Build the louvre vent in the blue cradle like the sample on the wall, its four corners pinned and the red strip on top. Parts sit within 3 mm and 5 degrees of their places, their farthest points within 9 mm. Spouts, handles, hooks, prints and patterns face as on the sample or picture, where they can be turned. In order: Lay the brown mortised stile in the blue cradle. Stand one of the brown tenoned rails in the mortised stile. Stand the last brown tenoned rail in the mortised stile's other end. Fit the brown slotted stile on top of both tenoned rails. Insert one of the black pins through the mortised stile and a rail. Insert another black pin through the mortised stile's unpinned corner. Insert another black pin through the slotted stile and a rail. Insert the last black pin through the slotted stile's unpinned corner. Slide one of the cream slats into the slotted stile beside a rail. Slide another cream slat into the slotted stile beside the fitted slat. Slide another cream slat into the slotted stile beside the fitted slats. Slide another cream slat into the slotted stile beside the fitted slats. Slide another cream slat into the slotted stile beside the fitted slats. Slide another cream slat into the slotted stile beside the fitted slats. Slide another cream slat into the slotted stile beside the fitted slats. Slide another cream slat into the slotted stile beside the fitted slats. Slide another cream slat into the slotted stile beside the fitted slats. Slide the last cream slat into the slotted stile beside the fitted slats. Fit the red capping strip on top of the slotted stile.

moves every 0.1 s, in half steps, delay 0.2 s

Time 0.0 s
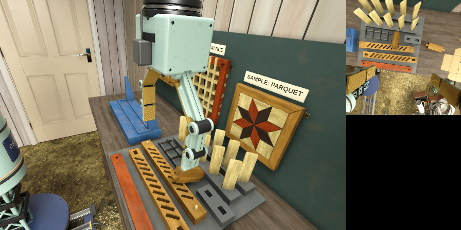C529 R501559326500600500551500414176e399423358

hold
R500504500
R500518500e500518500
R500536500e500536500
R500550500e502546500
R500550500e502544500
R500546500e502542500
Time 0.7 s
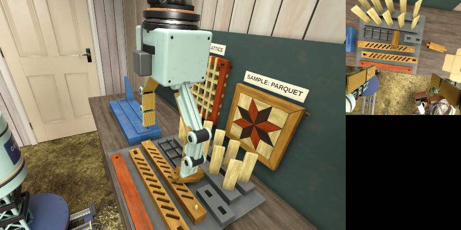C529 R501566326500600500551500414176e399430358

R500540500e500540500
R500538500e500540500
R500538500e498540500
R500528500e496538500
R500510500
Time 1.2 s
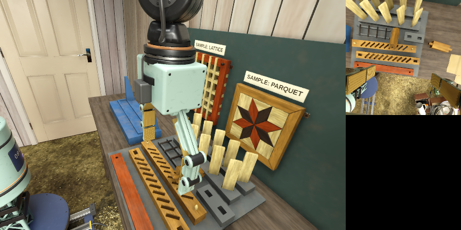C529 R501577326500600500551500414176e400441358

R500500500
hold
hold
hold
R496510506500506500500
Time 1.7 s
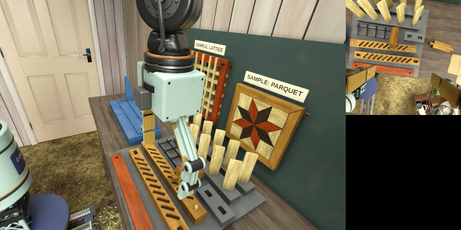C529 R501579326500600500551500414176e399443358

R495520512500512500500
R494526521500520500500
R492526523500528500460
R490524525500534500460
R490522523500536500460
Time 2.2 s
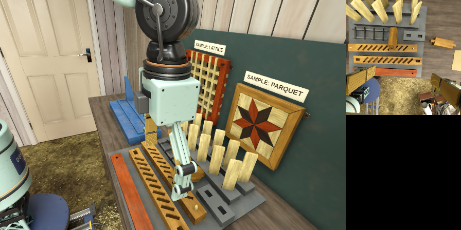C529 R499584330500600500537500407176e400443359

R490520523500536500460
R492520523500536500460
R492520523502536500460
R492520523502536500460
R490518521500536500460
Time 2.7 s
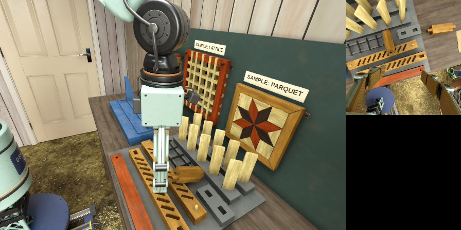C529 R497589336500600500504500400109e400443362

R490518523500536500468
R492516523500536500500
R492518521500536500500
R492518521502536500500
R492518521502536500500
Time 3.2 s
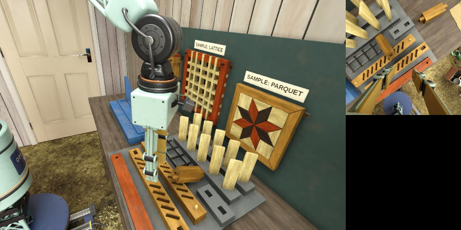C529 R495594342500600499469499405062e400442365

R492518523500536500500
R492520523500538500500
R492520521500538500500
R490522521502536500500
R490522523502534500500
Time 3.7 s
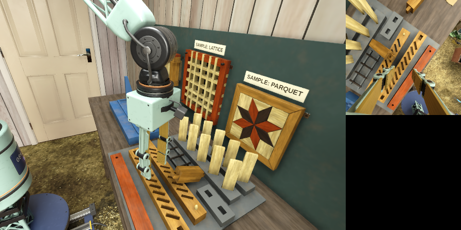C529 R492599348500600499438500421062e401443368

R492522521500534500500
R493522519500532502500
R495520514500526500500
R497520508502518500500
R496516506502510500500
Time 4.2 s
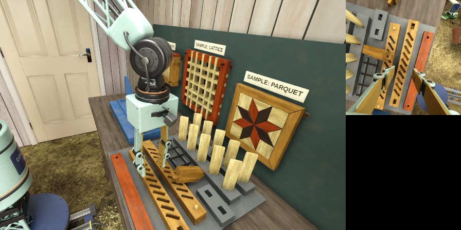C529 R490605353500600499418500443062e402444370

R498510502500504500500
hold
hold
hold
R500514502
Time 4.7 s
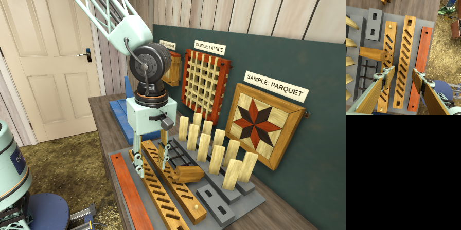C529 R490608354500600500415500447062e403444370

R500530502
R500542502
R500542500
R500542500
R502540500
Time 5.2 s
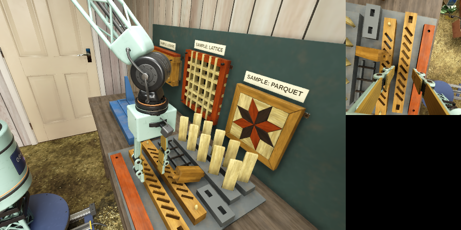C529 R490615354500600500415500447062e407448369

R500534500
R500526500
R498512500
R498504500
R500502500
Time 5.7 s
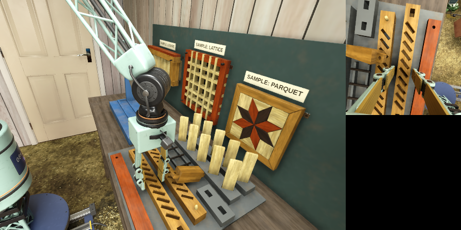C529 R490623354500600500415500447062e411451369

R502500500500500500472
hold
R500500500
hold
hold
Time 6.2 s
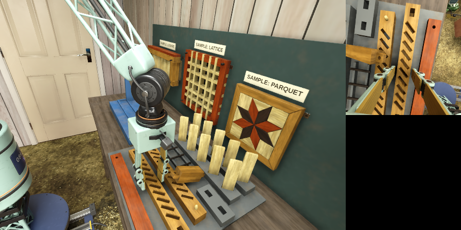C529 R490623354500600500415500447048e411452368

hold
hold
hold
R500480500
R498462504
R489448519
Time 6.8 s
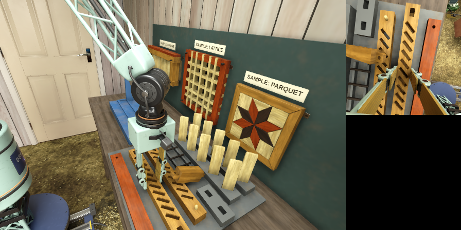C529 R490623354500600500415500447044e411451369

R479450540
R465458567498502502500
R457466588
R451480596
R449484596
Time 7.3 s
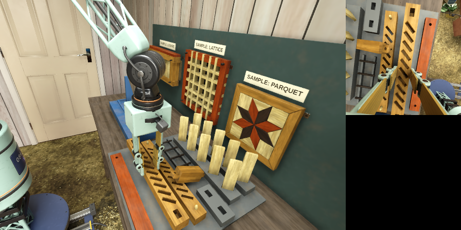C529 R484612365500600499414500448044e401442377

R449488596502500504500
R450490598
R450494598500500504500
R450496598
R450496598502500504500
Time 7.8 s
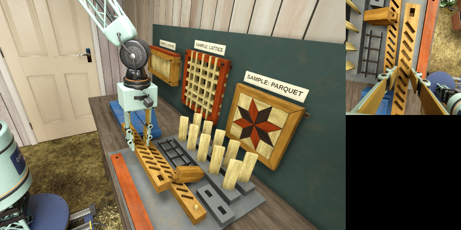C529 R471608391499600498414498449044e392435392

R449494596502500504500
R447496596502500504500
R450494598502500504500
R450496600502502504500
R452496600
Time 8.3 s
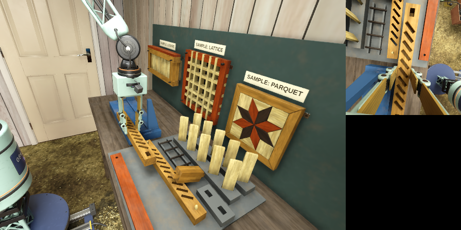C529 R457608417498600496414497449044e385431407

R454498598502500504500
R454498600
R460498603502500504500
R464498605
R472500605500500504500
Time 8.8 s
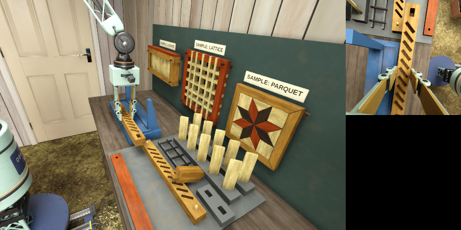C529 R444607443497600496414495450044e379430421

R482504604
R499506592
R514508573504500502500
R522508550
R524506528
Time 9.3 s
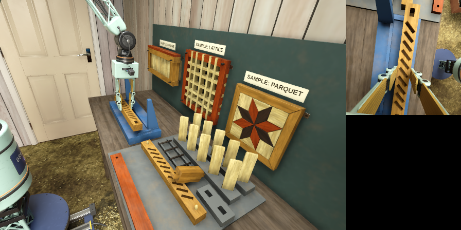C529 R440608469495600494414493450044e379435436

R515502511
R508500503
R502498500
hold
R500498500
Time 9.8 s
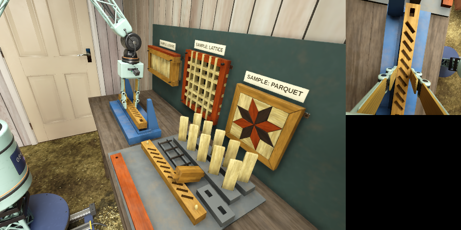C529 R443610475494600496413493450044e381437438

R502502502
R504506502498500500500
R504508502
R502508502
R500506500
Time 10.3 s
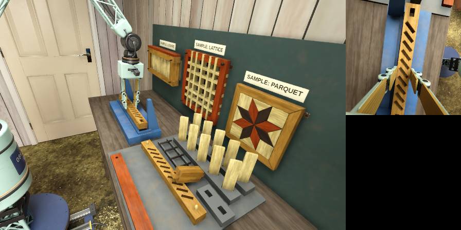C529 R444611475494600495413493450044e382438439

R500504500
R500502502
R498500502
R500500502502500498500
R500500500504500496500
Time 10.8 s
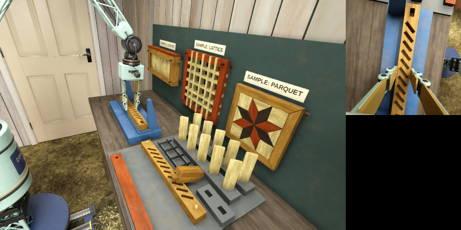C529 R444612475494600496414493450044e383438439

R500500500504500494500
R500502500503500492500
R500502498
R498504498502500498500
R498508498
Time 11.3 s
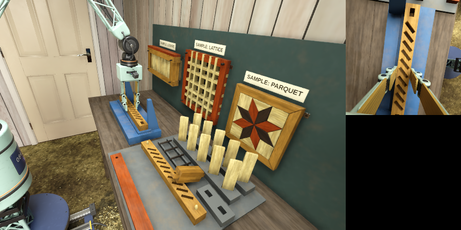C529 R444613475500600499413499450044e381437438

R498506498
R500502500
hold
hold
R500504500500500500512
hold
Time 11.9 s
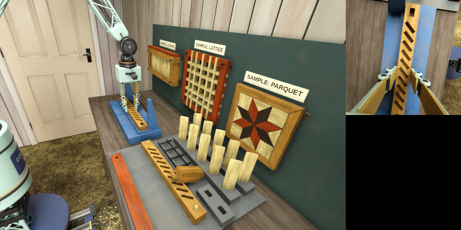C529 R444615475500600500413500450044e382437438

hold
hold
hold
hold
R500488500
R500470500
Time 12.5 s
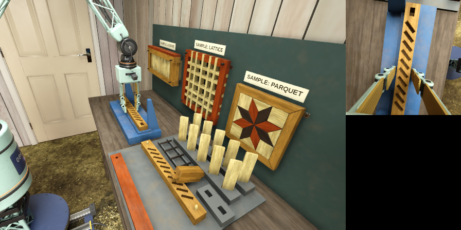C529 R444615475500600500413500450057e382437438

R487452489
R464440471500498500500
R456436445500492498503
R470440424498484496503
R501458410496474496503
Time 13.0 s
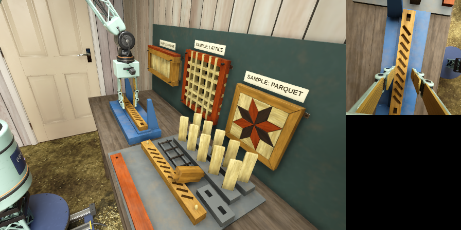C529 R439604471501600500414501449057e371428430

R529476405496468494500
R547490404496466494500
R555496403493466493500
R558500403493464491500
R558500403493464491500
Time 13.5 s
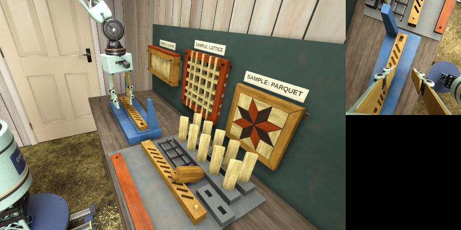C529 R443596447507600500430505428060e366423415

R558500403493466489500
R561500405493466489500
R559500405493464489500
R560500403493464489500
R558500403493464489500
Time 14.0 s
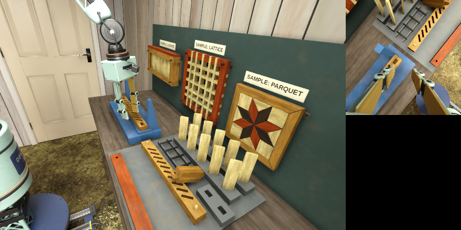C529 R459596422515599502458508410060e371423403

R560500403493466487500
R560500403493466487500
R558500403493464489500
R559500403493466489500
R557500405495466488500
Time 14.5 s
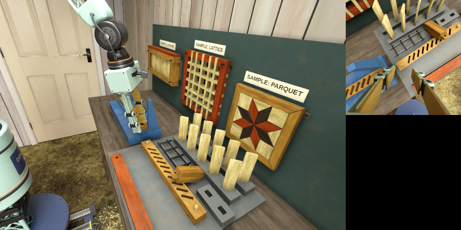C529 R474595396523597505491508401060e377425389

R557500407495466488500
R559500405493466489500
R559502405493466489500
R561502407495466488500
R570508416497468488500
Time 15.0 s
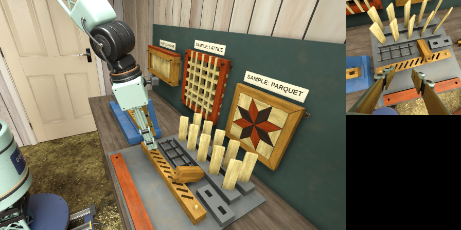C529 R489595372528595511524504403060e385431374

R579518438497472490500
R583528463495478490500
R578534492495488492500
R561530511498494494500
R543522517
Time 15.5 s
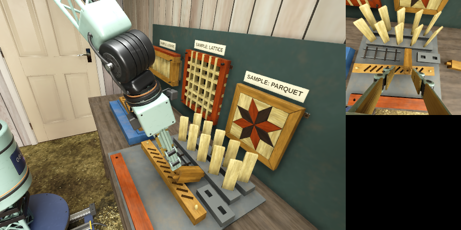C529 R509599355530594517549500413060e399442363

R525512514
hold
R502502504
hold
hold
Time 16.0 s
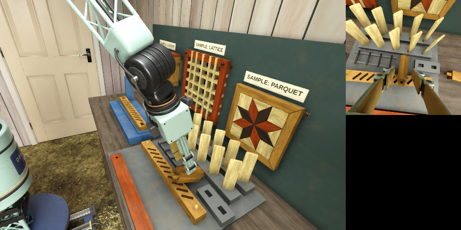C529 R517603357531593517550499414060e404446364

R506514504
R510528505
R515540507
R513538507
R511532507
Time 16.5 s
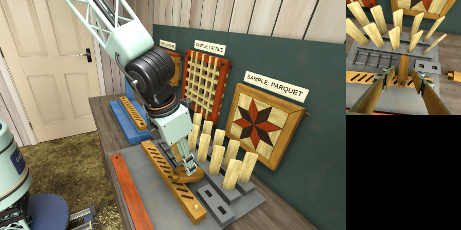C529 R518607358532593517550499413060e407449364

R508526505
hold
hold
R500500500
R500502500500500500466
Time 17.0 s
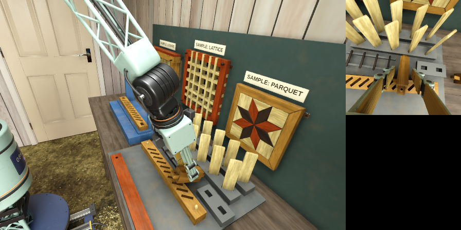C529 R520614359532593517550498413060e411452364

hold
hold
hold
hold
hold
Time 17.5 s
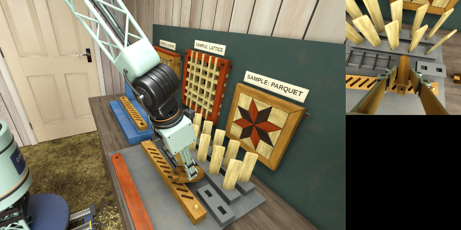C529 R520614359532593517550498413036e411452364

hold
hold
R500490500
R498480502500502500500
R495470508506510500500
R487470515512518499500
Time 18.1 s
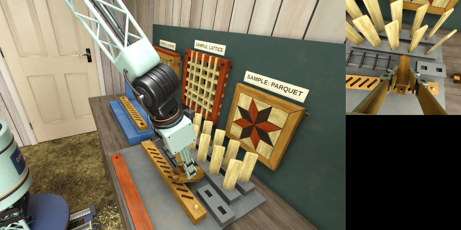C529 R520613359532593517550498413036e410451364

R481474520516524501500
R478480524520528502500
R476484524521530506500
R474484526523530506500
R476486526523530506500
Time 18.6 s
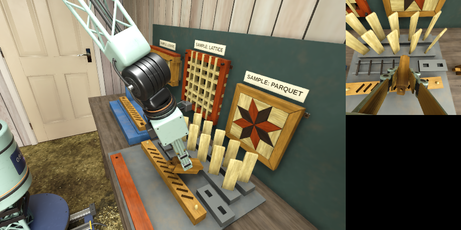C529 R516606364536591521531510405036e404446365

R476486526521530506500
R474486526521530506500
R474488528521530508500
R476490526523530508500
R476490526523528508500
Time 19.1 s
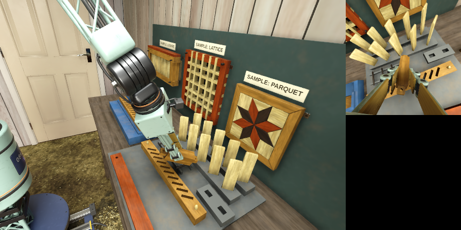C529 R509603371538588527501529404036e398441366

R478490524521528506500
R476490524521530508500
R474490526521530508500
R476488526521528508500
R476488526521528508500
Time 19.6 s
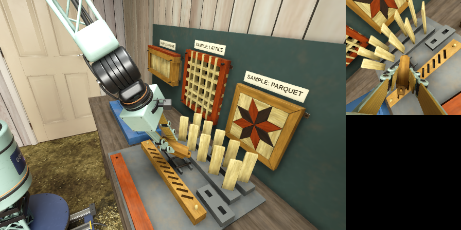C529 R503600378541585533472546416036e394437367

R476490526523528510500
R474490526523530510500
R476488526521530508500
R474488526521528508500
R474490526521528510500
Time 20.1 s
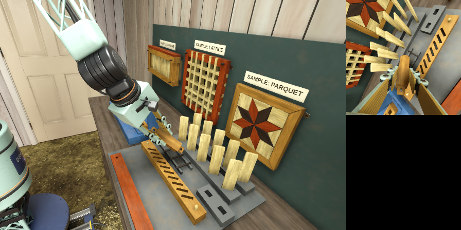C529 R496597385545581537447557438036e388434370

R474490526521528510500
R474488528521528510500
R474488528521528510500
R474488528521528510500
R474488528521528510500
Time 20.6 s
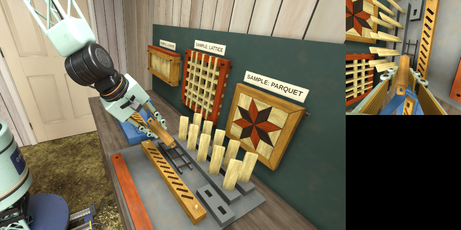C529 R489594392549578539428561466036e383430373

R474488526523528510500
R474490526523528510500
R474490528521528510500
R472488528521528510500
R472488528521528512500
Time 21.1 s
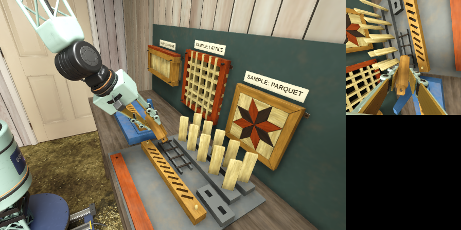C529 R483591400553575540418558500036e377426376

R472488528521528510500
R472488530521528510500
R472488530521528510500
R472488528521526510500
R472490530523526510500
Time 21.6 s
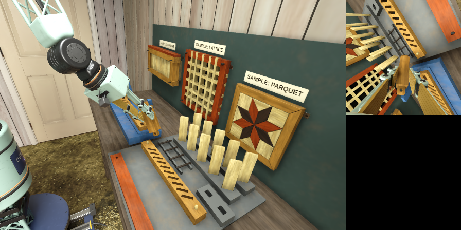C529 R475588408557573539418546533036e371422381

R472488530523528510500
R470488530523528510500
R468488533521526510500
R470490532521526510500
R473492534523526512500
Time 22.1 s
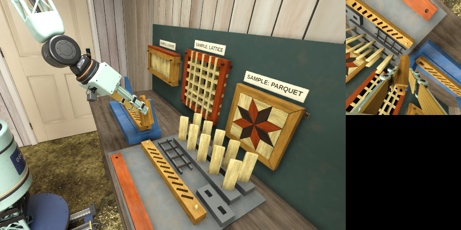C529 R467585416560570538427529562036e364419387

R475496536523526512500
R477502536521526512500
R485512535519522511500
R492518529515518509500
R497514518510510505500
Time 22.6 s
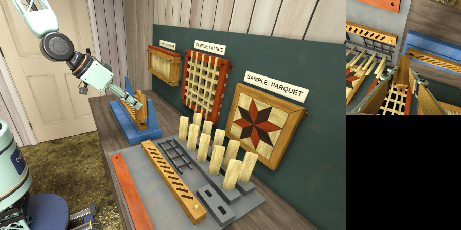C529 R461584425563570535444508583036e360418393

R498504506504502502500
hold
hold
R504510506500500502500
R507518509500502504500
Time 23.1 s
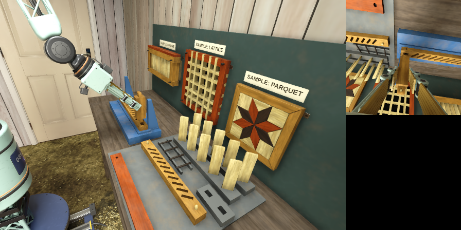C529 R460586428562570536449501586036e362419394

R507516507
hold
hold
hold
R502508500
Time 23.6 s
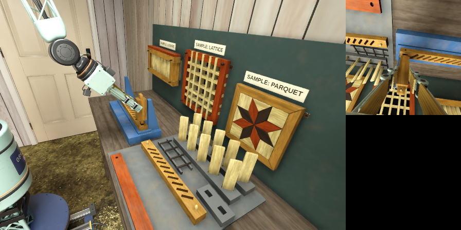C529 R461589429561571535450500587036e365420395

R504516502
R504520502500502498500
R500522500
R498524500
R500528500500500502500
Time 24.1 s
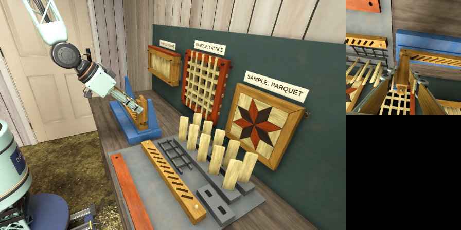C529 R462592430562570535451501587036e370422396

R500528500
R500526500
R500518500
hold
hold
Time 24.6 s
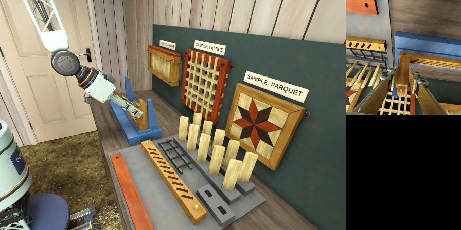C529 R462597430563569535451500587036e376425396

R500506500
R500502500498500502513
R500500500
hold
hold
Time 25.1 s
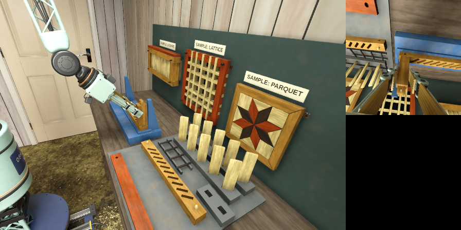C529 R462597430562570535451501587038e375425397

R498498498
R485484491
R473462484
R469434484
R475412488
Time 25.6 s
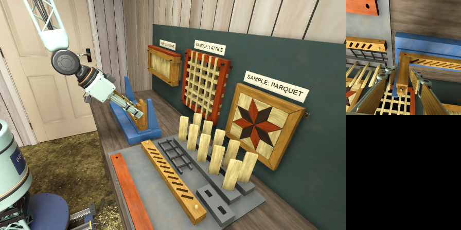C529 R461596429562570535451501587049e373423396

R477400488
R479398488
R485396483500500496500
R488396477499498490518
R511420457495494488500
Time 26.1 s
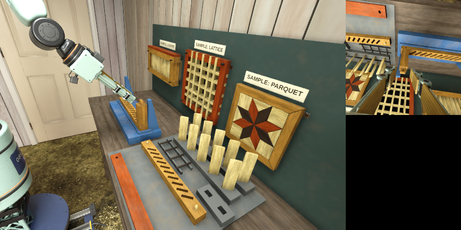C529 R454573425562570534451501587049e341411392

R539454435491490489500
R564498423488484495500
R570526422486482501500
R574540422484482503500
R574542424484480503500
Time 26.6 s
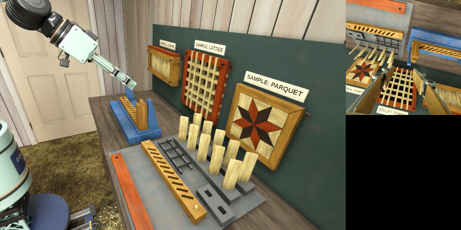C529 R461557410563568536443511581067e334410385

R572542426482480503500
R572544426480478504500
R570542426480478502500
R572544424478476502500
R572544426476476504500
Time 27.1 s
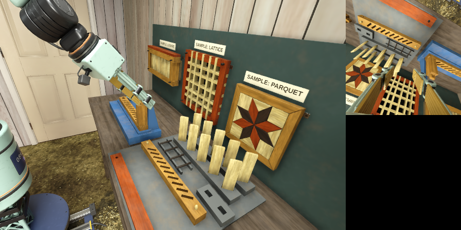C529 R480568390552577538426518565067e360418375

R572542426474476504500
R571542428474476502500
R571542430472476502500
R567540432470476504500
R567538434470476504500
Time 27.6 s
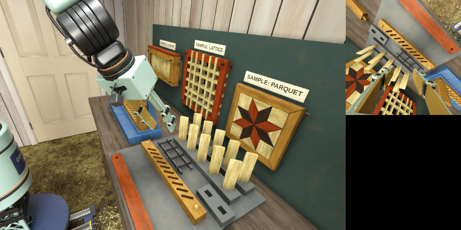C529 R499580369539586532412525540067e382430365

R565538435470478502500
R565540435468478503500
R561538439466478505500
R561538439466480505500
R561538439466482503500
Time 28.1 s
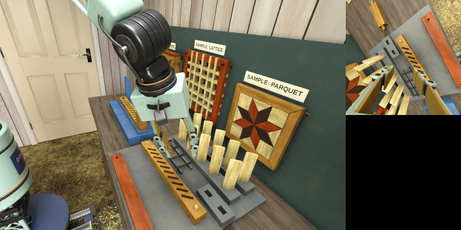C529 R516590350528595517404526511067e401444362

R562538441464482503500
R562536441464482505500
R562536441462482505500
R558536441462482503500
R558536447462484503500
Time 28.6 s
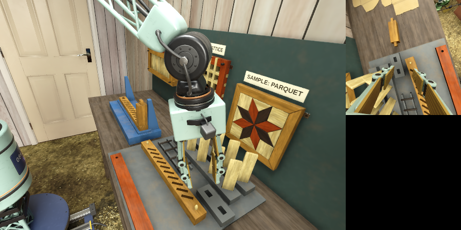C529 R532599333520598493403519486067e417459362

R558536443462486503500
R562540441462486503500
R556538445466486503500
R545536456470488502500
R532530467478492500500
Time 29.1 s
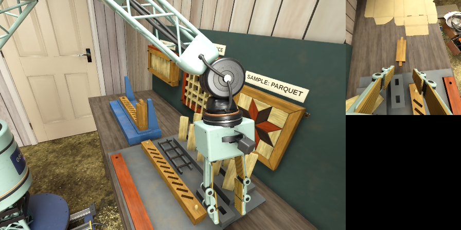C529 R547609316517593467406506468067e432476364

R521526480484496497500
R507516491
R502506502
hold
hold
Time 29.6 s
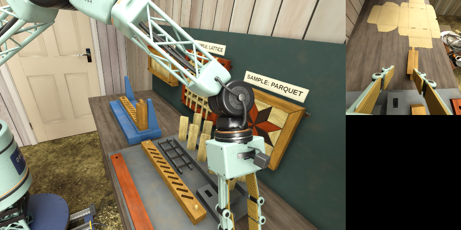C529 R554615309518588455407500463067e437483365

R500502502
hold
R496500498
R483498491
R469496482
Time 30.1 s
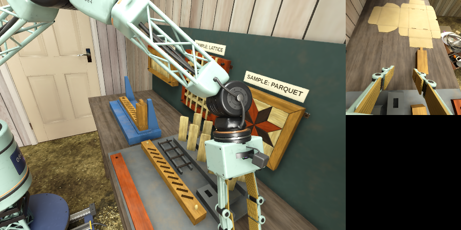C529 R553615309518587455407500463067e436483365

R452496472
R441498465500498502500
R443500466502496502500
R454502472
R468504478500498502500
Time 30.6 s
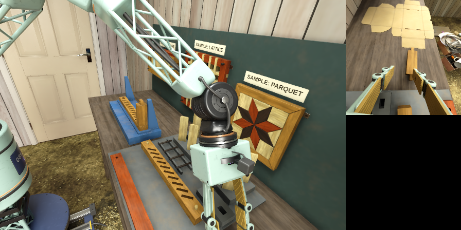C529 R541615302520587455408501461067e429474360

R481504487
R492502495
hold
hold
hold
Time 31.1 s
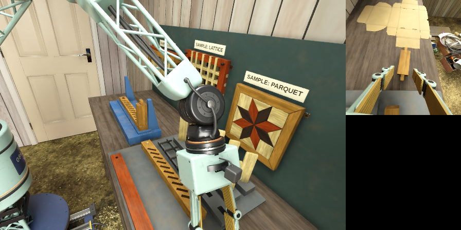C529 R536615299520587456408501460067e427471358

R504512494
R507526487
R511538481
R509536481
R507530483
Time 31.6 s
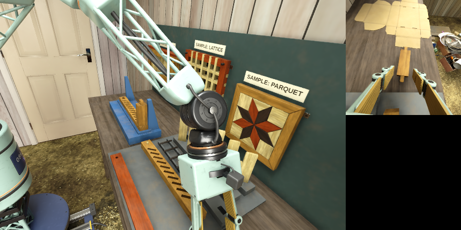C529 R537620296519588456408500460067e429475357

R505524488
R504512494
hold
hold
R500500500500500500467
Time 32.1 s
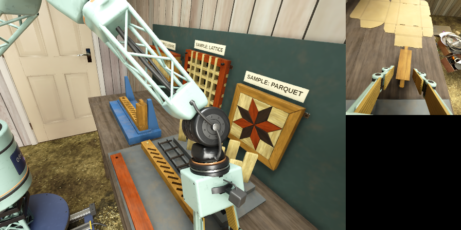C529 R538625294519588456408500460067e432479355

hold
hold
hold
hold
hold
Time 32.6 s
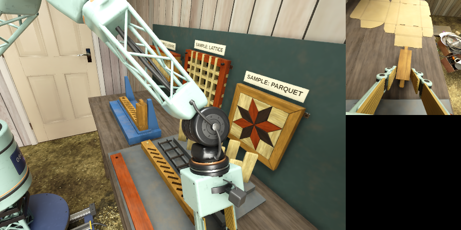C529 R538625294519588456408500460044e432479355

hold
hold
R500490500
R496478502
R477464508504500502500
R455456518506500504500
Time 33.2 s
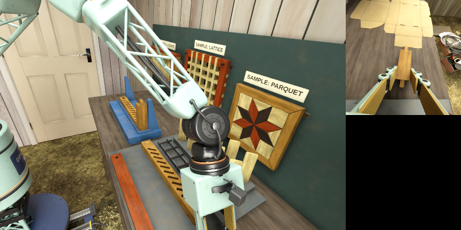C529 R538623294519588456408500460044e431478355

R439454541512500505500
R433458566517500509500
R430464580519500513500
R433472586519500515500
R435476589521500514500
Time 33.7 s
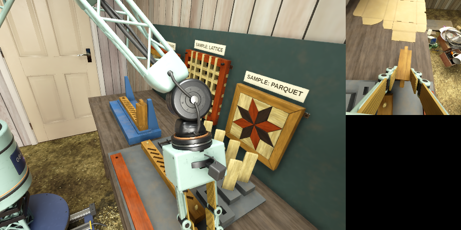C529 R523612306517592465409501459044e419461359

R437480591521500512500
R439480593523500512500
R441482595523498512500
R441482593523498514500
R441482593523500514500
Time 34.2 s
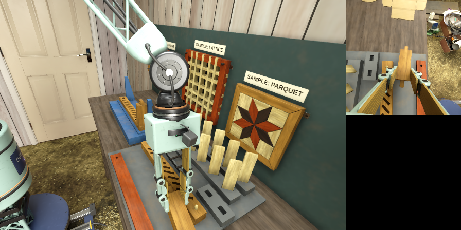C529 R506607331509598481409500458044e409450366

R441484595523500512500
R442484597523498512500
R439484595523498512500
R441482595523498512500
R441482595523498512500
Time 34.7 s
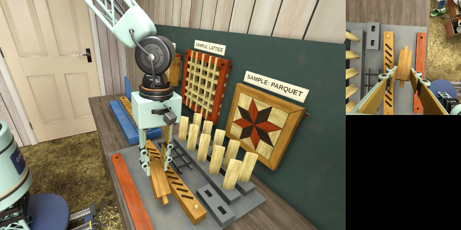C529 R490602356500600498410499457044e401442372

R441484595523500514500
R441484593523500514500
R441484595523498512500
R441480595523498512500
R441482595523498512500
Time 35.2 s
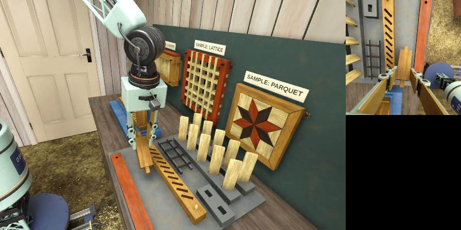C529 R475598381491598515410498456044e394437378

R441484595523498512500
R440482597523500512500
R441482595523500512500
R441482595523498512500
R443482595523498512500
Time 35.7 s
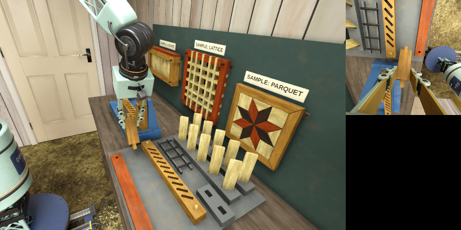C529 R459593406482593532411498455044e389433384

R441482595523498512500
R441482595523498512500
R441482595523498512500
R441482595523500512500
R441482593523500512500
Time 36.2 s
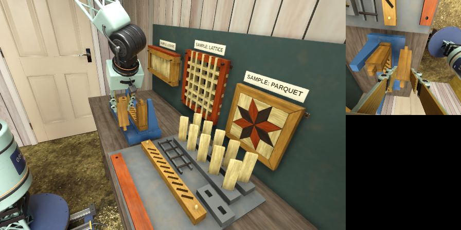C529 R443588431473584547412498453044e386430390

R441482593523498510500
R443482595523498510500
R443482597523498512500
R445484597523500512500
R452486600523500512500
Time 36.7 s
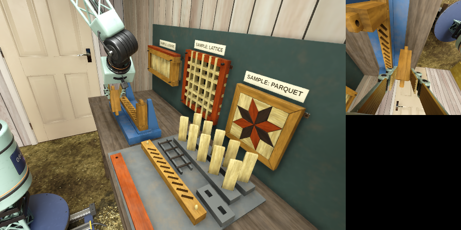C529 R427584456466572560413499451044e384430398

R456488602523500512500
R466490607523498510500
R477494608523500510500
R497502609521500510500
R514510603519500509500
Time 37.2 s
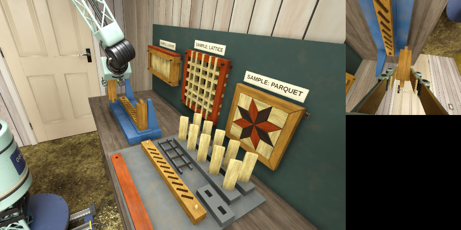C529 R417581484459558571413499450044e388434409

R533518586514502505500
R541518563510504503500
R539514537506504502500
R530512522
R517506511
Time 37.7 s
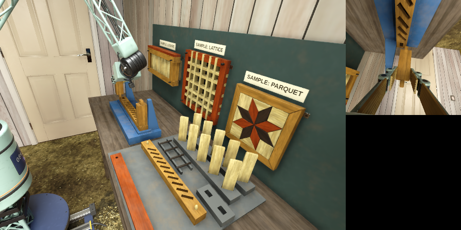C529 R424585503455549575414499449044e400445420

hold
hold
R500500500
hold
R502506502
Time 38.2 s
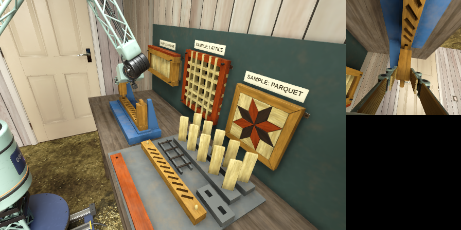C529 R426586505457548576413500450044e402446421

R502512502
R502516502500500500500
R502518502
R500518500
R500518500
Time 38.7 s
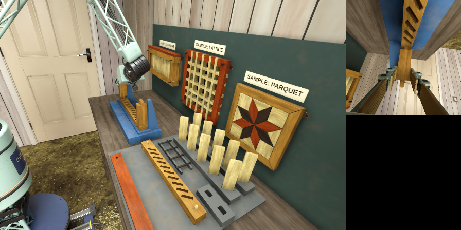C529 R427589505456548576413500450044e404448422

R500522500
R500522500
R500522500
R500520502
hold
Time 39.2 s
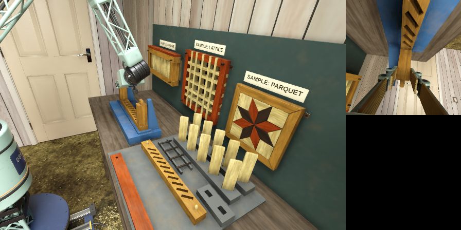C529 R427593505456548576413500450044e407451423

R500514502
hold
hold
R500508502
R500502502498500498513
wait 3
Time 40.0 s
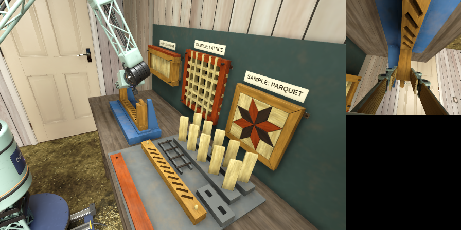C529 R427594505456548576413500450056e407451423

R502496496
R511486481
R521472464
R525448456498500498500
R526428454494500496500
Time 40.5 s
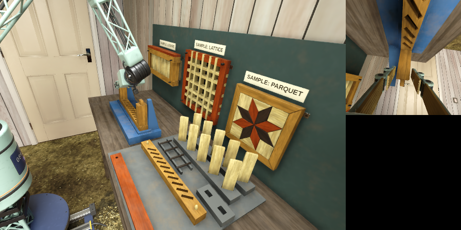C529 R429591501457549576413500450057e406449420

R531426439490498495500
R542442424485498491500
R549460414483498491500
R549468410483498489500
R553480408483498489500
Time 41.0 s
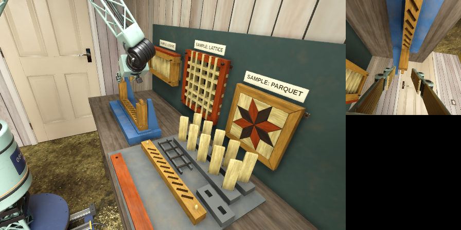C529 R438574484460559570413501450057e394438408

R551484408481498489500
R555490405479498490500
R553494404479498488500
R553498404479498488500
R553498406477498488500
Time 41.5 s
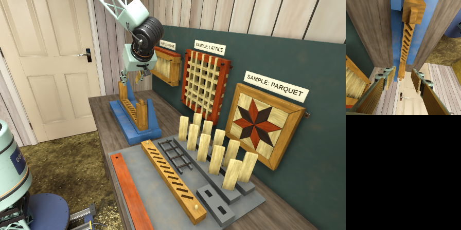C529 R453570458466573560414501449057e390434398

R555500405477498488500
R555500403477498488500
R555500403477500488500
R553500406477500486500
R552500404477498486500
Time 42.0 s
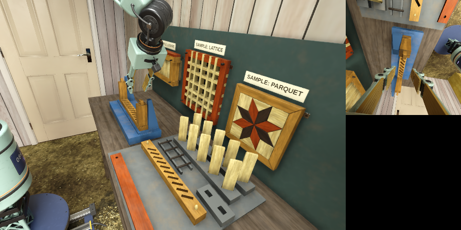C529 R467569433474585545414501448057e390433391

R555500403479498488500
R555502405477498488500
R555504405477498486500
R555506405477500486500
R552514402477500486500
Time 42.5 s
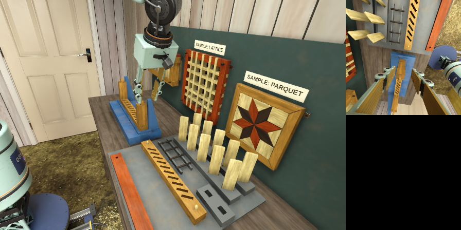C529 R481569407483594529415501447057e391434386

R553524408477498486500
R551532410477498488500
R551546414479500488500
R546560420481500487500
R538574429481500487500
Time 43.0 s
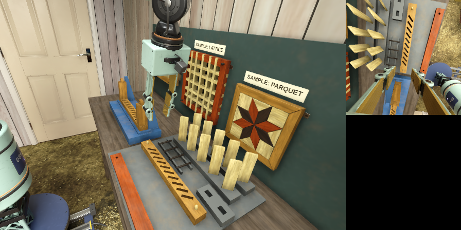C529 R495576383492599513415500447057e396438381

R531586441483500489500
R525596458487498491500
R520600470489498493500
R511590483
R505578492
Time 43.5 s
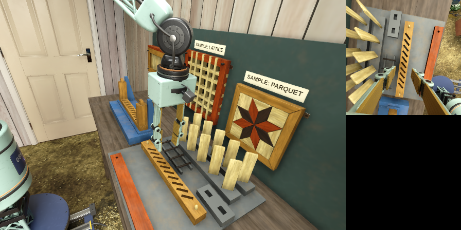C529 R502598368499600502416500446057e407447377

R502556496
R500538500
R498516500
R500506500
hold
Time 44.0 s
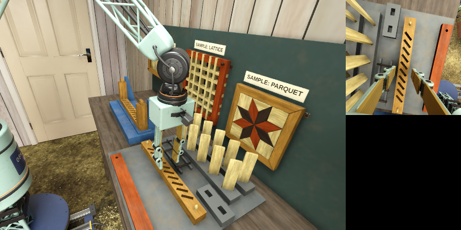C529 R503612367500600501416500446057e413452376

hold
R500516500
R500534500
R500546500
R500546500
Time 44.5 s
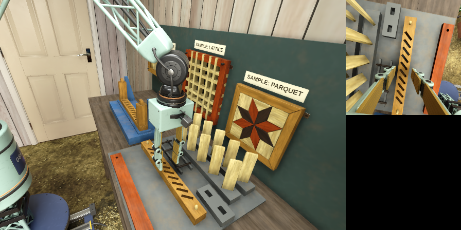C529 R503615367500600500416500446057e414453376

R500538500
R500530500
R498516500
hold
hold
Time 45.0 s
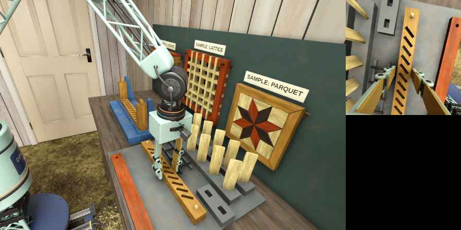C529 R503624367500600501416500446057e419458376

R502498500500500500477
hold
hold
hold
hold
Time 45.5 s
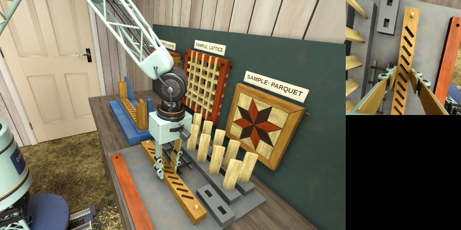C529 R503624367500600501416500446044e419458376

hold
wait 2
R500482500
R498460500
R486440495
R471432492
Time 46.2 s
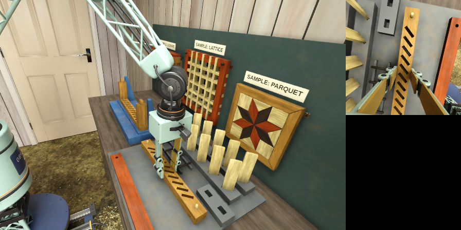C529 R503620367500600501416500446044e417456376

R456420500500502500500
R447412512
R440414529
R437422545
R437434561
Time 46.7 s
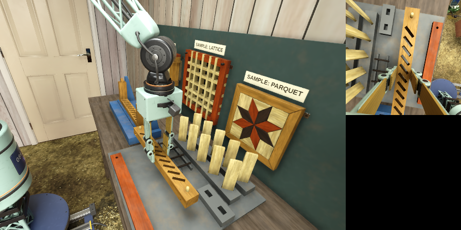C529 R491600369502600500415502447044e399440378

R437442571
R440452579
R443460585502502504500
R443466589
R445470591
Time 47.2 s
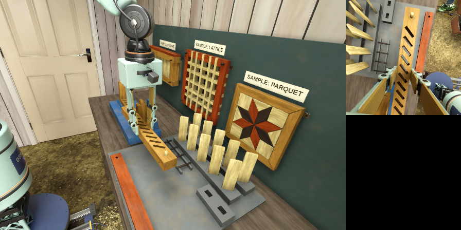C529 R475586388502600499415501447044e381428389

R447474594
R447478596502502504500
R447478596
R447480594
R449480596
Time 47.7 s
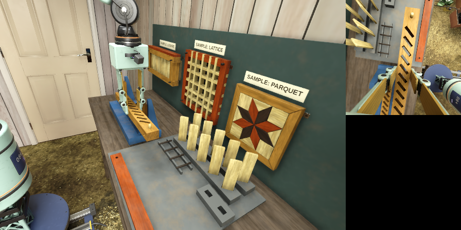C529 R461579412501600499414500449044e368421399

R450480598
R452480598504502502500
R454480598
R458480602
R462482603504500504500
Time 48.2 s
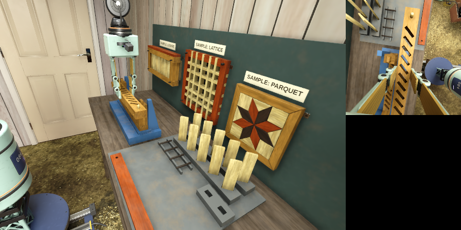C529 R448574438502600499414501450044e357418408

R470486605
R480490604
R497496593
R516500575504500502500
R524504550
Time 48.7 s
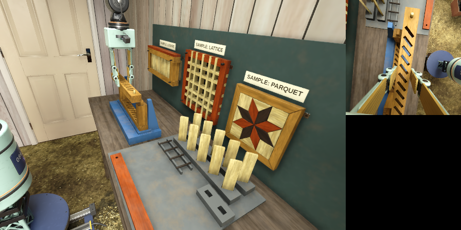C529 R441570464501600499413500450044e355419419

R522506530
R515504513
hold
hold
hold
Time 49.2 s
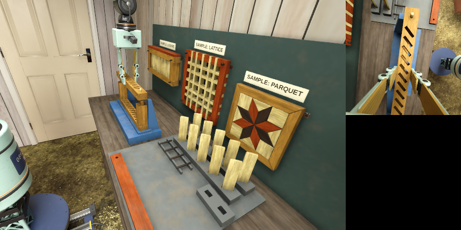C529 R445572472500600501413500450044e360421423

R500504502
R502510502
R502514502
R502512500
R500512500
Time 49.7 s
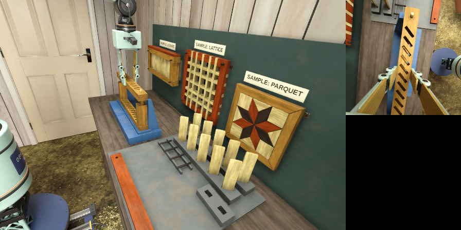C529 R446574472500600501413500450044e361422423

R500514500
R500516502
R500522500
R500522500
R500520500
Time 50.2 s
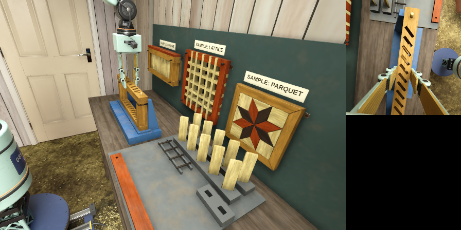C529 R446578472500600501413500450045e363423424

R500512500
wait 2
R500502500
R500502500500500500512
R500500500
hold
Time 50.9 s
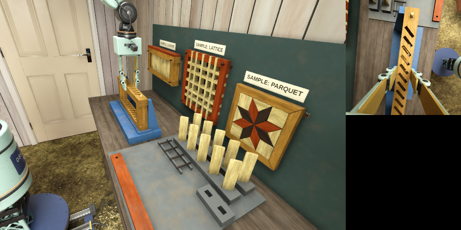C529 R446580472500600501413500450044e364424425

hold
R500496500
R500482500
R502464498500498498500
R517458481500486498500
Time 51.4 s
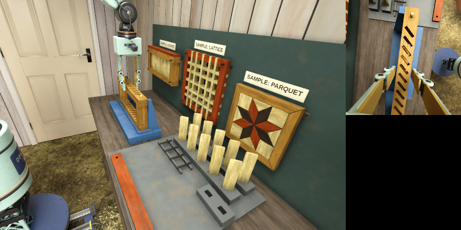C529 R446579472500600501413500450057e363423424

R531464463498474498463
R543476454498466498500
R540482453498462498500
R544484450498462496500
R544486450498464496500
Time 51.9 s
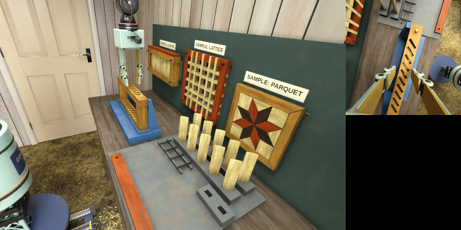C529 R451571465501600500423501436050e362422420

R542486450498464496500
R544488450498462494500
R542488451498462494500
R542488450498464494500
R544490450498464496500
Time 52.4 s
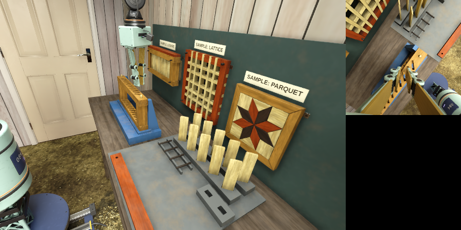C529 R464566451504600501454503412020e366422413

R542490452498462496500
R544494452498462494500
R542496450498464494500
R542500450498464494500
R544508450498464494500
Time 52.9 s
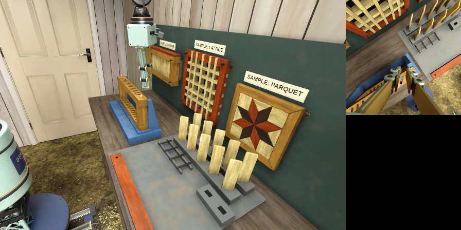C529 R476564438507600503487504401020e370423407

R542516450498462494500
R544526450498462494500
R544540452498464494500
R542556452498464496500
R539576457498468496500
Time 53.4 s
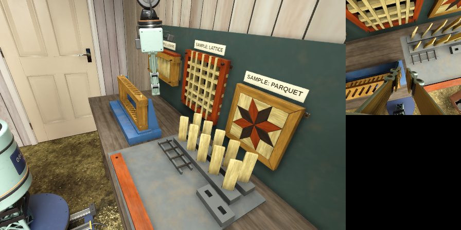C529 R487568424509599505522503403020e379427402

R533592463498472494500
R526604472498478494500
R519606480498486496500
R511608489498492496500
R504606496
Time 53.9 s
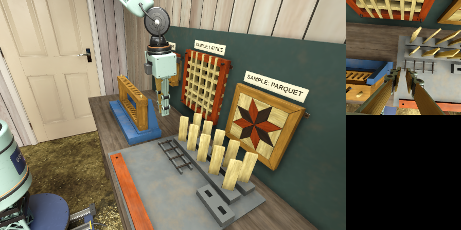C529 R496591414509599506547501412020e396438399

R500594498
R500578500500500498500
R500556502
R500536502
R500518500
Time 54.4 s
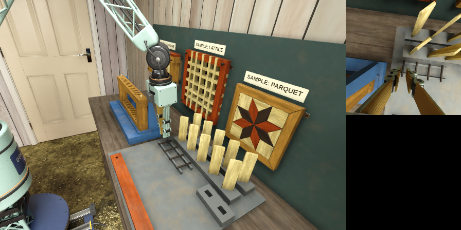C529 R498616413510599506550500413020e408448400

hold
hold
hold
R500516502
R502532504
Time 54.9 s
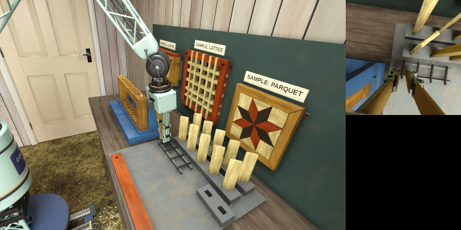C529 R498619413510599506550500413020e409448400

R504538504
R502530502
R502514502
hold
R500500500
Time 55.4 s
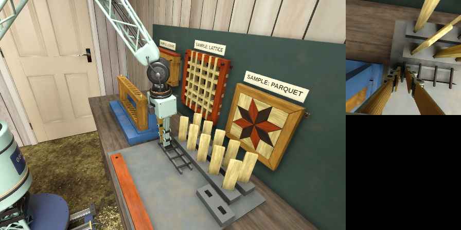C529 R498626414510599506550500413020e413453401

R498500500500500500481
hold
R500500500
hold
hold
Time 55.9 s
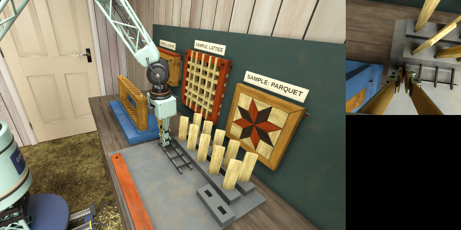C529 R498626414510599506550500413007e413453401

hold
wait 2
R500484500
R496468498
R477458488
R454460480
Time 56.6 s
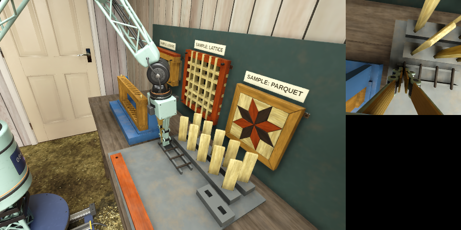C529 R498624414510599506550500413006e412451401

R432454477
R416448483
R407452493
R404458508
R401466522
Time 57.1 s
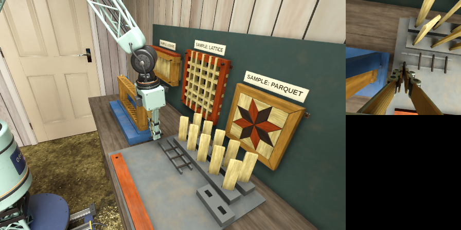C529 R482612409513599507550499413006e394436397

R402472532
R405480542
R408486551
R410490559
R415494563
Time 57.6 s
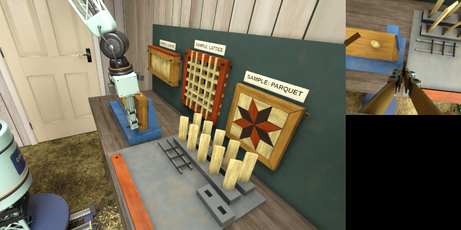C529 R457604417512599506550499413006e375425402

R417500567
R419504571
R420504573
R422504574
R422506574
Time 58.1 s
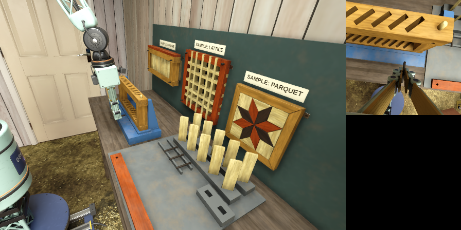C529 R434604434512599505549498413006e362420411

R422506574
R422506574
R422506576
R424508580
R430508584
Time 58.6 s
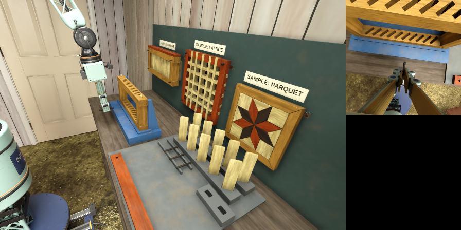C529 R413605453512599504549498413006e352418421

R437512589
R445516593
R464522597
R482526602
R510530600
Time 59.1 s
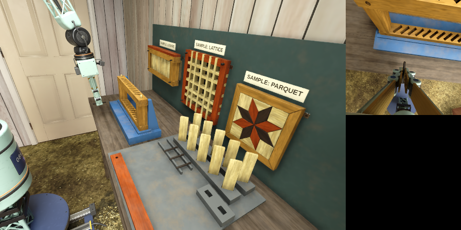C529 R397608476512599504550498413006e347420436

R533532590
R548528570
R550524554
R541516535
R530512522
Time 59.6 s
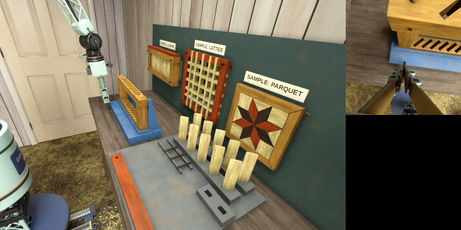C529 R403615498509599504550499413006e356429451

R515504509
R506502504
hold
hold
R506500504
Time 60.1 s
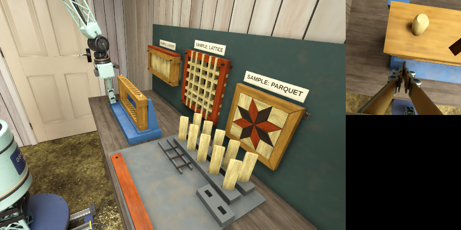C529 R408617502510599506550500413006e359431452

R513500507
R515502507
R513502507
R513500509
R517500511
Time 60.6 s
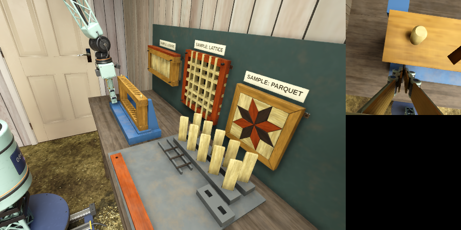C529 R410617503510599506550500413006e360432453

R523502514
R519502511
hold
hold
hold
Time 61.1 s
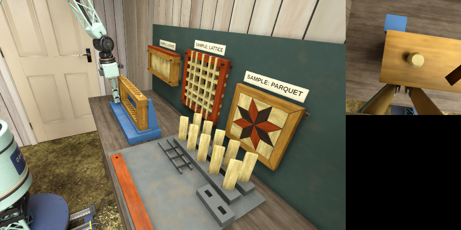C529 R415617505510599506550500413006e362433454

hold
hold
R500502500500500500513
hold
hold
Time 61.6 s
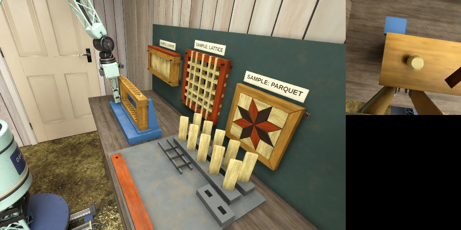C529 R414617505511599506550500413006e362433454

hold
hold
hold
R492500497
R477498488
R462498479
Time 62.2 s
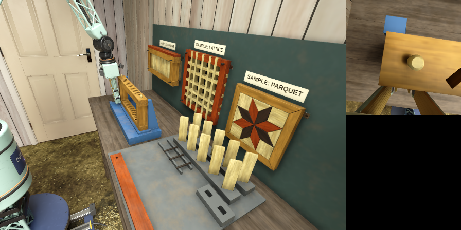C529 R414617505510599506550500413019e362433454

R452498472
R454498474
R462500477
R479500488
R492500495
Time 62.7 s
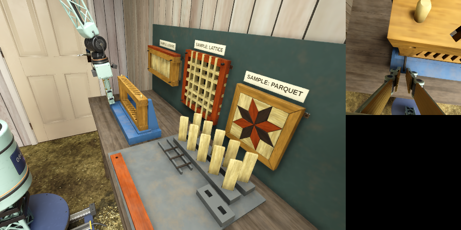C529 R404617499511599507550500413019e356429451

hold
hold
R500500500500500500481
hold
hold
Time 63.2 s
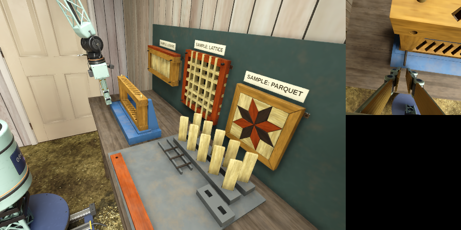C529 R402617498511599506550500413019e356429451

hold
hold
hold
R504500504
R515500509
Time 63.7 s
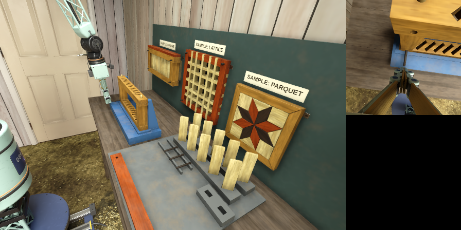C529 R402617498511599506550500413000e355429451

R521500512
R525500514
R529502516
R531502518
R527502516
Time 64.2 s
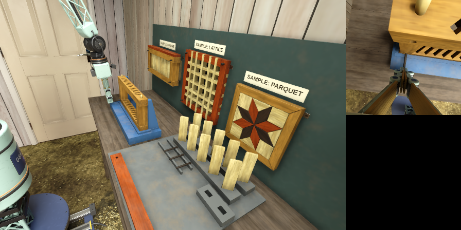C529 R406616501511599506550500413000e358431452

R523500512
R515500507
R506498504
hold
hold
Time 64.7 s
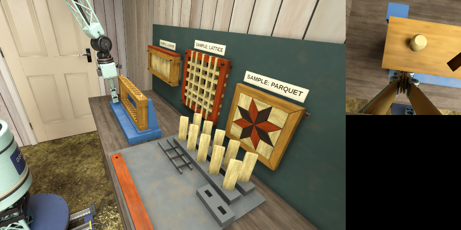C529 R412617504510599506550500413000e361432453

hold
R485498491
R468496478
R449490460
R441488440
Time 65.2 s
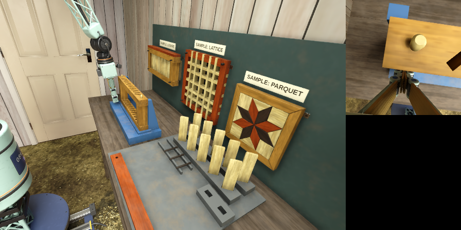C529 R410617503511599506550500413000e359431452

R447488420
R466488406498500502519
R494492398
R516494396
R538498401
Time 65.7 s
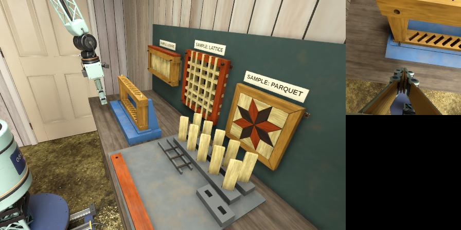C529 R398614483512599507550500413000e352423439

R551498406
R561500411
R567502414
R574502418
R578502420
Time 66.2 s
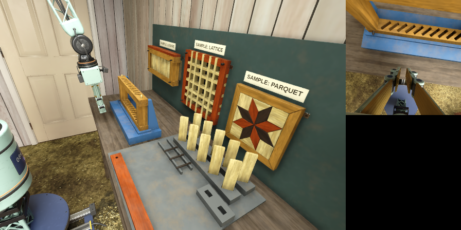C529 R410613458510599508550502413019e360422424

R578502420
R578504420
R576504418
R578504420
R578504420
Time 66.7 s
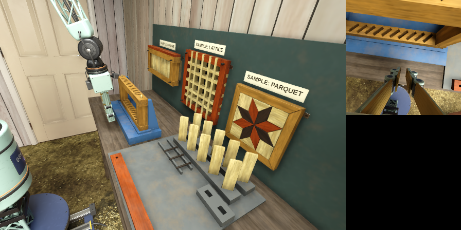C529 R429613437509599508550502413019e372425412

R578504420
R580504421
R580504423
R582506427
R587508431
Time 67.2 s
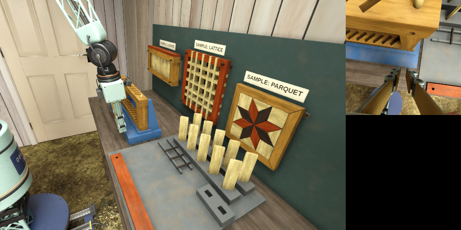C529 R449614417509599508550502413019e383429400

R591508439
R596508446
R601508456
R606508468
R607510483
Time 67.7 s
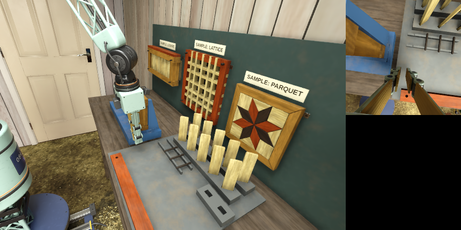C529 R473616400509599507550502413019e397438391

R604512498
R591512511
R576510518
R554506520
R535504517
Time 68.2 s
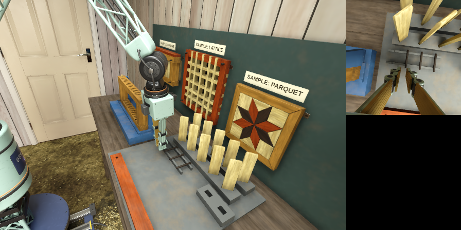C529 R498618399508599506550501413019e411449392

R517502511
hold
hold
hold
R502516500
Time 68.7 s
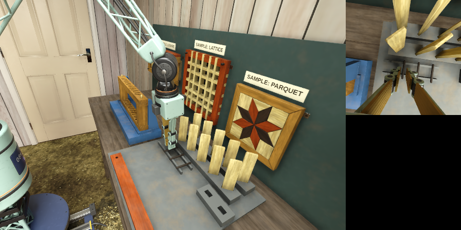C529 R504619401510599506550500413019e413451393

R504532502
R506538504
R502530502
R502516500
hold
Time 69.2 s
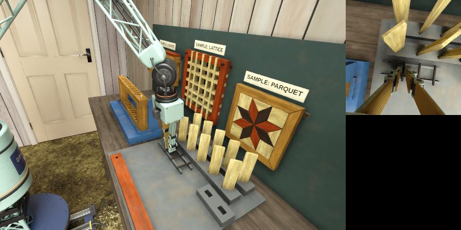C529 R505625402510599506550500413019e416455393

R500500500
R500500500500500500481
hold
hold
hold
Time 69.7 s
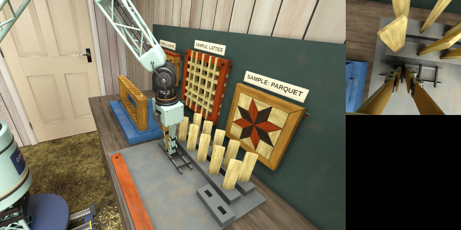C529 R505626402511599506550500413007e417455393

hold
hold
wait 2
R500486500
R494470500
R470464496
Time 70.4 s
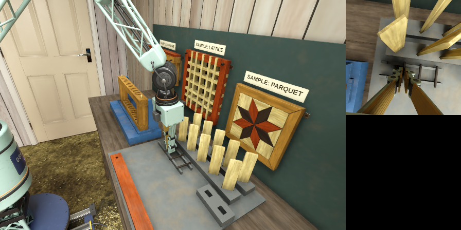C529 R505626402511599506550500413006e416455393

R441472495
R416478505
R401478518
R394480529
R394484532
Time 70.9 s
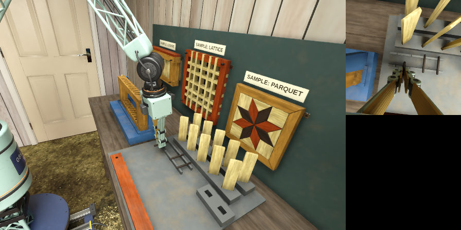C529 R489618403513599506550499413006e403443394

R397486538
R399488540
R399490544
R406494550
R430504556
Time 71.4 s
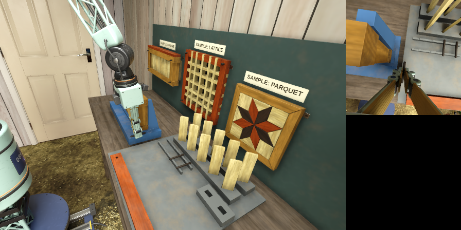C529 R461614413513599506549499413006e387431400

R458512555
R491516541
R510512525
R513508513
hold
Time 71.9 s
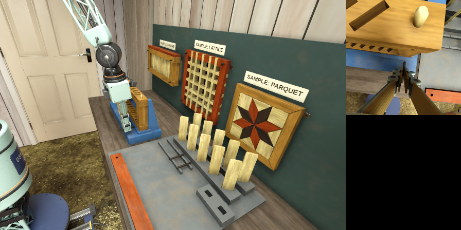C529 R452617424511599505550499413006e384431407

hold
hold
R506500504
R512502505
R513502507
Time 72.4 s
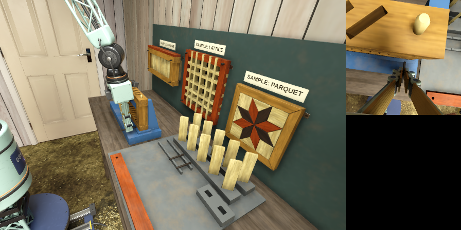C529 R453617425511599506550500413006e385431407

R513500507
R515498509
R517500511
R517502511
R515500509
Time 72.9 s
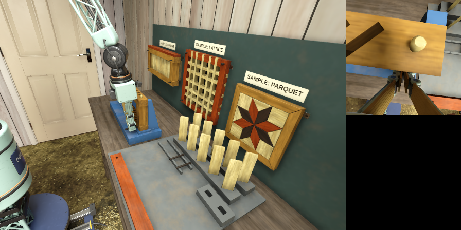C529 R457617427510599506550500413006e387433408

R510500505
hold
hold
hold
R500500500500500500513
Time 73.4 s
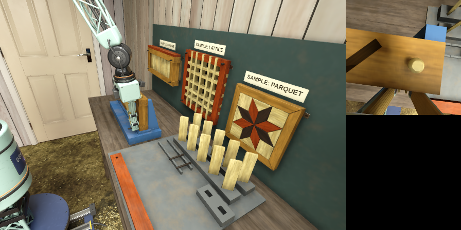C529 R459617428510599506550500413006e388433409

hold
hold
hold
hold
hold
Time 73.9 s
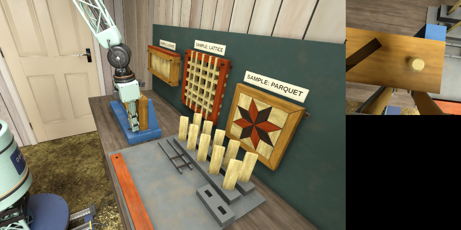C529 R459617428510599506550500413019e388433409

R492500495
R477500488
R462500479
R452500472
R454498472
R462498479
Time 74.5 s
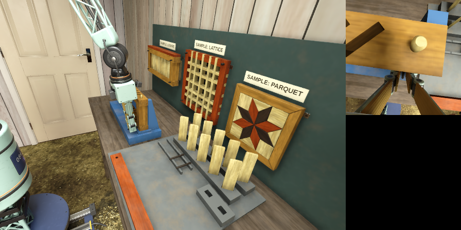C529 R453617425511599506550500413019e385431406

R477500488
hold
hold
hold
R500500500500500500481
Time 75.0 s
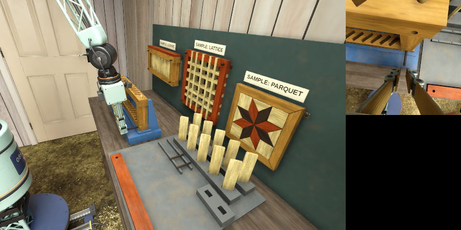C529 R446617421511599506550500413019e382429405

hold
hold
hold
hold
hold
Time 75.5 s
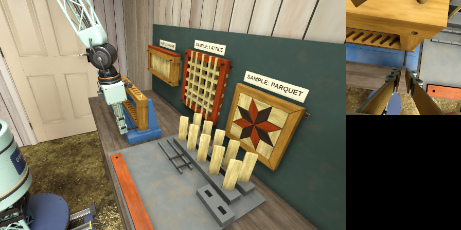C529 R446617421511599506550500413002e382429405

R504500502
R513500507
R521502512
R525502516
R534500519
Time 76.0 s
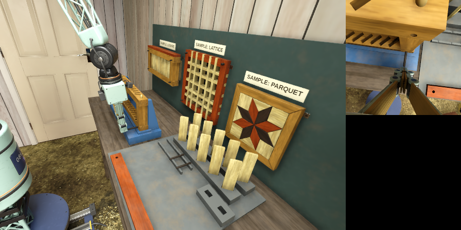C529 R448617422511599506550500413000e383430405

R534502519
R529502516
R525502514
R519500513
hold
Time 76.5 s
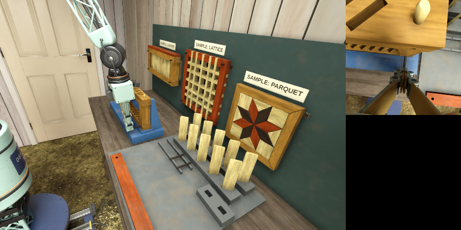C529 R455617425510599506550500413000e386432408

hold
hold
hold
R502500502
R506500504
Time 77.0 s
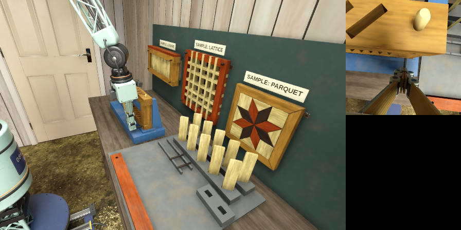C529 R457617427511599506550500413000e387432408

R508500505
R510500505
R511500507
R511500507
R510500505
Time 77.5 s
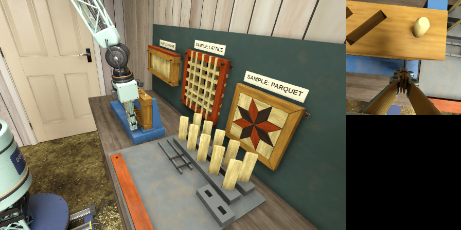C529 R458617428511599506550500413000e388433409

R510500505
R506502506
hold
R500500500
hold
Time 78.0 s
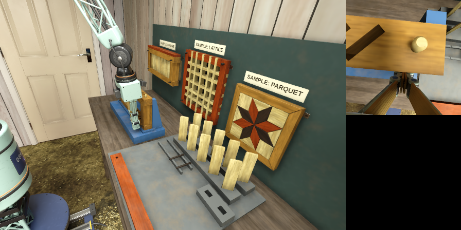C529 R461617430511599506550500413000e389434410

hold
R497486490
R496474478500500500519
R514466455
R541470435
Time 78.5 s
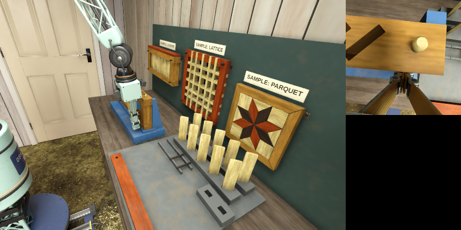C529 R460615428511599506550500413000e386432408

R562484421
R572498418
R578510420
R580512419
R582516423
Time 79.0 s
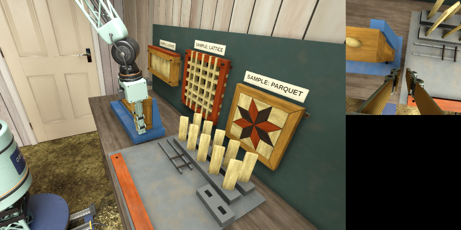C529 R474610410510599507550501413019e393435396

R584520427
R589522437
R592522447
R586522467
R575522488
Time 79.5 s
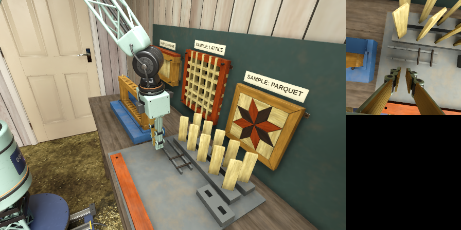C529 R496615391509599508550502413019e408447386

R557518506
R535512511
R517506509
hold
hold
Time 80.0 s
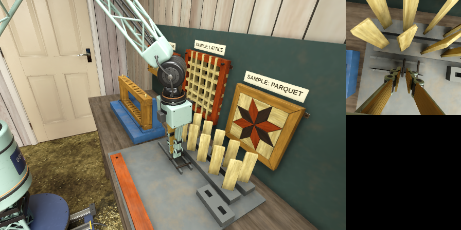C529 R511619389509599507550501413019e416455386

hold
R502516504
R502532504
R504538504
R502530502
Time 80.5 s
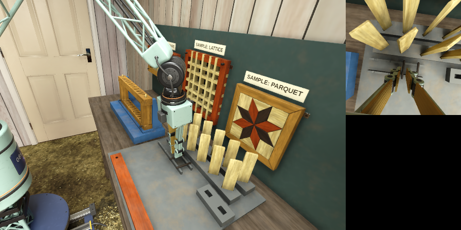C529 R512621389511599506550500413019e418456386

R502516502
hold
hold
R500500500500500500481
hold
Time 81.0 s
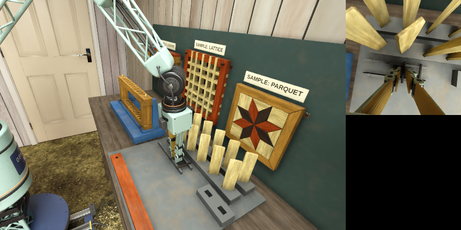C529 R512626390511599506550500413019e420459386

hold
hold
hold
hold
hold
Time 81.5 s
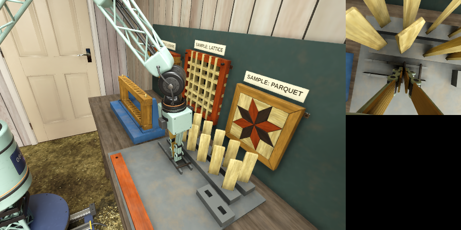C529 R512626390511599506550500413006e420459386

hold
R500484500
R496470496
R473464488
R446472480
R421470484
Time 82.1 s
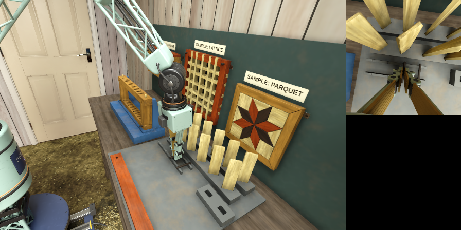C529 R512622389511599506550500413006e416455386

R406462499
R401462522
R405464542
R412470557498498506500
R417470565
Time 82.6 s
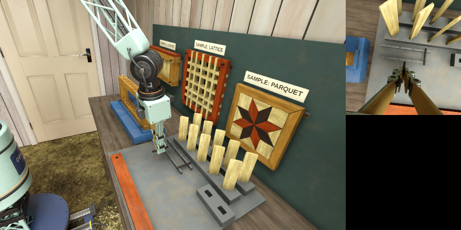C529 R489613389513599506550499413006e398439387

R421472572
R426474578
R430478582502498504500
R433478586
R435478587
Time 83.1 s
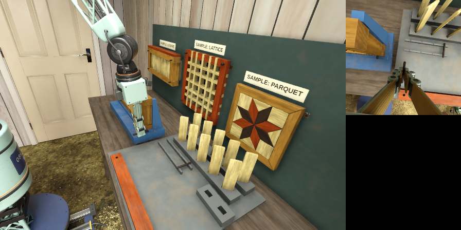C529 R468606408513599505550498413006e382429398

R435478587502498504500
R435478587
R437478587
R437480589504498504500
R435480589
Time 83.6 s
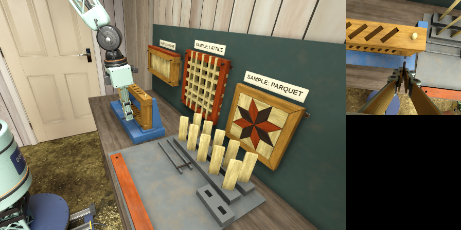C529 R450600430512599505551498414006e368422408

R433478588
R435478587502498504500
R437478589
R437480589504496504500
R437478591
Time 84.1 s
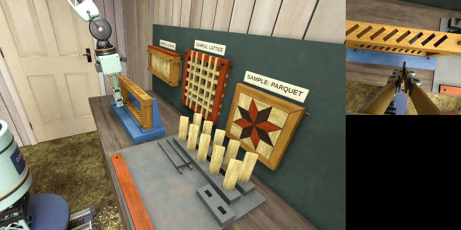C529 R433594453512599505551498414006e354418417

R437478591
R439478593
R443480595
R447478596
R455480596
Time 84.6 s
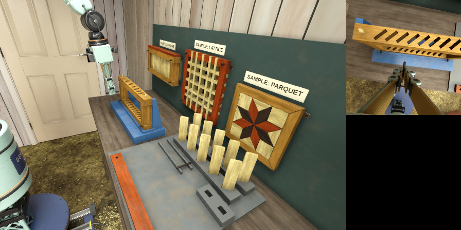C529 R416588477512599505552498415006e343416424

R473482588504498504500
R490488577
R504492556
R513496535
R513500517
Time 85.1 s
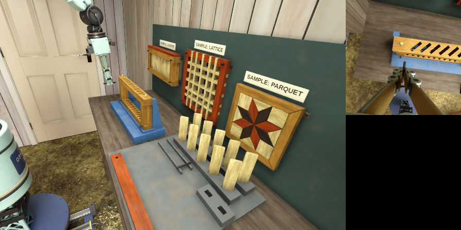C529 R408584499511599506553499415006e341418432

hold
hold
hold
R504500504
R509500507498498500500
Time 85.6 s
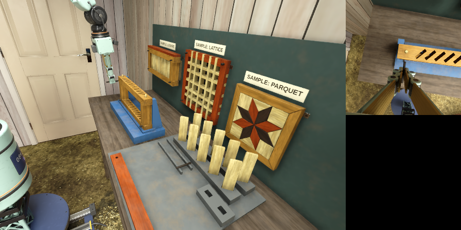C529 R410584502511599507553501415006e342418433

R513500507
R513500507
R515500509
R515500511
R519502513
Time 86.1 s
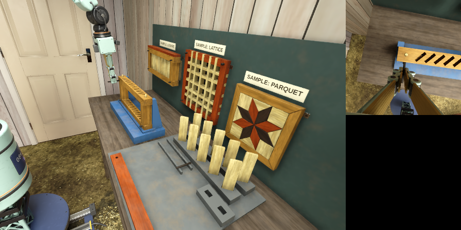C529 R413583503510599506554500416006e345419435

R515502509
R508502505
hold
hold
R500500500500500500513
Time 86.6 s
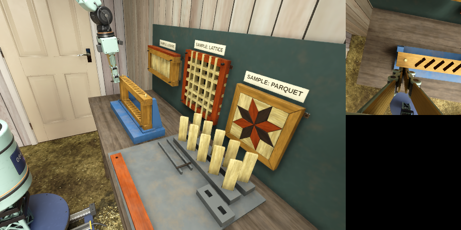C529 R416583505511599507554500416006e346420437

hold
hold
hold
R498500498
R485500491
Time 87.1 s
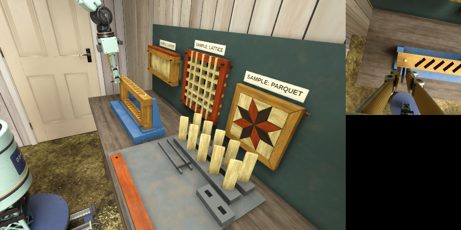C529 R416583505511599507554500416019e346420436

R470500480
R456498473
R451498470
R458500473
R472500480
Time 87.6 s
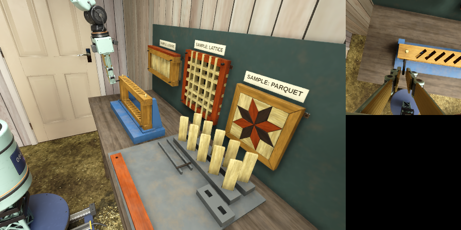C529 R408583500511599507554500416019e340417432

R485502491
hold
R500500500
R502500500500502502481
hold
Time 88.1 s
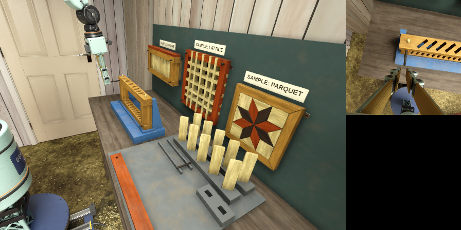C529 R404583498511599507554500416019e338416430

R500500500500500500500
hold
hold
hold
R502500502
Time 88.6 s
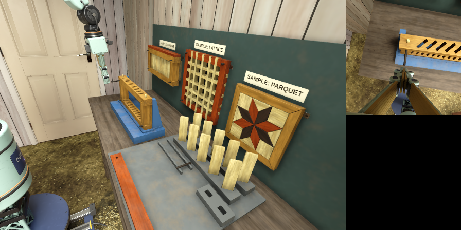C529 R404583498511599507553500415000e338416430

R508500505
R517500511
R523500514
R528500518
R529502518
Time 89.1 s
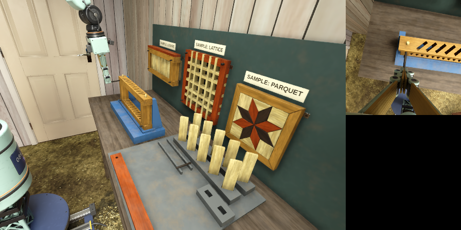C529 R406583499510599507553500415000e340417432

R529502518
R527500516
R523500514
R513502509
hold
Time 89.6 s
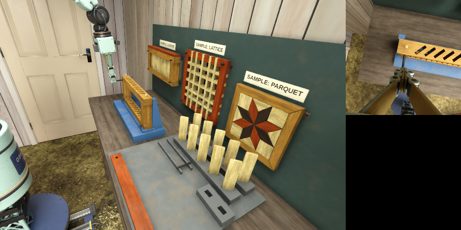C529 R413583504510599507554500416000e345419435

R500498500
hold
hold
hold
R502500500
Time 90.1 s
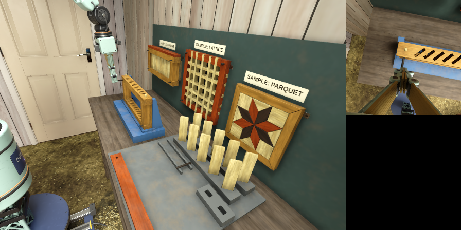C529 R414583504511599507553500415000e345419435

R506500504
R508500505
R508500505
R508498505
R508498505
R508500505
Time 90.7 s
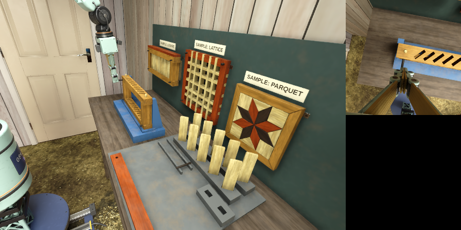C529 R415583505511599507553500415000e346420436

R508500503
R508500503
R508500503
R506500504
R504500502
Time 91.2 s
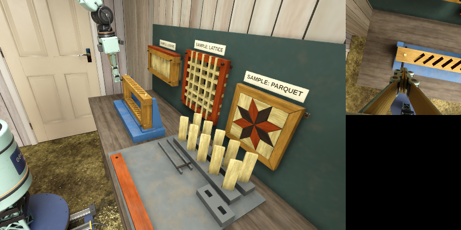C529 R417583506511599507553500415000e347421437

hold
hold
R487502487
R478504470
R487506439
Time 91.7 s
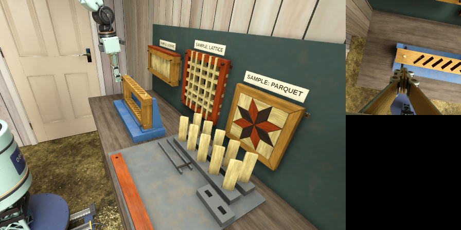C529 R417583506511599507553500415000e347421436

R507512413500500500519
R526518398
R538518401
R548518402498502500500
R554518401
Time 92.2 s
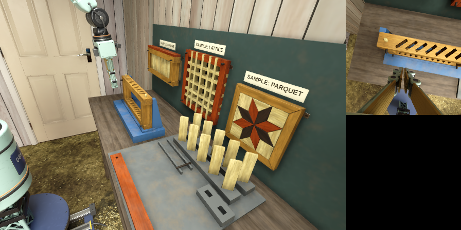C529 R420587484511599508554501416019e347418426

R556520403496502500500
R559518405
R561518407
R563518407
R563520407496502496500
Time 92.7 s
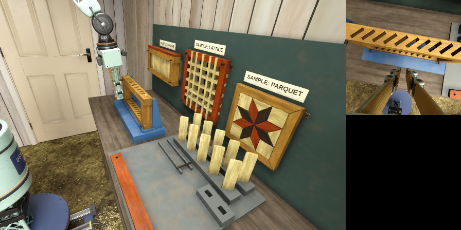C529 R435591458509599509553503415019e357419416

R561520407
R561518407
R563518407494502498500
R563520405
R563520407496502498500
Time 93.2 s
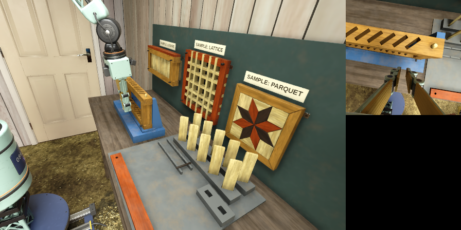C529 R451597433510599508552502415019e369423407

R563520405
R563518407496502496500
R563520407
R565520407
R565520409496502498500
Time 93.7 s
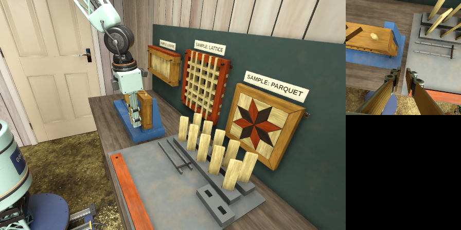C529 R468602408510599508551502414019e382428395

R567520412
R574524416
R578526420
R582528427498502496500
R589530437
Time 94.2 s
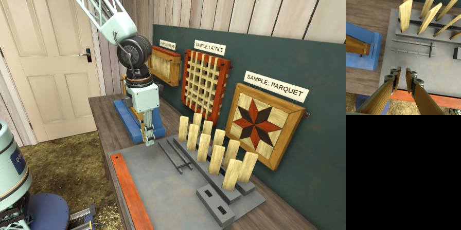C529 R486607385509599508551502414019e397438383

R597534454
R600536470496502496500
R592534493
R577530510
R556522518
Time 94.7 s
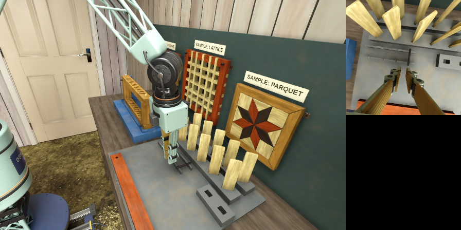C529 R510616374509599507550502413019e414453377

R537514515
R519506511
hold
hold
hold
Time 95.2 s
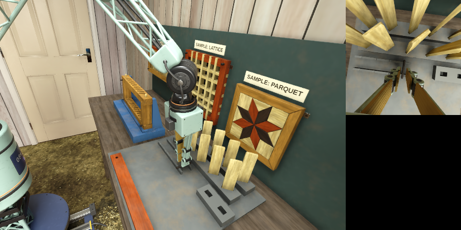C529 R518619377510599506550500413019e420459379

R502516502
R504530502
R506538504
R504530504
R502516502
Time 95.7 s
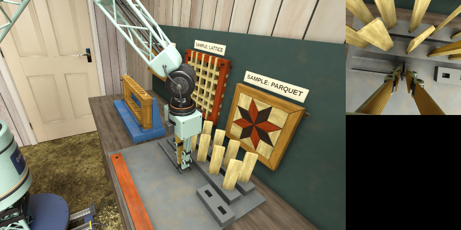C529 R519624377511599506550500413019e422462379

hold
hold
R500500500500500500481
hold
hold
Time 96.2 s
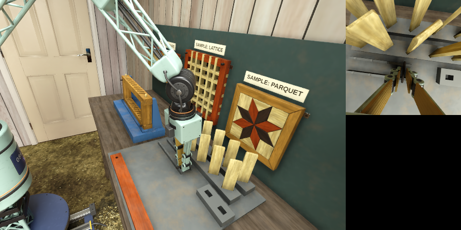C529 R519626378511599506550500413019e423463379

hold
hold
hold
hold
hold
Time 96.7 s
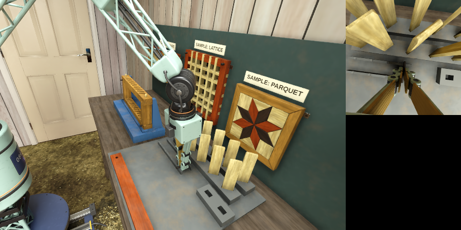C529 R519626378511599506550500413006e423463379

R500486500
R496468502
R479456514
R458454527
R435452543
R422448552
R416450557
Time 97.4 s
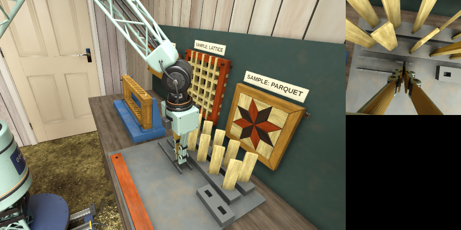C529 R513617382512599506550499413006e414452383

R414452557
R414454557
R414456557
R414458559
R412456559
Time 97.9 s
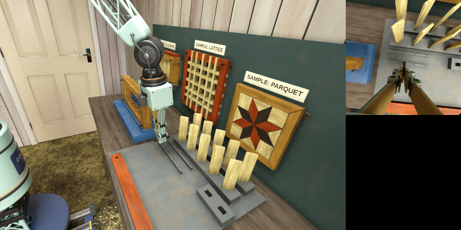C529 R491604397513599505549498413006e394436391

R414456559
R417456561
R419456565
R425454566502502504500
R441460563
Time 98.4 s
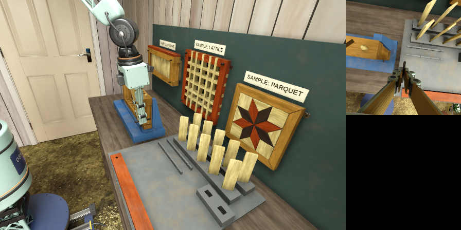C529 R468592413513599505549498413006e372423399

R456468558
R484480545
R503488532
R511496515
hold
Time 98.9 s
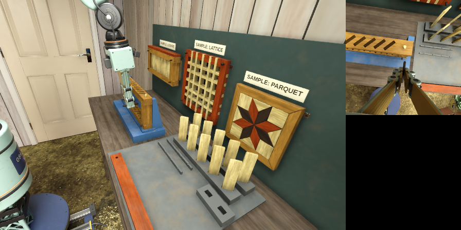C529 R456583427512599505549498413006e362419403

R502500500
hold
hold
R504500504
R511502507
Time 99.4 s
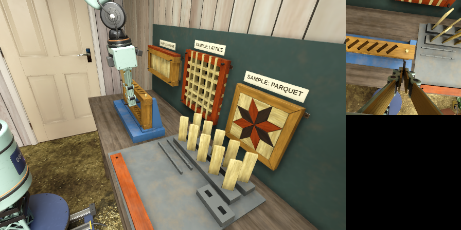C529 R457583428511599506549500413006e363419403

R513502509
R515500507
R515498507
R515500509
R517502511
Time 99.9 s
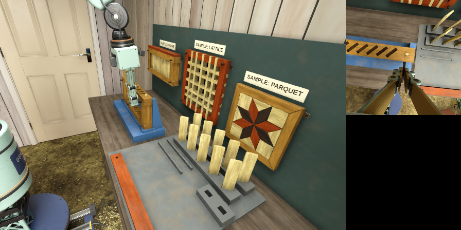C529 R460583430511599506549500413006e366421404

R517500511
hold
R502500502
hold
hold
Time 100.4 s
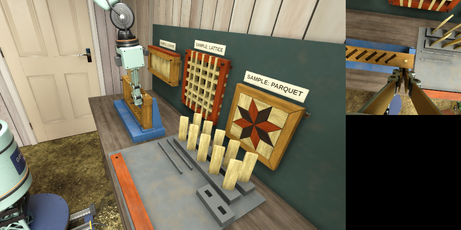C529 R464583432511599506549500413006e368422405

R500500500500500502513
hold
hold
hold
hold
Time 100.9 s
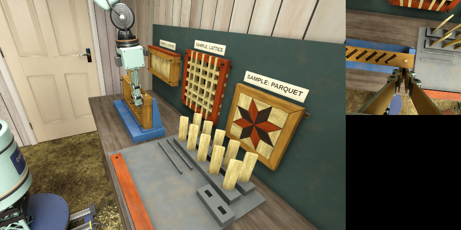C529 R464583432510599506549500413019e368422405

hold
R492500495
R477502488
R462504479
R452506472
R452506472500500500500
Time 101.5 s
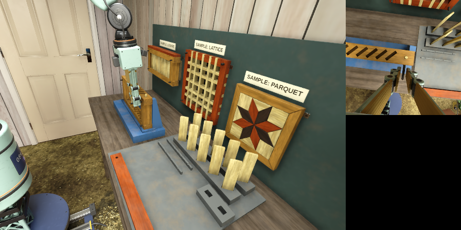C529 R459584430511599506549500413019e365420404

R462504479
R477504488
hold
hold
hold
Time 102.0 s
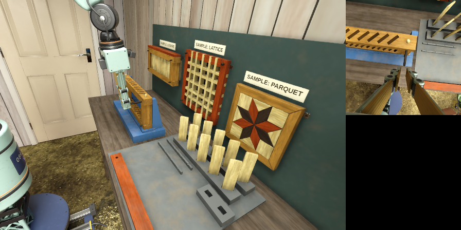C529 R451585425512599507549500413019e359418401

R500500500500500500481
R500498500500500500500
hold
hold
hold
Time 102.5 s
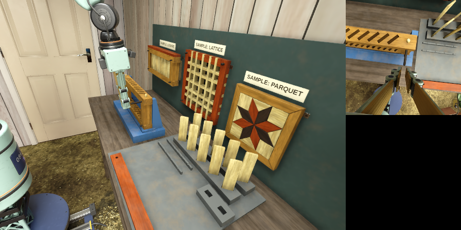C529 R451585425511599506549500413002e359418402

hold
R502500502
R508498505
R513496507
R513494507
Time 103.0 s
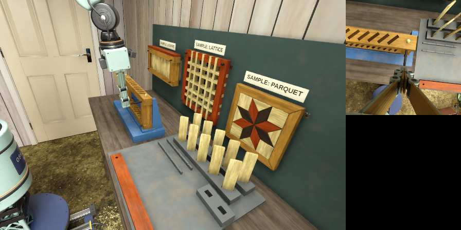C529 R452585425511599506549500413000e360418402

R511494507
R513496507
R517498509
R521500510
R523500512
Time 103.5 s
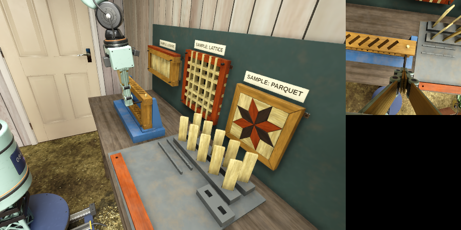C529 R455583427511599506549500413000e362419403

R523502512
R519500511
R513500509
R508500505
hold
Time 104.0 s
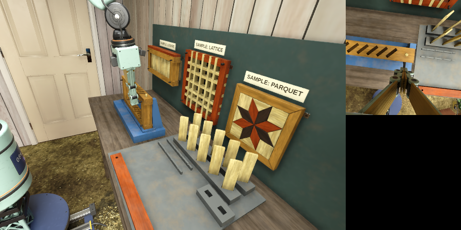C529 R460583430510599506549500413000e366421404

hold
hold
R494486496
R491470493500500500522
R501444488500506500500
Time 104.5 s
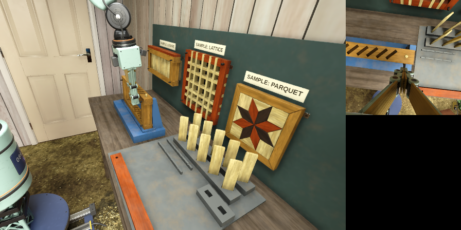C529 R461582430511599506549500413000e365420404

R521430484500512502500
R551442480498522506500
R578468478498532506500
R597496480499536508500
R601510482498536506500
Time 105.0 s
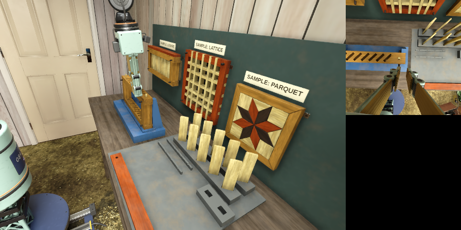C529 R470568426509599505534501406022e364420402

R603518482498534504500
R601520482498534502500
R601518482498536502500
R603520482498536502500
R599526482498536502500
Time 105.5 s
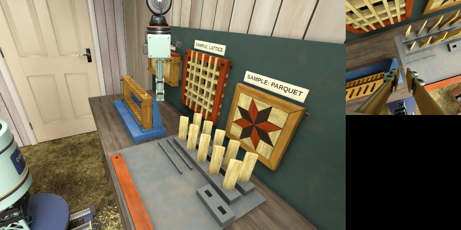C529 R496571421503600502502502400022e389434403

R593532485498534502500
R575540488500526500500
R555546490500518498500
R530540494500510496500
R514534499500504496500
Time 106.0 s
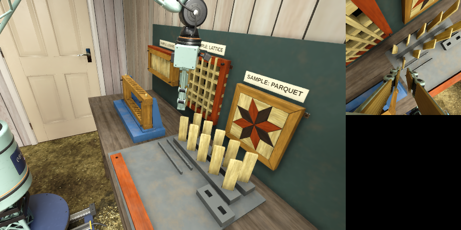C529 R518580417499600501476500403022e411450403

R502516500500502496500
hold
hold
R500500500
R500504500
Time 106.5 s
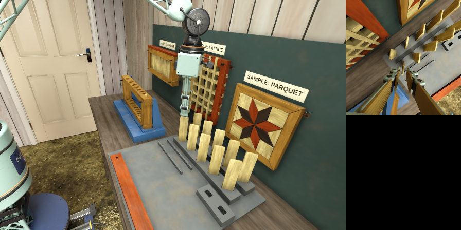C529 R519584417500600501474501404022e412452403

R500516502
R500530502498500500500
R500536502
R500532500
R500518498
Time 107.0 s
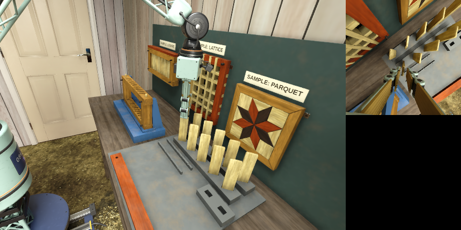C529 R519590417500600500474500403022e414453404

hold
hold
R500498500500500500478
hold
hold
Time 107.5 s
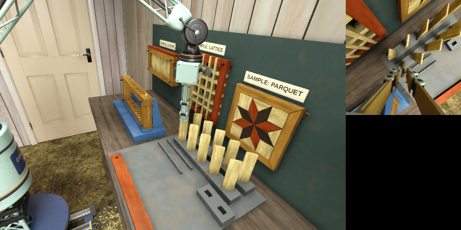C529 R519592417500600500474500404022e415454404

hold
hold
hold
hold
hold
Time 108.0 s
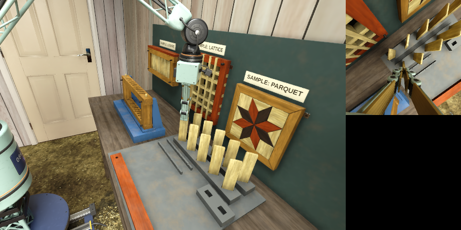C529 R519592417500600500474500404007e415454404

R500488500
R500472500
R500454500
R500446502
R498430502
R496412504
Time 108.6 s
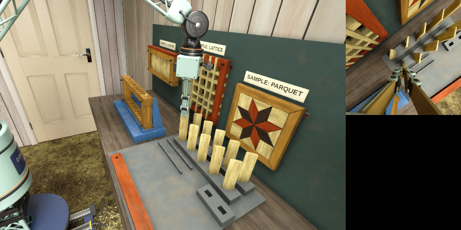C529 R519583417500600500474500404007e412451403

R489400511
R481400520
R472402530
R461408539
R450420550
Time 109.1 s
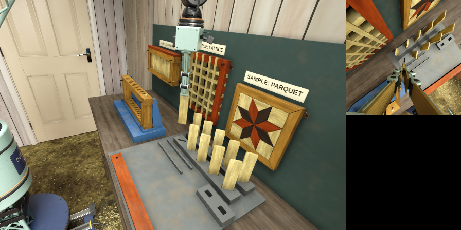C529 R515558421501600500474500404007e402443404

R442432559
R437446567
R431456572
R430468574
R426476576
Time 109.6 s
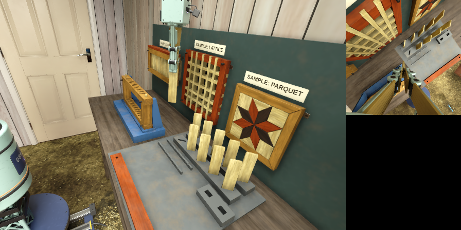C529 R500540437501600499474499404007e386432410

R426486578
R424492580
R424496580
R422496578
R424496578
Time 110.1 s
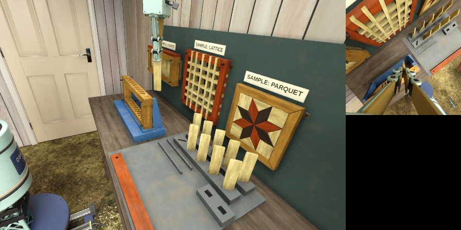C529 R480536458501600499474499404007e372425417

R424498580
R424498580
R424498578
R424498578504500502500
R424500578
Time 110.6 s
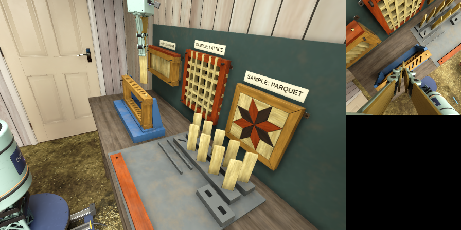C529 R460535479501600498474499404007e359421423

R426502578
R428502576502500504500
R437506567
R448508556
R463512539
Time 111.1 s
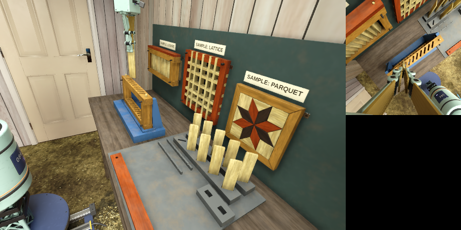C529 R442535497502600499473499404007e351419427

R476514524
R491510511
R498504504
hold
hold
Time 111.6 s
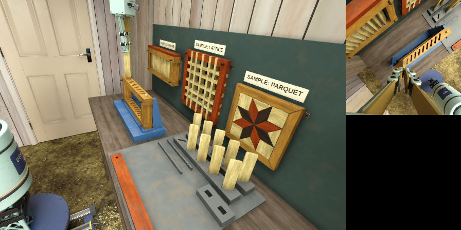C529 R435537505500600500473500404007e349419431

R498506500
R498514500498500500500
R500518500
R500520502
R500530500
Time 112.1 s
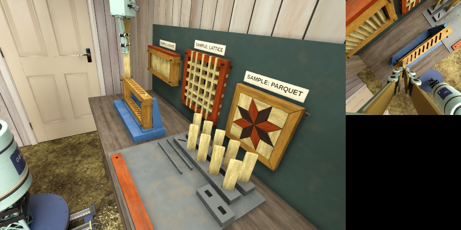C529 R435540505500600499473499404007e350420431

R500546500
R500564500
R500578500
R500586500
R500582500
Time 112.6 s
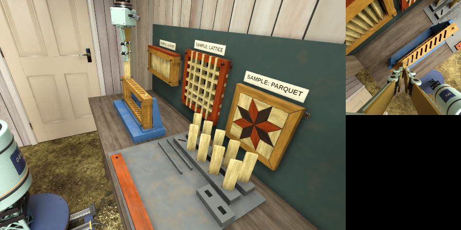C529 R435554505500600499473499404007e353422435

R500568500
R500556500
R500538500
R500526500
R500518500
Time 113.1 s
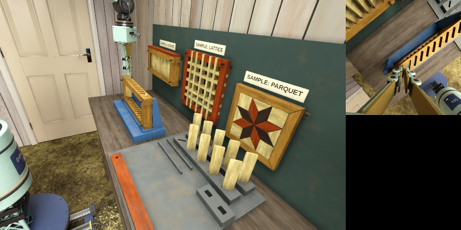C529 R435572505500600499473499404007e359426439

R500516500
hold
hold
hold
hold
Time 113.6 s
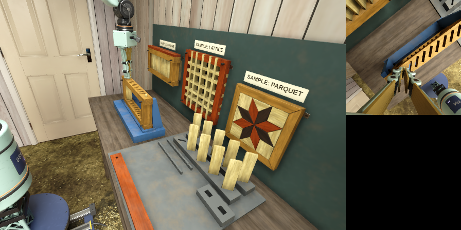C529 R435575505500600499473499404007e360427440

R500500500500500500510
hold
hold
hold
R500498498
R506484496
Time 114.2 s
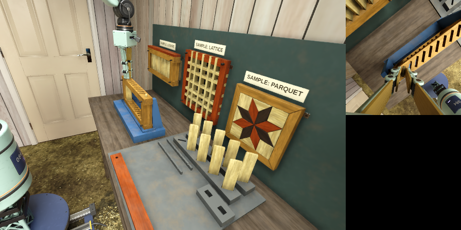C529 R435575505500600499473500404017e360426440

R515472489
R540470469500500498500
R564480449500500498505
R579490438498500498500
R585498435498500496500
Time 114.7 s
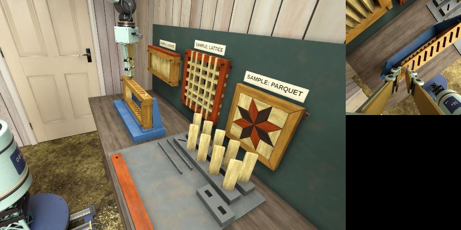C529 R443569499501600500473500404017e361426436

R585504433
R585506431498500494500
R587510433
R587512433497500492500
R587514433
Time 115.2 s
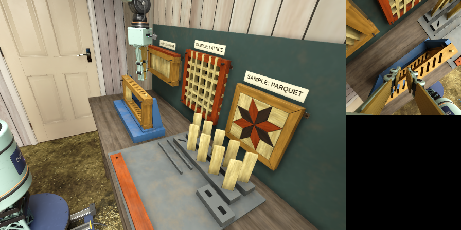C529 R465570481502600499474500404022e373429430

R583512433497500492500
R585516433497500492500
R585514433497500492500
R587514435497500492500
R587514435
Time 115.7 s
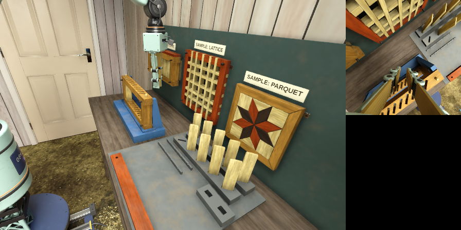C529 R488573463506600499474500404022e386435424

R585514433497500492500
R587516433497500492500
R585516433497500492500
R587516435497500492500
R583518435497500492500
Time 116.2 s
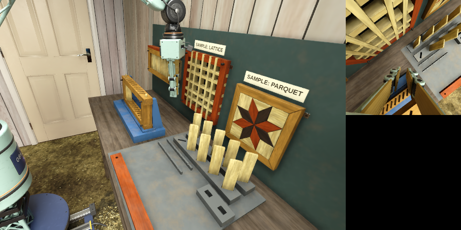C529 R511577445509600498474500403022e400444417

R581520437
R572520446497500492500
R561520455
R542518471
R527518482
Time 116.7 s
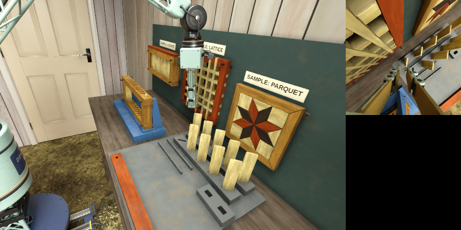C529 R530582429512599497474500403022e413454411

R511510493
hold
R500500502
hold
hold
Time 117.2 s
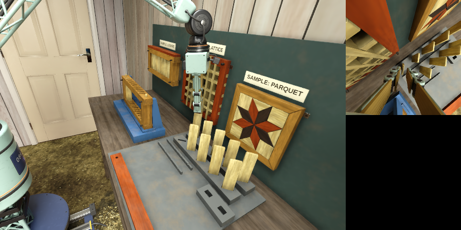C529 R534584427513599497474500403022e415456410

hold
R502516500
R504532500
R506540500
R506530500
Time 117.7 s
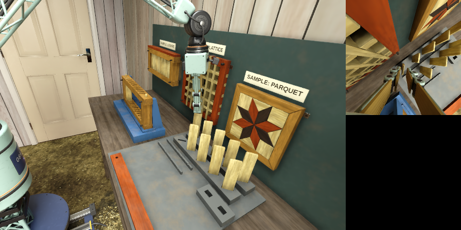C529 R535587427513599496474500403022e416457410

R502514500
R500504500
hold
R502500500500500500478
hold
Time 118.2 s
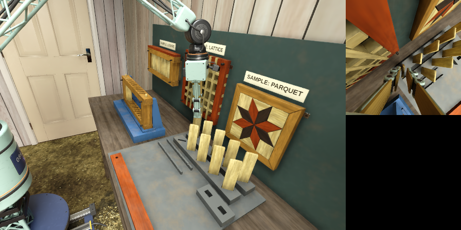C529 R535591427513599496474500403022e418459410

R500500500
hold
hold
hold
hold
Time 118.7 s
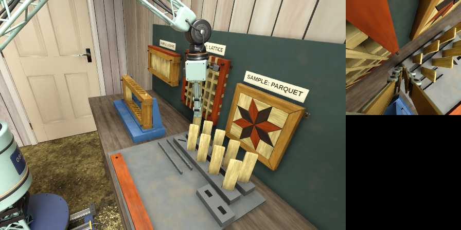C529 R535592427513599496474500403007e418459410

hold
R500486500
R500470500
R500454500
R498446500
R494428504
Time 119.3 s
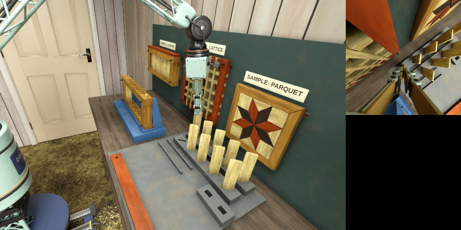C529 R535586427514599496474500403007e416457410

R487412509
R472406520
R458408531
R443416543
R432428550
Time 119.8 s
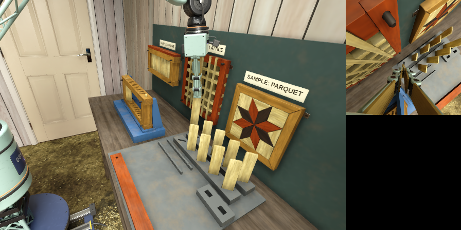C529 R530564431514599497474500403007e406447411

R424442556
R420450558
R417458561
R413464563
R411472565
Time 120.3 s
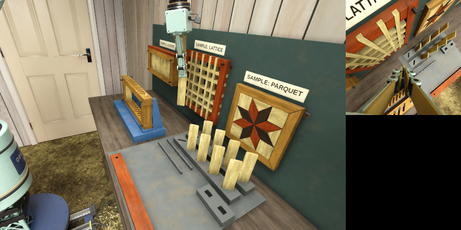C529 R510548446515599496474500403007e388434416

R411476565
R411478565
R411478565
R411478567
R411480565502502504500
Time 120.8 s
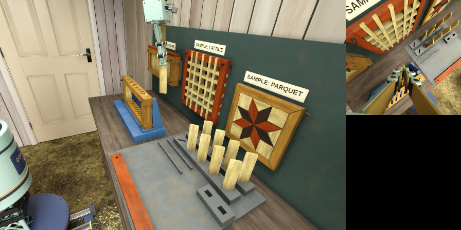C529 R486540463515599496474500403007e369425420

R409480565
R411482567
R409482567
R409486567
R409490567
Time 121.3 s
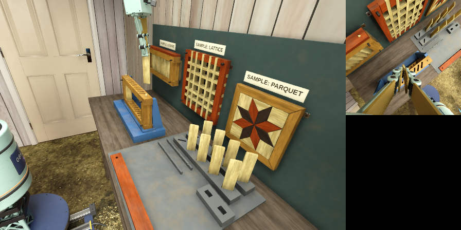C529 R462535481515599496473500404007e353419423

R413494565
R422502556
R438512547
R459522533
R477524518
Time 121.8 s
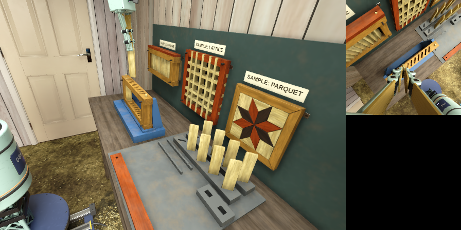C529 R440534496515599496473500404007e343416425

R493516507
hold
hold
hold
R500502500498500498500
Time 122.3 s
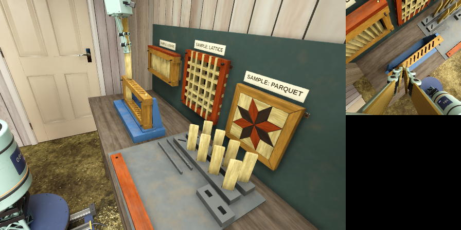C529 R438537498513599497473500404007e343416426

R498506500498500496500
R498512502498500496500
R500518500
R500528500
R500538500
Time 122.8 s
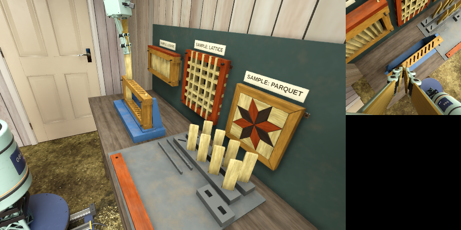C529 R437540499515599495473499404007e342417427

R500560500
R500578500
R502588500
R502586500
R502578500
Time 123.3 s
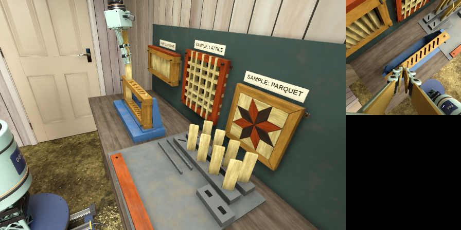C529 R437557499516599495473499404007e347419432

R502564500
R500544500
R500532500
R500520500
R500516500
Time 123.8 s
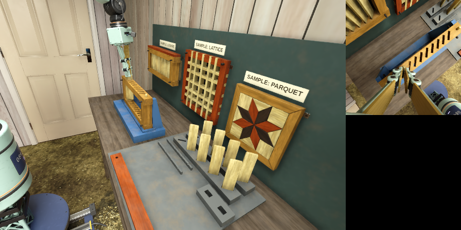C529 R438572499515599495473499404007e352422437

hold
hold
hold
hold
R498500500500500500510
hold
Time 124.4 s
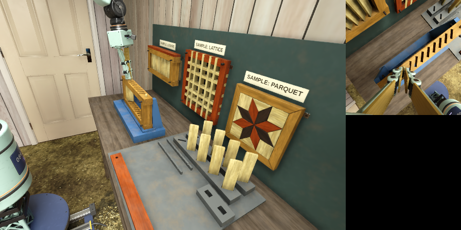C529 R438574499515599495473500404007e353423437

hold
hold
R502500498
R509490491
R519482480500500502505
R537480457
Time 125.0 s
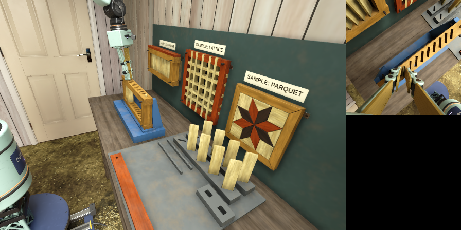C529 R438574498515599495473500404017e353423437

R555488435500500504500
R566492423502500504500
R570494420
R570496418500500502500
R570500418498500502500
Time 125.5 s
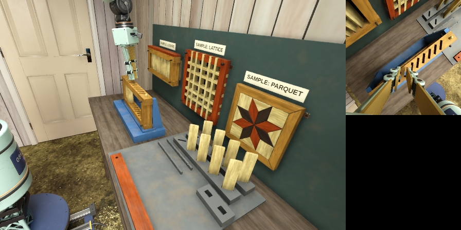C529 R450570484512599497473500404022e359423428

R572502418498500502500
R570500418
R572500418498500500500
R570502420498500500500
R572502420498500502500
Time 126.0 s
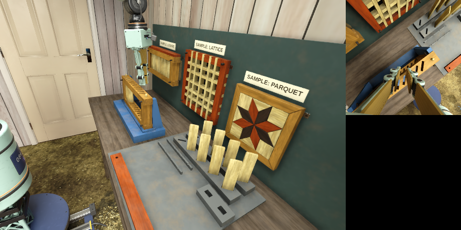C529 R469570462509600498474500404022e371426420

R570502418
R570502418500502500500
R570502418500502500500
R572502418498500500500
R572504420498500502500
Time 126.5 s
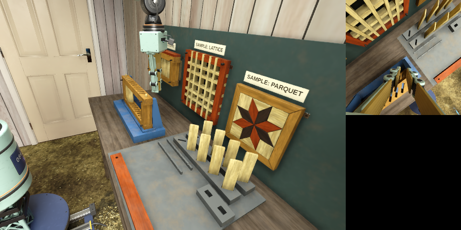C529 R488570440506600499473501404022e384431411

R572506420
R572510420498500500500
R572512422498500500500
R574516426500500500500
R575524428500500500500
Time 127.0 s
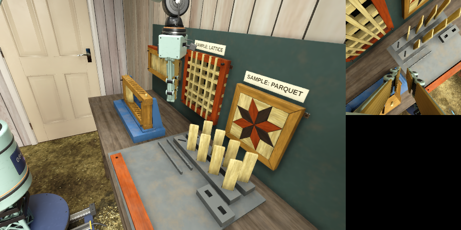C529 R507571418502600500473500404022e400441402

R571532434498500500500
R562542451498500500500
R550544468
R531540485
R516530499
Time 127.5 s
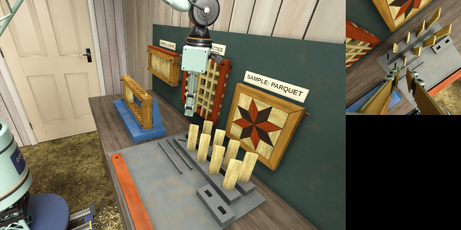C529 R525579401499600501474501404022e417455394

R506516504
hold
hold
hold
R502516502
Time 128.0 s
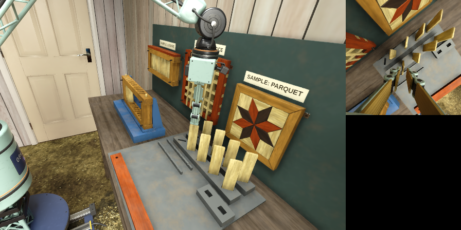C529 R529584400500600500474500404022e419457395

R502532502
R502540502
R500530502
R500516502500500500500
hold
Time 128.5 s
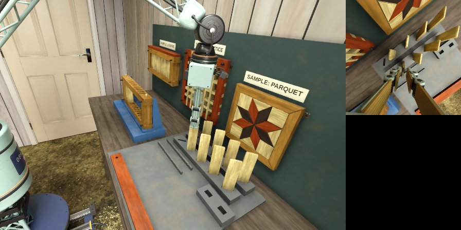C529 R529591401500600500474500404022e421460395

hold
R500498500500500500478
hold
hold
hold
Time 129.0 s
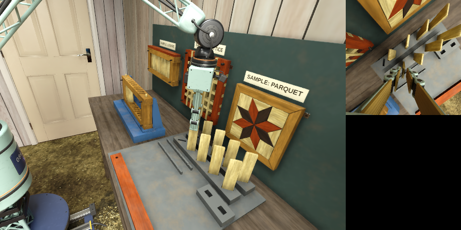C529 R529592401500600500474500404021e421460395

hold
hold
hold
hold
R500488500
R500472500
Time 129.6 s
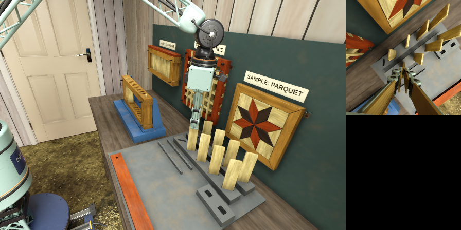C529 R529592401500600500474500404007e421460395

R498454500
R500444500
R498426502
R496412504
R487400511
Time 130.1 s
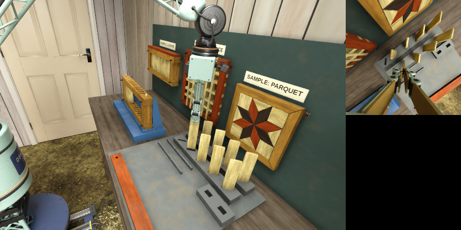C529 R529579401501600500474500404007e417456395

R479398520
R468398533
R461406543
R450420552
R441432561
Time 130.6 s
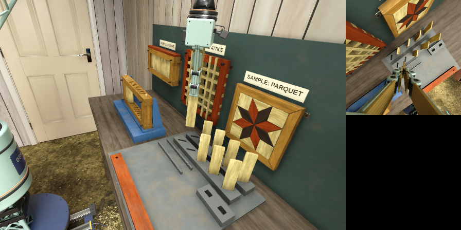C529 R522552408501600500473500404007e406445398

R433446570
R430456574
R428470576
R424480580
R424488582
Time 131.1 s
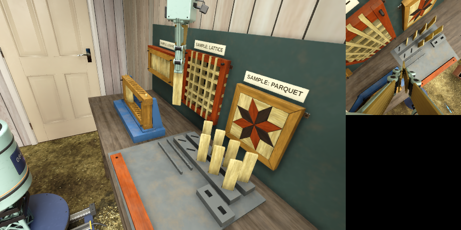C529 R505538426501600499473500404007e389434405

R422492580
R422494580
R422496580
R424496582
R424496580
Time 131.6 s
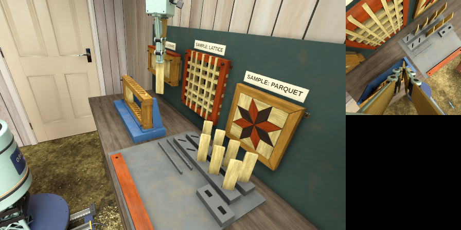C529 R484536448501600499473499404007e373426413

R422498582
R422498582
R424498582
R422498580
R424502580
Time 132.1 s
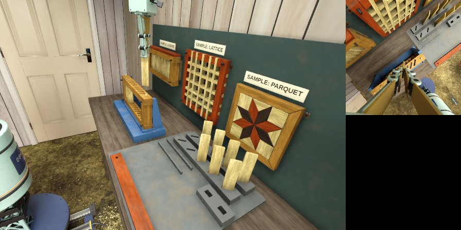C529 R464535469501600499473499404007e360421419

R426504578
R435506569
R444508559
R461512541
R478512524504500502500
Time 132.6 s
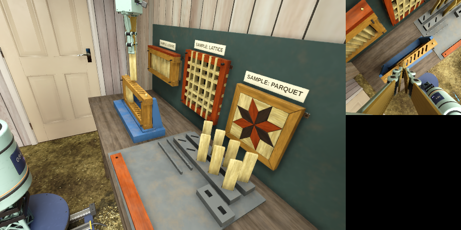C529 R445536488501600499473499404007e351419424

R491510511
hold
hold
hold
R500506502
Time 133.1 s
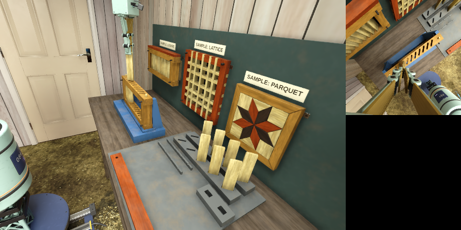C529 R442538492500600501473501404007e350418425

R500514502
R500518500
R500520500
R500530500
R502546500
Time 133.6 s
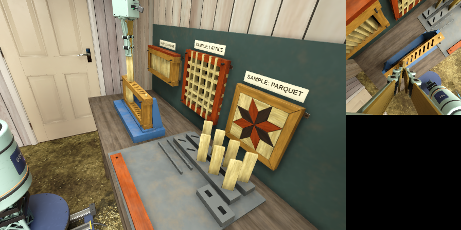C529 R442541492500600500473501404007e351419426

R500566500
R500578500
R500584500
R500580500
R500570500
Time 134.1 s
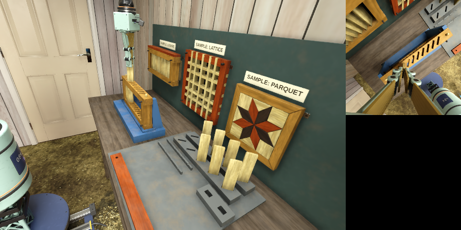C529 R442559492500600500473500404007e357422429

R500556500
R500538500
R500526500
R500516500
R500516500
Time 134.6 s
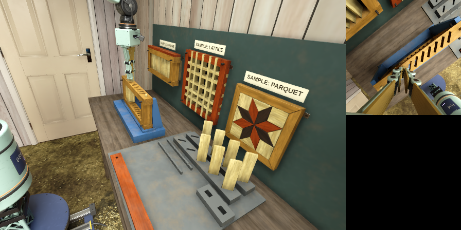C529 R442573492500600500473501404007e361425433

hold
hold
hold
hold
R500500500500500500510
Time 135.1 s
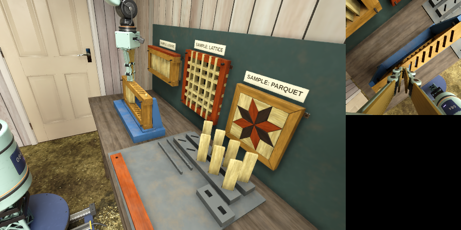C529 R442575492501600501473501404007e362425433

hold
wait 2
R500498500
R506484494
R517472485500500500505
R541470465
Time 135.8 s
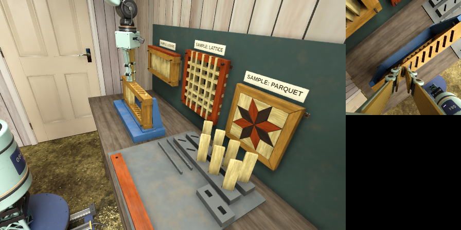C529 R442574492501600501473501404017e362425433

R566478445
R583490431
R584498427
R586506427
R586508427
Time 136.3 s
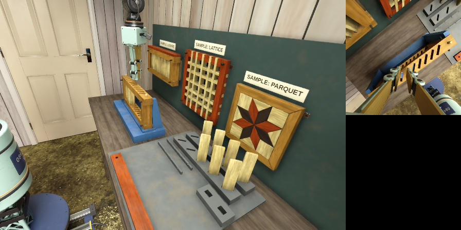C529 R457568479500600501473501404022e369427426

R586512427
R586514427
R586514427
R586514427
R586516427
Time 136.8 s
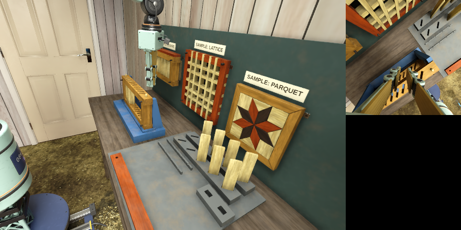C529 R480571460499600502473501404022e385433420

R586516427
R584516427496500498500
R586514427
R588516427
R586516427
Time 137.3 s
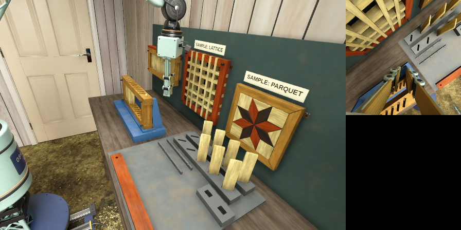C529 R503574440498600501474500404022e401444412

R587518429
R589518431
R591520435
R587522439
R580524447
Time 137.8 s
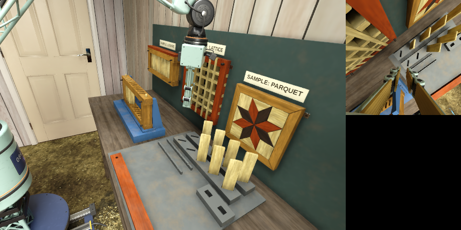C529 R526578421498600501474500404022e419458404

R569522460
R552520478
R533516491
R516508501
hold
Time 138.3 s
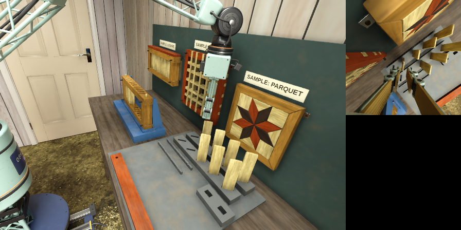C529 R544584410498600501473500404022e431473400

hold
R500500502
hold
hold
R498516502
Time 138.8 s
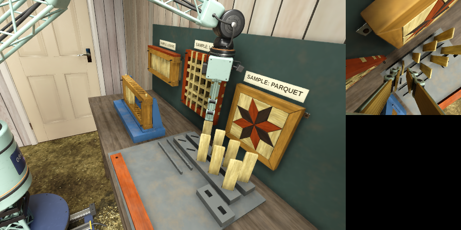C529 R546584410500600500473500404022e431473400

R498532502500498500500
R500540502
R500530500
R500516500
hold
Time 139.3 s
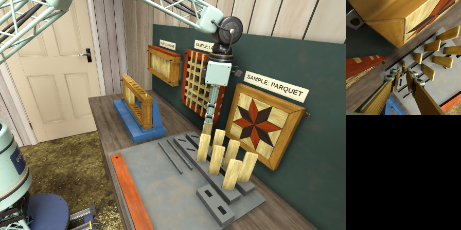C529 R545591410499600500474500403022e433475400

hold
R500500500500500498478
hold
R500498500500500500500
R500500500
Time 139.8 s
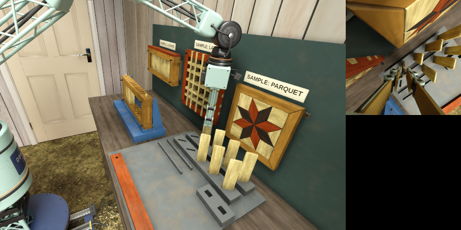C529 R545592410500600500474500403016e432474400

hold
hold
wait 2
R500486500
R500470500
R500454500
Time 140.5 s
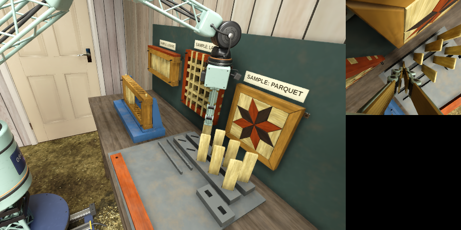C529 R545592410500600500474500403007e432474400

R498446500
R484434501
R466424503
R449420512
R438422525
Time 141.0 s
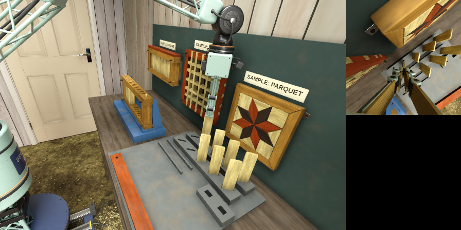C529 R543578410500600500474500403007e426466400

R431430538
R427438544
R424446552
R422452556
R422456558
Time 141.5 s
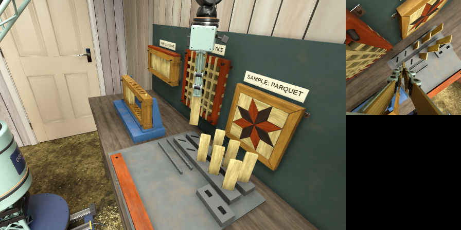C529 R526559419502600500474500403007e408448404

R425460562
R423464564
R423466564
R423468566502502504500
R423470566
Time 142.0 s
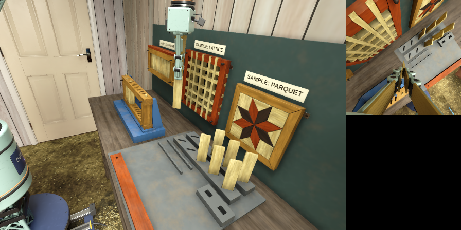C529 R505548435502600499474500403007e390435410

R421470566
R421468566
R423470566
R423472566
R421472566
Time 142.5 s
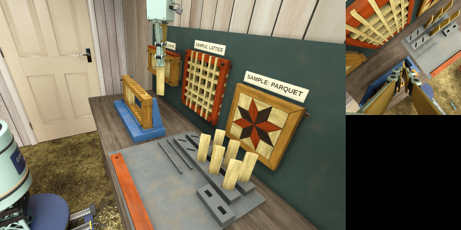C529 R484539453502600499473500404007e373426415

R421474568
R421478568
R421480568
R421488566
R425498566
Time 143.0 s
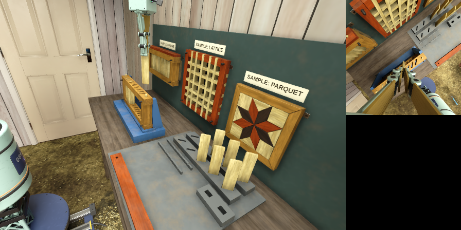C529 R463532470502600499473500404007e358420419

R436514557
R451526542
R472530524
R489528511
R498518502
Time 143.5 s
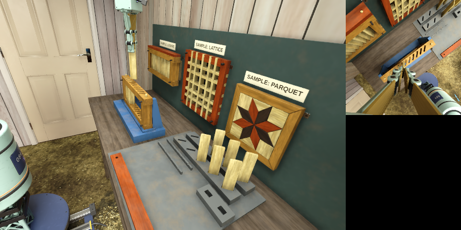C529 R446535485501600499473499404007e351418422

hold
hold
hold
R502508502
R502514502498500500500
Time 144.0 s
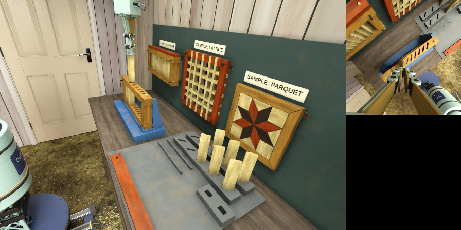C529 R446538485500600500473500404007e352418423

R500518502
R500520502
R500530500
R500546500
R500564500
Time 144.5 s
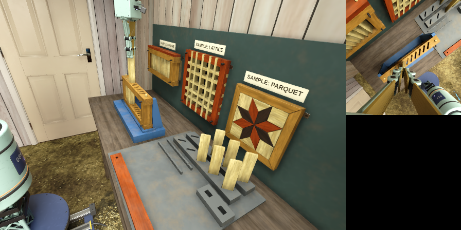C529 R446542486500600499473499404007e353419424

R500578500
R500582500
R500580500
R500570500
R500556498
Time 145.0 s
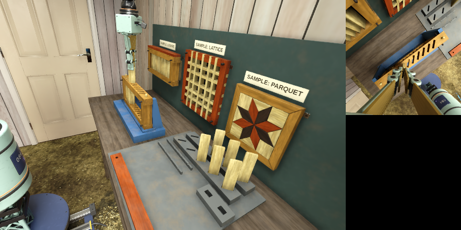C529 R446561486499600499473499404007e360423429

R500540498
R500526500
R500518500
R500514500
R500508500
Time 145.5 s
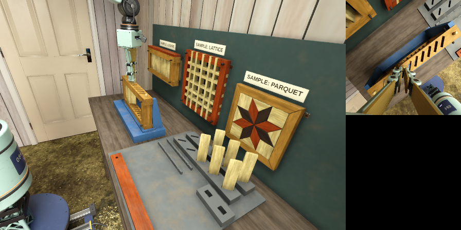C529 R446573486500600500473499404007e363425431

hold
hold
R500500500500500500510
hold
hold
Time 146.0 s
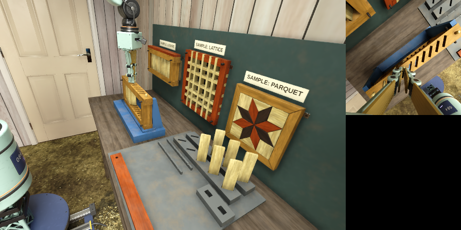C529 R446575486500600499473499404009e364425431

hold
R502500498
R509490491
R518482478500500500505
R539480457
R559486437
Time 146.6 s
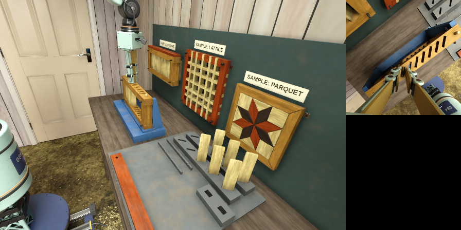C529 R447573484500600499473499404017e364425430

R572492424
R572496420
R574498418
R574498418
R574498418
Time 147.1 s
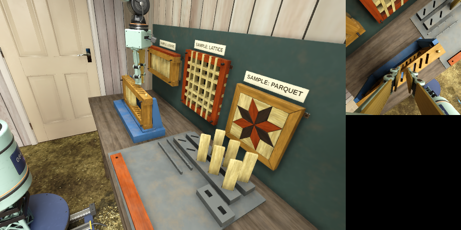C529 R463571466499600500473500404022e373427422

R574500418
R576502420498500496500
R574502420
R574502418
R576502418
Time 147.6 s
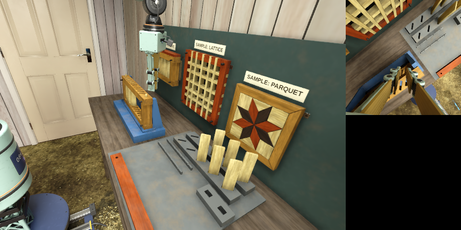C529 R483570444499600501473501404022e385432413

R574502420
R574502420
R576502420
R576502418
R574504420
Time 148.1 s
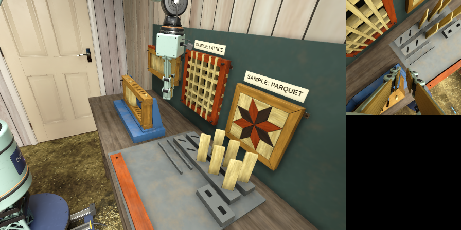C529 R503570423499600501474500404022e398440404

R574506420
R574512420
R574516420
R572522422
R568530426
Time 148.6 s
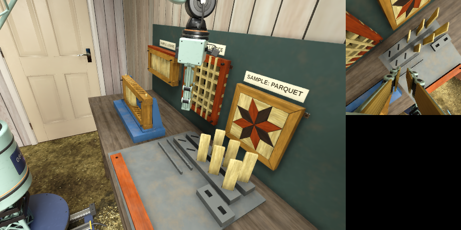C529 R523572401499600501473500404022e413452393

R558540441
R543546456
R524542476
R509532491
R502516500
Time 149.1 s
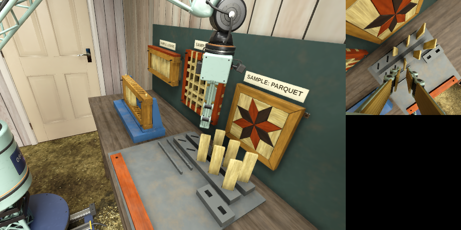C529 R538581385499600501473500404022e425465386

hold
R500498500500500498500
R500500502
R500504500
R500518502
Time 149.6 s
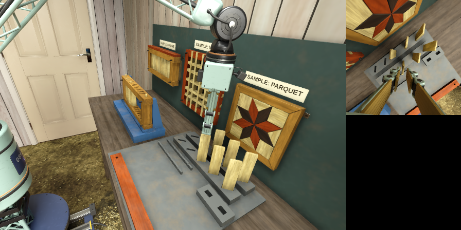C529 R538584384500600500473500404022e425465386

R502532502
R502536502
R500530500
R500516500
R500506500
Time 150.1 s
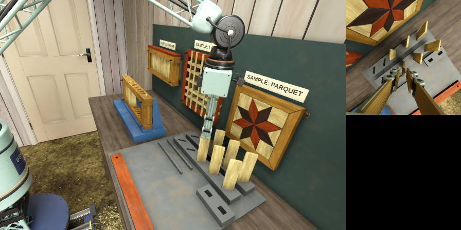C529 R539591384500600500473500404022e427467386

hold
R500498500500500500478
hold
hold
hold
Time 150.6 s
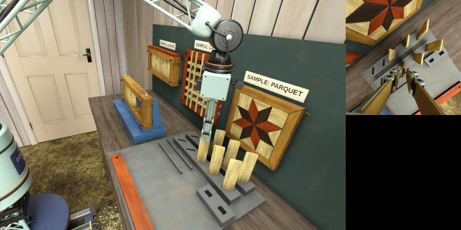C529 R539592384500600500473500404020e427467386

hold
hold
hold
hold
R500486500
R500472500
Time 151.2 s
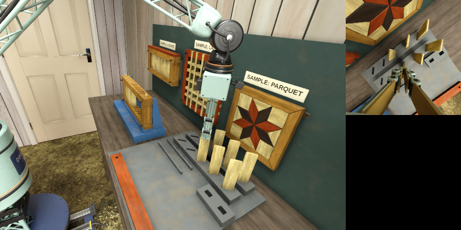C529 R539592384500600500473500404007e427467386

R498456500
R500446500
R492428499
R486416497
R476406502
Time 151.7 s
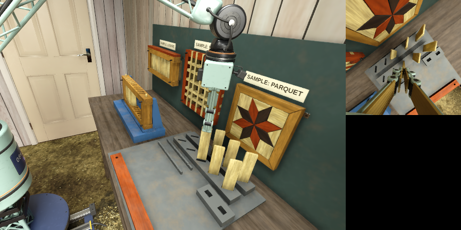C529 R538580384501600500473500404007e424463386

R471402510
R462404521
R454410532
R447422544
R442432553
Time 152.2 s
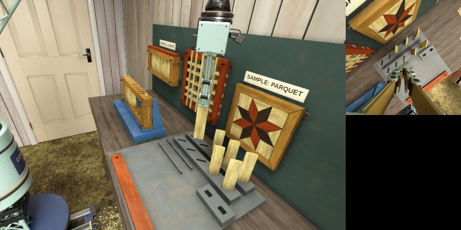C529 R529554388502600500473500404007e411450388

R437442561
R433452570
R432466576
R430476578
R430484580
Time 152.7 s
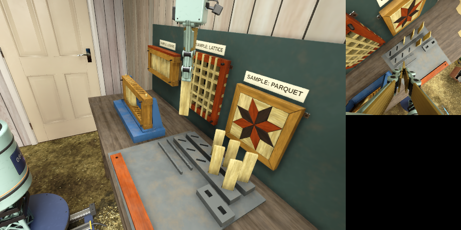C529 R512540405502600499473500404007e394436396

R430488582
R430494584
R432496584
R432498582
R430498582
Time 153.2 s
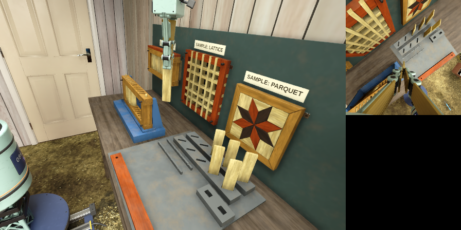C529 R494536426502600499473500404007e379427404

R430496584
R432496584
R432498584
R430500582
R430498582
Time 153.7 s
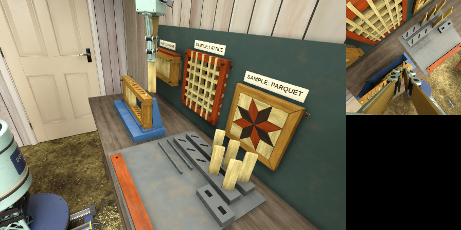C529 R476536448501600499473499404007e366422411

R432498582
R434502581
R436504579
R443506571
R452508558
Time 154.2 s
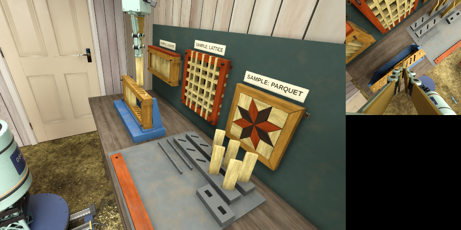C529 R459535468501600499473499404007e357419416

R467510539
R480512524
R493510511
R498504504
hold
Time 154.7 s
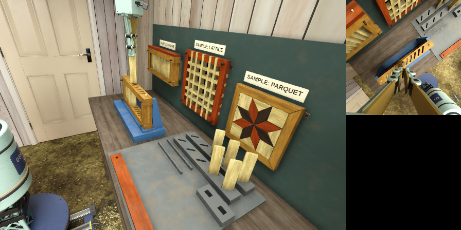C529 R449538479501600500473500404007e353418421

hold
R500508500
R500514500
R502518500
R500518500
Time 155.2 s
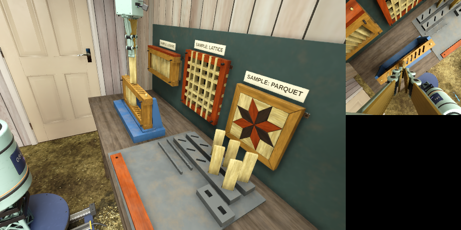C529 R449539479500600500473500404007e353418421

R500530500502500500500
R500546500
R500566500
R500578500
R500582500
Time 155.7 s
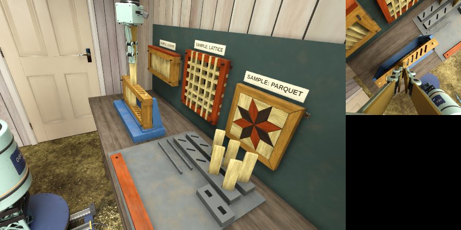C529 R450550479500600501473501404007e356420422

R500580500
R500570500
R500556500
R498538500
R500526500
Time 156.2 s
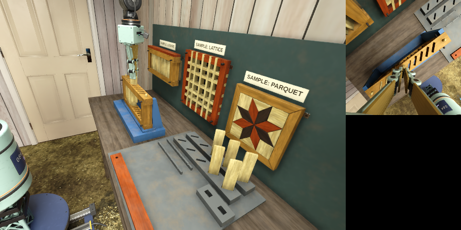C529 R450570479500600501473501404007e363424426

R500518500
R500514500
R500508500
R500502500
hold
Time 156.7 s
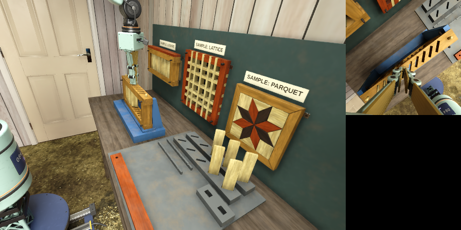C529 R449575479500600501473501404007e365425428

hold
R500500500500500500510
hold
hold
hold
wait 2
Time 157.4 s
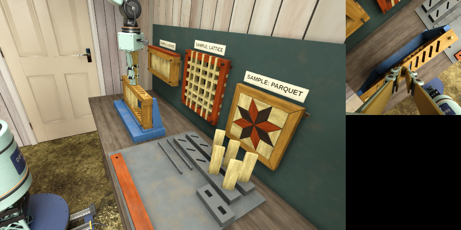C529 R449575479500600501473501404017e365425428

R504492498
R507476493
R524468480
R549472460
R572484442500500500505
R581494433
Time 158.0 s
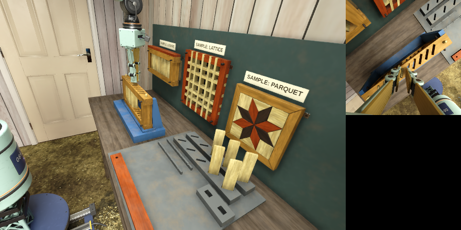C529 R455569475500600501473501404017e366424425

R583502433
R585506433
R583508431
R583510431
R583512433
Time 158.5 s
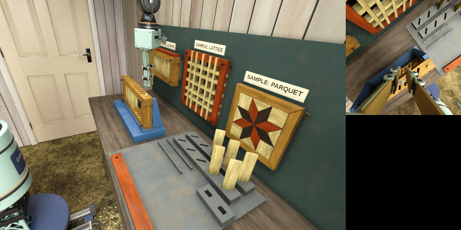C529 R477569457499600502473501404022e380430418

R583514433
R585514433
R585514433
R583514433
R583514433
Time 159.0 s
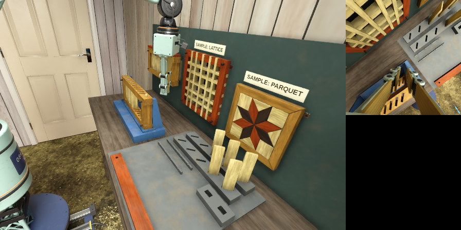C529 R499572439499600502473501404022e396439412

R585516433
R585516433
R583516433
R583514433
R583516433498500496500
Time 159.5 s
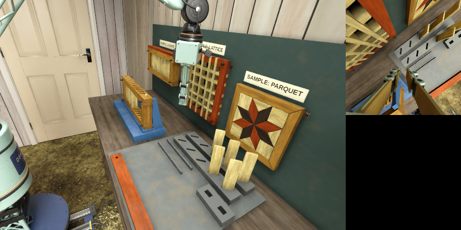C529 R521576421499600502473501404022e412452404

R585518433
R583518433
R581520435
R575520440
R566522451
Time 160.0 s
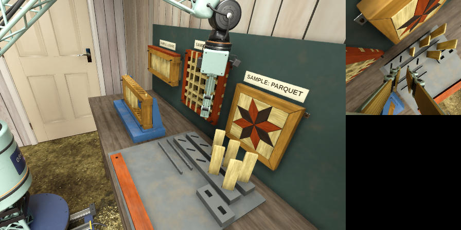C529 R543579403499600501473501404022e429470395

R549520462
R530520478
R517514489
hold
R502500500
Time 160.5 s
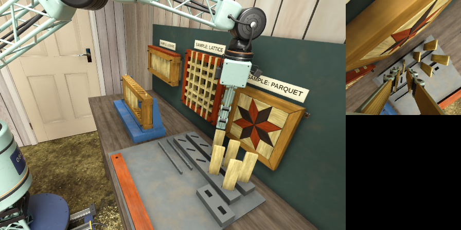C529 R555584394499600501473501404022e438483391

hold
hold
R500518502
R502532502498500500500
R502540502
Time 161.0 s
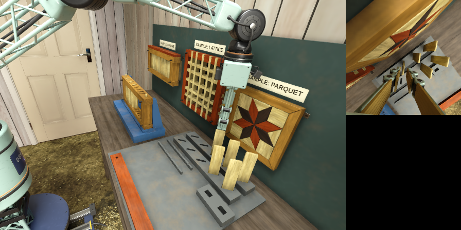C529 R555585394501600501473501404022e438482391

R500530502
R500516500
hold
hold
R500500500500500500478
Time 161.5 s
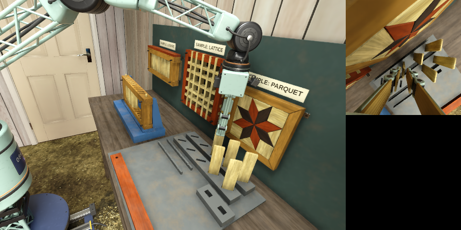C529 R555592394500600500473500404022e439484392

hold
hold
hold
hold
hold
hold
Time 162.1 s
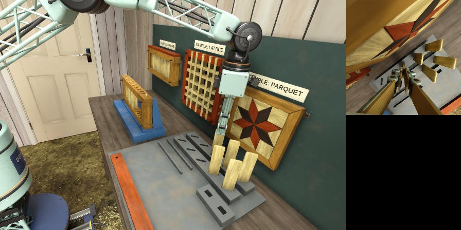C529 R555592394500600500473500404007e439484392

hold
R500486500
R500470500
R498454500
R498446502
R487434511
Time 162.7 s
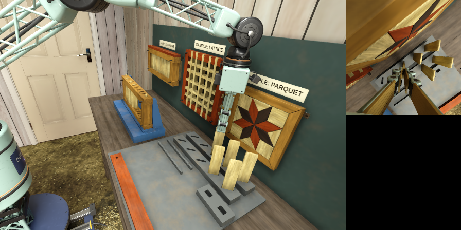C529 R555587394500600500473500404007e438483392

R472426522
R453426536
R438432547
R430440554
R426446556
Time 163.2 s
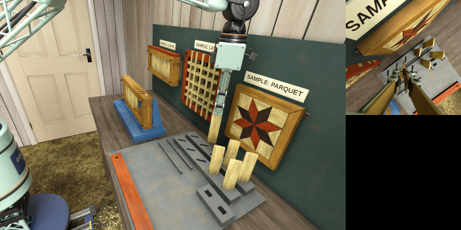C529 R546568401501600500473500404007e428468395

R424454558
R423456560
R421460562
R421462560
R421464560
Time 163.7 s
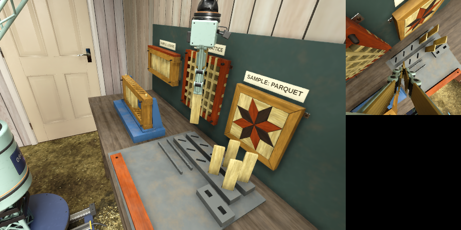C529 R525556417502600499473500404007e409448403

R421464562
R421464562
R421464562
R421464560502500504500
R421464562
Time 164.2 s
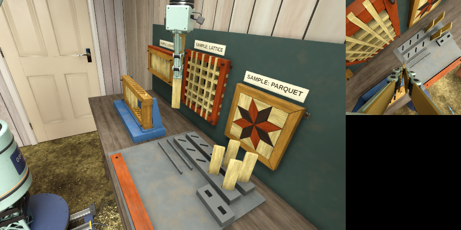C529 R504546433502600499473500404007e390435409

R421466562
R421466562
R421466562
R419468563
R419472565
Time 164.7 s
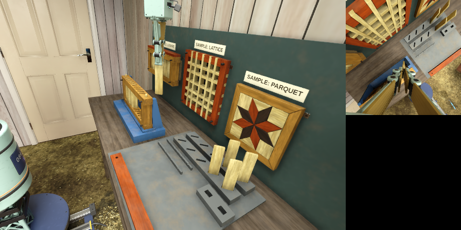C529 R483537450502600500473500404007e372425413

R419476565
R419484565
R421492562
R434508553
R449522540
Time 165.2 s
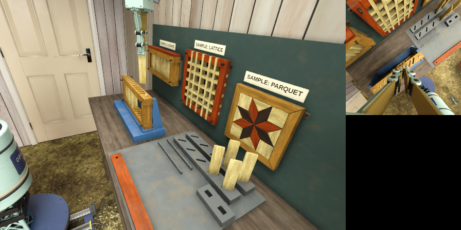C529 R461532467502600499473500404007e356419416

R472530524
R489526511
R500518502
R502506500
hold
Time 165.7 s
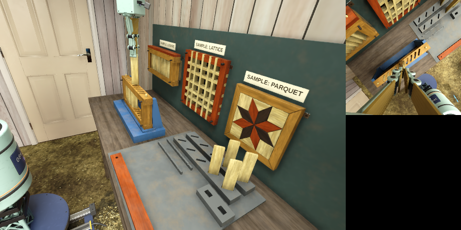C529 R453538473500600500473500404007e354418418

hold
R500506502
R500514502
R502518500
R500520500
R500530500
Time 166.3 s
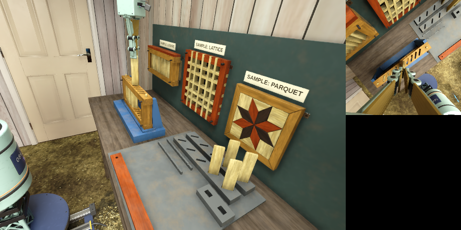C529 R453540473500600500473500404007e355419419

R500546500
R500564500
R500578500
R500584500
R500580500
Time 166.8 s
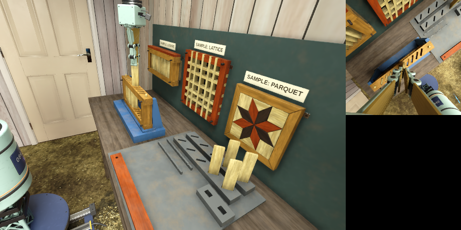C529 R453552473500600500473500404007e359421421

R500570500
R500556500
R500538500
R500526500
R500518500
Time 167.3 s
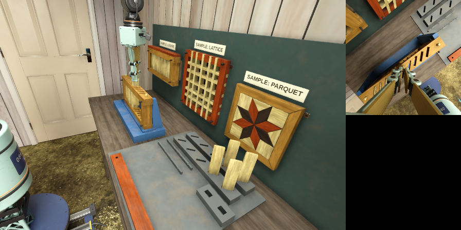C529 R453571473500600500473500404007e366424424

R500516500
hold
hold
hold
R500500500500500500510
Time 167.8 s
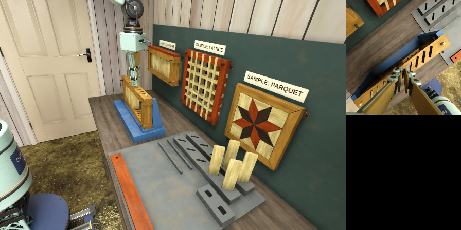C529 R453575473500600500473500404007e367425425

hold
hold
hold
R502490500
R504472496
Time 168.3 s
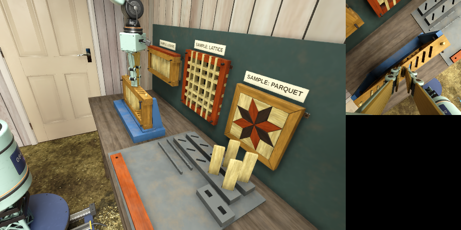C529 R453575473500600500473500404017e367425425

R518458478
R541456455
R561468433500500500505
R570482420
R576496416
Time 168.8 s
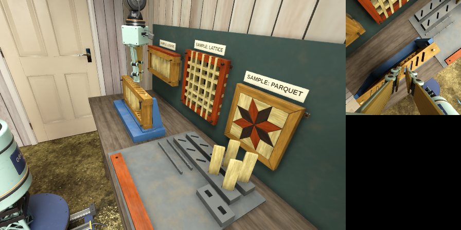C529 R461566464500600500473501404017e367424420

R578504416
R578510416
R576512416
R576516416
R576518416
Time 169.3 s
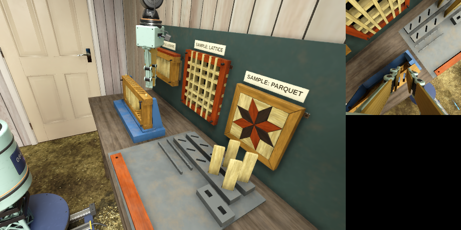C529 R481566442499600501473501404022e380429412

R576518416
R575518414
R575518414
R578518416
R576518418
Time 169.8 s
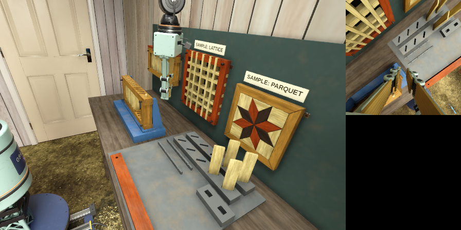C529 R501570419499600501473501404022e395437403

R576520416
R576520416
R576520416
R576520418
R576522418
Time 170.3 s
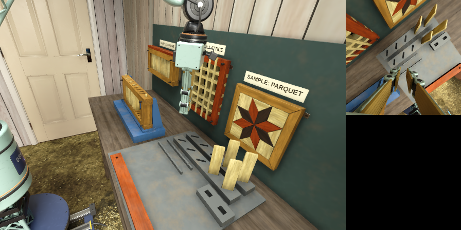C529 R521575397499600501473501404022e411450392

R576522418498498496500
R576524418
R570524422
R561524435
R546524450
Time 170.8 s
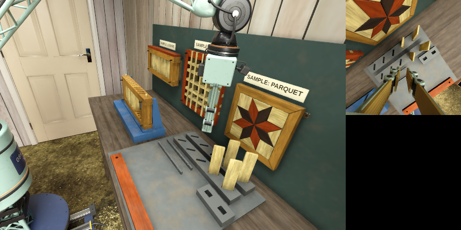C529 R541580376499600501474501403022e427467381

R530522470
R515516485
R507506493
hold
hold
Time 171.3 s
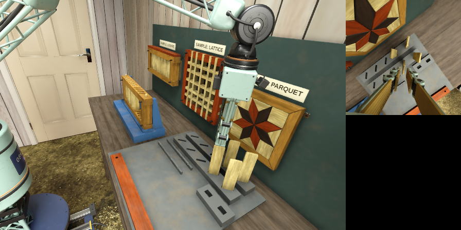C529 R548584368500600501474501403022e433475377

hold
R500516502
R500534502
R500540500500500502500
R500530500
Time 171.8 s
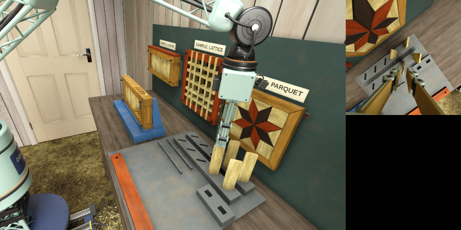C529 R548588368501600500474500403022e433475377

R500516500
hold
hold
R500500500500500500478
hold
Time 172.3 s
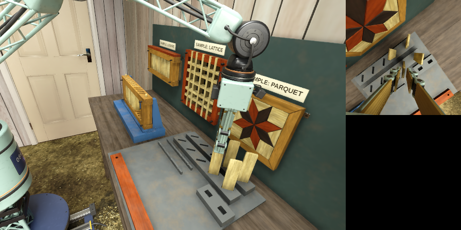C529 R548592368500600500474500403022e434477377

hold
hold
hold
hold
hold
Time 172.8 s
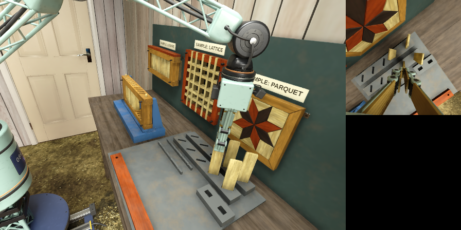C529 R548592368500600500474500403007e434477377

hold
R500486500
R500470500
R498454500
R498448500
R496432504
R493414511
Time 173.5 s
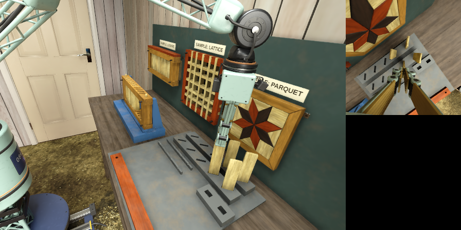C529 R548584368500600500474500403007e432475377

R480406522
R467410535
R456418548
R446428558
R441440565
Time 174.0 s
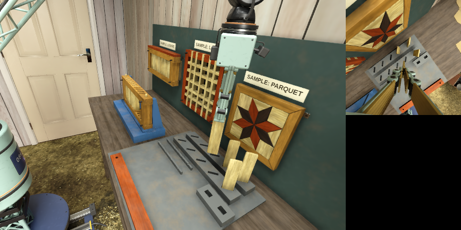C529 R541560375501600500474500403007e423462382

R435448569
R433456571
R432460574
R432466576
R430472578
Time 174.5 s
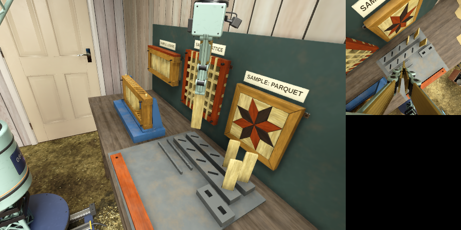C529 R524547393501600499474500403007e406445391

R428476578
R428476578
R430476578
R430478578
R430478578
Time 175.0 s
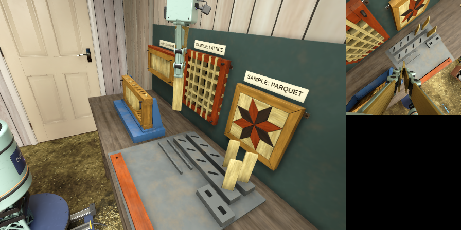C529 R507540412501600499474500403007e392435398

R428478578
R430478576502502504500
R430478578
R430480578
R428482580
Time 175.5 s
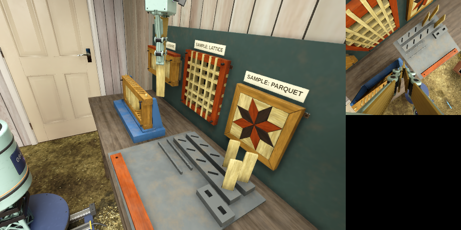C529 R486534434501600499473500404007e373425407

R428486580
R428490580
R428498578
R432506576504500502500
R443520563
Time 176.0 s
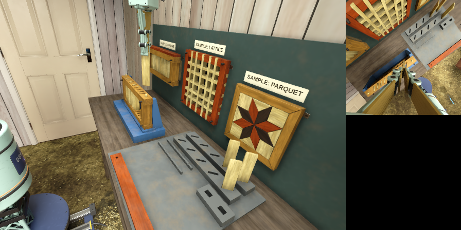C529 R467530456501600499473499404007e359419413

R458532548
R476534528
R491528513
R498518502
hold
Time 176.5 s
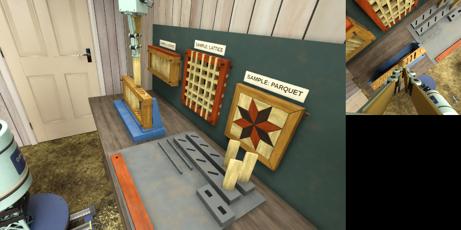C529 R457537466500600500473500404007e355418416

hold
hold
R500506500
R500514500
R500518500
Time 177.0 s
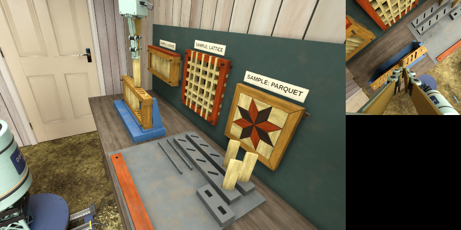C529 R457538466500600501473501404007e355418416

R500520500
R500530500
R500546500
R502564500
R502578500
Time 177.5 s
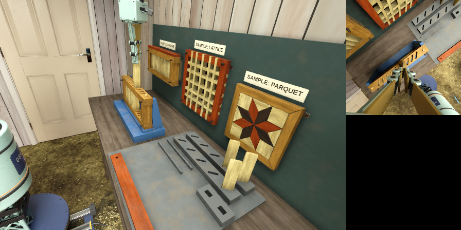C529 R457546466500600501473501404007e357419417

R502584502
R500580500
R502570500
R502556500
R502538500
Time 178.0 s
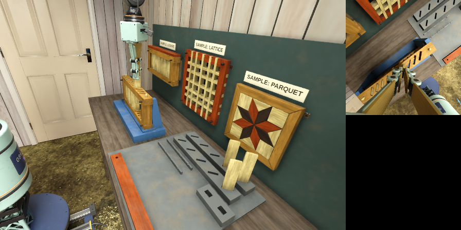C529 R457567466500600501473501404007e365423420

R500526500
R500518500
R500516500
hold
hold
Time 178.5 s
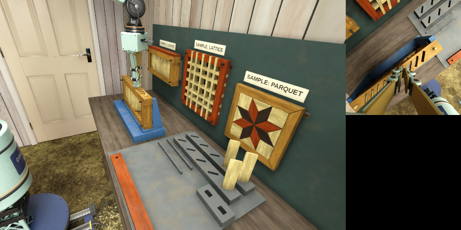C529 R457575466500600501473501404007e368425422

hold
hold
R500500500500500500510
hold
hold
hold
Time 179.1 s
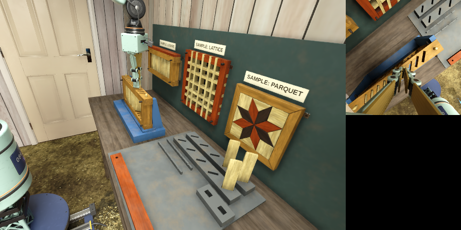C529 R457575466500600501473501404016e368425422

R502498500
R506486496
R515472487500500500505
R539468467
R564478447
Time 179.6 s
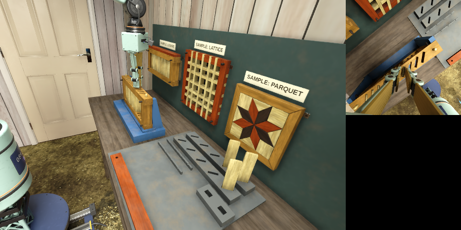C529 R458572465500600501473501404022e368424421

R579490436
R583498431
R587504429
R587508429498500498500
R587510429
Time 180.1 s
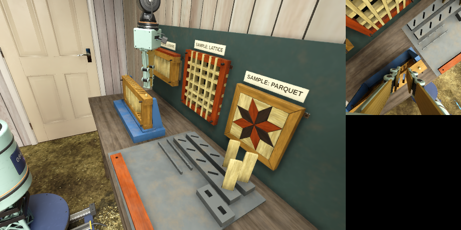C529 R478568449499600502473501404022e379429415

R587512429
R585514429
R585514429
R585514429
R585514431
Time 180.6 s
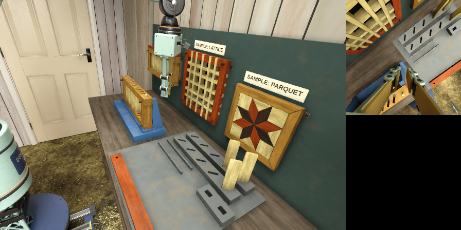C529 R501571430498600502473501404022e396439408

R585516431
R587516429
R587514429
R587514431
R585516431
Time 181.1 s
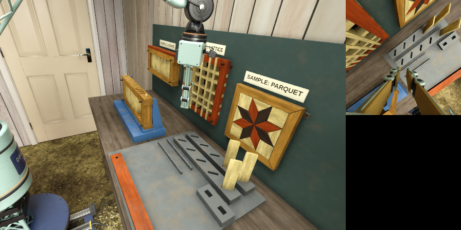C529 R523574411498600502473501404022e413452399

R585518429
R585518429
R587518431
R587520431
R583520433498500496500
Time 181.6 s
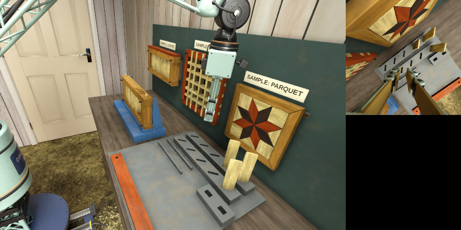C529 R546578392498600502473501404022e431472390

R572522442
R560522453
R543522466
R526520480
R511510493
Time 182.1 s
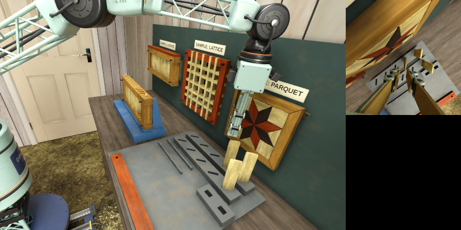C529 R563583378499600501473501404022e446496382

hold
R502500502
hold
R500504500
R500518500
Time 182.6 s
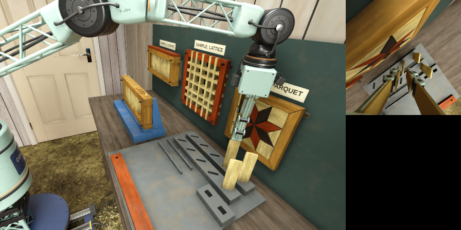C529 R565584377500600501473500404022e447498382

R502532502
R502538502
R500530502
R500516500
hold
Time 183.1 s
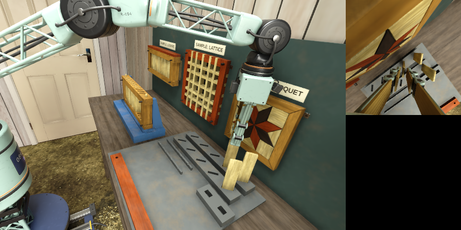C529 R565591377500600500473500404022e447499382

hold
R500498500498500500478
hold
hold
hold
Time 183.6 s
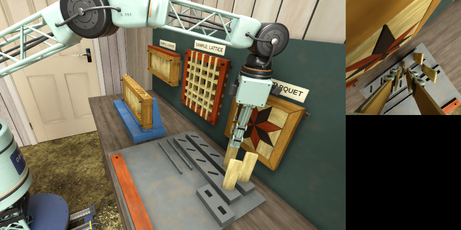C529 R565592377500600500473500404017e447499382

hold
hold
hold
hold
R500486500
R500472500
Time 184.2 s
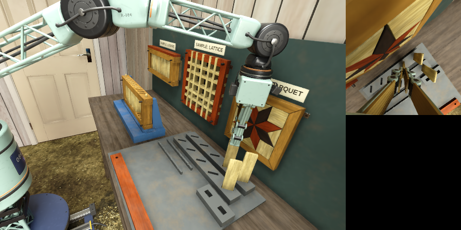C529 R565592377500600500473500404007e447499382

R500456500
R498446500
R488430499
R474414500
R457406509
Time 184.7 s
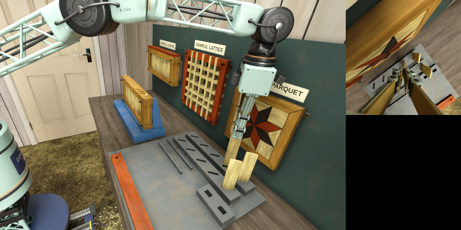C529 R564580377500600500473500404007e446496382

R444410523
R433418535
R427428546500500502500
R422440554
R420448558
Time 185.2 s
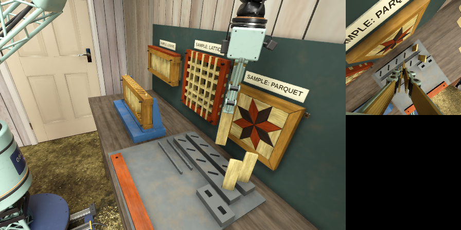C529 R549557384501600500473500404007e430470386

R419456565
R419462567
R417470569
R417474571
R418476573
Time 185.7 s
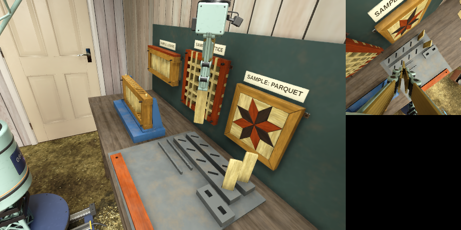C529 R527546401501600499473500404007e409448395

R420476573
R420478573
R420478573
R418480573
R418478575
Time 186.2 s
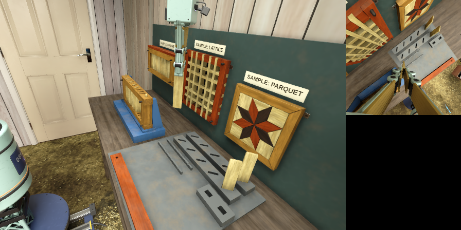C529 R505540420501600499473499404007e389433403

R420480575
R420480573
R420484573
R418484575
R418488575
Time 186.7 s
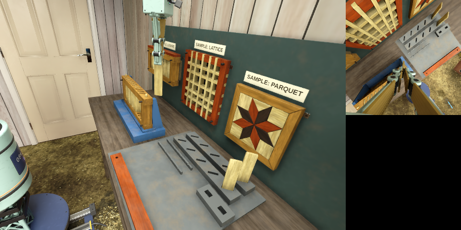C529 R482535440501600499473499404007e371424409

R421494570
R431504564
R444512553
R465518535
R483522517
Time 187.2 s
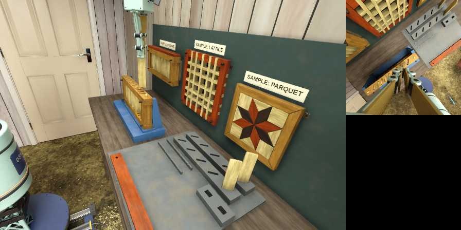C529 R463535457501600499473499404007e357419413

R496514506
R500506502
hold
hold
R500506500
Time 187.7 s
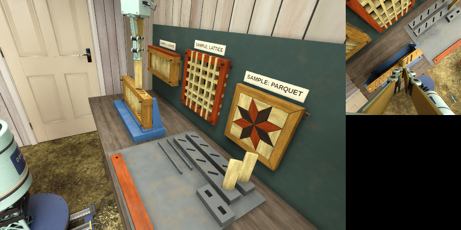C529 R460538460500600500473500404007e357419414

R500514500
R502518500
R502520500
R500530500
R500544500
R500564502
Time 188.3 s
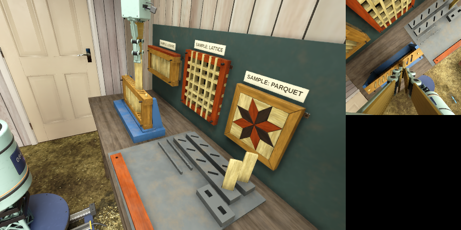C529 R460542460500600500473500404007e359419415

R500578500
R500584500
R500580500
R500568500
R498554500
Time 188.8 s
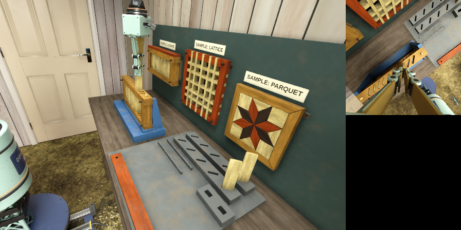C529 R460561460499600500473499404007e366423418

R500538500
R500526500
R500518500
R500514500
R500508500
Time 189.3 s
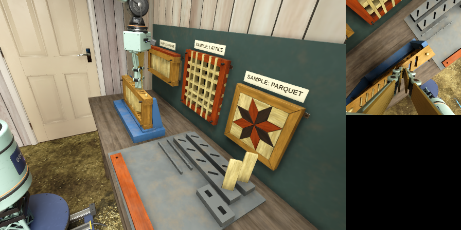C529 R460573460500600500473500404007e370425420

hold
hold
R500502500500500500510
hold
R500500500
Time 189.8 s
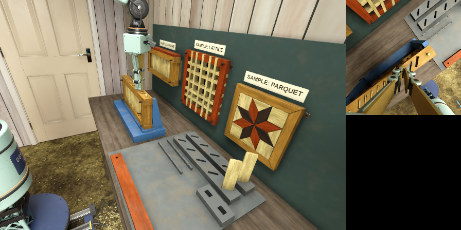C529 R461575460500600500473500404007e371426420

hold
R500496500
R504486496
R511472485
R531468463
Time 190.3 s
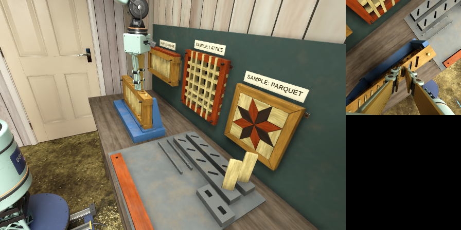C529 R461574460500600500473500404017e370425420

R554474442500500500505
R566486427
R572492422
R572498420
R572502418
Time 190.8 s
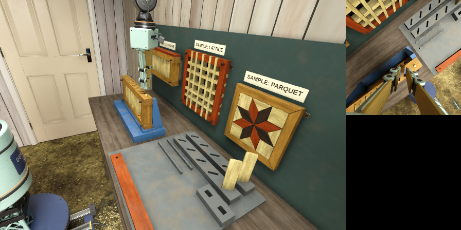C529 R474568444499600501473500404022e376427413

R572506418
R574508418
R572508420
R572508420
R572508420
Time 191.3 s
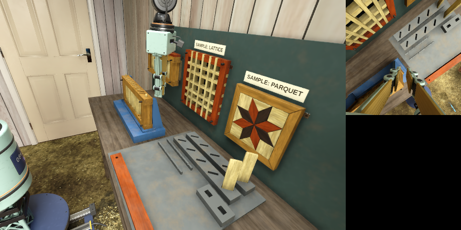C529 R494569423498600501474500404022e390434404

R572510418
R572510418
R574510420
R572510420
R572510420
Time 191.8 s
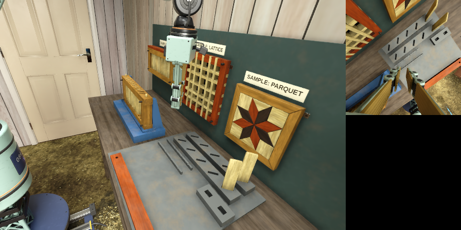C529 R513571401498600501473500404022e404444394

R572510420
R574510420
R572512420
R572512420
R572516422
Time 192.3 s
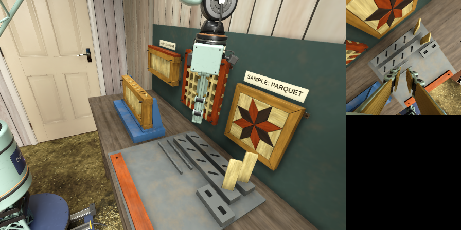C529 R532573379498600501473500404022e419458384

R572518422
R570522424
R568526426
R559532437
R546534450
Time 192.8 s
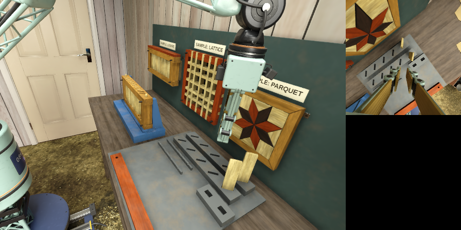C529 R550577359498600501474500404022e435479372

R530530470
R517526487
R508516497
R502506500
hold
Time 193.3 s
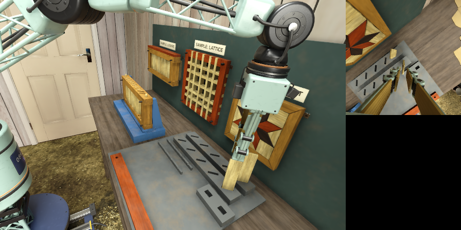C529 R557585351499600500474500404022e442491368

R500498500500500498500
hold
R500504500
R500518502
R502532502
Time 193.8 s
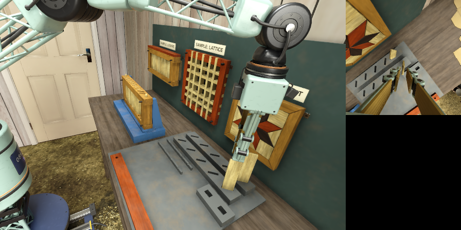C529 R557585351500600500474500404022e441490368

R502536500
R502530500
R500516500
hold
hold
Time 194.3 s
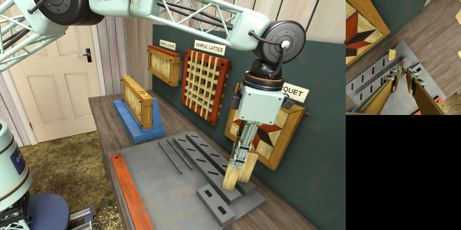C529 R558592351500600500473500404022e442492368

R500498500500500500478
hold
hold
hold
hold
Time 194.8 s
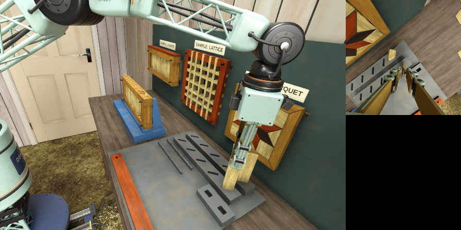C529 R558592351500600500473500404012e442491368

hold
hold
hold
R500486500
R500470500
R500454500
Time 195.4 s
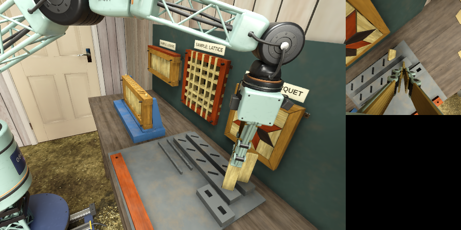C529 R558591351500600500474500404007e442491368

R498446500
R493432507
R483420517
R467418537
R452426554
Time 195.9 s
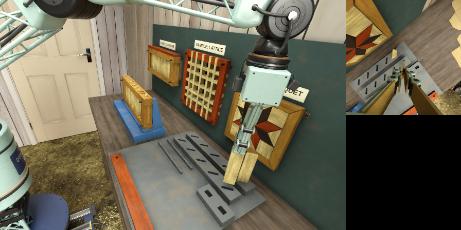C529 R556575353500600500473500404007e439486369

R439444569
R432458574
R430464576
R430464576
R430464576
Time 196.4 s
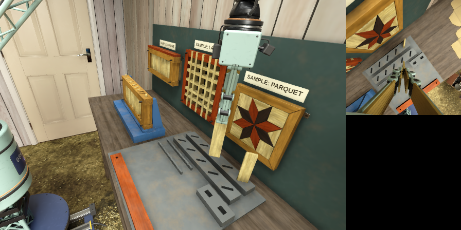C529 R540561370501600499473500404007e422461380

R430466578
R430466578
R432466576
R432464576
R430466576
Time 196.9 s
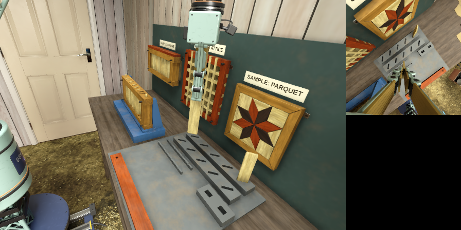C529 R521552391502600499473500404007e404444390

R430466578
R430466576
R432466576
R432466578
R432466578
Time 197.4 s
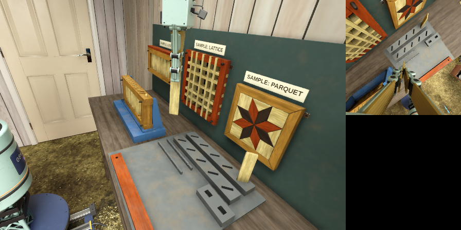C529 R502543411502600499473499404007e387431399

R432466578
R432466578
R432466578
R430466576
R432468576
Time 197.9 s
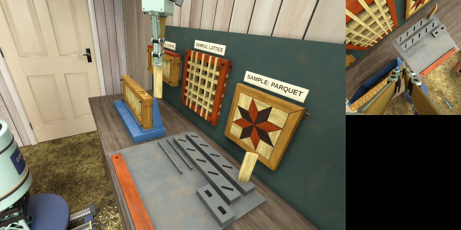C529 R484534432501600499473499404007e370423406

R432478578
R434492575
R448518558
R469542539
R487546519504500504500
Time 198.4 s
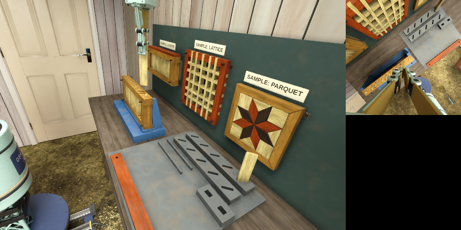C529 R466530451501600498473499404007e358418411

R495534508
R500516500
R502506500
hold
hold
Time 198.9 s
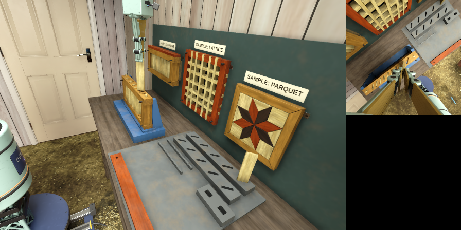C529 R464538453500600500473500404007e359419412

R500508500
R500514500
R500518502
R500520500
R500530500
R500544500
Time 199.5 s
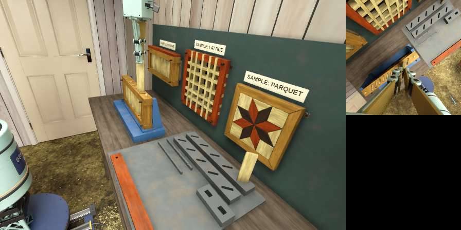C529 R464541453500600500473500404007e360419412

R500562500
R500576500
R500582500
R500582500
R500570500
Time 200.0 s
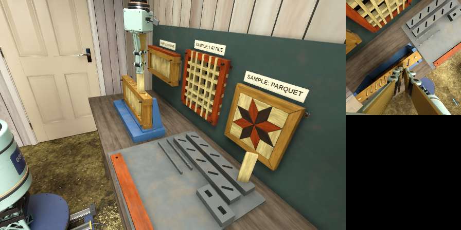C529 R464557453500600500473500404007e366422414

R498556500
R498538500
R500524500
R500516500
R500514500
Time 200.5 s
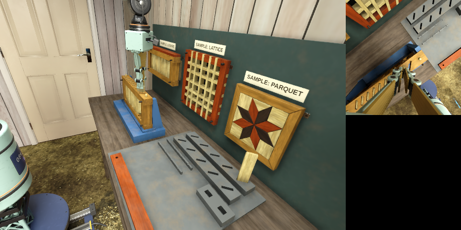C529 R464572453500600500473500404007e371425417

R500510500
hold
hold
hold
R500500500500500500510
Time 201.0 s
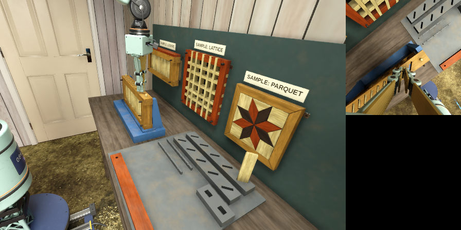C529 R464575453500600500473500404007e372426417

hold
hold
hold
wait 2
R502490498
R504472496
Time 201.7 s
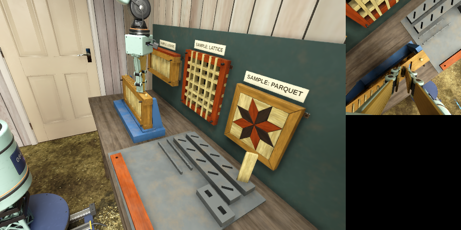C529 R464575453500600500473500404017e372426417

R521460482500500500505
R549462460500500498500
R571478438500500498500
R581496429500500498500
R586510427498500496500
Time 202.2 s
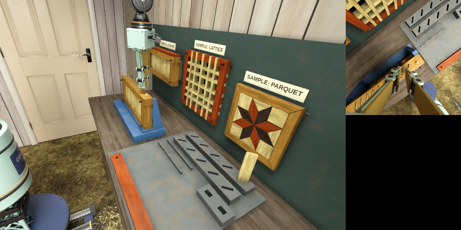C529 R471567448501600500474501404022e374426413

R588514425
R586514425498500494500
R586514425497500492500
R584514427
R586514425495502492500
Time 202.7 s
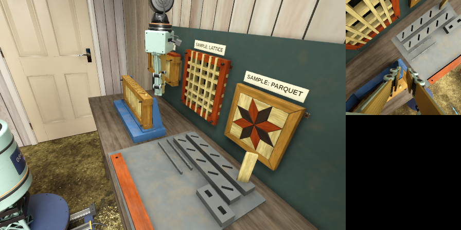C529 R494569428502600500474501403022e389434406

R588514425
R586512427497500492500
R586514425
R586514425497500492500
R588516427
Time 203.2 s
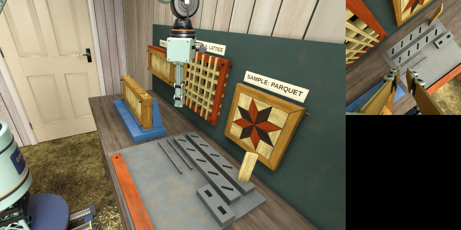C529 R517572408505600499473501404022e405445398

R586514425495500492500
R586514425
R586514425497500492500
R588516427497500492500
R588516427497500492500
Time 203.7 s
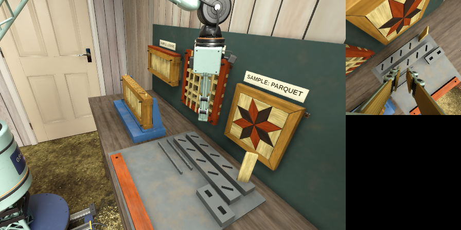C529 R539576389507600498474500404022e421460388

R588514427497500492500
R588516425497500492500
R581518433497500492500
R570522442497500492500
R553524458
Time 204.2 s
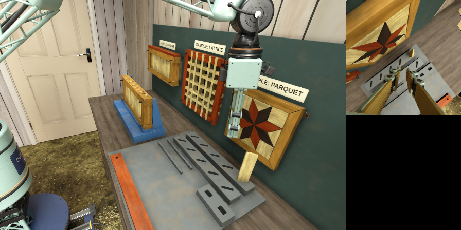C529 R562579369510599498474501403022e438483378

R534524473
R519518486
R508508495
R502502500498500496500
hold
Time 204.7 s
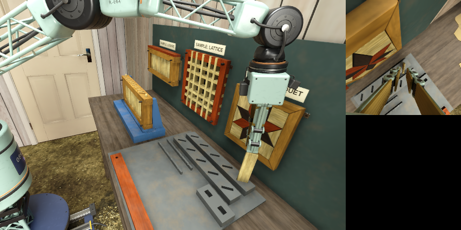C529 R572584361512599497474501403022e444494375

hold
R504516500
R506532500
R506538500
R504530498
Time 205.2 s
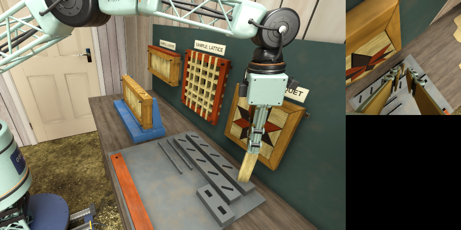C529 R572586361514599496474500403022e444494375

R502514498
R502506500
hold
R500498500500500500478
hold
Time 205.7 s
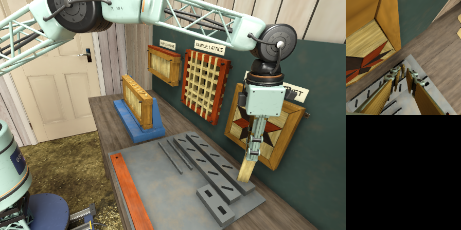C529 R573592361514599496474500403022e445495375

hold
hold
hold
hold
hold
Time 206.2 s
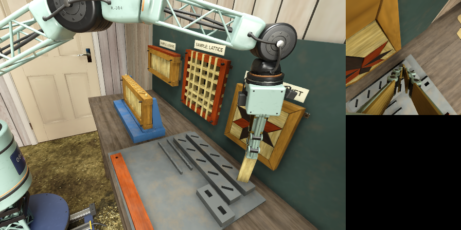C529 R573592361513599497474500403007e445495375

hold
R500488500
R500472500
R500454500
R496448504
R478444520
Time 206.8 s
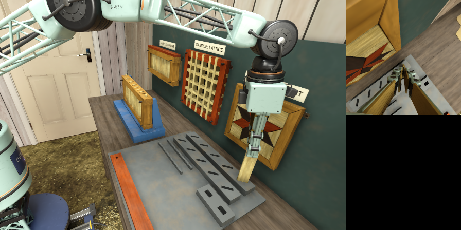C529 R573588361514599496474500403007e444494375

R453442538
R432442554
R423448562
R419456567
R419456567
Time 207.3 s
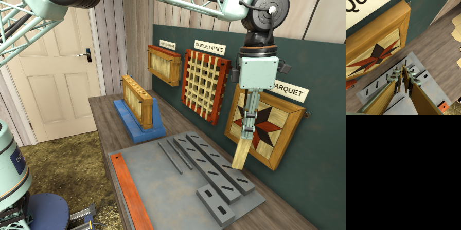C529 R562573370515599496474500403007e431472381

R419456565
R417456565
R419458565
R419458567
R421456566
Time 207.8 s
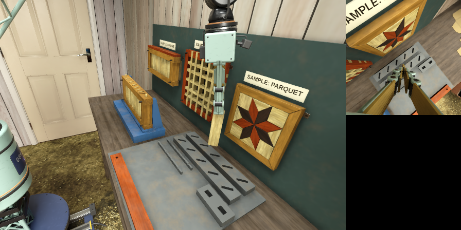C529 R540562387516599496474500403007e410449391

R421458564
R419458565
R419458567
R419456569
R421456566
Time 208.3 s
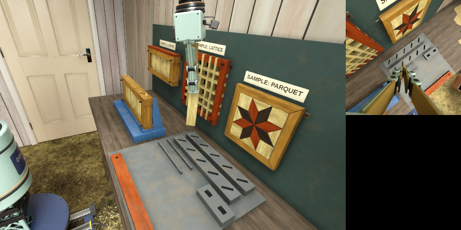C529 R518551405515599496474500403007e390434398

R421456566
R421456566
R421458566
R421458566
R421458566
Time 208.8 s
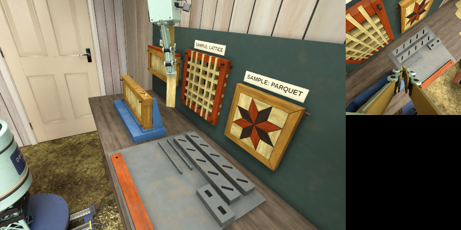C529 R497539423515599496474500403007e370423404

R421458566
R419466569504502504500
R421478566
R438508553
R459536537
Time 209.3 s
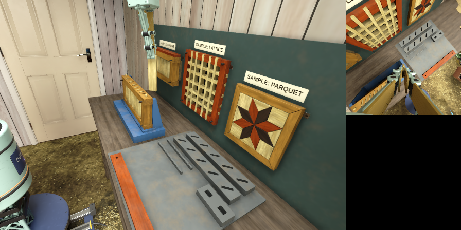C529 R475529440516599496473501404007e352416407

R481546520
R493536509
R500518502
R502506502
hold
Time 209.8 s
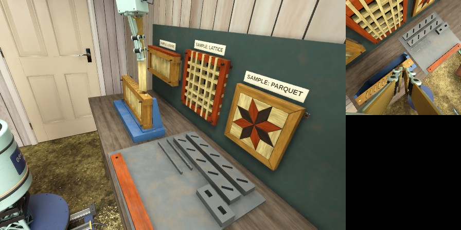C529 R467537447514599497473501404007e351416408

hold
R500506500498500500500
R500514500
R500518500
R500518500
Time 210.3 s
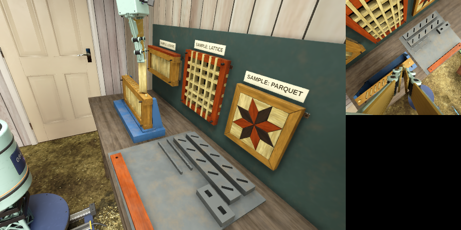C529 R467538447514599497473501404007e352416409

R500528500
R500544500
R500564500
R500578500
R502584500
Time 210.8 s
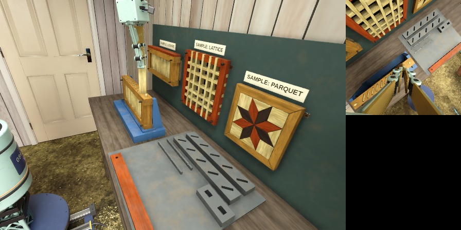C529 R467547447513599497473500404007e355417410

R500580500
R498570500
R500556500
R500538500
R500526500
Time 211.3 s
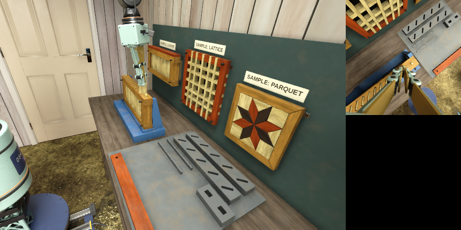C529 R467568447513599496473500404007e363421414

R500518500
R500514500
R500508500
hold
hold
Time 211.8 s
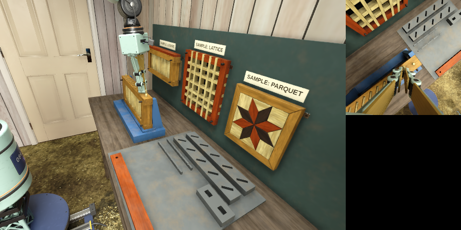C529 R467574447514599497473500404007e366422415

R500500500500500500510
hold
hold
hold
R498496500
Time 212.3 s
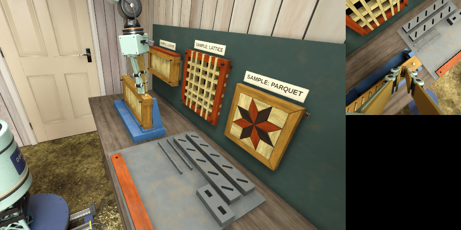C529 R467574447514599497473500404017e366422415

R494484496
R489470489500500500540
R479456468500504502540
R475454444500508502540
R482472419502514502536
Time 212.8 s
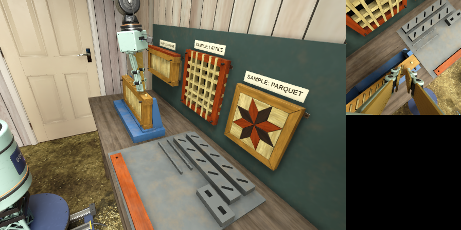C529 R464569444513599496472500404027e361420412

R494502404502520504500
R508528399500522506500
R510538401500522506500
R512542403500522504500
R512542403500522504500
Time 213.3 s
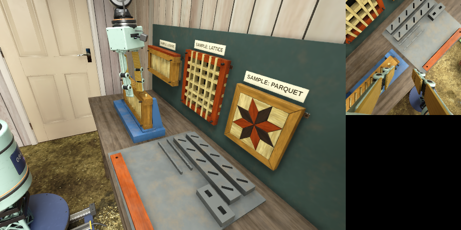C529 R463569420510599498457502410063e359418401

R512542405498522504500
R512544403498522504500
R512542405498522502500
R512540403498524502500
R512542403498522502500
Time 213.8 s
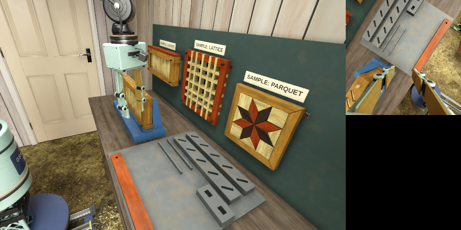C529 R466580394506600499439503421063e369422391

R512542403498522502500
R512542403498522502500
R512542403498522502500
R512544403498522502500
R513548407498522502500
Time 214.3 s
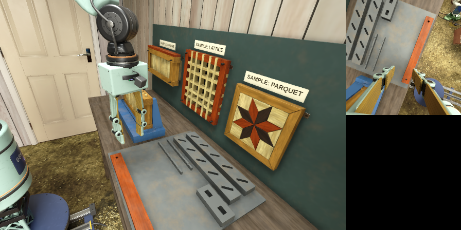C529 R469591368502600500424502435063e380427379

R511558415498520502500
R510566427498516502500
R506568449498510502500
R504566470498506500500
R501552486496504498500
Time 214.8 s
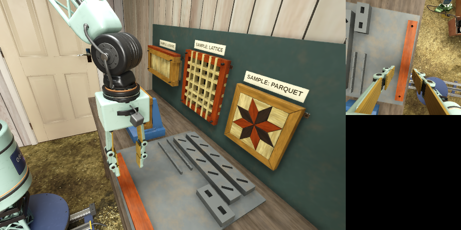C529 R472606348499600502415500448063e393437366

R502536494
R500516502
hold
hold
hold
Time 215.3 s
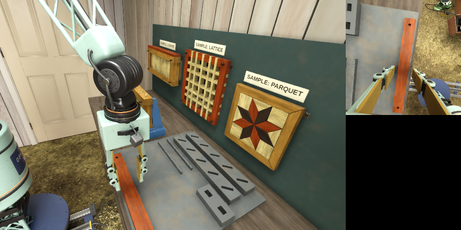C529 R472614346500600500414500449063e397441364

R500518498
R500534498
R500546500
R500544502
R500540500
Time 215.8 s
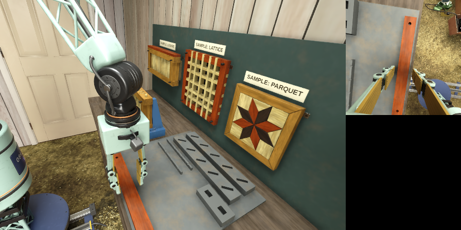C529 R472620346500600500414500449063e401443364

R500530500
R498516500
hold
hold
R500498500500500500476
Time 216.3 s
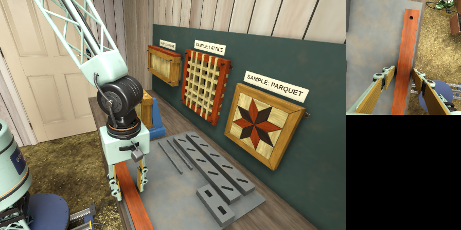C529 R472627346500600500414500449063e405447363

hold
hold
hold
hold
hold
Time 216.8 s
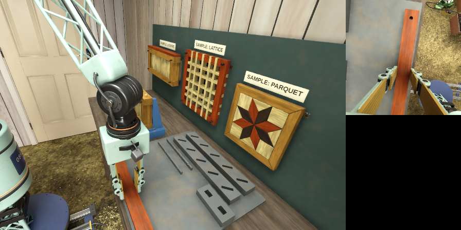C529 R472627346500600500414500449044e405447363

R500500500500500500494
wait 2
R500482500
R500460500
R498436506
R495426516
R489420541
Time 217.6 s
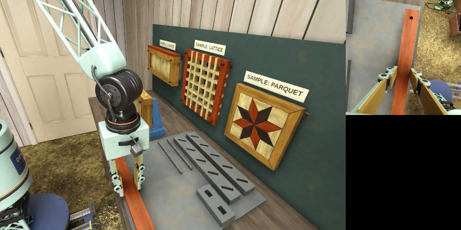C529 R472619346500600500414500449044e400443364

R483424568
R479438588
R476452598
R474460602
R472462605504500502500
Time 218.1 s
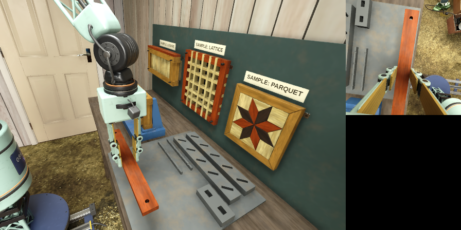C529 R467601364501600499414500450044e386431377

R474464604
R474464604
R474464604
R474464604
R474464604
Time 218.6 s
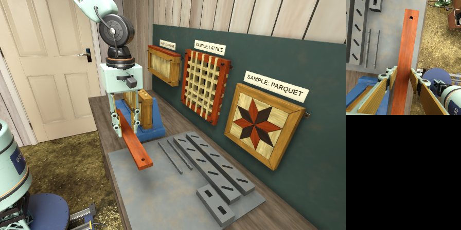C529 R460592392501600499414500450044e375424391

R474464604
R474462604504502502500
R474462604
R474464606
R476464606
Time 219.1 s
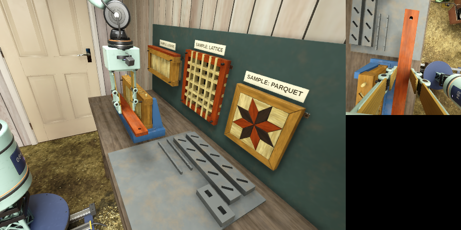C529 R453582420501600498413500451044e365420402

R474464606
R474464604
R474464604
R478464606
R486470607
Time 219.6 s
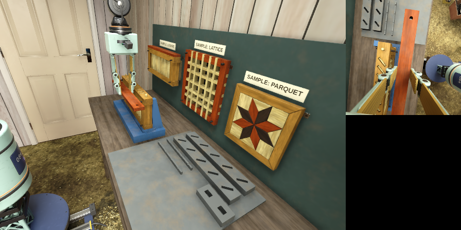C529 R446572448501600498413500451044e357418412

R498476606
R519488591
R534500572
R538508545504500502500
R530510526
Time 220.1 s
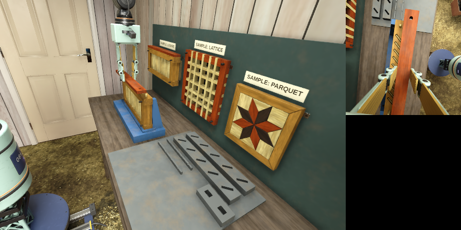C529 R447567472500600499413499450044e360421423

R517506513
R506502504
hold
hold
R500504502
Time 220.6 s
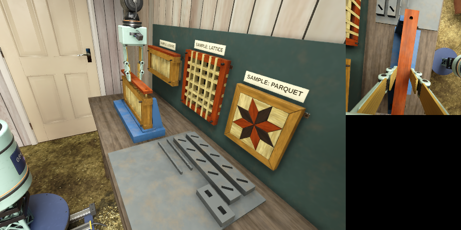C529 R451568476500600500413500451044e363423425

R500510502
R500514500
R500514500
R500512500
R500514500
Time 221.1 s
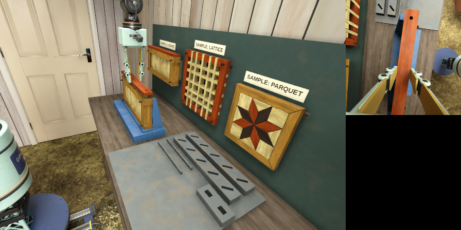C529 R451571476500600500413500451044e365424426

R500516500
R500516500
R500510500
hold
hold
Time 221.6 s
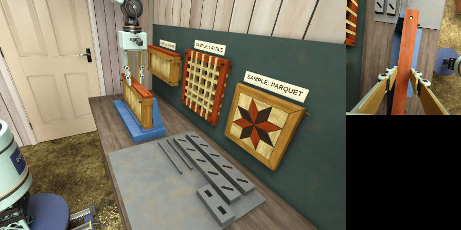C529 R451574476500600500413500451044e366425427

hold
hold
R500500500
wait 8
R500500500500500500513
hold
hold
hold
hold
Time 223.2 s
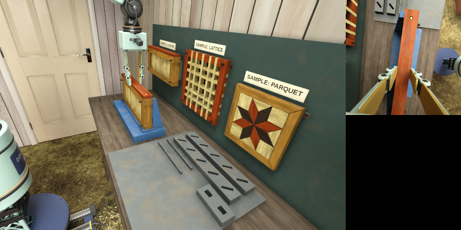C529 R451574476500600500413500451053e366425427

hold
R500496500
R500484500
R498468498
R494444496
R485428491
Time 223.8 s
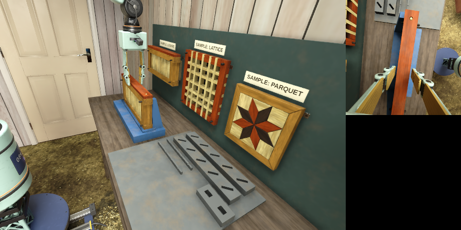C529 R451572476500600500413500451057e364424426

R464428481
R447436470
R437448463
R435458463
R443468468
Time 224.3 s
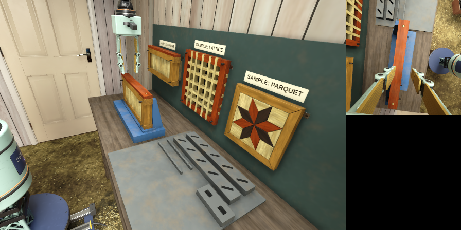C529 R443554471501600501413501451057e349416417

R454476474
R468484480
R479490490
R492496497
hold
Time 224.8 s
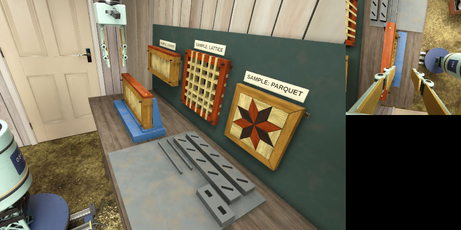C529 R430547464501600501413501451057e337412410

R500500500
hold
hold
hold
hold
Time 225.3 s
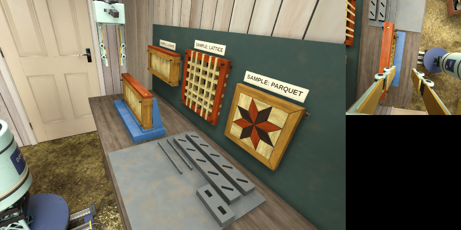C529 R429547464500600500413500451057e337412410

hold
hold
hold
hold
hold
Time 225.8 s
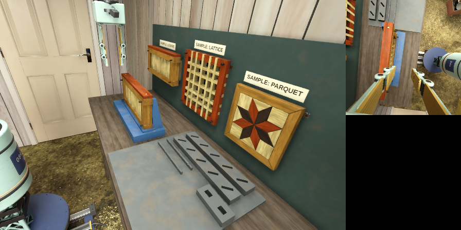C529 R430547464500600500413500451057e337412410

hold
hold
hold
hold
hold
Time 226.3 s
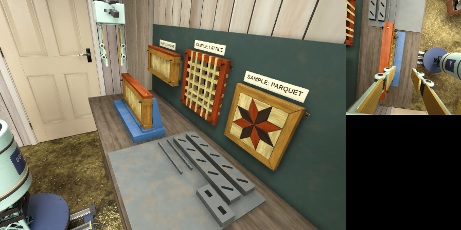C529 R430547464500600500413500451057e337412410

done
